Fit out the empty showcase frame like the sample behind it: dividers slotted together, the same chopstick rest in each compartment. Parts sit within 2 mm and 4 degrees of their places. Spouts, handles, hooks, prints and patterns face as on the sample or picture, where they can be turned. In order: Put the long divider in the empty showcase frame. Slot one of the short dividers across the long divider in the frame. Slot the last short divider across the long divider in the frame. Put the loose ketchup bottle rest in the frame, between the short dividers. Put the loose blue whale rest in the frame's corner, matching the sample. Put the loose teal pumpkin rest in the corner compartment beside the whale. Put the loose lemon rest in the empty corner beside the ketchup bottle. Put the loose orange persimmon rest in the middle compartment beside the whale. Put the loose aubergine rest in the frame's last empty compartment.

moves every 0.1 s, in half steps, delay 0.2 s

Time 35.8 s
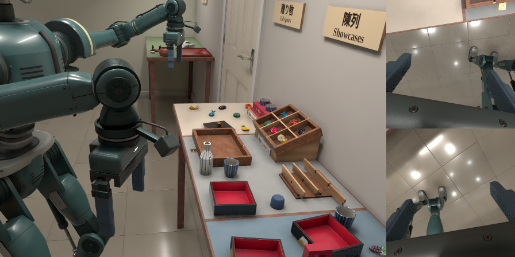C523 R472581361500600500475500403110e399539345 L484568572500600500476500403110e422544601

hold
B501499503
B504497510
B509494519
B513491529
B517488539
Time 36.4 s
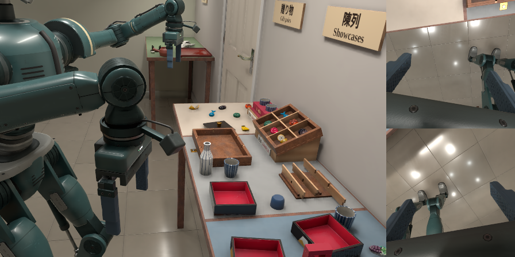C523 R474581362500600500477500403110e402539345 L483568574500600500478500403110e421544601

B521485548
B525483555
B528481562
B531480568
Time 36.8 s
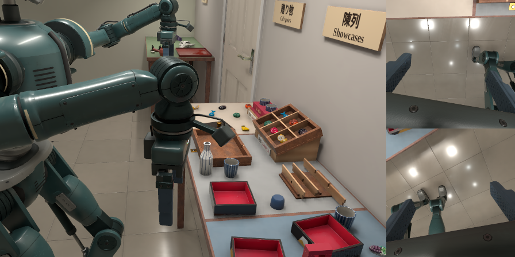C523 R498581371500600500492500400110e430539343 L475568581500600500492500400110e409544599

B533479572
B534478576
B535477579
B536477580
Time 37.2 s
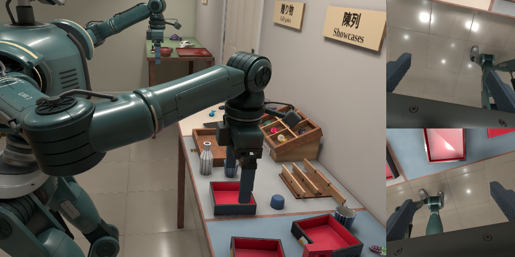C523 R530581389500600500513500401110e469539347 L462568589500600500514500401110e394544592

B536477579
B536477578
B535478576
B533479572
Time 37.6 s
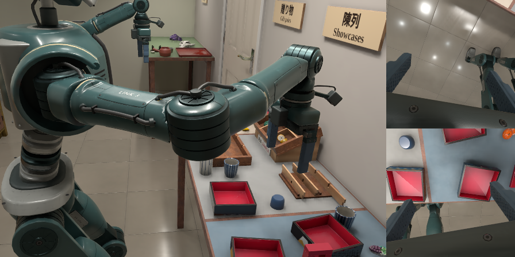C523 R560581417500600500537500407110e511539361 L446568595500600500538500407110e378544581

B530481567
B527482561
B524484554
B520486546
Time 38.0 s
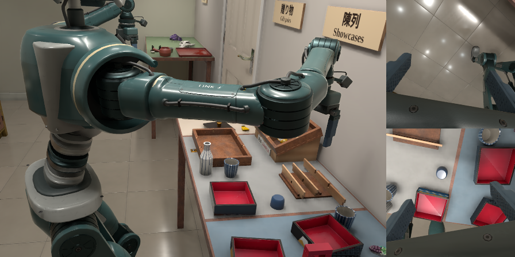C523 R578582443500600500554500416110e536539377 L433568596500600500554500416110e370544572

B516489537
B512491528
B508494519
B504497509
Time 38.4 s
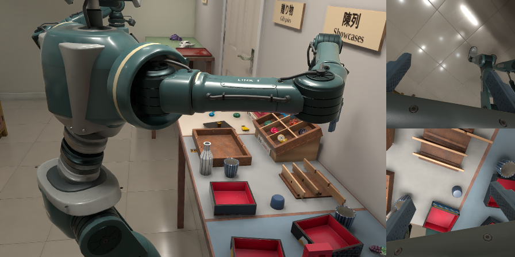C523 R587582463500600500564500423110e557539394 L423568596500600500565500424110e363544563

hold
hold
hold
hold
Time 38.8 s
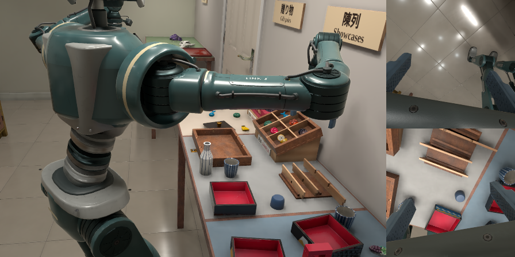C523 R588581467500600500566500425110e561539398 L421568596500600500567500425110e362544561

R505510502500518500460
R513520502500538500460
R519530505500554500460
R522536506500564500460
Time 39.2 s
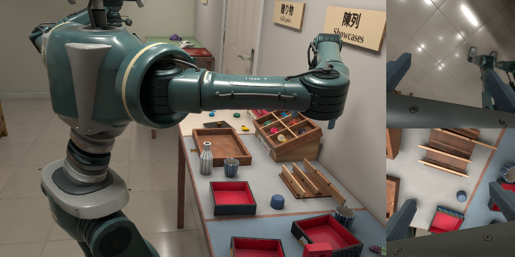C523 R589583467500600500559500419103e561539398 L421568596500600500567500425110e362544561

R522538506500568500460
R522536506500568500462
R522536506500568500500
R521536504500568500500
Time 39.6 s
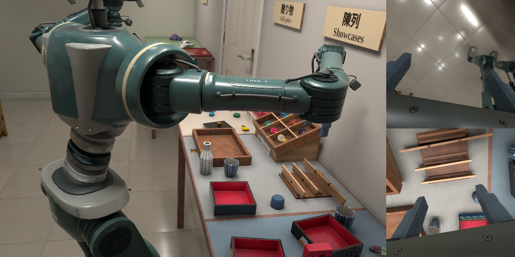C523 R594590468500600500515500401067e562542400 L421568596500600500567500425110e362544561

R522536506500568500500
R524536505500568500500
R524536505500570500500
R522536506499570498500
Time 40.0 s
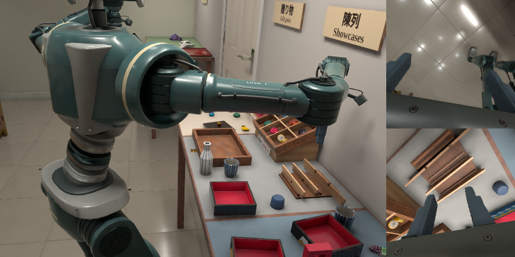C523 R599599469499600500458500409042e562546404 L421568596500600500567500425110e362544561

R522536506499568498500
R522536506500568500500e501508518
R522536506502568499500 Le500500500
R522534506502566499500
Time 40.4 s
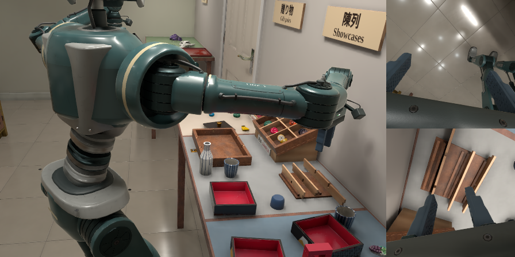C523 R604606470500600499422499438042e562548408 L421568596500600500567500425110e362544561

R518530504500554500500
R513522502500540500500
R506510503500522500500
hold
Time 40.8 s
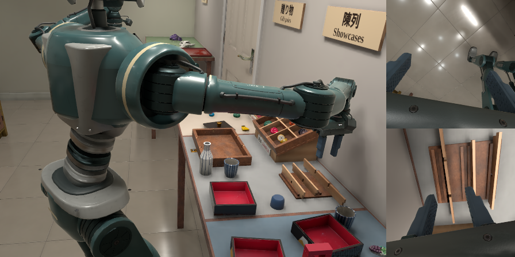C523 R608614471499600500402500481042e562551413 L421568596500600500567500425110e362544561

hold
hold
R503528498499500498480
R503558498
R503578498500502500500
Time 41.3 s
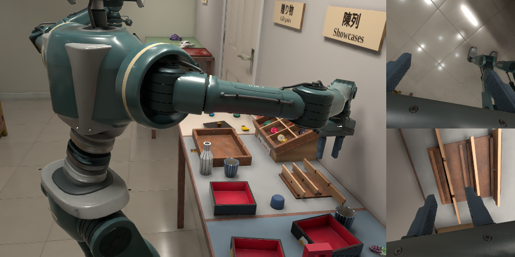C523 R609615472500600500401500484042e562552413 L421568596500600500567500425110e362544561

R504580500
R502566499
R500544500
R500522500
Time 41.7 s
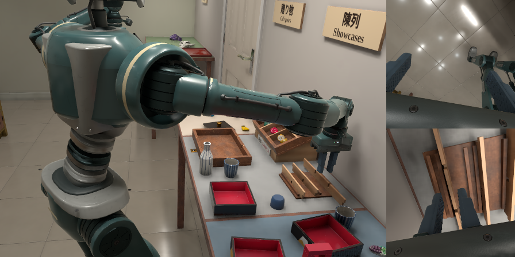C523 R609631471500600500401500485022e561559417 L421568596500600500567500425110e362544561

hold
hold
R500500500500500500478
hold
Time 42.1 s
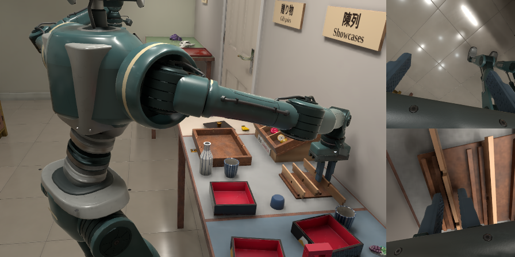C523 R609635471500600500401500485022e561560418 L421568596500600500567500425110e362544561

hold
hold
hold
hold
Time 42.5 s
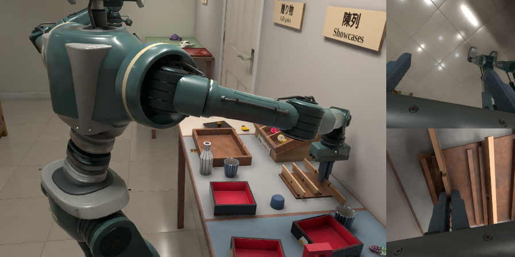C523 R609635471500600500401500485004e561560418 L421568596500600500567500425110e362544561

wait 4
R500472500
R500442500
R500416500
R498402501
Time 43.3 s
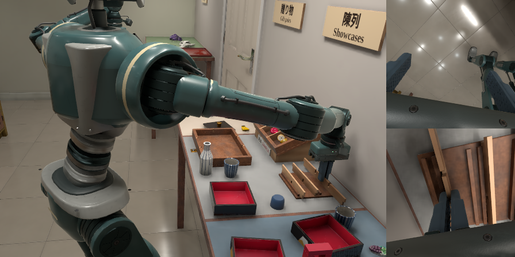C523 R609633471500600500401500485004e561559417 L421568596500600500567500425110e362544561

R497396502
R495396503
R490396506
R485398511
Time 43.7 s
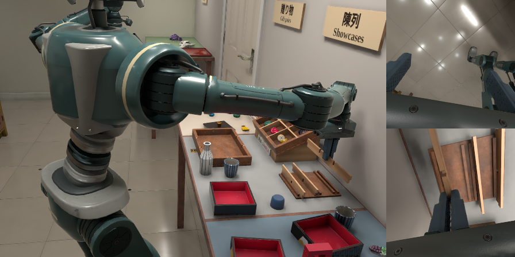C523 R609613472500600500401500485004e562551413 L421568596500600500567500425110e362544561

R478402517
R466410526
R447438540
R428468552
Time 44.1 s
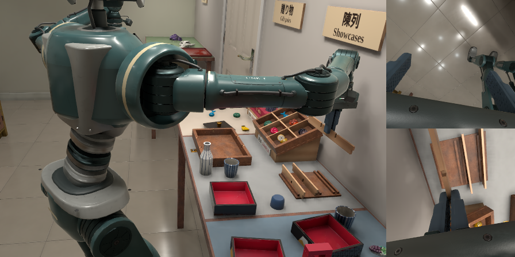C523 R605588475500600500401500485004e563540413 L421568596500600500567500425110e362544561

R420490562
R418498563500502500500
R416502562
R416502562
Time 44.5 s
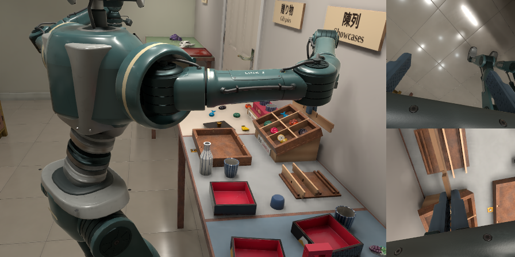C523 R592581485500600500401500485004e563539417 L421568596500600500567500425110e362544561

R416502564e493490545
R418500563e491492553
R417498561e489498554
R417500561500502500500e486498556
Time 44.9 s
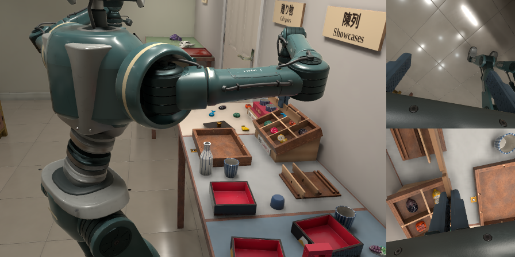C523 R573582498500600500401500486004e562538425 L421568596500600500567500425110e362544561

R417500561
R416502564
R416500564
R419506560
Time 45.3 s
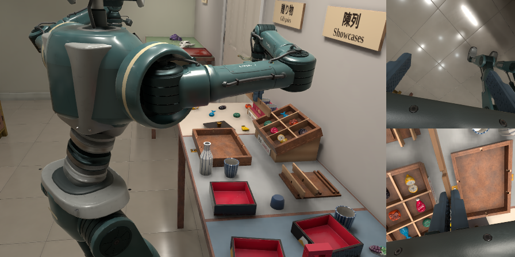C523 R555582512501600500401500487004e558537438 L421568596500600500567500425110e362544561

R431530553
R444558543
R463568528
R479566516
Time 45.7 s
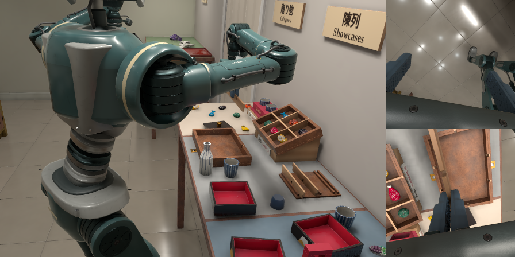C523 R536586526501600500401501487004e551540455 L421568596500600500567500425110e362544561

R489566509
R491566505
R493564504500502500500
R496564505
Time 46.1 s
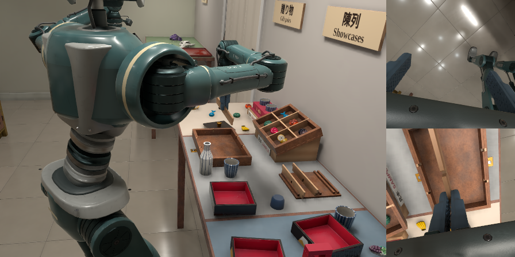C523 R532599529500600500401500487004e549545457 L421568596500600500567500425110e362544561

R497564502
R498562501
R500556500
R500550500
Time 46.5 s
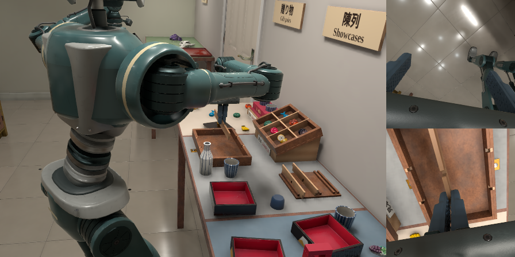C523 R531615530500600500401500487004e548554458 L421568596500600500567500425110e362544561

R500530500
hold
hold
R500508500
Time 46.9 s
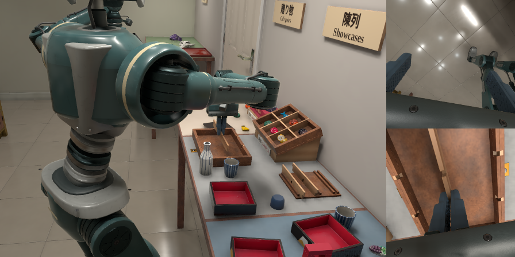C523 R531624530500600500401500488004e547558458 L421568596500600500567500425110e362544561

R500516500
R499520498
R500518500
R500514500
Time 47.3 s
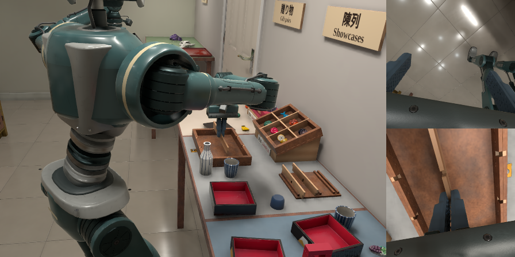C523 R531627530500600500401500487004e546559458 L421568596500600500567500425110e362544561

R500512500497500499500
R499512498
R499510498496500500500
R501508497496500500500
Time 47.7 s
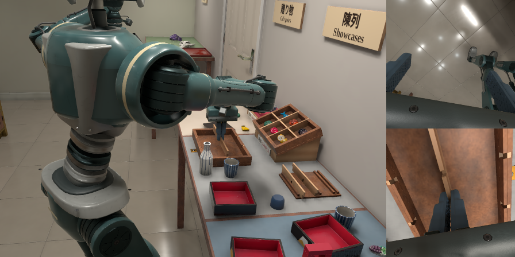C523 R531629530501600498401501487004e546560459 L421568596500600500567500425110e362544561

R499508498496500500500
R500506500497500499500
R504504502
R502502503
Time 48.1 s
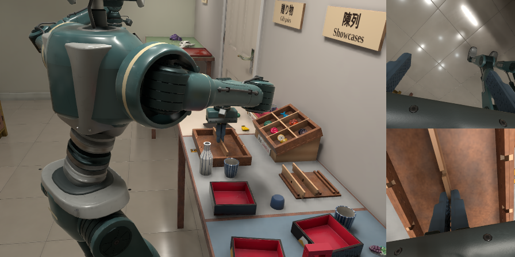C523 R531631530501600495401500487004e544561460 L421568596500600500567500425110e362544561

R499500507
R498502505
R499502503503500501500
R498504501504500500500
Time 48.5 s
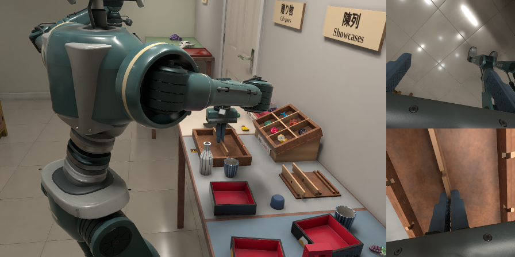C523 R531632531501600495401500487004e544561461 L421568596500600500567500425110e362544561

R501504502504500500500
hold
R500502500503500501500
R499502498503500501500
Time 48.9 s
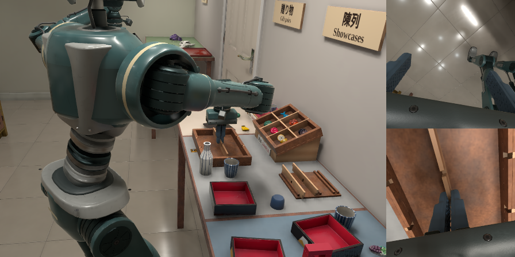C523 R531632531501600498401501487004e544562460 L421568596500600500567500425110e362544561

R496502498
R499502498
hold
hold
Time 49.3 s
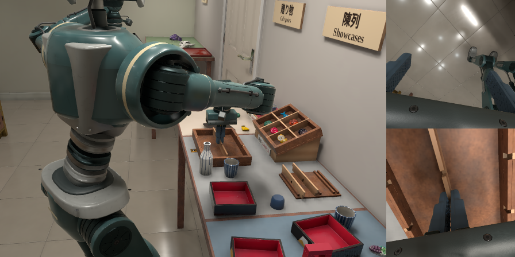C523 R530633530501600499401501487004e545562459 L421568596500600500567500425110e362544561

R502500499
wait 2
R500506500
R500510500
R499512498
R500512500
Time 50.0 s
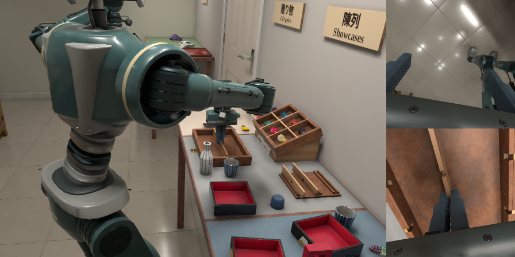C523 R531634530500600499401500487004e545563459 L421568596500600500567500425110e362544561

R500512500
R501512497
hold
R501512497498500501500
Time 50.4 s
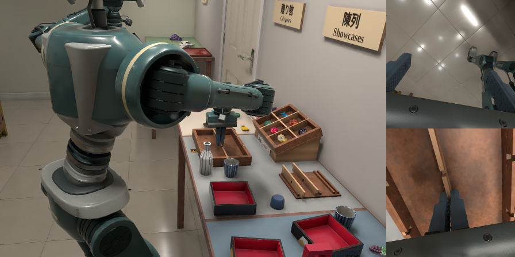C523 R531635531500600500401500487004e545563459 L421568595500600500567500425110e362544561

hold
hold
R501508497499500498511
R501504497499500498516
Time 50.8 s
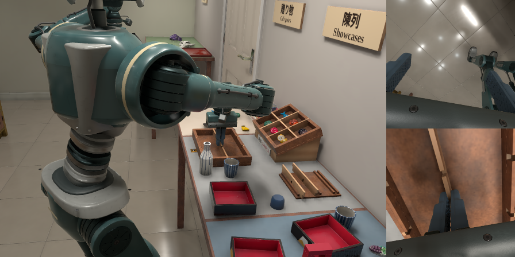C523 R531635531500600500401500487004e545563459 L421568595500600500567500425110e362544561

R501502497498500501500
hold
hold
hold
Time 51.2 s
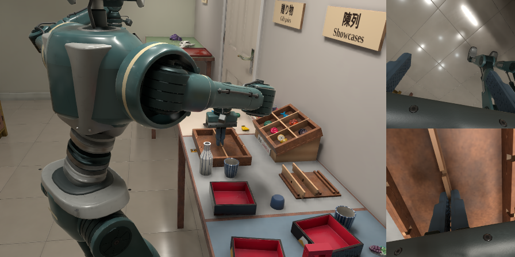C523 R531635530500600500401500487004e545563459 L421568596500600500567500425110e362544561

hold
R498496501
R500474500
R502450499
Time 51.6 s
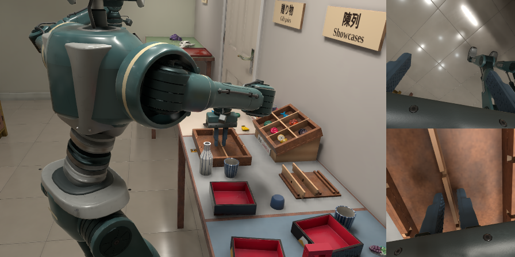C523 R531635530500600499401500487020e545563459 L421568596500600500567500425110e362544561

R508426493
R517416486500500500522
R537428468
R555450451
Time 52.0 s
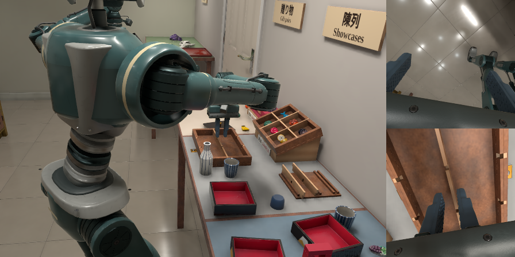C523 R532620529500600500401500487021e549556456 L421568596500600500567500425110e362544561

R567474439
R570492437
R571500434
R571502434
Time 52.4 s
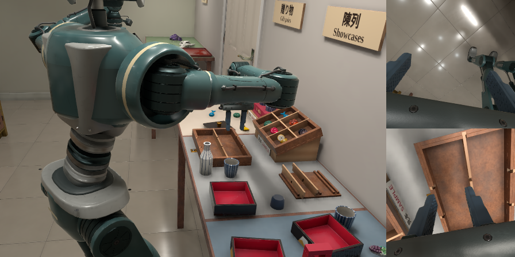C523 R546613516500600500401500487042e557552443 L421568596500600500567500425110e362544561

R573502433
R574502435
R574500435
R571500434
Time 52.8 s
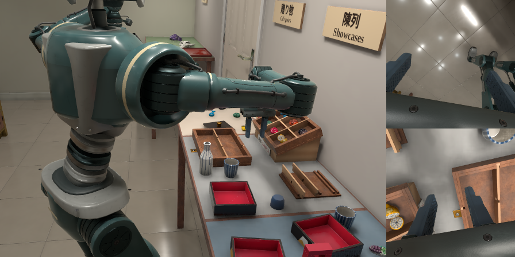C523 R562614502500600500401500487042e561551427 L421568596500600500567500425110e362544561

R571500434
R568502438500502500500
R556502450
R541500463
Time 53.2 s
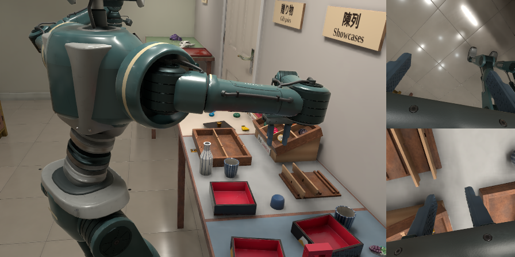C523 R577614488500600500401500488042e562551415 L421568596500600500567500425110e362544561

R523500480
hold
hold
hold
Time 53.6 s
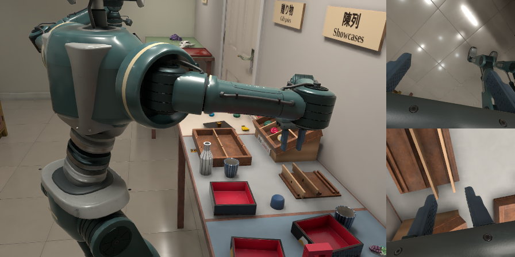C523 R583614482500600500401500488042e562551411 L421568596500600500567500425110e362544561

hold
R501516493500500500480
R500536484
R502558476e497514483
R501570474502498499500
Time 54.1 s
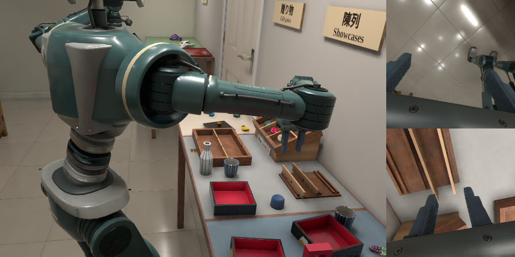C523 R583616481500600500401500488035e562551411 L421568596500600500567500425110e362544561

R502566483
R500558491
R501544497
R500532500
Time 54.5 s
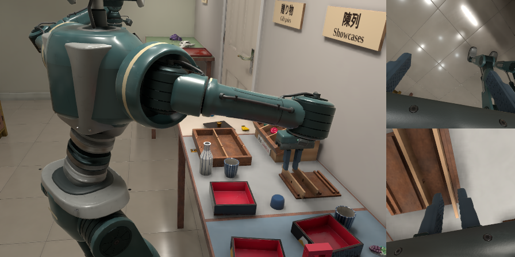C523 R583630477501600500401501487022e562555408 L421568596500600500567500425110e362544561

R500518500
hold
hold
R500498500500500500478
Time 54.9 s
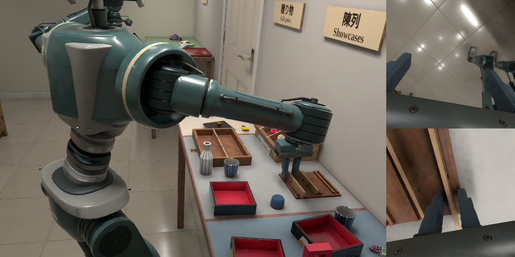C523 R583636477500600500401501487022e561559409 L421568596500600500567500425110e362544561

hold
hold
hold
hold
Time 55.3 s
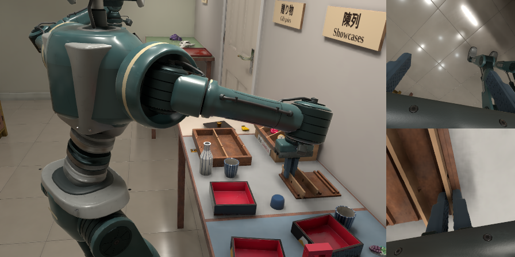C523 R583636477500600500401501487005e561558409 L421568596500600500567500425110e362544561

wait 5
R500474500
R500442500
R498416504500504500500
R491406512500510500500
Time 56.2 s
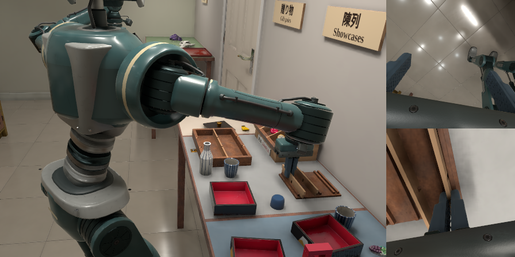C523 R583634477501600500401501487004e561558408 L421568596500600500567500425110e362544561

R477416532498522501500
R461436552498536501500
R448466571500548500500
R442488581500556500500e499492572
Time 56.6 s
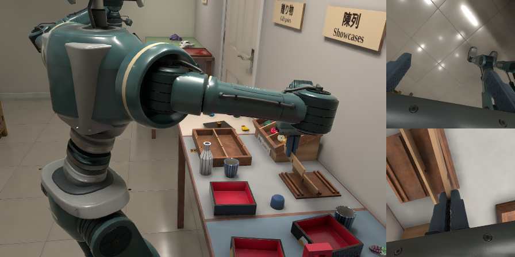C523 R580613482500600500400500499004e562550411 L421568596500600500567500425110e362544561

R440500585500560500500
R440500585500560500500
R437502584501560502500
R438500586503560501500
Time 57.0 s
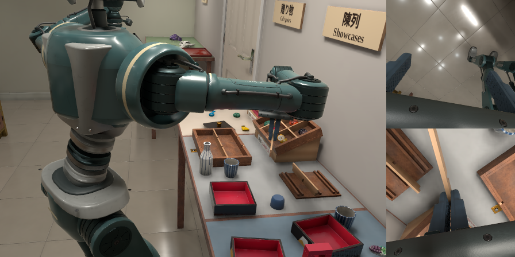C523 R567611499501600500409501540004e561550427 L421568596500600500567500425110e362544561

R440500585502560499500
R440500585500560500500
R437500584500560500500
R439502583502558499500
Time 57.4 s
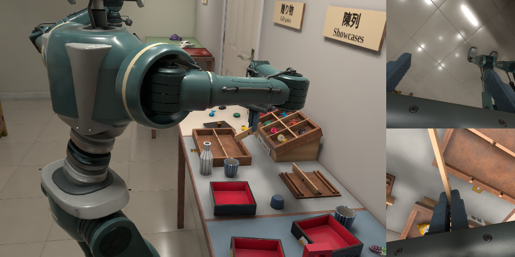C523 R554611518500600500435500576004e555551446 L421568596500600500567500425110e362544561

R442510581502556499500
R447522574500552500500
R464538550500536500500
R481554527502520499500
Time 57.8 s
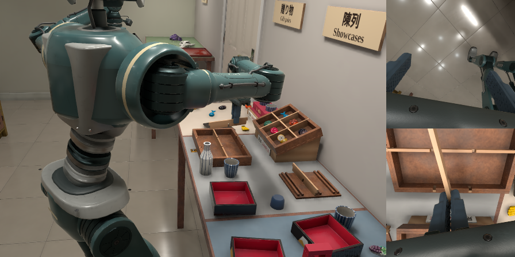C523 R541612536500600500473500596004e544553463 L421568596500600500567500425110e362544561

R493556511
R498550504500502500500
R501528502
R500510500
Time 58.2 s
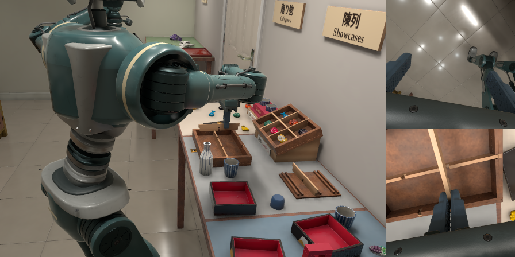C523 R537622541500600500487500599004e539557467 L421568596500600500567500425110e362544561

hold
hold
R498508501501500502500
R497518502
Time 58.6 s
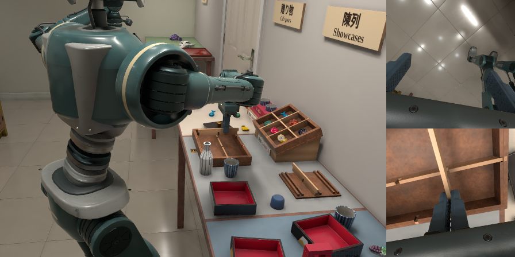C523 R537626542501600500487500599004e538559468 L421568596500600500567500425110e362544561

R497520502499500503500
R497516499498500504500
R497512499498500505500
R497512499500500504500
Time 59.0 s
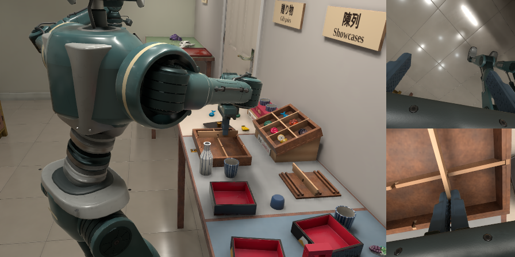C523 R536629542499600500487500599004e537561468 L421568596500600500567500425110e362544561

R497514499500502504500
R497514499498502505500
R497512499498498505500
R498510501499496503500
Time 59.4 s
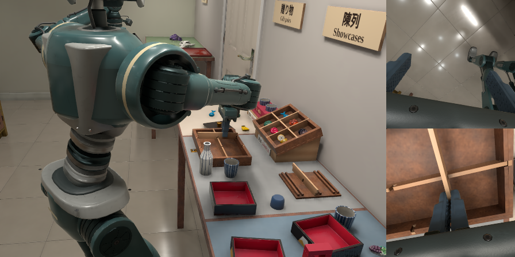C523 R536631542494600499488500599004e536562468 L421568596500600500567500425110e362544561

R500510500
R504508500
R504510500501502497500
R504510500500502496500
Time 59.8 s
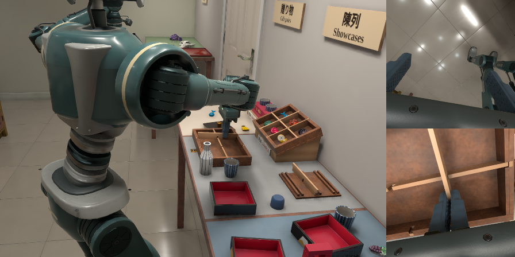C523 R536631542493600499486500599004e536563469 L421568595500600500567500425110e362544561

R502510499500500496500
R503510501501498493500
R502510499501498493500
R502510499
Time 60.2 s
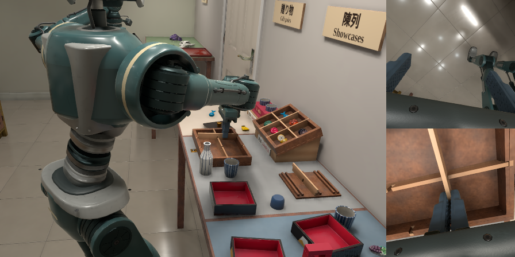C523 R536632542496600500487500599004e536563469 L421568596500600500567500425110e362544561

R502510499500502496500
R501510497500504496500
hold
R500508500501498497500
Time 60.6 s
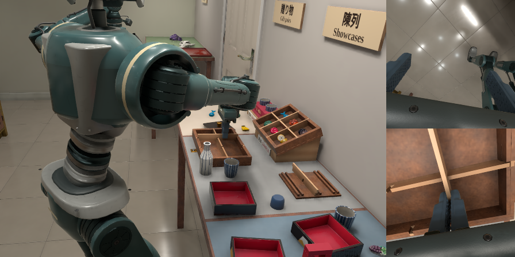C523 R536632542499600500488500599004e536563468 L421568596500600500567500425110e362544561

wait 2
R502508499499498498500
R502508499499496498500
R502510499499500498500
R502510499500506500500
R502512499500504500500
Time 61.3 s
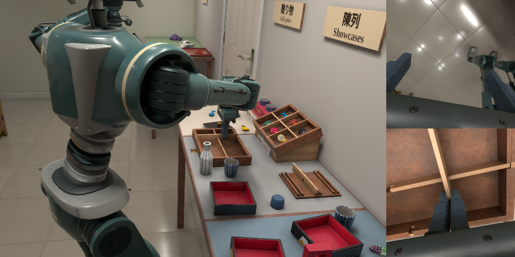C523 R536632542499600500487500599004e536562468 L421568595500600500567500425110e362544561

R502512499499498498500
hold
R502512499
hold
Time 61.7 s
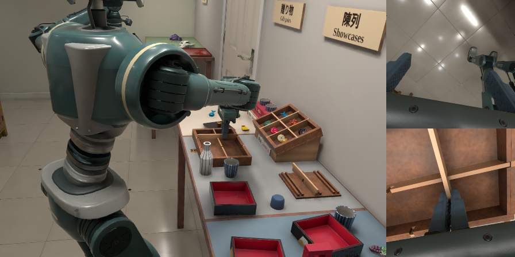C523 R536632542499600500487500599004e536563468 L421568595500600500567500425110e362544561

hold
R500506500
R500500500
R500498500
hold
R502496499
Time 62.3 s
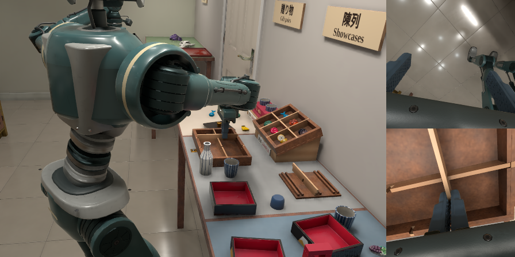C523 R536632542500600500487500599004e536562468 L421568596500600500567500425110e362544561

R502498499
R502502499
R502504499
R500506500
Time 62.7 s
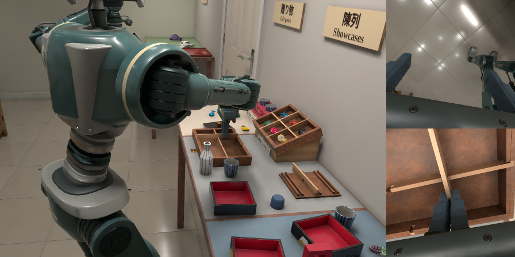C523 R536632542500600500487500599004e537562468 L421568596500600500567500425110e362544561

R500508500
R500510500
R500512500
hold
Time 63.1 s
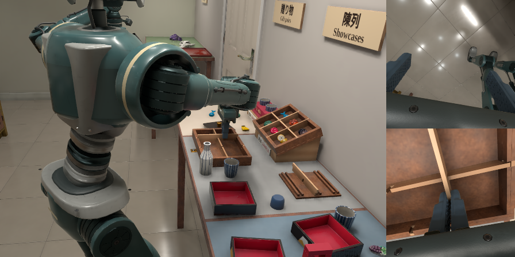C523 R536632542499600500487500599004e536562469 L421568595500600500567500425110e362544561

hold
R500506500
R500500500
R500498500
hold
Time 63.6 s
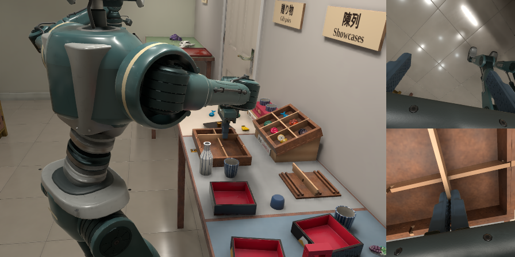C523 R536632542499600500487500599004e536562468 L421568595500600500567500425110e362544561

R502498499
hold
hold
R502502499
R502506499
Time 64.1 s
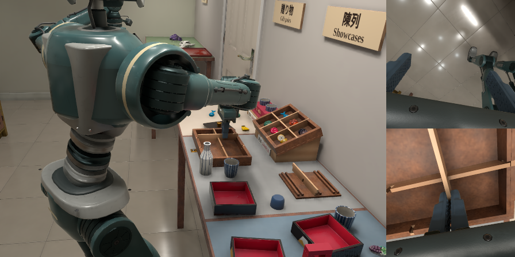C523 R536632542500600500487500599004e537562468 L421568596500600500567500425110e362544561

R502508499
R502512499
R502514499
hold
hold
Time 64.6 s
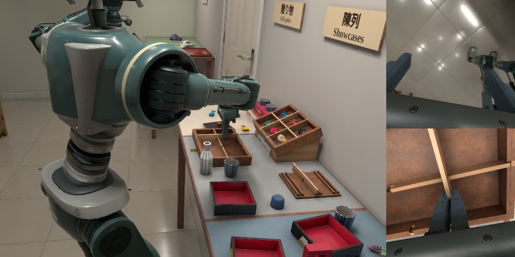C523 R536632542501600500487500599004e536562469 L421568595500600500567500425110e362544561

R502504499501500497500
R500496500500500491500
R497496499500498488500
R495496498
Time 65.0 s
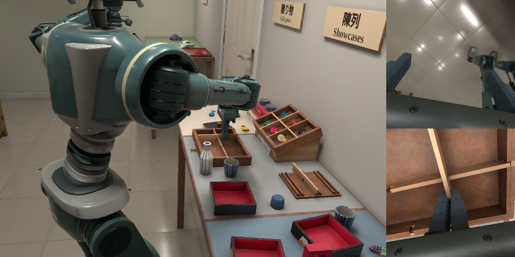C523 R536632542502600500487500599004e537562468 L421568596500600500567500425110e362544561

R495500498500500500500
R495504498498500505500
R495506498499498507500
R496506500499496507500
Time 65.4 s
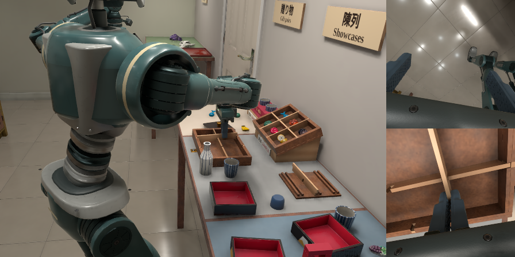C523 R536632542506600501487500599004e537561468 L421568596500600500567500425110e362544561

R496508500499496507500
R497510499498498505500
R499510498498502505500
R499510498498508504500
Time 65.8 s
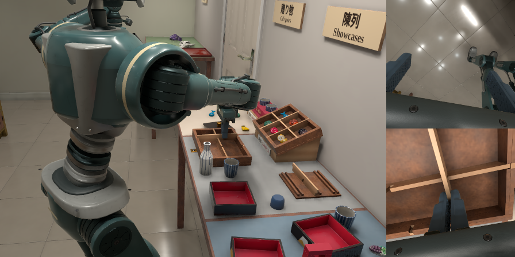C523 R536632542501600501486499599004e537562468 L421568596500600500567500425110e362544561

R501510497498504501500
hold
R501510497499498498500
hold
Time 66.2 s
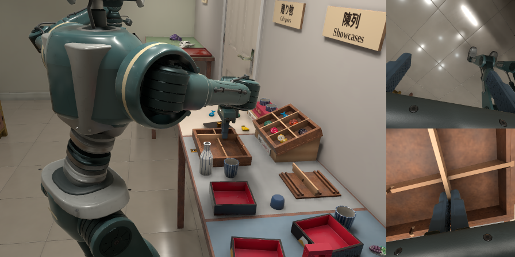C523 R536632542499600500488500599004e536562468 L421568596500600500567500425110e362544561

hold
R502510499498496501500
R502508499498494501500
R500510500500500500500
R501510497500506500500
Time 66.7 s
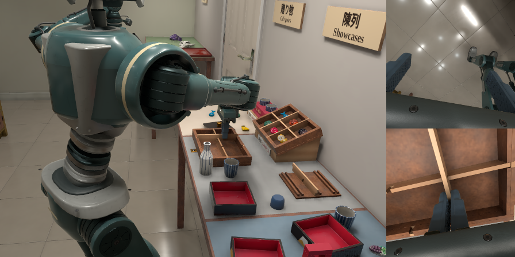C523 R536632542500600500487500599004e536562469 L421568595500600500567500425110e362544561

R500512500500504500500
R500512500499498498500
hold
hold
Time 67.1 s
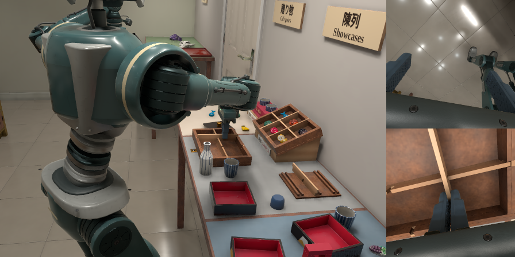C523 R536632542499600500488500599004e536563468 L421568595500600500567500425110e362544561

R500506500
R500500500
R500498500
R500496500
R497496499
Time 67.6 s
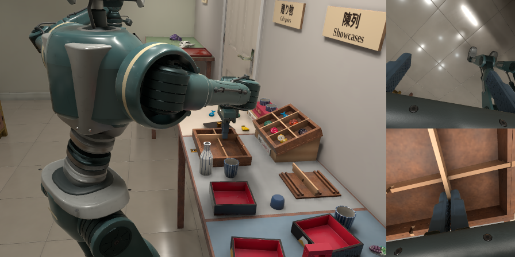C523 R536632542500600500487500599004e536562468 L421568596500600500567500425110e362544561

hold
R497502499
R498504501
R498506501
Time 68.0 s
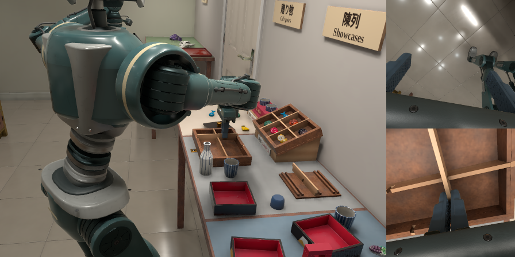C523 R536632542500600500487500599004e537562468 L421568596500600500567500425110e362544561

R498508501
R499510498
R499512498
hold
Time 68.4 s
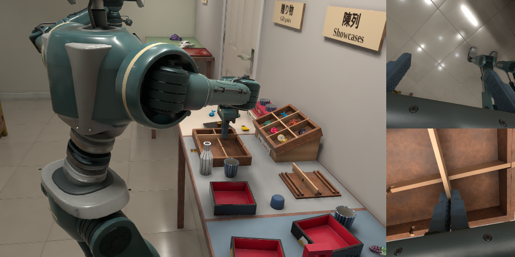C523 R536632542500600500487500599004e536562468 L421568596500600500567500425110e362544561

hold
R499506498
R500500500
R500498500
hold
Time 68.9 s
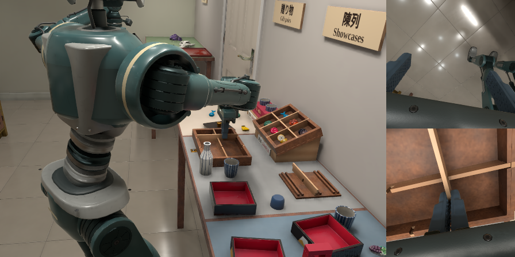C523 R536632542500600500487500599004e536562468 L421568596500600500567500425110e362544561

R503498501
R505498502
R504500500
R504504500
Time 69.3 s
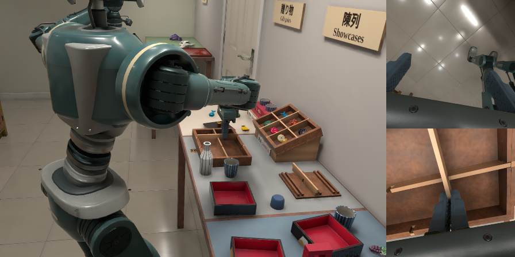C523 R536632542500600500487500599004e536562469 L421568596500600500567500425110e362544561

R504506500
R504508500500500500500
R504510500
R504512500
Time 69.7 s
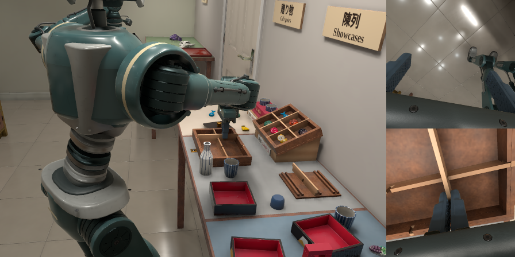C523 R536632542500600500487500599004e536562469 L421568596500600500567500425110e362544561

hold
hold
R502504499502500495500
R499496498501500490500
R496494498501500490500
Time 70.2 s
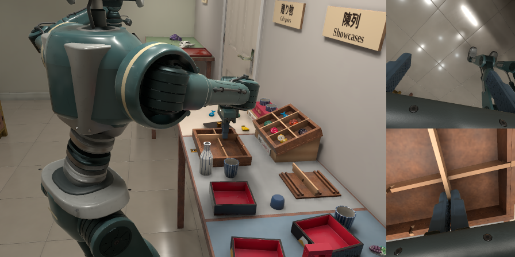C523 R536632542500600500487500599004e537562468 L421568595500600500567500425110e362544561

R494496497499502494500
R495500498500500500500
R493504499498498505500
R495506498498500505500
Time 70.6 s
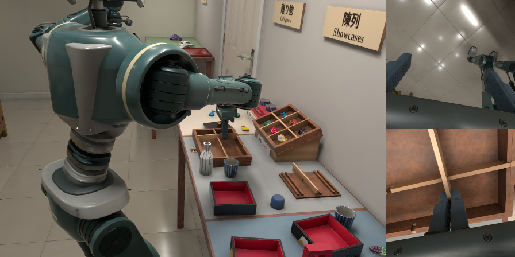C523 R536631542506600501488500599004e537561468 L421568596500600500567500425110e362544561

R495506498498502505500
R495506498499504507500
R497508499498502508500
R498508501499498507500
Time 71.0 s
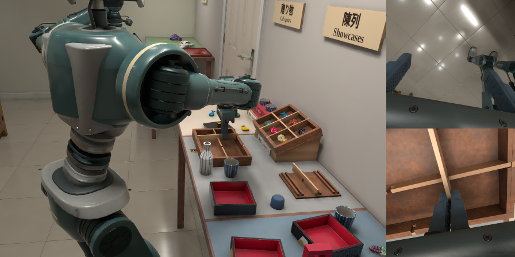C523 R536632542503600501488500599004e537562468 L421568596500600500567500425110e362544561

R499508503499492503500
hold
R500508500500502500500
hold
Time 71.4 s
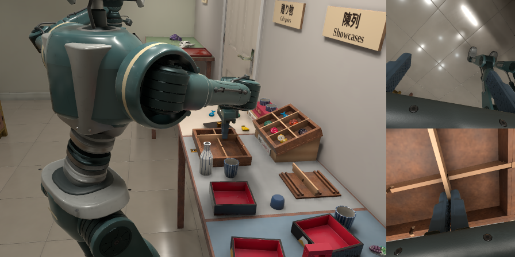C523 R536633542500600499486500599004e536563469 L421568595500600500567500425110e362544561

hold
R499508503500498500500
R499508503500496500500
R500508500502502499500
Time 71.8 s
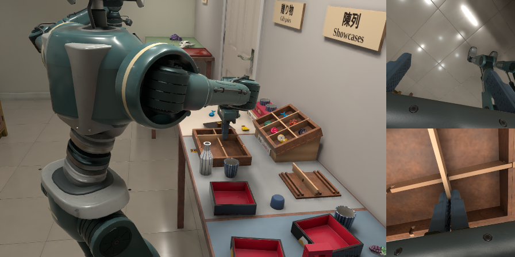C523 R536633542499600500487500599004e536563469 L421568596500600500567500425110e362544561

R500510500502506499500
R500510500500504500500
R500510500499498498500
hold
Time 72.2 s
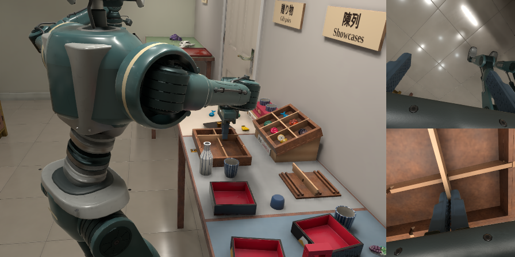C523 R536633542499600500488500599004e536563468 L421568595500600500567500425110e362544561

hold
R500508500500500500500
hold
hold
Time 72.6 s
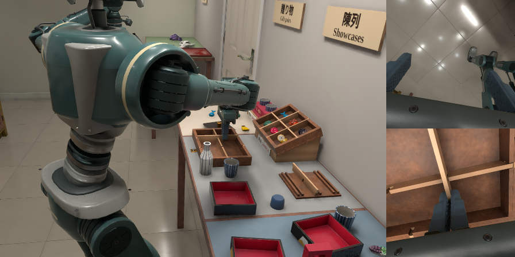C523 R536633542499600500487500599004e536563469 L421568596500600500567500425110e362544561

R500512500
R500516500
R500518500
R500518500
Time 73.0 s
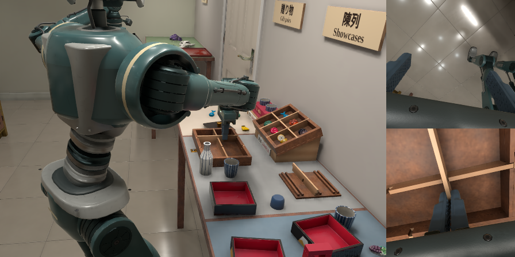C523 R536634542499600500487500599004e536563469 L421568596500600500567500425110e362544561

R500518500
R500516500
R500516500
hold
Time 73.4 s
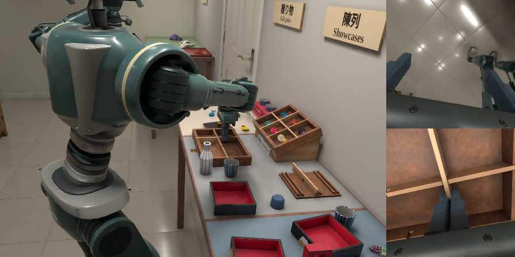C523 R536635542500600500487500599004e535564469 L421568595500600500567500425110e362544561

hold
R500516500500500500500
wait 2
R500516500501500497500
hold
R500516500500500496500
hold
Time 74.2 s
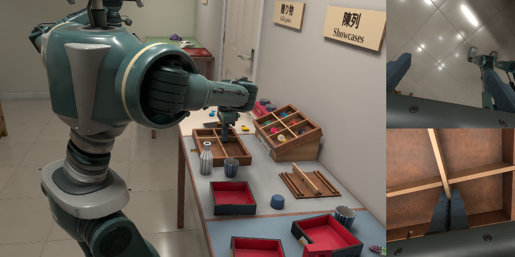C523 R536635542500600500487500599004e535564469 L421568595500600500567500425110e362544561

hold
R500510500500500496511
R500502500500500496516
hold
hold
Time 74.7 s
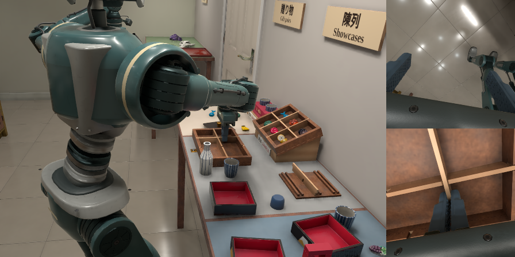C523 R536636542501600500487500599013e536564469 L421568596500600500567500425110e362544561

R500498500
R498494501
R500472500
R502446499500500500522
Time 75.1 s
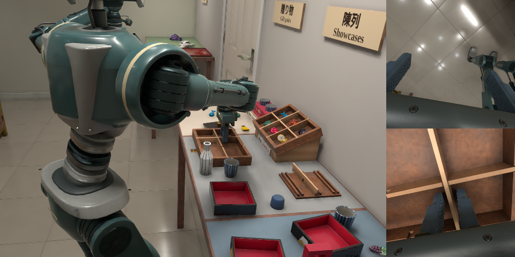C523 R536635542502600500487500599020e536564469 L421568596500600500567500425110e362544561

R506422490500504500500
R515410478500510500500
R530428455501522502500
R546456435501532502500
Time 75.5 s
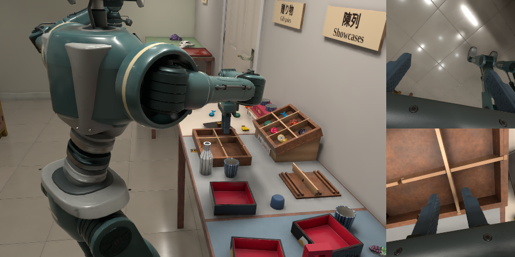C523 R537622540503600500489500599038e539558467 L421568596500600500567500425110e362544561

R556480420501538502500
R557494415498540501500
R559502414498542501500
R559502414501542502500
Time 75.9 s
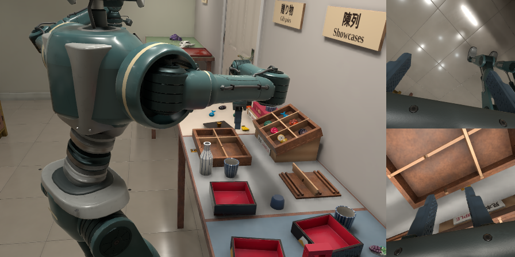C523 R547613526502600501514499599042e551553453 L421568596500600500567500425110e362544561

R559502414501542502500
R560500415498542501500
R560500415498542501500
R559502414499542503500
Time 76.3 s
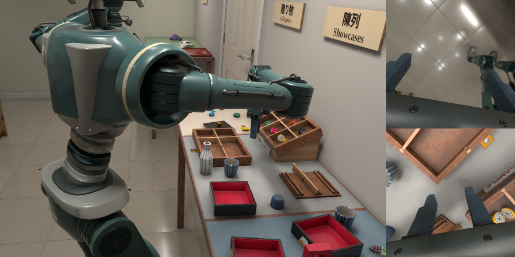C523 R560613507502600501545499589042e559553434 L421568596500600500567500425110e362544561

R559502414501540502500
R558502416500540500500
R558500416498542501500e499488429
R559500414498542501500
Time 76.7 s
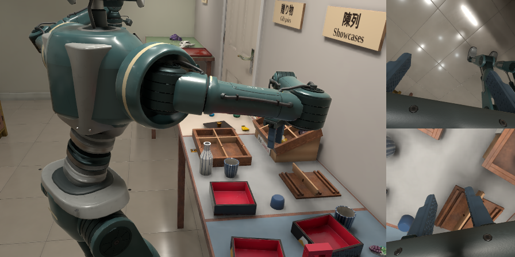C523 R575614485501600501573499568042e562553411 L421568596500600500567500425110e362544561

R560500415500542500500
R560502415500542500500
R560500415500542500500
R557500417498540501500
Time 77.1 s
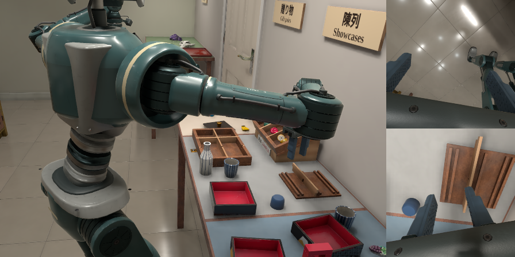C523 R588614467500600500591500541042e561551397 L421568596500600500567500425110e362544561

R547502432498532501500
R534502451500524500500
R517500474500512500500
hold
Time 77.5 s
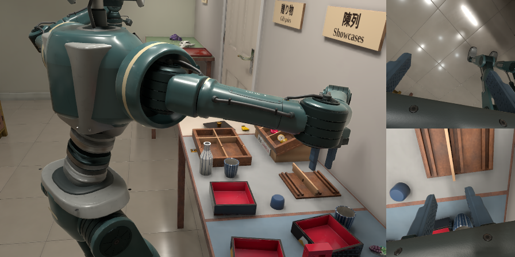C523 R597614453500600500598500519042e559550390 L421568596500600500567500425110e362544561

R500500500
hold
R499502503500500500480
R497514520
R495530540
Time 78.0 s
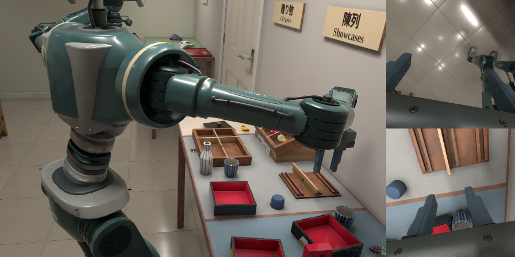C523 R599614450500600500599500516042e558550388 L421568596500600500567500425110e362544561

R491546558
R488558564
R490564552501502497500
R494566531
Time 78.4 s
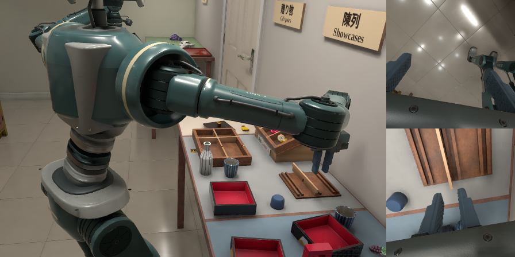C523 R597621460499600500599501516022e560555398 L421568596500600500567500425110e362544561

R498556513
R498540505e500510512
R501520502
hold
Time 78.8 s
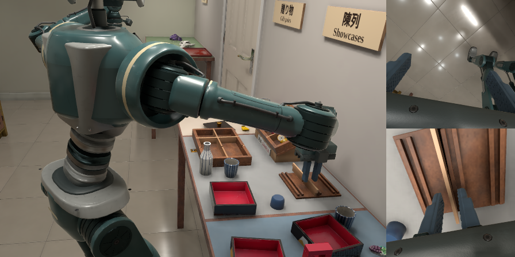C523 R596633466500600500599500515022e560559403 L421568596500600500567500425110e362544561

hold
R499500498500500500478
hold
hold
hold
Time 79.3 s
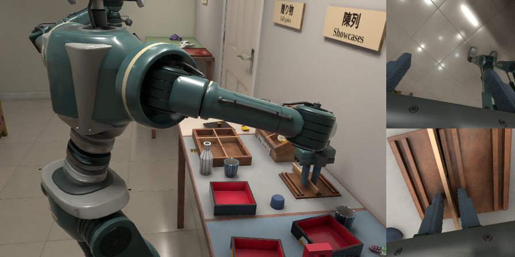C523 R596636466501600500599499515016e561559404 L421568596500600500567500425110e362544561

hold
hold
hold
hold
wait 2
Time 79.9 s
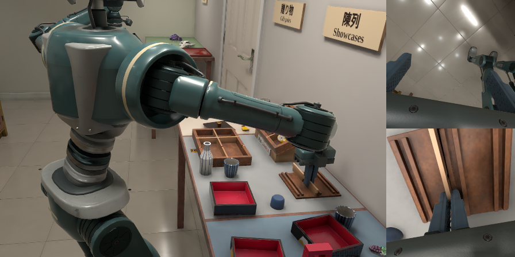C523 R596636466501600500599499515004e560559404 L421568596500600500567500425110e362544561

R500472500
R500442500
R496416505500496500500
R490406510500492500500
R472414527500478500500
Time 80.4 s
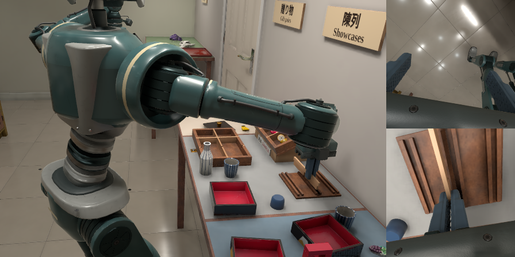C523 R596628466501600500599499516004e561557402 L421568596500600500567500425110e362544561

R452436546498464501500
R438466561498452501500
R429490570501444502500
R424500573501442502500
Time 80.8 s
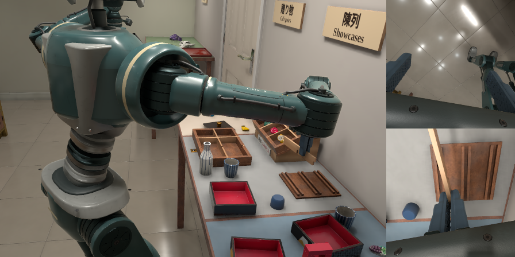C523 R586611476501600500592499540004e562551405 L421568596500600500567500425110e362544561

R424500573500442500500e502498556
R424500573500442500500e500496560
R426500572500442500500e496500566
R426502572500442500500e493500568
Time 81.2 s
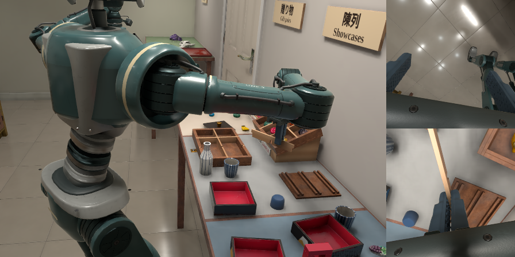C523 R572611489500600500569500572004e562551414 L421568596500600500567500425110e362544561

R426502572500442500500e489500573
R425500575501442502500e483504576
R426500572501442502500
R430510567502446499500
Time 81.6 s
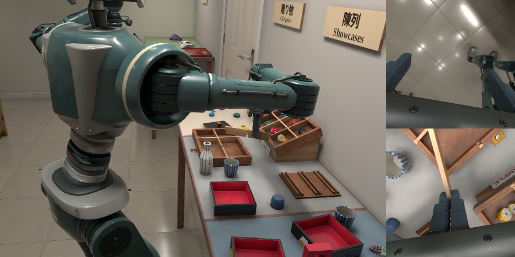C523 R554611508500600500526500597004e560551433 L421568596500600500567500425110e362545561

R438524561502452499500
R457542543500466500500
R476554523500482500500
R490556510503492501500
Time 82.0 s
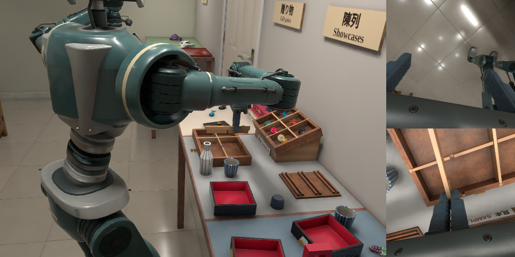C523 R540616520500600500491500600004e554554447 L421568596500600500567500425110e362545561

R498548504
R500528500500500500500
hold
R500500500
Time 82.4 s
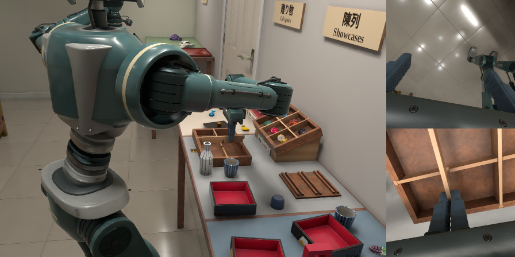C523 R539626522500600500487500599004e553559449 L421568596500600500567500425110e362545561

hold
R500502500
R498508501
R499516503
R499518503499500503500
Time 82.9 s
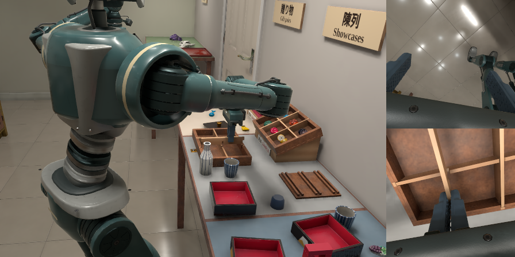C523 R539627522500600500487500599004e552559449 L421568596500600500567500425110e362545561

R498516501
R497512499500500504500
R497512499498500505500
R496514498498500505500
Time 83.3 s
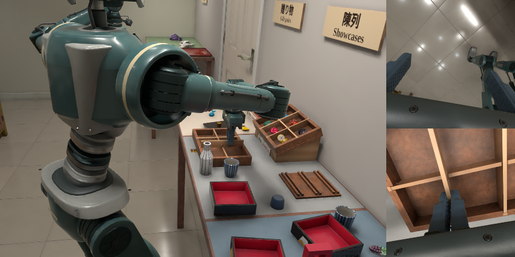C523 R539630522499600500487500599004e552561449 L421568596500600500567500425110e362545561

R496512498498502505500
R497512499498500505500
R497510499499496503500
R500508500
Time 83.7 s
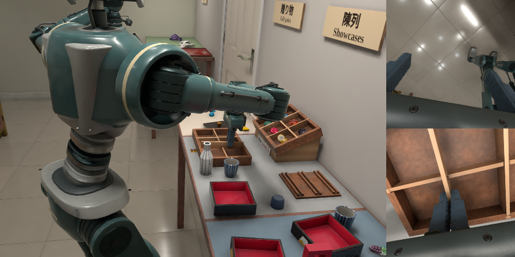C523 R539631522494600499488500599004e551563449 L421568596500600500567500425110e362545561

R504508500
R504508500501500497500
R504508500500500496500
R504510500499500494500
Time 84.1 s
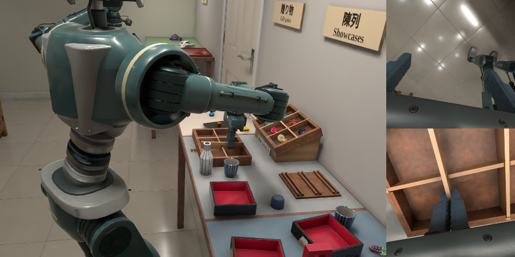C523 R539632522494600500487499599004e551563449 L421568595500600500567500425110e362545561

R503510501501500493500
R502510499502498495500
R502508499500498496500
R502508499500500496500
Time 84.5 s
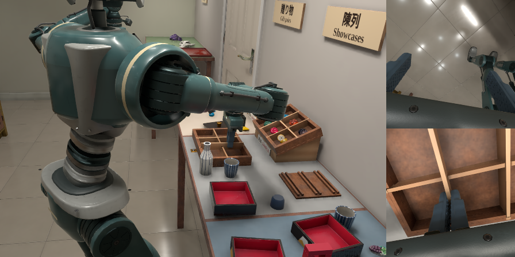C523 R539632522497600500487500599004e551563449 L421568596500600500567500425110e362545561

R501508497501504497500
R499508498501502497500
hold
hold
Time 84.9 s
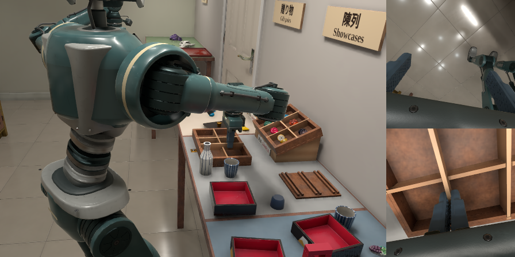C523 R539632522499600501488499599004e551563449 L421568596500600500567500425110e362545561

hold
R500508500499496498500
hold
R502510499499502498500
R501510497499506498500
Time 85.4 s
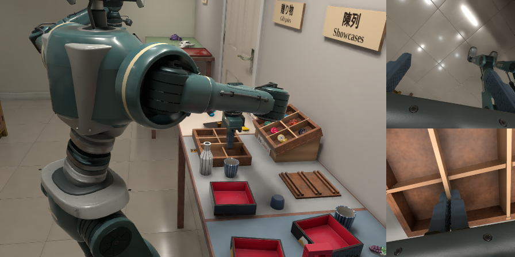C523 R539632522500600500486500599004e551562450 L421568595500600500567500425110e362545561

R501512497499504498500
R500512500499498498500
hold
hold
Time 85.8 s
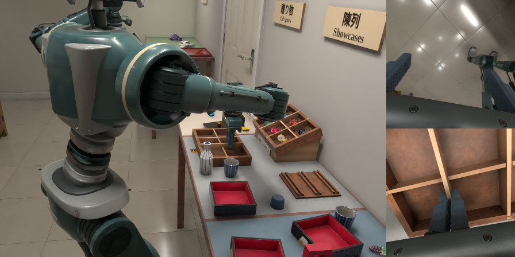C523 R539632522500600500488500599004e551562449 L421568595500600500567500425110e362545561

R500506500
R500500500
R500498500
hold
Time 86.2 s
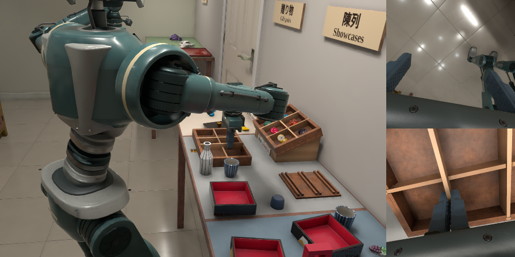C523 R539632522500600500487500599004e551562450 L421568596500600500567500425110e362545561

R502498499
R504498500
R503500501
R503502501
R502506499
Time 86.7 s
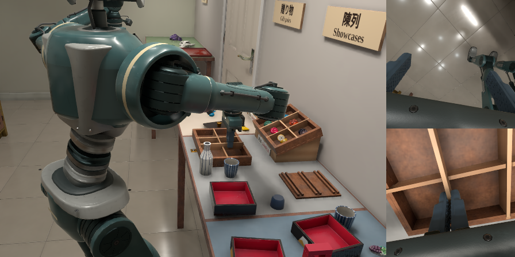C523 R539632522500600500487500599004e551562450 L421568596500600500567500425110e362545561

R502508499
R502510499
R502512499
hold
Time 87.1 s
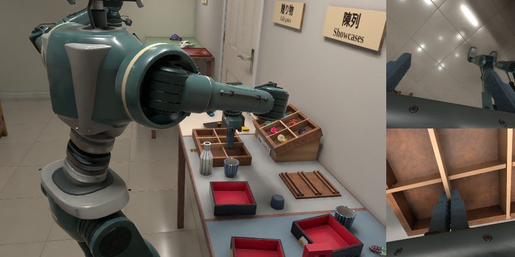C523 R539632522501600500487500599004e551562450 L421568596500600500567500425110e362545561

R502514499
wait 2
R502506499
R502502499
R500500500
R500498500
R499498498
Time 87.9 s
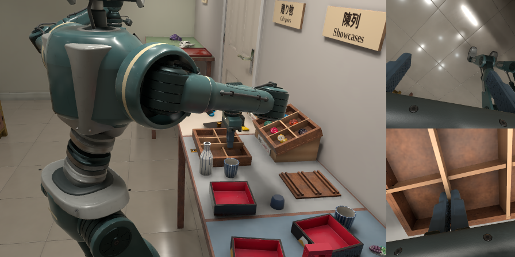C523 R539632522501600500487500599004e551562450 L421568596500600500567500425110e362545561

R497498499
R497502499
R497504499
R500506500
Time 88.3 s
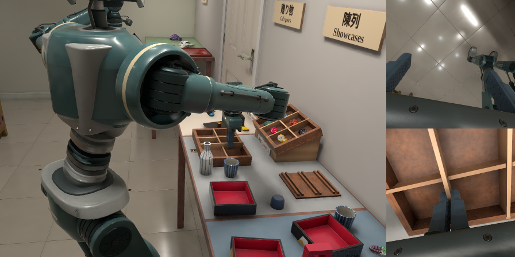C523 R539632522500600500487500599004e551562450 L421568596500600500567500425110e362545561

R500506500
R500510500
R500512500
hold
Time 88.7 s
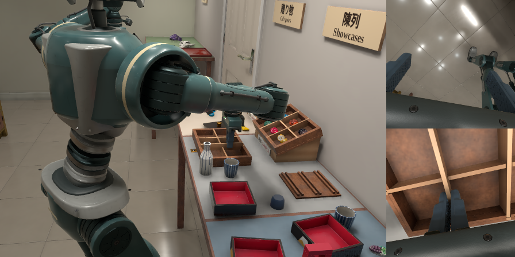C523 R539632522500600500487500599004e551562450 L421568596500600500567500425110e362545561

hold
R498506501500500500500
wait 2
R500510500
R500516500
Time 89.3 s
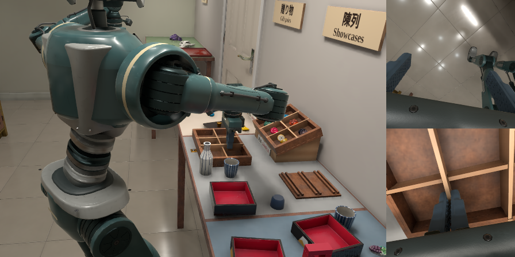C523 R539633522500600500487500599004e551563450 L421568596500600500567500425110e362545561

R500518500
R500516500
R500516500
R500514500
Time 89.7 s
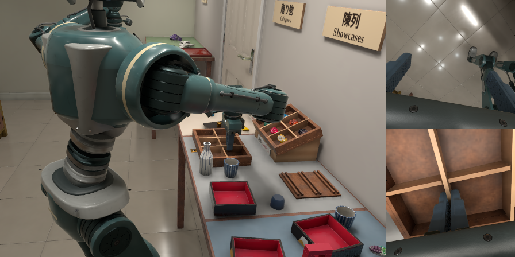C523 R539635522499600500487500599004e551564450 L421568596500600500567500425110e362545561

R500514500
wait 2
R500508500500500500511
R500504500500500500516
R501498502
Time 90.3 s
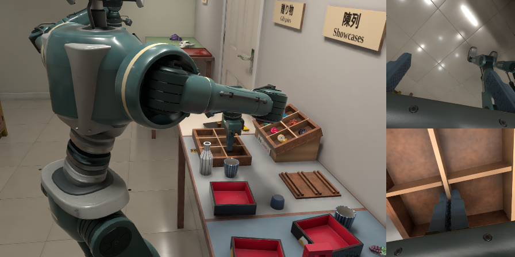C523 R539635522500600500487500599004e550564450 L421568595500600500567500425110e362545561

hold
hold
R500496500
R502474499
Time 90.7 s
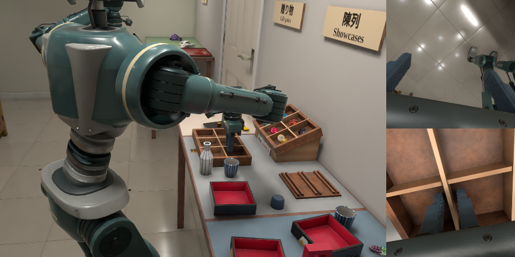C523 R539636522500600500487500599020e550564450 L421568596500600500567500425110e362545561

R505450493500498500525
R520444466500492500500
R535452436500486500500
R545468417500482500500
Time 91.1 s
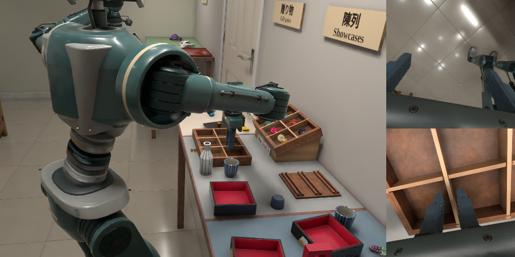C523 R540629521500600500486500599024e554560446 L421568596500600500567500425110e362545561

R549484412500480500500
R550494410498480501500
R550498410498480501500e518482409
R550500410498480501500
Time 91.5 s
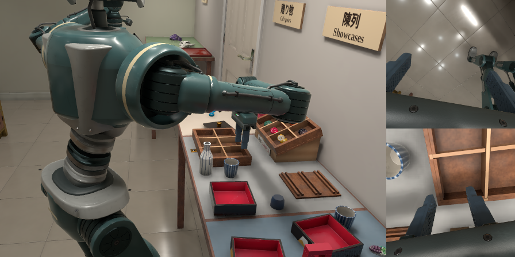C523 R548623505500600501474499597045e559557431 L421568596500600500567500425110e362545561

R550502410500480500500
R550502410500480500500
R550500410500480500500
R549500412498480501500
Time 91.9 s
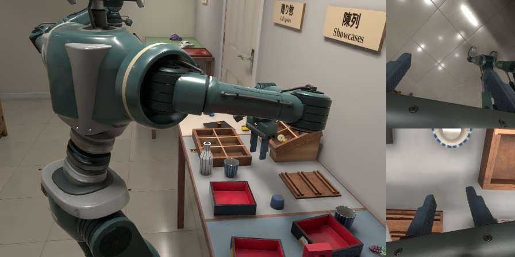C523 R561622483500600501458500591045e562553406 L421568596500600500567500425110e362544561

R549502412498480501500
R550502410500480500500
R550500410500480500500
R551500411500480500500
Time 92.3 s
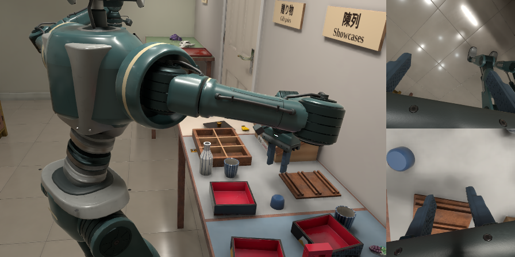C523 R571622463500600500445500583045e558551388 L421568596500600500567500425110e362544561

R551500411499480498500
R550500410499480498500
R550500410500480500500
R551502411500480500500
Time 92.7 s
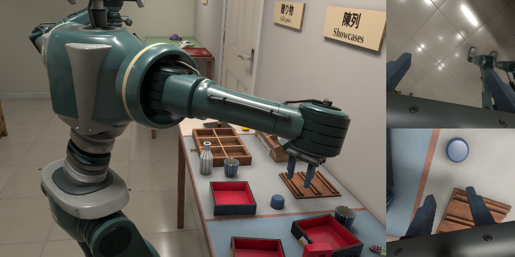C523 R582622443500600500433500574045e552549375 L421568596500600500567500425110e362544561

R551502411500480500500
R550500410500480500500
R550500410500480500500
R551500411499480498500
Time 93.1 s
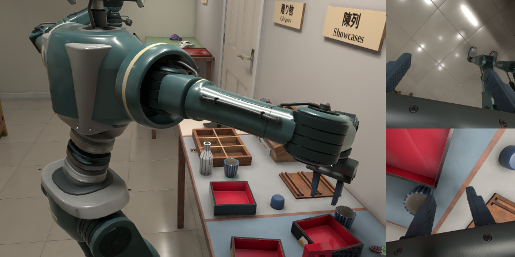C523 R592623426500600500423500564045e548548368 L421568596500600500567500425110e362544561

R551500411499480498500
R551500411500480500500
R550502410500478500500
R550504410500478500500
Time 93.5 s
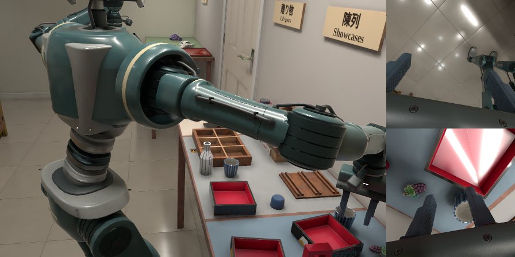C523 R604622403500600500414500551045e544547363 L421568596500600500567500425110e362544561

R548508415499480498500
R539514432499484498500
R529516449499488498500e516502516
R516512472
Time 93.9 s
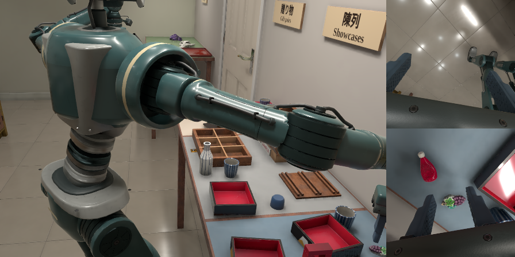C523 R615624384500600500407500537045e546548365 L421568596500600500567500425110e362544561

hold
R498502501498500501500
hold
R500500500
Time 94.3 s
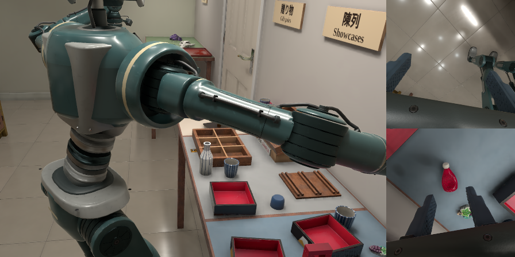C523 R618626379500600500406500534045e547548367 L421568596500600500567500425110e362544561

R500502500
R501520497500504500500
R502540496500508500500
R502554496500508500500
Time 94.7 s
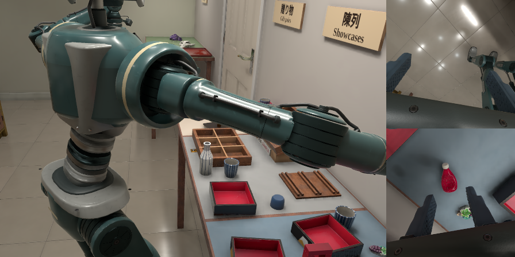C523 R618627379500600500406500535045e548548368 L421568596500600500567500425110e362544561

R502558499500506500492
R502548499
R500530500
R499514498
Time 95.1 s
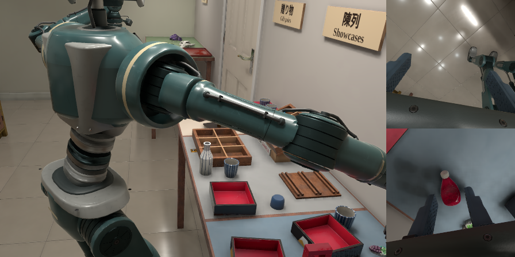C523 R618638379500600500408500539037e550552371 L421568596500600500567500425110e362544561

hold
hold
R500504500500500500488
hold
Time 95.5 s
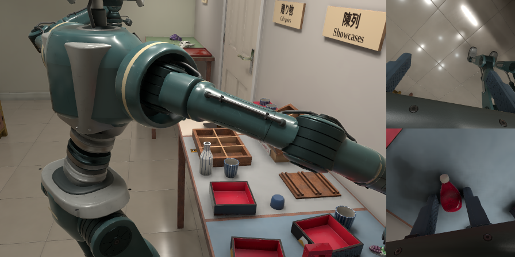C523 R618640379500600500408500539037e550554373 L421568596500600500567500425110e362544561

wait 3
R500504500500500500494
hold
hold
R500474500
R499444503
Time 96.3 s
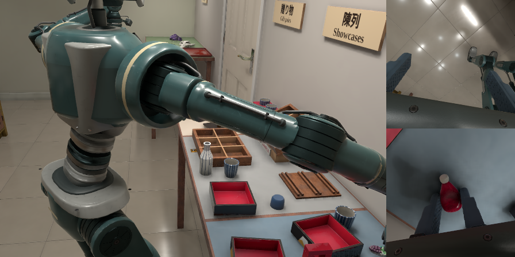C523 R618640379500600500408500539028e550554373 L421568596500600500567500425110e362544561

R487422517500494500500
R472420539500486500500
R457438559500478500500
R446460575501472502500
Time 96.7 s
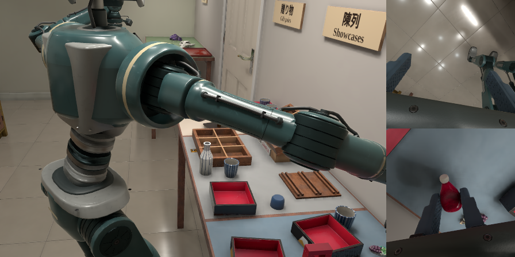C523 R616628381501600500407501536028e546547365 L421568596500600500567500425110e362544561

R439476583501470502500
R437484587501470502500
R437486587501470502500
R438488588500468500500
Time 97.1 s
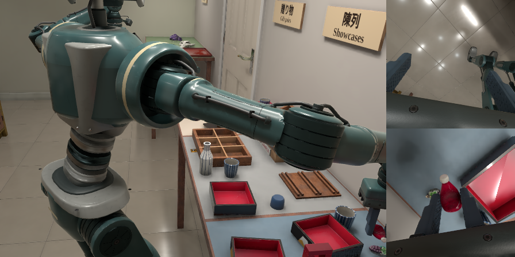C523 R604620398501600500401501516028e542545360 L421568596500600500567500425110e362544561

R437488587500468500500
R438488586501468502500
R438488586501470502500
R439488587500470500500
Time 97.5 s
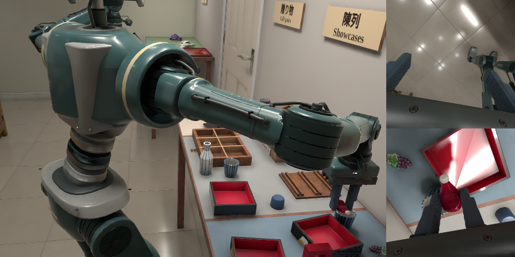C523 R592617415501600500400501495028e542545361 L421568596500600500567500425110e362544561

R438488588500470500500e529504534
R437488587501468502500e531500542 Le501504502
R438488586501468502500
R438488586500470500500
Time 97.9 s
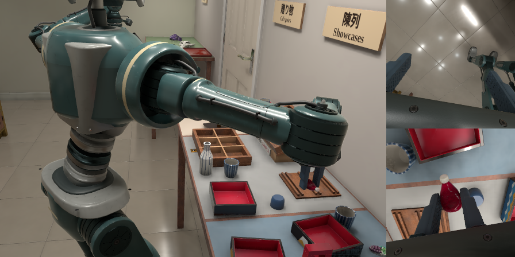C523 R577614436501600500405501469028e549546369 L421568596500600500567500425110e362544561

R438488586500470500500
R438488586500468500500
R438488586500468500500
R439488587500470500500e530500589
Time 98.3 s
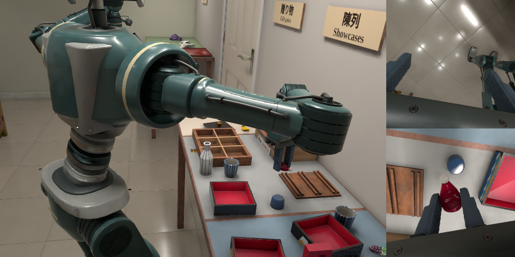C523 R563612455501600500415500448028e557548383 L421568596500600500567500425110e362544561

R439488587501470502500e525496592
R438486586501470502500e518500593
R437488584500468500500e512500601
R439488583500470500500 Le500500500
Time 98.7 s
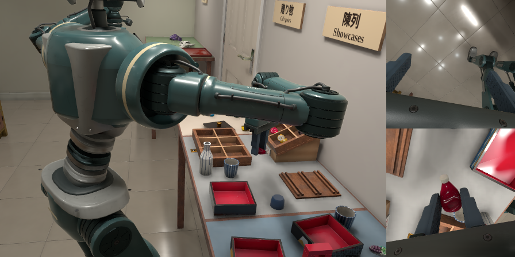C523 R550609474500600500430500429028e562548403 L421568596500600500567500425110e362544561

R450490570500476500500
R464492550503482501500
R481498527503490501500
hold
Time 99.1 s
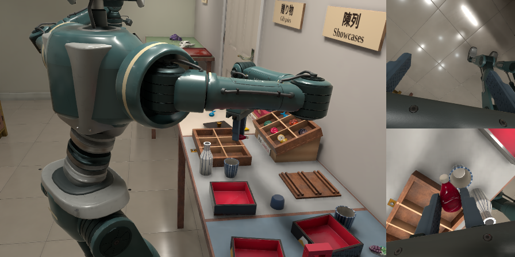C523 R538607491500600499445500416028e562547421 L421568596500600500567500425110e362544561

R500500500500500500500
hold
hold
B500502497
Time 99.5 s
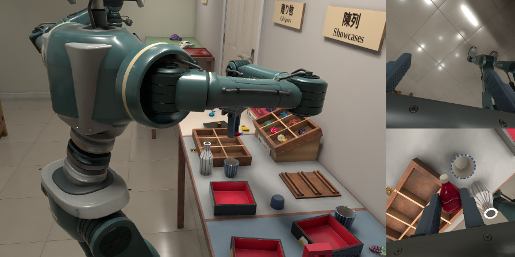C523 R536606493500600500448500415028e562548422 L421568596500600500567500425110e362544561

B500505493
B500509489
B501512484
B501515479
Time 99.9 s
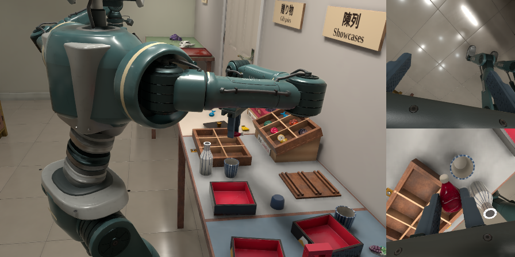C523 R536606492500600500447500415028e561548422 L422568597500600500566500424110e363544562

B501519475
B501522471
B502525467
B502527463
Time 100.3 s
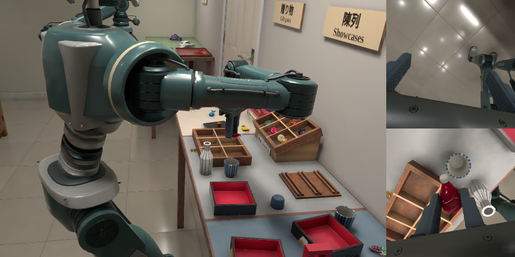C523 R534606491500600500441500419028e555548419 L428568603500600500560500420110e366544572

B502529460
B503532457
B503534455
B503535452
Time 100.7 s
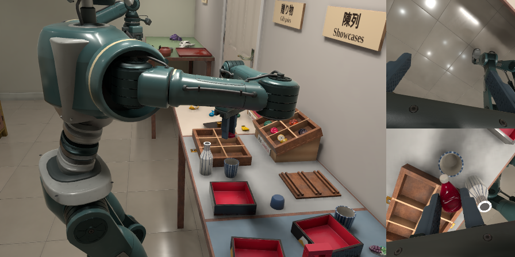C523 R531606489500600500431501428028e541548415 L440568614500600500549500413110e375544593

B503536451
B503538449
B503538448
B504538448
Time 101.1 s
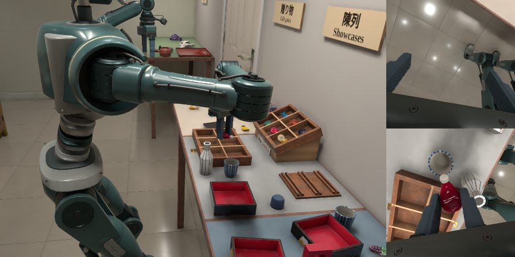C523 R527606488500600500421501439028e526548413 L456568625500600500536500407110e389544614

B504538448
B504538448
B503538449
B503537451
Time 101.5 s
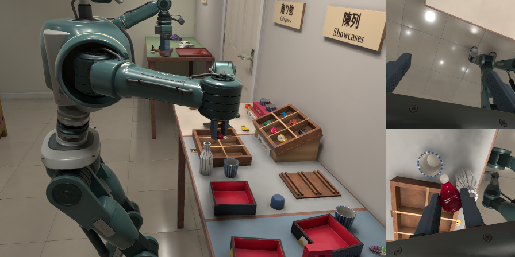C523 R523606487500600500413500451028e514548413 L472568633500600500522500402110e402544629

B503535453
B503534455
B502532457
B502530459
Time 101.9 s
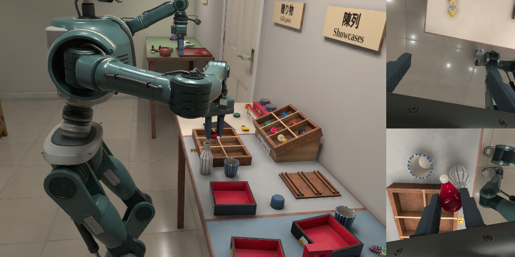C523 R519606487500600500406500466028e495548416 L492568639500600500506500400110e425544649

B502527463
B502524467
B502522471
B501519474
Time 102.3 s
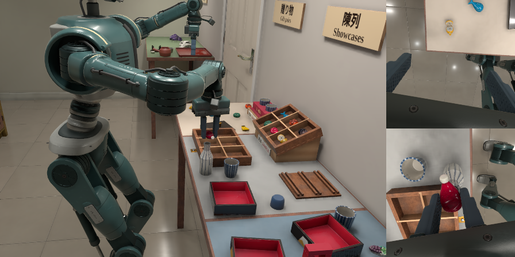C523 R516606487500600500403500475028e486548419 L505568642500600500495500400110e437544657

B501516479
B501512484
B500508488
B500505492
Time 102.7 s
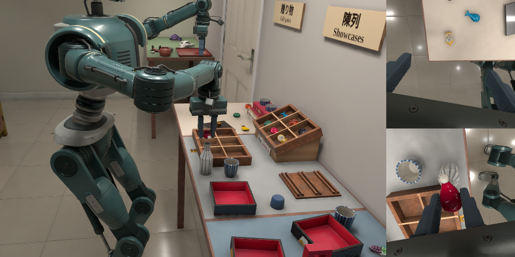C523 R514606488500600500401500483028e478548422 L515568642500600500488500401110e450544664

hold
hold
hold
hold
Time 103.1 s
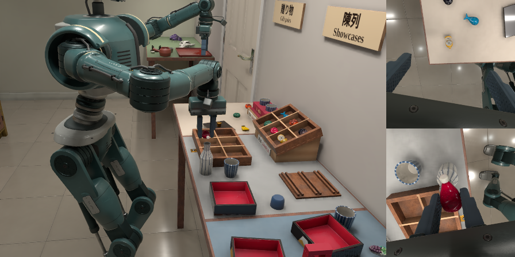C523 R513606488500600500401500485028e476548423 L517568642500600500486500401110e452544665

hold
R500500504 L502504499500502500460
R504506523 L504518495500516500460
R508514546 L510538490500534500460
R512520569500502500500 L514554485500550500460
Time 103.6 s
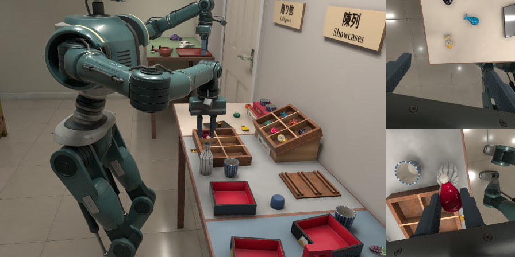C523 R513606488500600500401500484028e476548423 L517568642500600500486500401109e452544664

R515524583 L517566481500560500460
R515526591500502500500 L519570480500564500460
R515526591 L519570480500564500500
R515526591501502497500 L519570480500564500500
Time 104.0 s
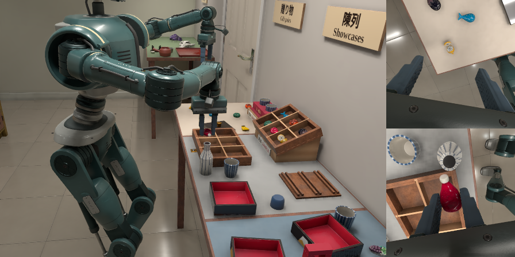C523 R516611504500600500401500486028e487551438 L520581638500600500447500415069e453546664

R515530591 L517570481500564500500
R514542582502502499500 L517570481500564500500
R512552569 L519572480500564500500
R507556544500502500500 L518570478499564498500
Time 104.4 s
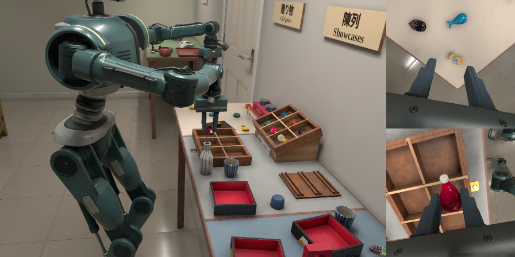C523 R519618524501600500401501487028e494556456 L524596634500600500414500450042e456554663

R503550521 L516572479500564500500
R501530506 L517574481500564500500
R501510502 L519574480499562498500
L514566485502550499500
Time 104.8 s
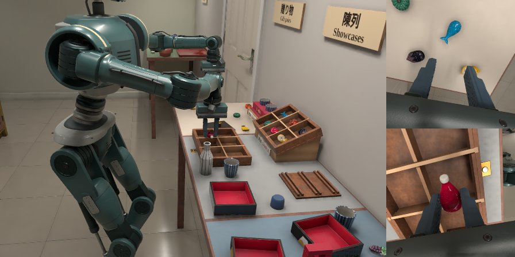C523 R521629532500600500401500488028e494562464 L528612629500600500400500496042e460563660

L507554489502536499500
L504532495500520500500
L502510499
R500500500
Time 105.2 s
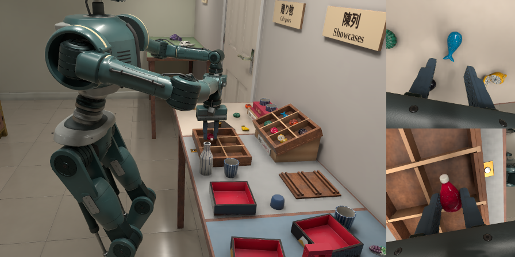C523 R521629533500600500401500488028e494562464 L530626626500600500405500530042e462568657

hold
R499504498 L498502497
R496524498 L492514482
R494546494 L488530467
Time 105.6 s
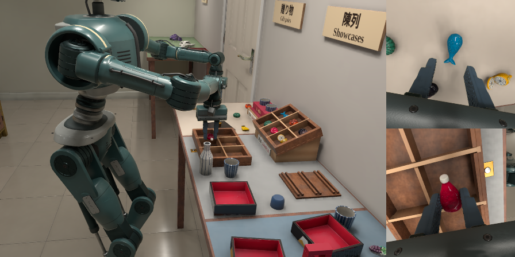C523 R521629532501600500401501488028e494562464 L531626626500600500405500531042e462568657

R497544495 L490550474
R499530498 L496562489499500498492
R498514501 L498554497
R500506500 L499534498500500500500
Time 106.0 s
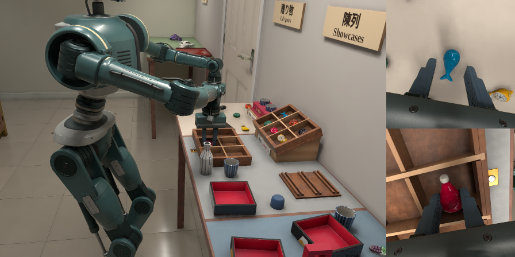C523 R520637531500600500401500488028e493565464 L529634621500600500405500531042e462572656

R500502500501500497500 L500516500
hold
hold
L500500500500500500488
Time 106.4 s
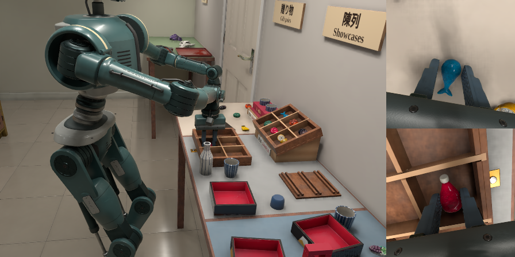C523 R520638532501600500401501488028e493566464 L529641620500600500405500531034e462575655

hold
hold
hold
hold
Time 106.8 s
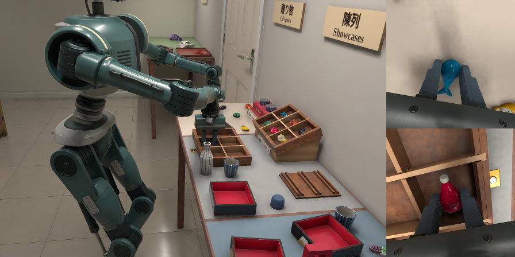C523 R520638532501600500401501488028e493566464 L528641620501600500405501531026e461575655

L500500500500500500494
hold
hold
R500502500500500500510
R500502500500500500508
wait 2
R500488500 L500486500
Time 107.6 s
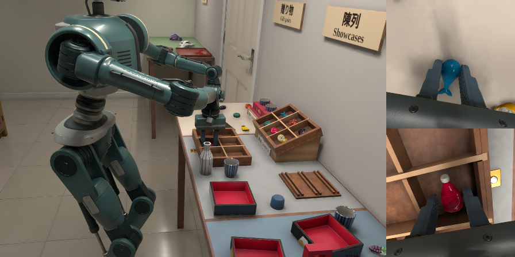C523 R520638532501600500401501488036e493566464 L528641620500600500405500531026e461575655

R500464500 L500462500
R499434498 L504440491500498500500
R497412495 L506428474500496500500
R497406483500500500540 L505436449500492500500
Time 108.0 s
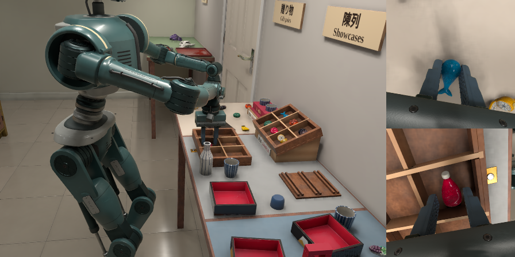C523 R520633532501600500401501488036e493564463 L529635620501600500405501530026e461573655

R493408467498500501540 L508456424500486500500
R485428446499500503540 L512478408500484500500
R482458423501500502540 L514490403499484503500
R478482409500500500540 L514496403499482503500
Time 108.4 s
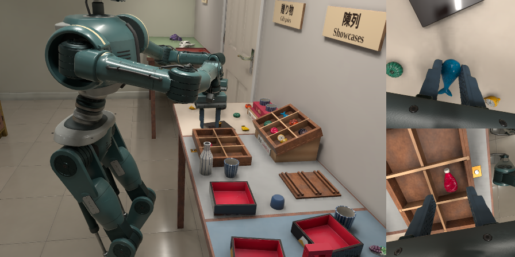C523 R518612525501600500401501488055e493552454 L531623605501600500402501521026e470576650

R477494403500500500536 L514500403500482500500
R477500403 L514502403499482498500e552514443
R477502403 L514502403500484500500e555496448
R477502403 L515502404500484500500e554496442
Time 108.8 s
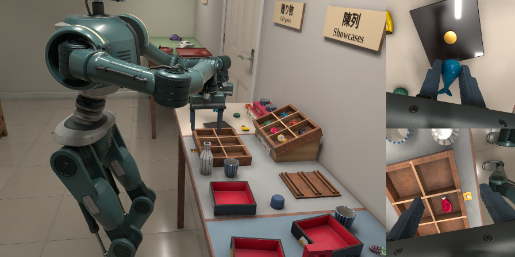C523 R513609504502600501401502488091e485551434 L533622583500600500400500508026e481583637

R477500403 L514502403500482500500e548506434
R475500404 L512506404497482499500e545500433
R475500404 L513512405497484499500e539500432
R477500403 L512520420500486500500e527508434
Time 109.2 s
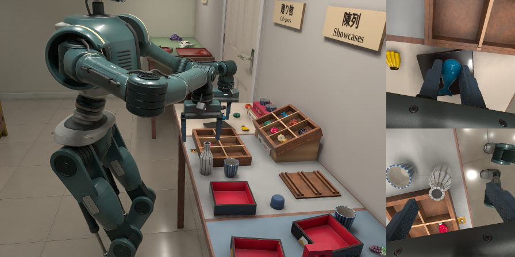C523 R508609482502600501401502488100e470549417 L536623562500600500400500495026e493583623

R477502403 L509528442500490500500e514512448
R478508404 L505526468500494500500
R478520409 L500514488
R481534426
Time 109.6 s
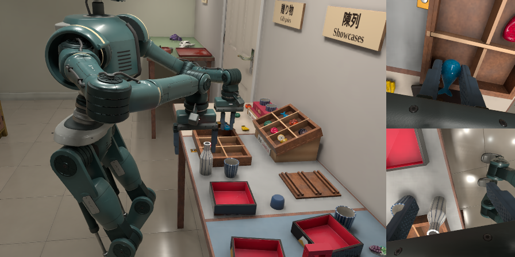C523 R503610464501600501401501488100e457548407 L538627549500600500401500488026e496584613

R489548456
R496542481
R500520496
hold
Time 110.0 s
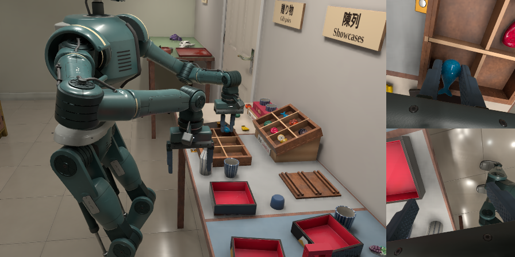C523 R500618450501600500401501488100e444549402 L538628549500600500401500487026e496585611

hold
L496516498499500498500
R500500500 L494532497
L495538498
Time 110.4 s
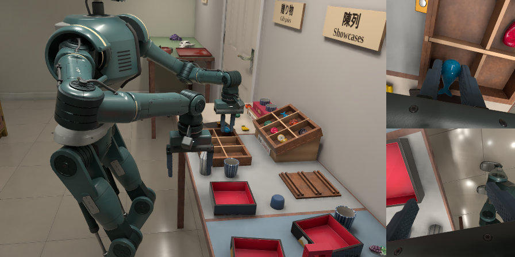C523 R500619450501600500401501488100e444550402 L538629548501600500401501487026e496585611

L497534499
L497526499
L500516500
L500508500
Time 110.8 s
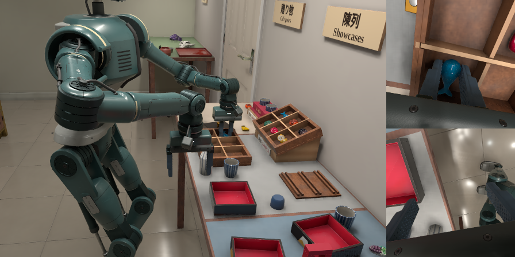C523 R500619450501600500401501488100e444550402 L537637548501600500401501487026e494588611

hold
hold
L500502500
L500504500
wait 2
L500502500
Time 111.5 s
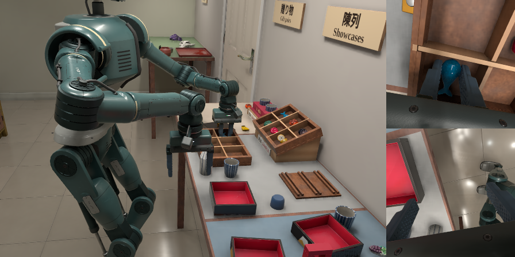C523 R500619450501600500401501488100e444550402 L537638548501600500401501487026e494588611

L501500497
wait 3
L500500500500500500510
L500500500500500500508
hold
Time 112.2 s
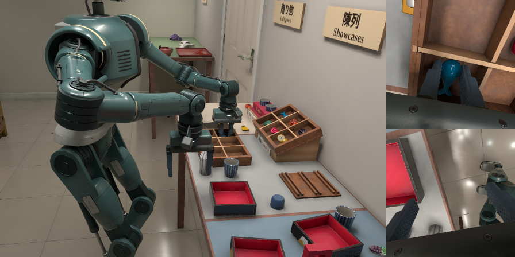C523 R500619450501600500401501488100e444550402 L537638548501600500401501487026e494588611

hold
L500486500
L500462500
L505442513500506500517
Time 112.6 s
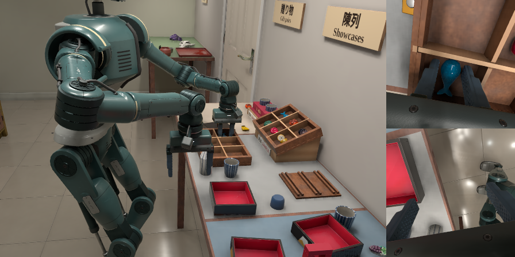C523 R500619450501600500401501488100e444550402 L537637548501600500401501487034e494588611

L513434534500514500500
L520444560500524500500
L525464580500534500500
L528482590500538500500
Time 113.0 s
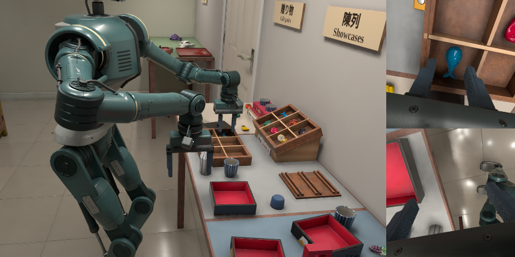C523 R500619450501600500401501488100e444550402 L538627551501600500400501492046e496584614

L530492593500538500500
L530498593500538500500
L530500593500540500500
L530500593499540498500
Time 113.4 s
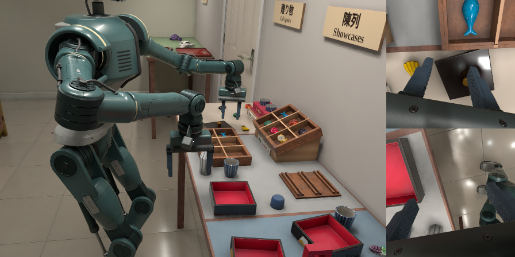C523 R500619450501600500401501488100e444550402 L544622570501600500402501519051e494578626

L529500596499538498500
L529500596502538499500
L530500593502540499500
L530502593502540499500
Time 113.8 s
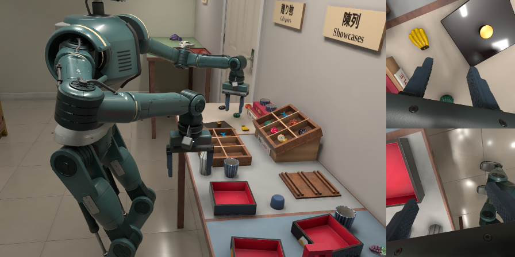C523 R500619450501600500401501488100e444550402 L552622593501600499413501550051e488572637

L530504593500540500500
L526510582500534500500
L518516561501526497500
L512516537501518497500
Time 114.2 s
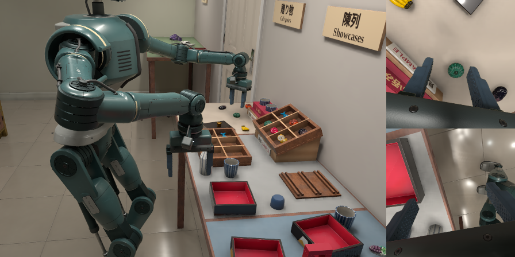C523 R500619450501600500401501488100e444550402 L559622614501600500431501573051e487568640

L504510516
hold
L500500500
hold
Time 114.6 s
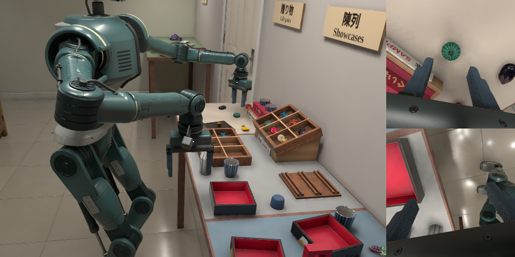C523 R500619450501600500401501488100e444550402 L561625620502600499440501580051e487569641

L500502500500508500500
L498504497501524502500
L497510495501542502500
L496514493500554500500
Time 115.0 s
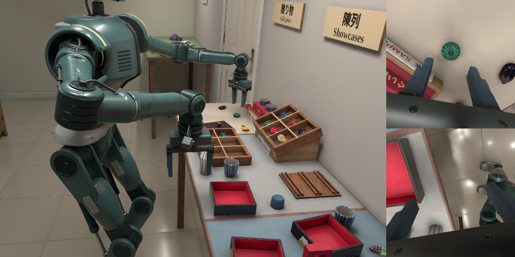C523 R500619450501600500401501488100e444550402 L561625620502600500441501581051e487569641

L495532496500552500500
L496556498500536500500
L497564499500520500492
L500550500e502510492
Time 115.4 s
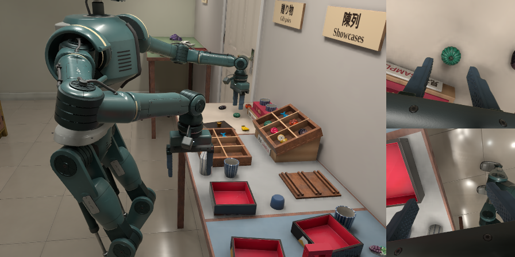C523 R500619450501600500401501488100e444550402 L560629619501600500473500596051e487569640

L500528500
L500510500
L500504500502500499487
L500500500
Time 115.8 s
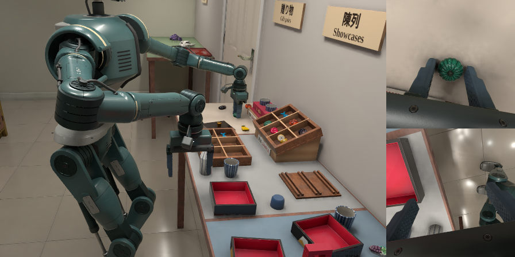C523 R500619450501600500401501488100e444550402 L560640619501600500482500598043e487572638

L500500500500500500500
L500500500
L500500500500500500495
hold
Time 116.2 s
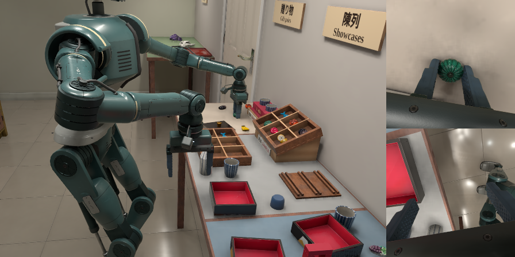C523 R500619450501600500401501488100e444550402 L560640619501600500482500598034e487572638

hold
L500470500
L498440497
L488422479500510500500
L474424455498524501500
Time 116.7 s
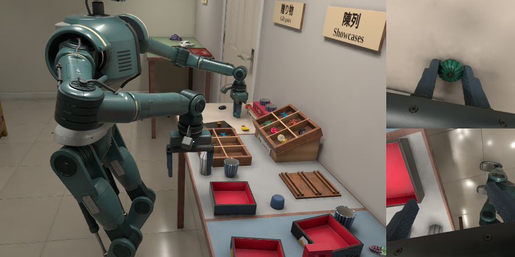C523 R500619450501600500401501488100e444550402 L560636619501600500482500598034e487570640

L460446430498536501500
L452470415501544502500
L445490407501548502500
L446498404500548500500
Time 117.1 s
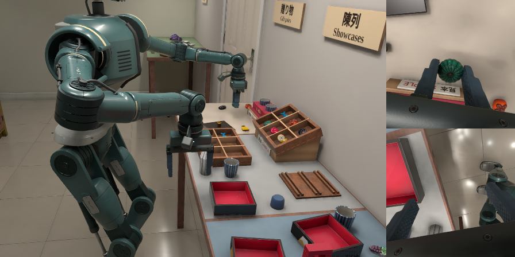C523 R500619450501600500401501488100e444550402 L553622608501600500502500600034e485567643

L446502404498548501500
L446502404499548503500
L444502405501548502500
L444500405500548500500
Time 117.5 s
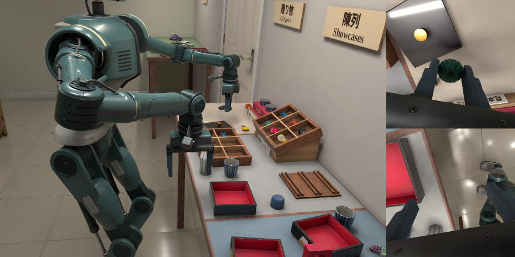C523 R500619450501600500401501488100e444550402 L541622587501600500538500592034e487570640

L444500405500550500500
L446502404498550501500
L447510406498548501500
L450518411500544500500
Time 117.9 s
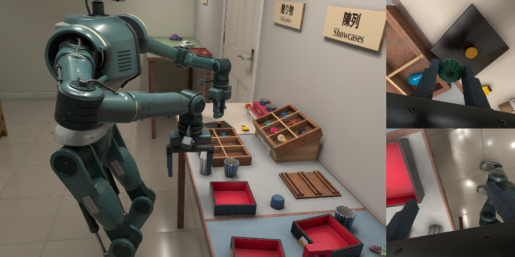C523 R500619450501600500401501488100e444550402 L528622566501600500570499572034e492574631

L459528431500534500500
L474536455500522500500
L488526479498512501500
L497510495
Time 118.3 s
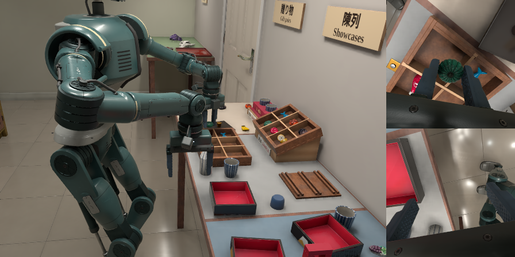C523 R500619450501600500401501488100e444550402 L518626550501600500588499548034e496579621

L500500500500500500500
hold
L498504501
L497526502
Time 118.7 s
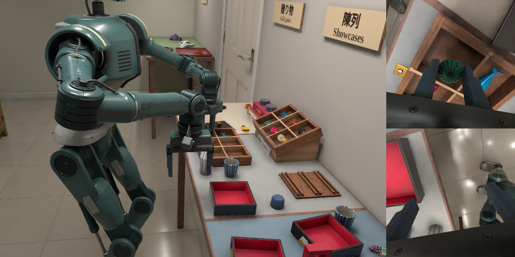C523 R500619450501600500401501488100e444550402 L517629548501600500589499545034e496579621

L495546503502500499500
L498544504
L498532501
L500516500
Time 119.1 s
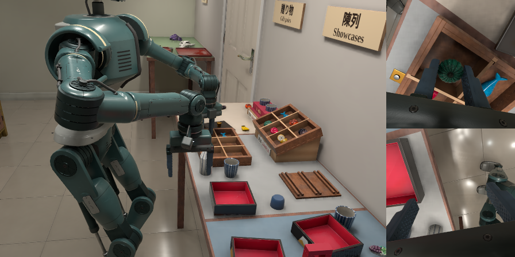C523 R500619450501600500401501488100e444550402 L517635548501600501589499545034e494582621

hold
hold
L500502500500500500510
L500500500500500500508
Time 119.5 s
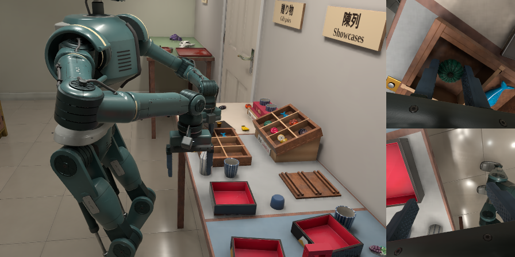C523 R500619450501600500401501488100e444550402 L517638548501600501589498545034e494582621

hold
L500496500
L500472500
L500446504500498500500
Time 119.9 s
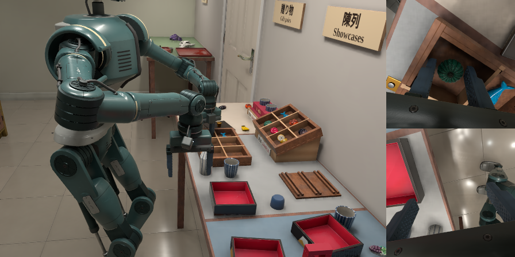C523 R500619450501600500401501488100e444550402 L517638548501600501589499545042e494582621

L498434529500488500500
L494438559500476500500
L493456585500466500500
L491478597500460500500
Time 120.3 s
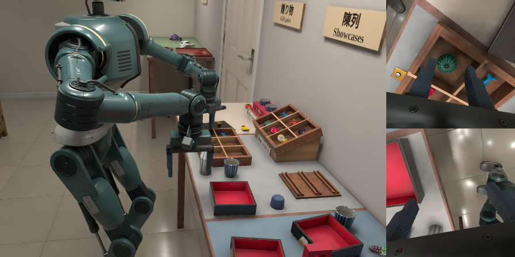C523 R500619450501600500401501488100e444550402 L516625555502600500585498553042e493577627

L489492603500458500500
L490496604502458499500
L490498604502458499500
L490500604500458500500
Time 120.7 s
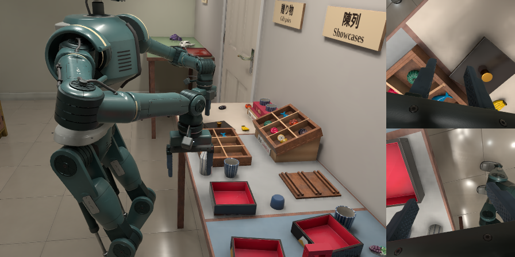C523 R500619450501600500401501488100e444550402 L514622577502600501564498577042e481570645

L490500604500458500500
L490498604500460500500
L490498604500460500500
L490498604500458500500
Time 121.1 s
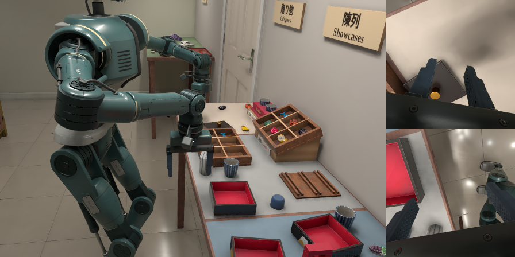C523 R500619450501600500401501488100e444550402 L512622597502600501540499592042e469563656

L490500604502458499500
L490500604502458499500
L491502602499458498500
L492506599499460498500
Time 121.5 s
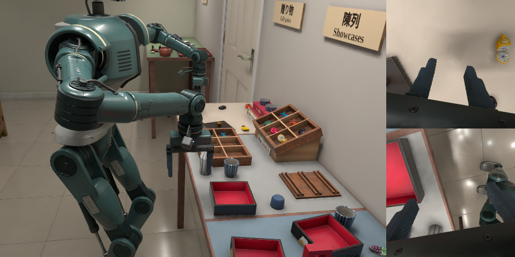C523 R500619450501600500401501488100e444550402 L510622622501600501505499600042e451546665

L494514582500468500500
L494518559500476500500
L497514531502488499500
hold
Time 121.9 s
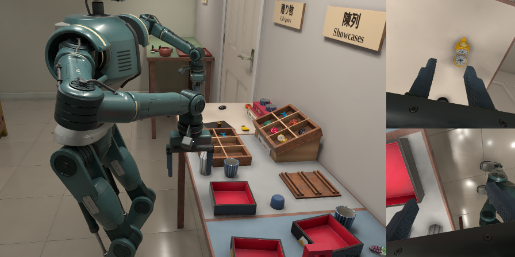C523 R500619450501600500401501488100e444550402 L508625640501600500480500598042e444538666

hold
hold
hold
hold
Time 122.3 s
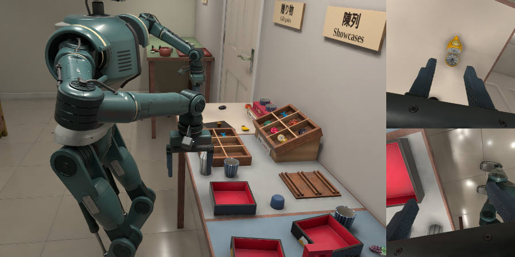C523 R500619450501600500401501488100e444550402 L508626641502600501479499598042e444538666

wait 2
L493520499498496501500
L484542500498492501500
L483556503501492502500
L486558503501492502493
L492548502
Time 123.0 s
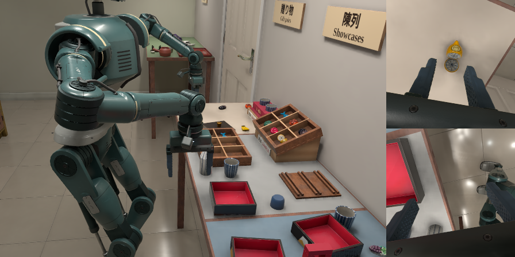C523 R500619450501600500401501488100e444550402 L506631641501600501476500597042e445539666

L498532501
L500516500
hold
hold
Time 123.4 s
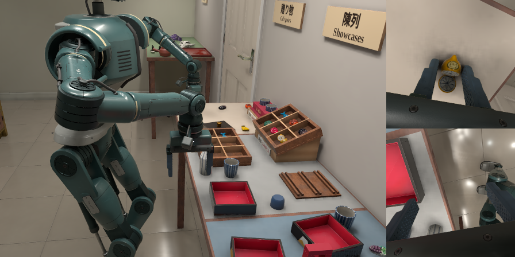C523 R500619450501600500401501488100e444550402 L505640642500600501473499596035e447542666

L500500500500500500487
hold
hold
hold
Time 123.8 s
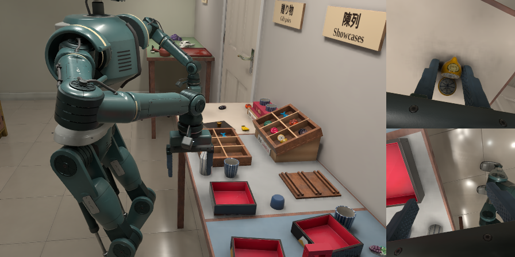C523 R500619450501600500401501488100e444550402 L505641641500600501473499596027e447543666

hold
L500500500500500500494
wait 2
L500472500
L501444497
L503426477499494498500
L507424455500486500500
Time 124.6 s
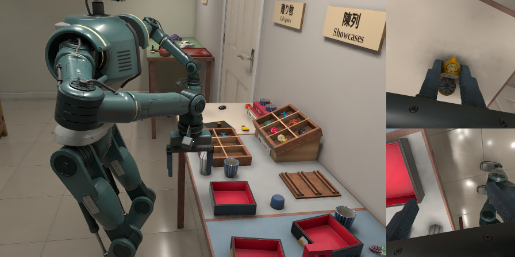C523 R500619450501600500401501488100e444550402 L505639641500600501473499596026e446542666

L509444431500478500500
L512470408498472501500
L513488398498470501500
L514496395500470500500
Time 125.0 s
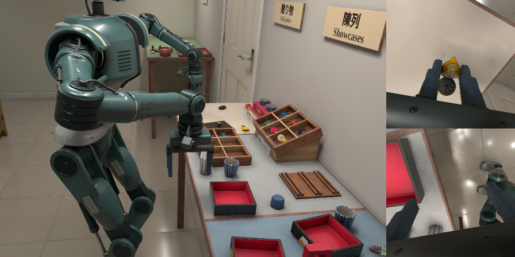C523 R500619450501600500401501488100e444550402 L506623630501600501461499592026e447541666

L514500395500468500500e566568479
L514502395498468501500e573562470
L514502395498468501500e574566460
L512502396500468500500e574568451
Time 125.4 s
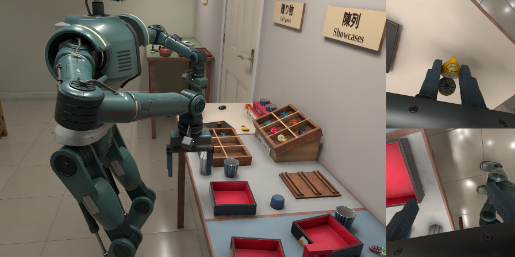C523 R500619450501600500401501488100e444550402 L509622610501600501443499582026e457552663

L512502396500468500500e575562441
L515502397499468498500
L515502397499468498500
L512502396500468500500
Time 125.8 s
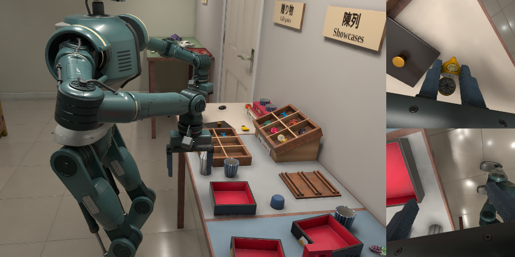C523 R500619450501600500401501488100e444550402 L512622587500600501426500567026e473566652

L514500395500468500500
L514500395498468501500
L514500395497468499500
L512502396500468500500e548512406
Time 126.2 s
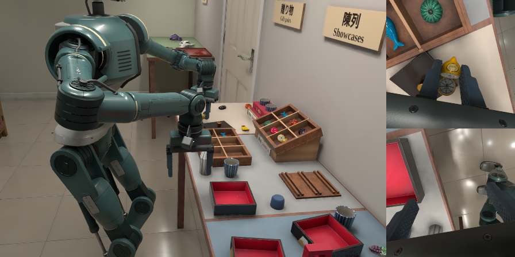C523 R500619450501600500401501488100e444550402 L515622562501600501410500544026e491579629

L512502396500468500500e546496407
L515500397499468498500e536498406
L513500398499468498500
L512502396500468500500
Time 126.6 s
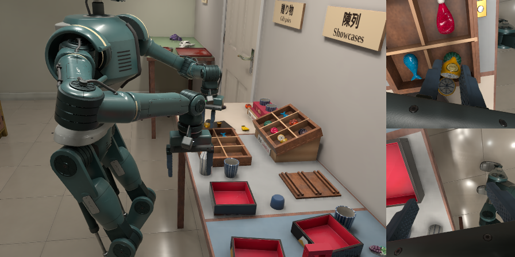C523 R500619450501600500401501488100e444550402 L518622539500600501402500521026e500580608

L513510398500468500500
L514516403497470499500
L510526425497478499500
L506532450499486498500
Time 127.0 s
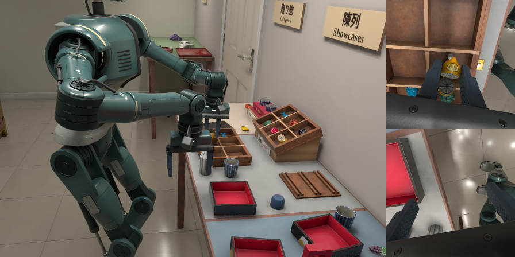C523 R500619450501600500401501488100e444550402 L521623516500600502400500497026e502581586

L503524477499492498500
L502508495
hold
hold
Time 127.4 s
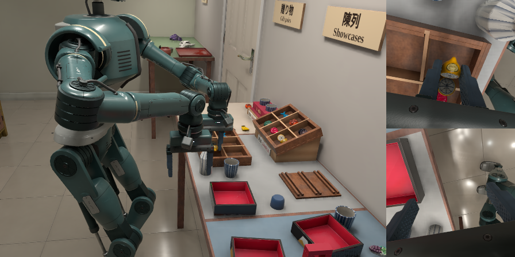C523 R500619450501600500401501488100e444550402 L522628507501600501401501488026e501582579

hold
L500526500
L500548500499500498500
L500546500
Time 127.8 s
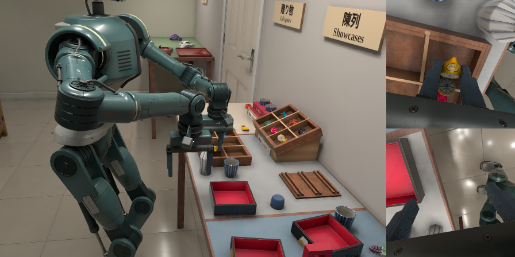C523 R500619450501600500401501488100e444550402 L522630507501600500401501487026e501583580

L501530502
L500516500
hold
hold
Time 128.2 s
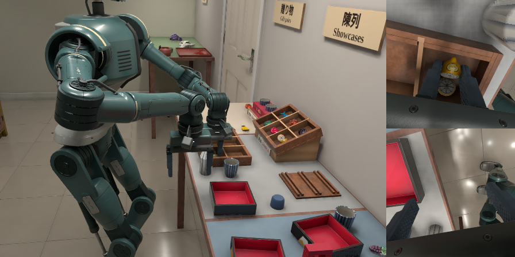C523 R500619450501600500401501488100e444550402 L522637507502600500401502487026e499586580

L500502500500500500510
L500502500500500500507
hold
L501494502
L500470500
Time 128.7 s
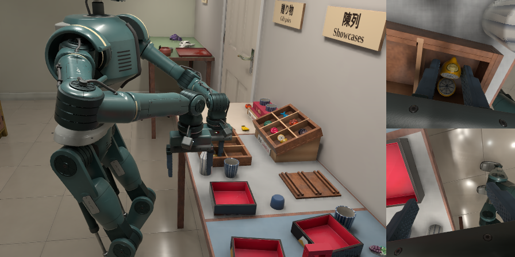C523 R500619450501600500401501488100e444550402 L522637507502600500401502488033e499586580

L502444503
L502434531500498500500
L502440564500496500500
L502458589500494500500
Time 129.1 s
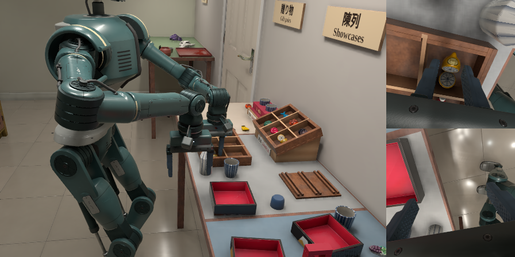C523 R500619450501600500401501488100e444550402 L522629508502600500401502487033e501583583

L503476599500494500500e505482598
L502490605e502472605
L503494606501496502500e489480603
L501496607501494502500e476488599
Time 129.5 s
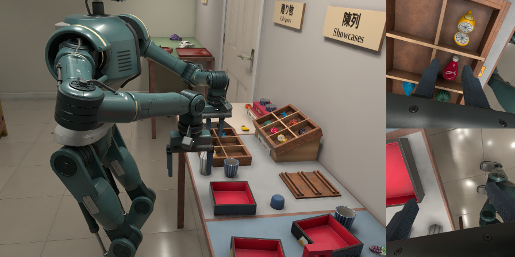C523 R500619450501600500401501488100e444550402 L523622525502600499401502483033e502581597

L501498607500494500500
L503498606502494499500
L503498606502494499500
L502498605500494500500
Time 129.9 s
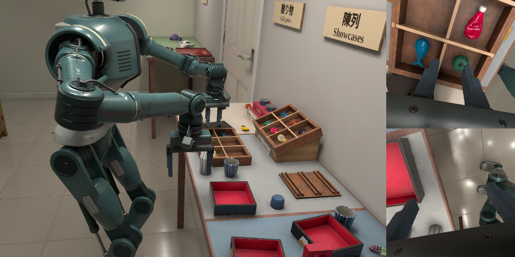C523 R500619450501600500401501488100e444550402 L523621551502600500402502479033e495577624

L502498605500494500500
L503498606501494502500
L501498607501494502500
L503498606500494500500
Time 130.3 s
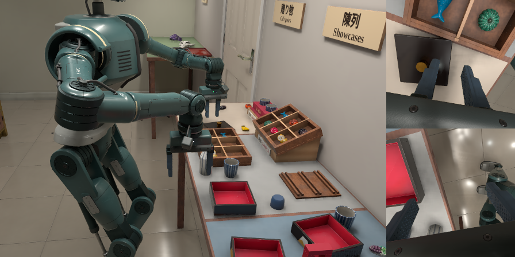C523 R500619450501600500401501488100e444550402 L524620574502600500403502475033e484571642

L503498606500494500500
L503496606502494499500
L500496606502494499500
L502496605500496500500
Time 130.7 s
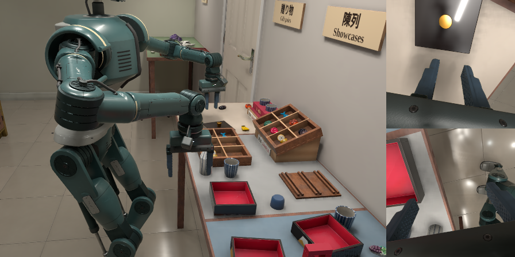C523 R500619450501600500401501488100e444550402 L525620598502600500404501470033e471563655

L503498606500496500500
L503498606500494500500
L501496607500494500500
L501496607500494500500
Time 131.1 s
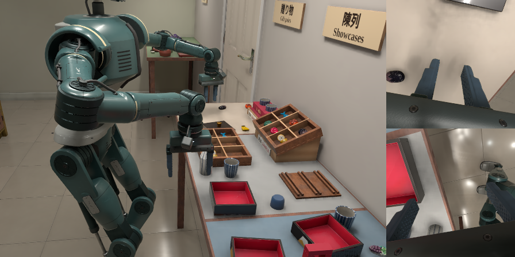C523 R500619450501600500401501488100e444550402 L525620621502600500406502467033e459554662

L502496605502494499500
L502496605502494499500
L502498605500494500500
L503498606499494498500
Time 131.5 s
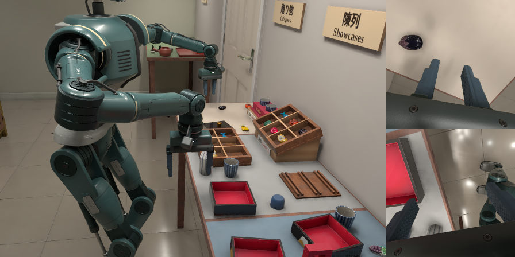C523 R500619450501600500401501488100e444550402 L526619644502600500407502463033e453547664

L503496606500494500500
L502496605502494499500
L502498600502494499500
L500500585500496500500
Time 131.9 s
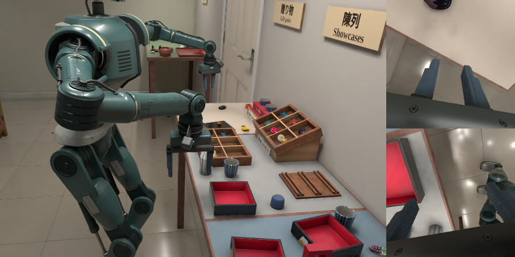C523 R500619450501600500401501488100e444550402 L526619668502600499409501458033e452546665

L501500562500498500500
L502500531
hold
hold
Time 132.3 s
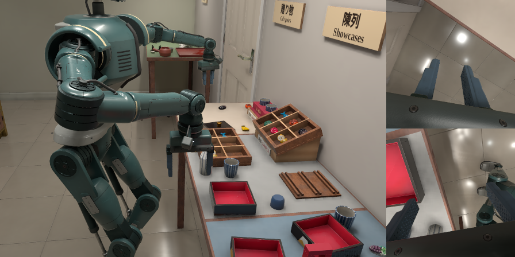C523 R500619450501600500401501488100e444550402 L527619683502600499410501456033e454549664

hold
B500500499
B501503491
B504508475
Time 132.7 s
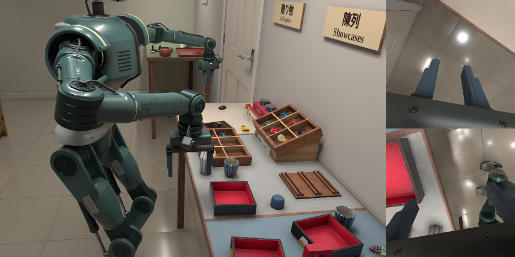C523 R500619450501600500401501488100e444550402 L527618684502600500410502456033e454549664

B507513457
B509517444
L500500500 B510520437
B510521435
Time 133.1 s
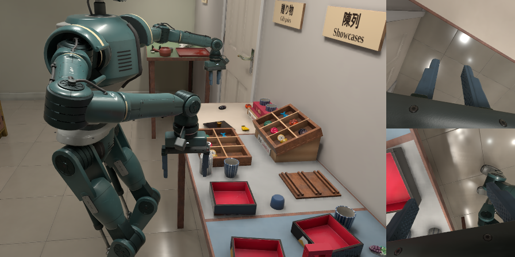C523 R495619446501600500400501497100e431550404 L543619677502600499407502465033e472549663

B509519439
B508516448
B506512462
B503506480
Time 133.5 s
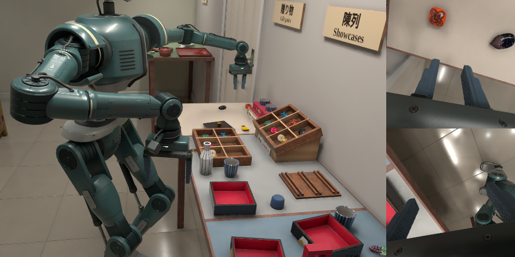C523 R484619441501600500401501514100e416550409 L570619661502600499402502481033e495549659

hold
hold
hold
hold
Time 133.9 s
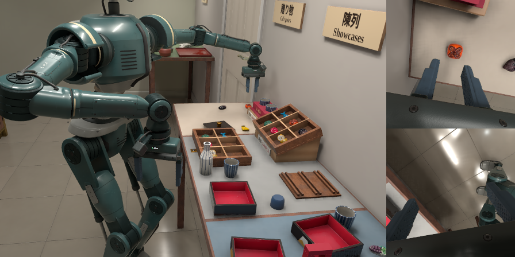C523 R479619439501600500402501522100e409550412 L581619652502600499401502488033e506549656

hold
hold
L498514505500500500514
L497530511
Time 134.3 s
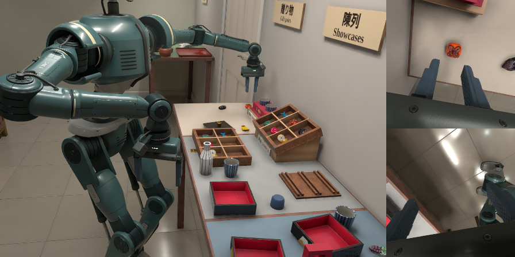C523 R479619439501600500402501521100e409550412 L581618652502600499401502488033e506549656

L497534511
L496528509
L498516505
L499506503
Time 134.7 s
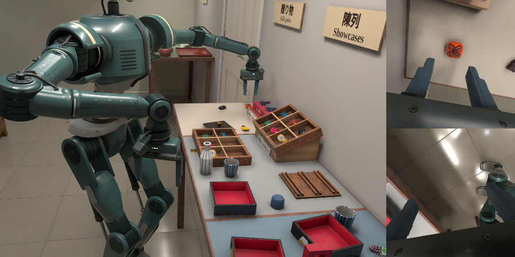C523 R479619439501600500402501521100e409550412 L580624654502600499401502488047e506550656

hold
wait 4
L499500503
hold
L500500500
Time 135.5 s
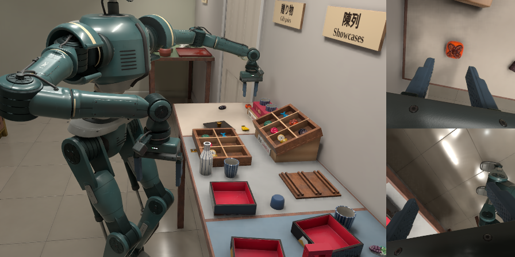C523 R479619439501600500402501521100e409550412 L580625654502600499401502488047e506550656

hold
hold
L498520492500496500500
L497542486501492502500
L498558485502492503500
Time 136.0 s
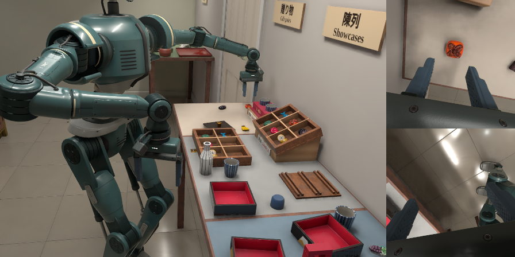C523 R479619439501600500402501521100e409550412 L580627654502600499401502487047e506551656

L499560489501494502492
L499550494
L499532498
L499516498
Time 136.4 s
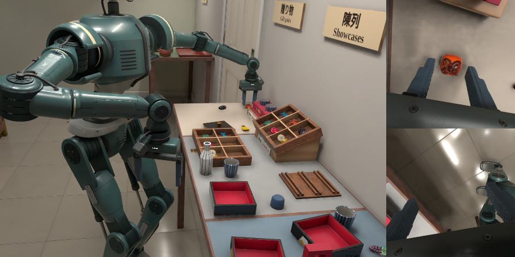C523 R479619439501600500402501521100e409550412 L579639651500600500402500482039e509557653

hold
hold
L501500502501500502487
hold
hold
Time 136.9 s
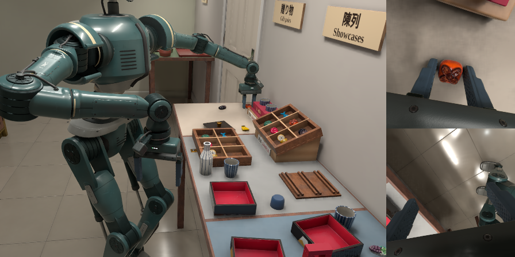C523 R479619439501600500402501521100e409550412 L579641651501600500402500483039e509558652

hold
hold
L499500498500500500494
hold
hold
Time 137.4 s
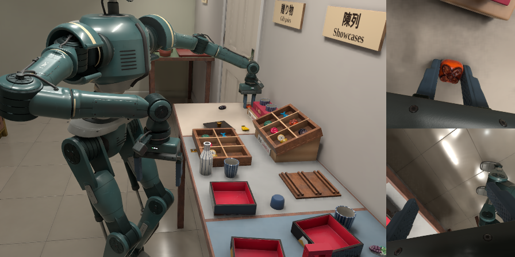C523 R479619439501600500402501521100e409550412 L579641651500600500402500483031e509558652

hold
L500472500
L500442500
L499416498500502500500
L497406490500504500500
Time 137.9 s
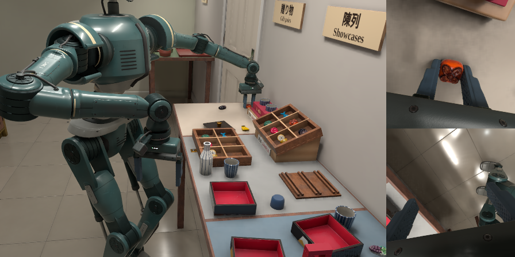C523 R479619439501600500402501521100e409550412 L579639651500600500402500483030e509557653

L490408471500510500500
L483422450498520501500
L476452429498528501500
L473482412500534500500
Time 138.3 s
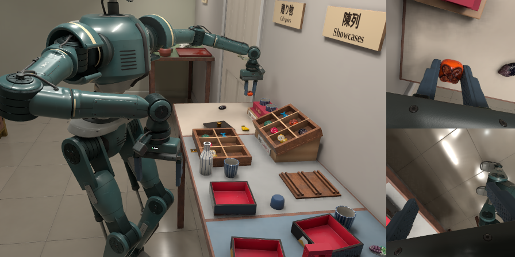C523 R479619439501600500402501521100e410550412 L578620648500600500401500486030e505548657

L468498403500538500500
L467500401498538501500
L468500403498538501500
L468502403500538500500
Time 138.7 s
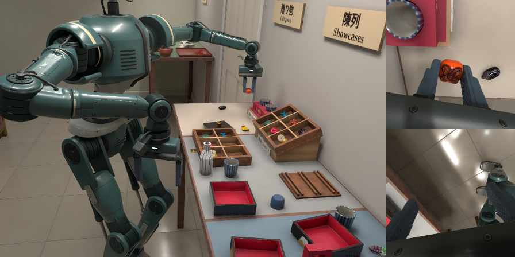C523 R479619439501600500402501521100e410550412 L571613628501600500401501515030e503545658

L468502403500538500500
L468500403499538503500
L468500403499538503500
L468502403500538500500e533532470
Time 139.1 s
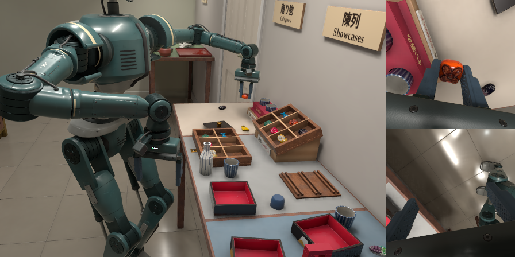C523 R479619439501600500402501521100e410550412 L564613607501600500409500542030e507551655

L467502401500536500500
L467500401500536500500
L468502403498538501500
L468502403498538501500
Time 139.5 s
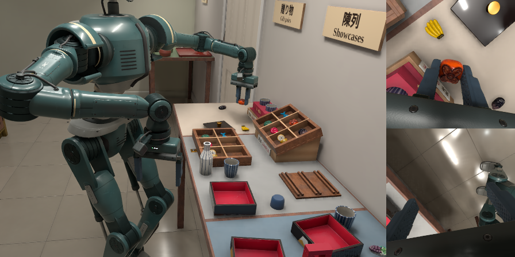C523 R479619439501600500402501521100e409550412 L557613585500600500425500566030e515559646

L468502403498538501500
L468500403500538500500
L466500404500538500500
L467500401500536500500
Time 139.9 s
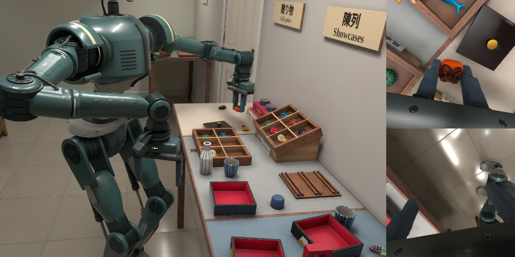C523 R479619439501600500402501521100e409550412 L550613564500600500447500585030e524568632

L468502403498536501500
L469510405498536501500
L473536421500532500500
L480562440500524500500
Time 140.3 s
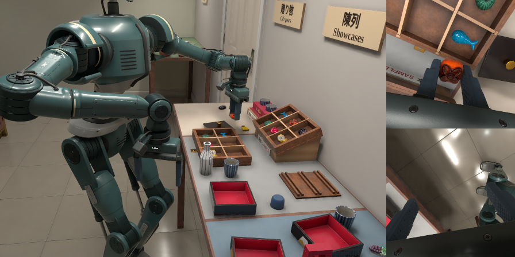C523 R479619439501600500402501521100e410550412 L543614543500600500473500596030e531574614

L487570466498514501500
L495562487
L498536497
hold
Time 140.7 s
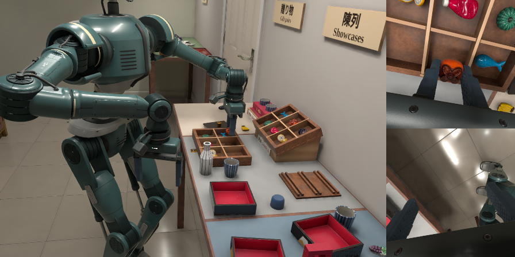C523 R479619439501600500402501521100e409550412 L539624532500600500488500599030e530578607

hold
L501498502502500499500
hold
hold
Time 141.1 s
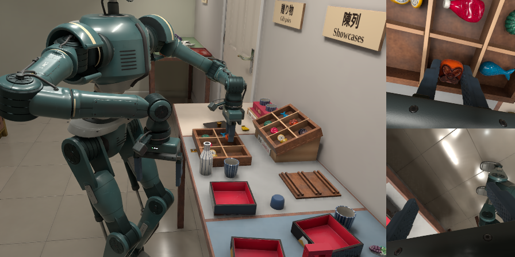C523 R479619439501600500402501521100e409550412 L538629531500600499489500599030e529580607

L502524499
L501546497499500498500
L499544498
L500528500
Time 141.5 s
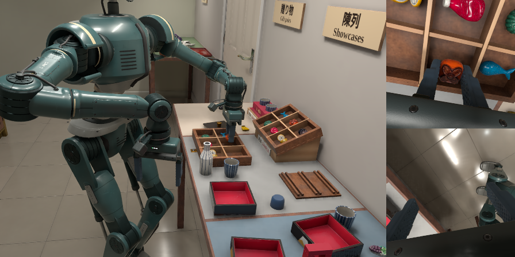C523 R479619439501600500402501521100e409550412 L539632531500600500489500599030e529582606

L500514500
hold
hold
L501500502500500500510
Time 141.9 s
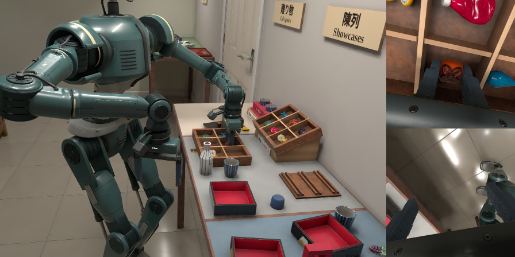C523 R479619439501600500402501521100e409550412 L539638531501600499489501599030e528583606

L500498500500500500508
L500498500
L500494500
L500470500
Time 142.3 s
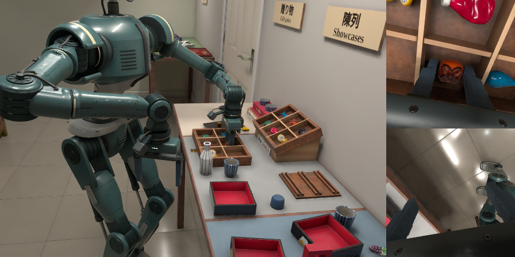C523 R479619439501600500402501521100e409550412 L539637531501600499489501599038e528583607

L500444504500496500508e514474504
L502432524500478500500
L502438547500456500500
L502458564500442500500
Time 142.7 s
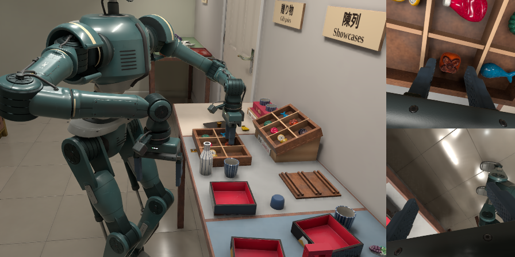C523 R479619439501600500402501521100e409550412 L539627533501600499482501598046e530579609

L504480571501436502500
L503494574501434502500
L503500574500432500500
L503500574500432500500
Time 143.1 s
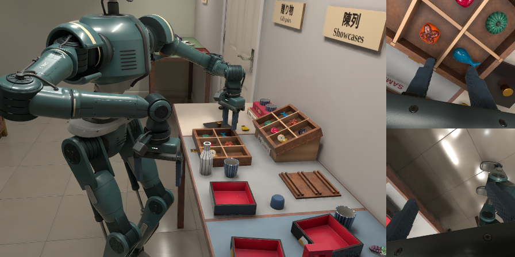C523 R479619439501600500402501521100e409550412 L540621548501600499439501579046e526576623

L503500574500432500500
L503500574500432500500
L503500574500432500500
L504500571500434500500
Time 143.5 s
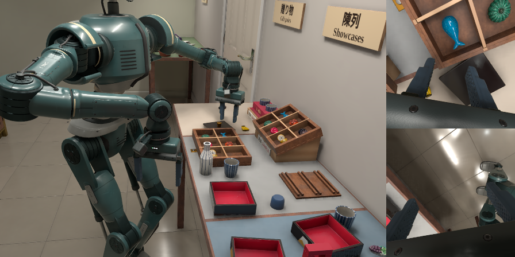C523 R479619439501600500402501521100e409550412 L540622562501600499410501545046e521573634

L504498571500434500500
L503498574500432500500
L503500574500432500500
L505500573500434500500
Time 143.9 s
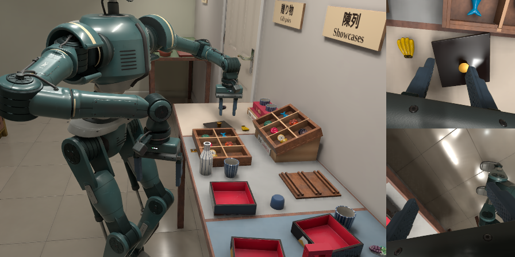C523 R479619439501600500402501521100e409550412 L541622578501600499400501495046e513564647

L505498573500434500500
L505498573500432500500
L504498571500432500500
L505500573500434500500
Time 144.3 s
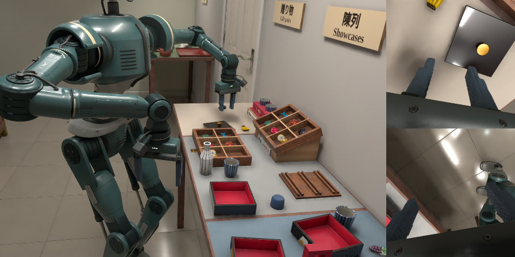C523 R479619439501600500402501521100e409550412 L542622597501600499419500441046e502546658

L503500574500434500500
L503498574500434500500
L503498574500432500500
L505500573499432498500
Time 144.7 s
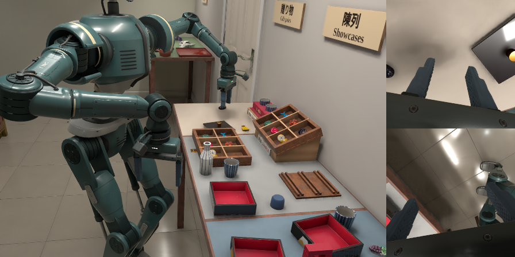C523 R479619439501600500402501521100e409550412 L542622613501600500459500409046e495532661

L505500573499434498500
L503500574498434501500
L503500574498434501500e479480503
L502502572500434500500
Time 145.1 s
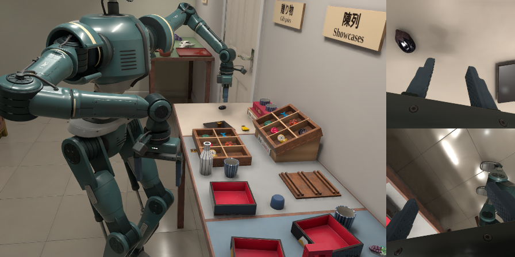C523 R479619439501600500402501521100e409550412 L543622629501600499509499400046e490523661

L503506570500436500500
L504514560500446500500
L502520545500460500500
L499516523500480500500
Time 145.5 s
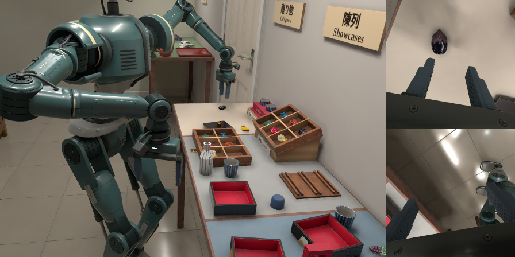C523 R479619439501600500402501521100e409550412 L544623644501600499553499415046e488521662

hold
L502500499502500499500
hold
hold
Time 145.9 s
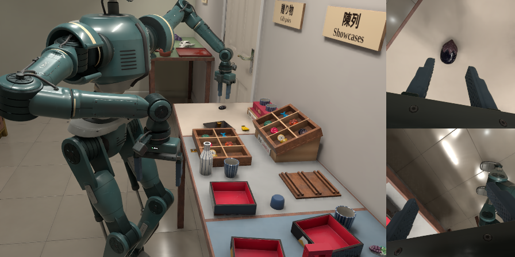C523 R479619439501600500402501521100e409550412 L544626647501600500561499421046e488521662

L498522501
L498544504500502500500
L498558505
L500560504501502502492
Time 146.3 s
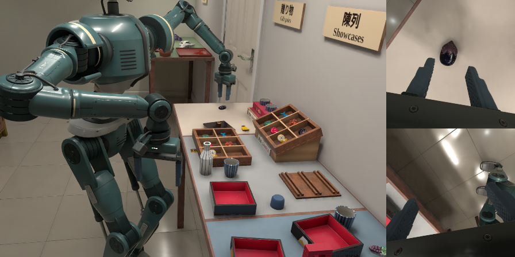C523 R479619439501600500402501521100e409550412 L544630647501600500561499421046e490524662

L501548502
L498532501500500500500
L498514501
L500504500
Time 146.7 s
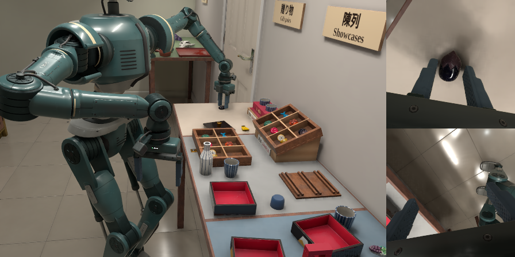C523 R479619439501600500402501521100e409550412 L544641647500600500560500420038e494530662

hold
L500500500500500500488
hold
hold
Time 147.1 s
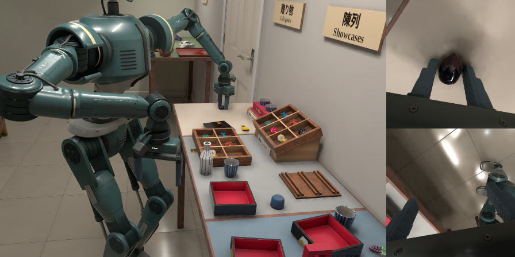C523 R479619439501600500402501521100e409550412 L544641647500600500560500420033e494531662

hold
hold
L500500500500500500494
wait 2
L500470500
L500442496500502500500
L500422479500508500500
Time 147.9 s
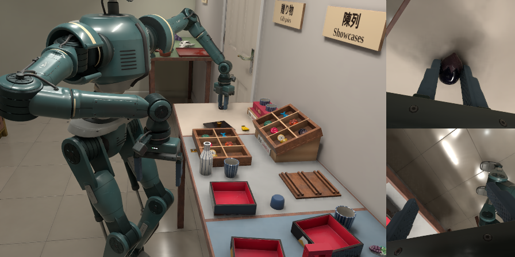C523 R479619439501600500402501521100e409550412 L544641647500600500560500420030e493529662

L499422457500518500500
L499442429501530502500
L498468407499540503500
L499488397498546501500
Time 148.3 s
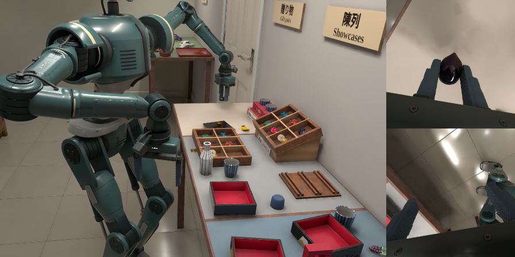C523 R479619439501600500402501521100e409550412 L544626643501600500555500416030e489522661

L497498394500548500500
L497500394500546500500
L499502393498546501500
L499502393498546501500
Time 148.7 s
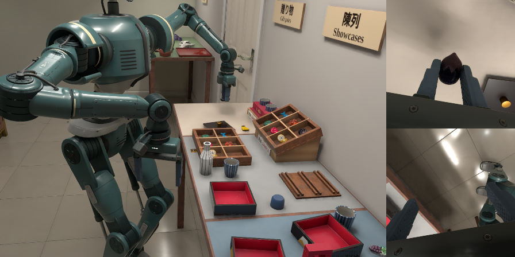C523 R479619439501600500402501521100e410550412 L543622619500600500520500402030e495530661

L498502395500546500500
L498502395500546500500
L498502395500546500500e551604452
L497502394498546501500e554594437
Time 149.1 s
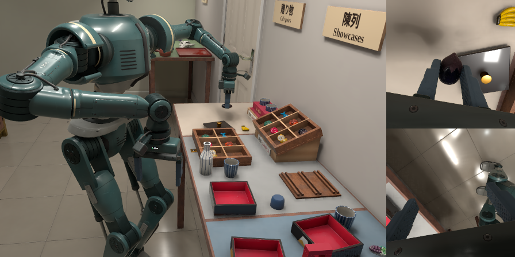C523 R479619439501600500402501521100e410550412 L543622598500600500489500401030e502545659

L497500394499546503500e554584425
L497502394501546502500e554572417
L497502394500546500500
L497502394497546499500
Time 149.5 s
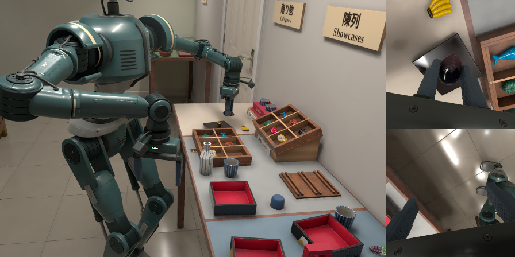C523 R479619439501600500402501521100e409550412 L542621572500600500451500413030e517570640

L498500395498546501500
L500500394500546500500
L499500393500546500500
L497502394498548501500
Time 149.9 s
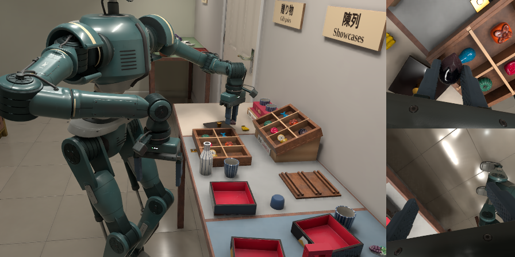C523 R479619439501600500402501521100e410550412 L542621549500600500424500435030e526579619

L498504395497548499500
L498510395497546499500
L498518400498542501500
L499528425500532500500
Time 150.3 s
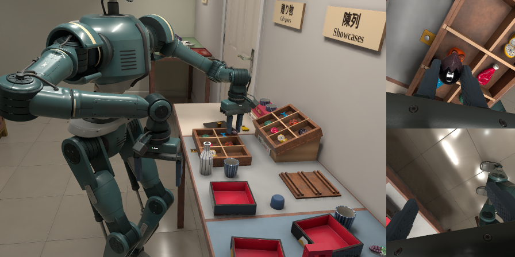C523 R479619439501600500402501521100e410550412 L542622526500600500406500467030e531581597

L498536453499522498500
L500526479
hold
L500500500
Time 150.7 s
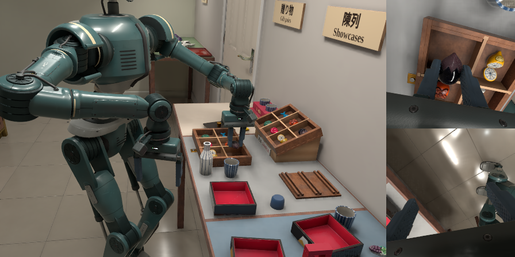C523 R479619439501600500402501521100e410550412 L541627512500600500401500487030e530581586

hold
L500504500
L503524501
L503544501499502498500
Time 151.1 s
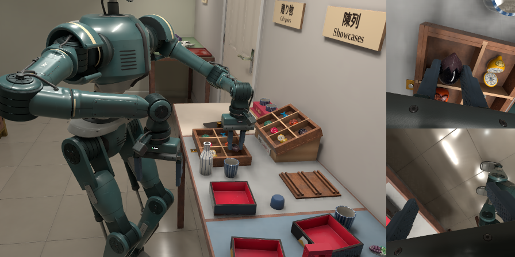C523 R479619439501600500402501521100e409550412 L541629511500600500401500488030e530582586

L501542502
L500530500
L500514500
hold
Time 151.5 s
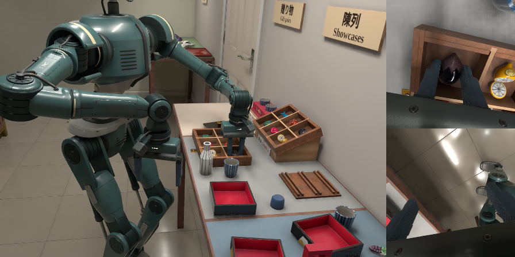C523 R479619439501600500402501521100e409550412 L542636511501600499401501489030e528584586

hold
L500500500500500500510
L500498500500500500508
hold
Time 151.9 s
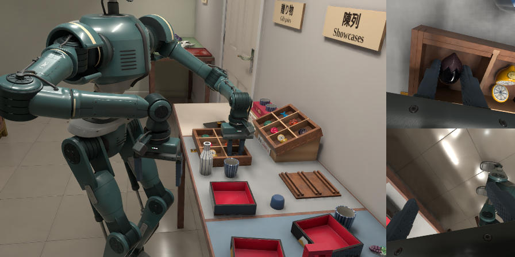C523 R479619439501600500402501521100e409550412 L542637511501600499401501489035e528585586

L500494500
L500470500
L499444503
L495424519
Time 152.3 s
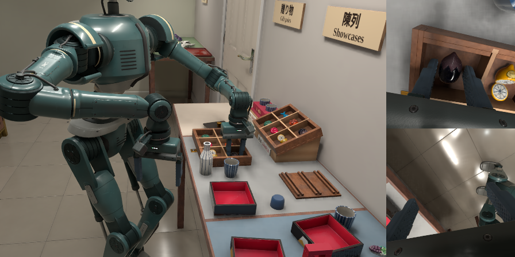C523 R479619439501600500402501521100e409550412 L542634511501600499401501489038e529584586

L488416539500500500540e518470536
L482418558500500500540e522458554
L479426569500500500540e525440569
L476434576501500502540e521434578
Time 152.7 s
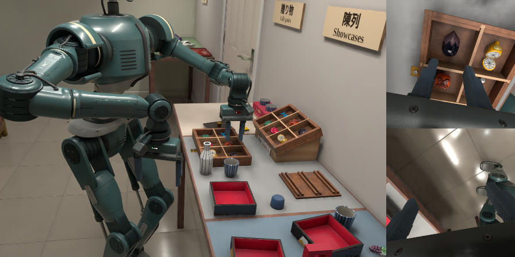C523 R479619439501600500402501521100e409550412 L539617519502600499401502489038e533577594

L474438579501500502540e511434581
L471440583501500502540e500446581
L471440583501500502540
L474442584501500502540e484456578
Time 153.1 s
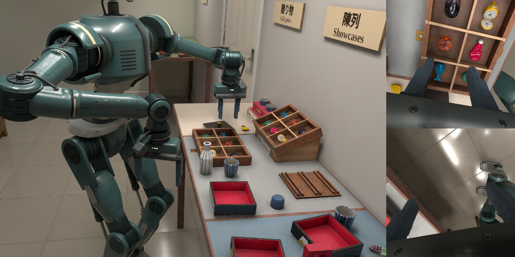C523 R479619439501600500402501521100e409550412 L535605534502600499401502489053e535566607

L475444581501500502533e480446578
L478454566
L484466548
L492482526
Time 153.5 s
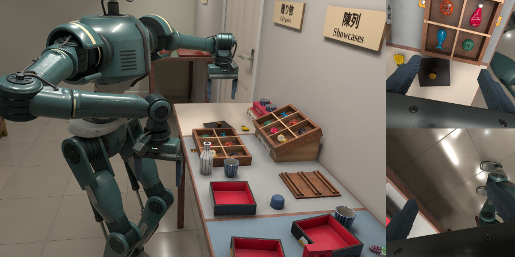C523 R479619439501600500402501521100e409550412 L529593552501600499401501489089e532556624

hold
hold
hold
hold
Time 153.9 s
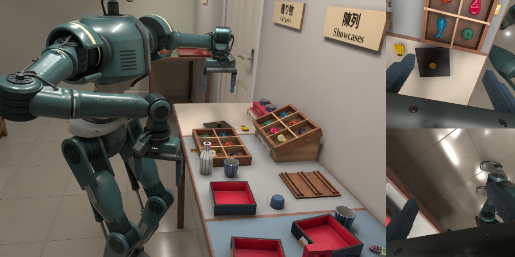C523 R479619439501600500402501521100e409550412 L527590556501600499401501489100e529553630

hold
hold
hold
hold
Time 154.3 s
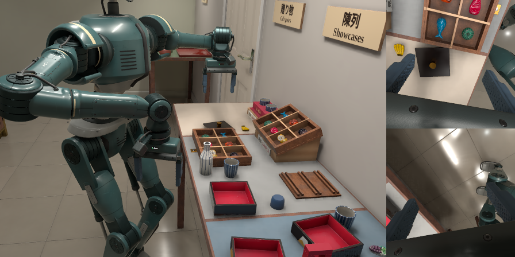C523 R479619439501600500402501521100e409550412 L527590556501600500401501489100e530553630

hold
hold
hold
hold
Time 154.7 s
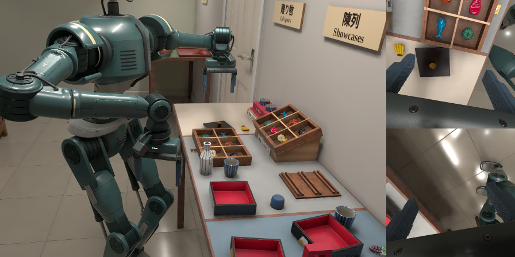C523 R479619439501600500402501521100e409550412 L527590556501600500401501489100e530553630

done
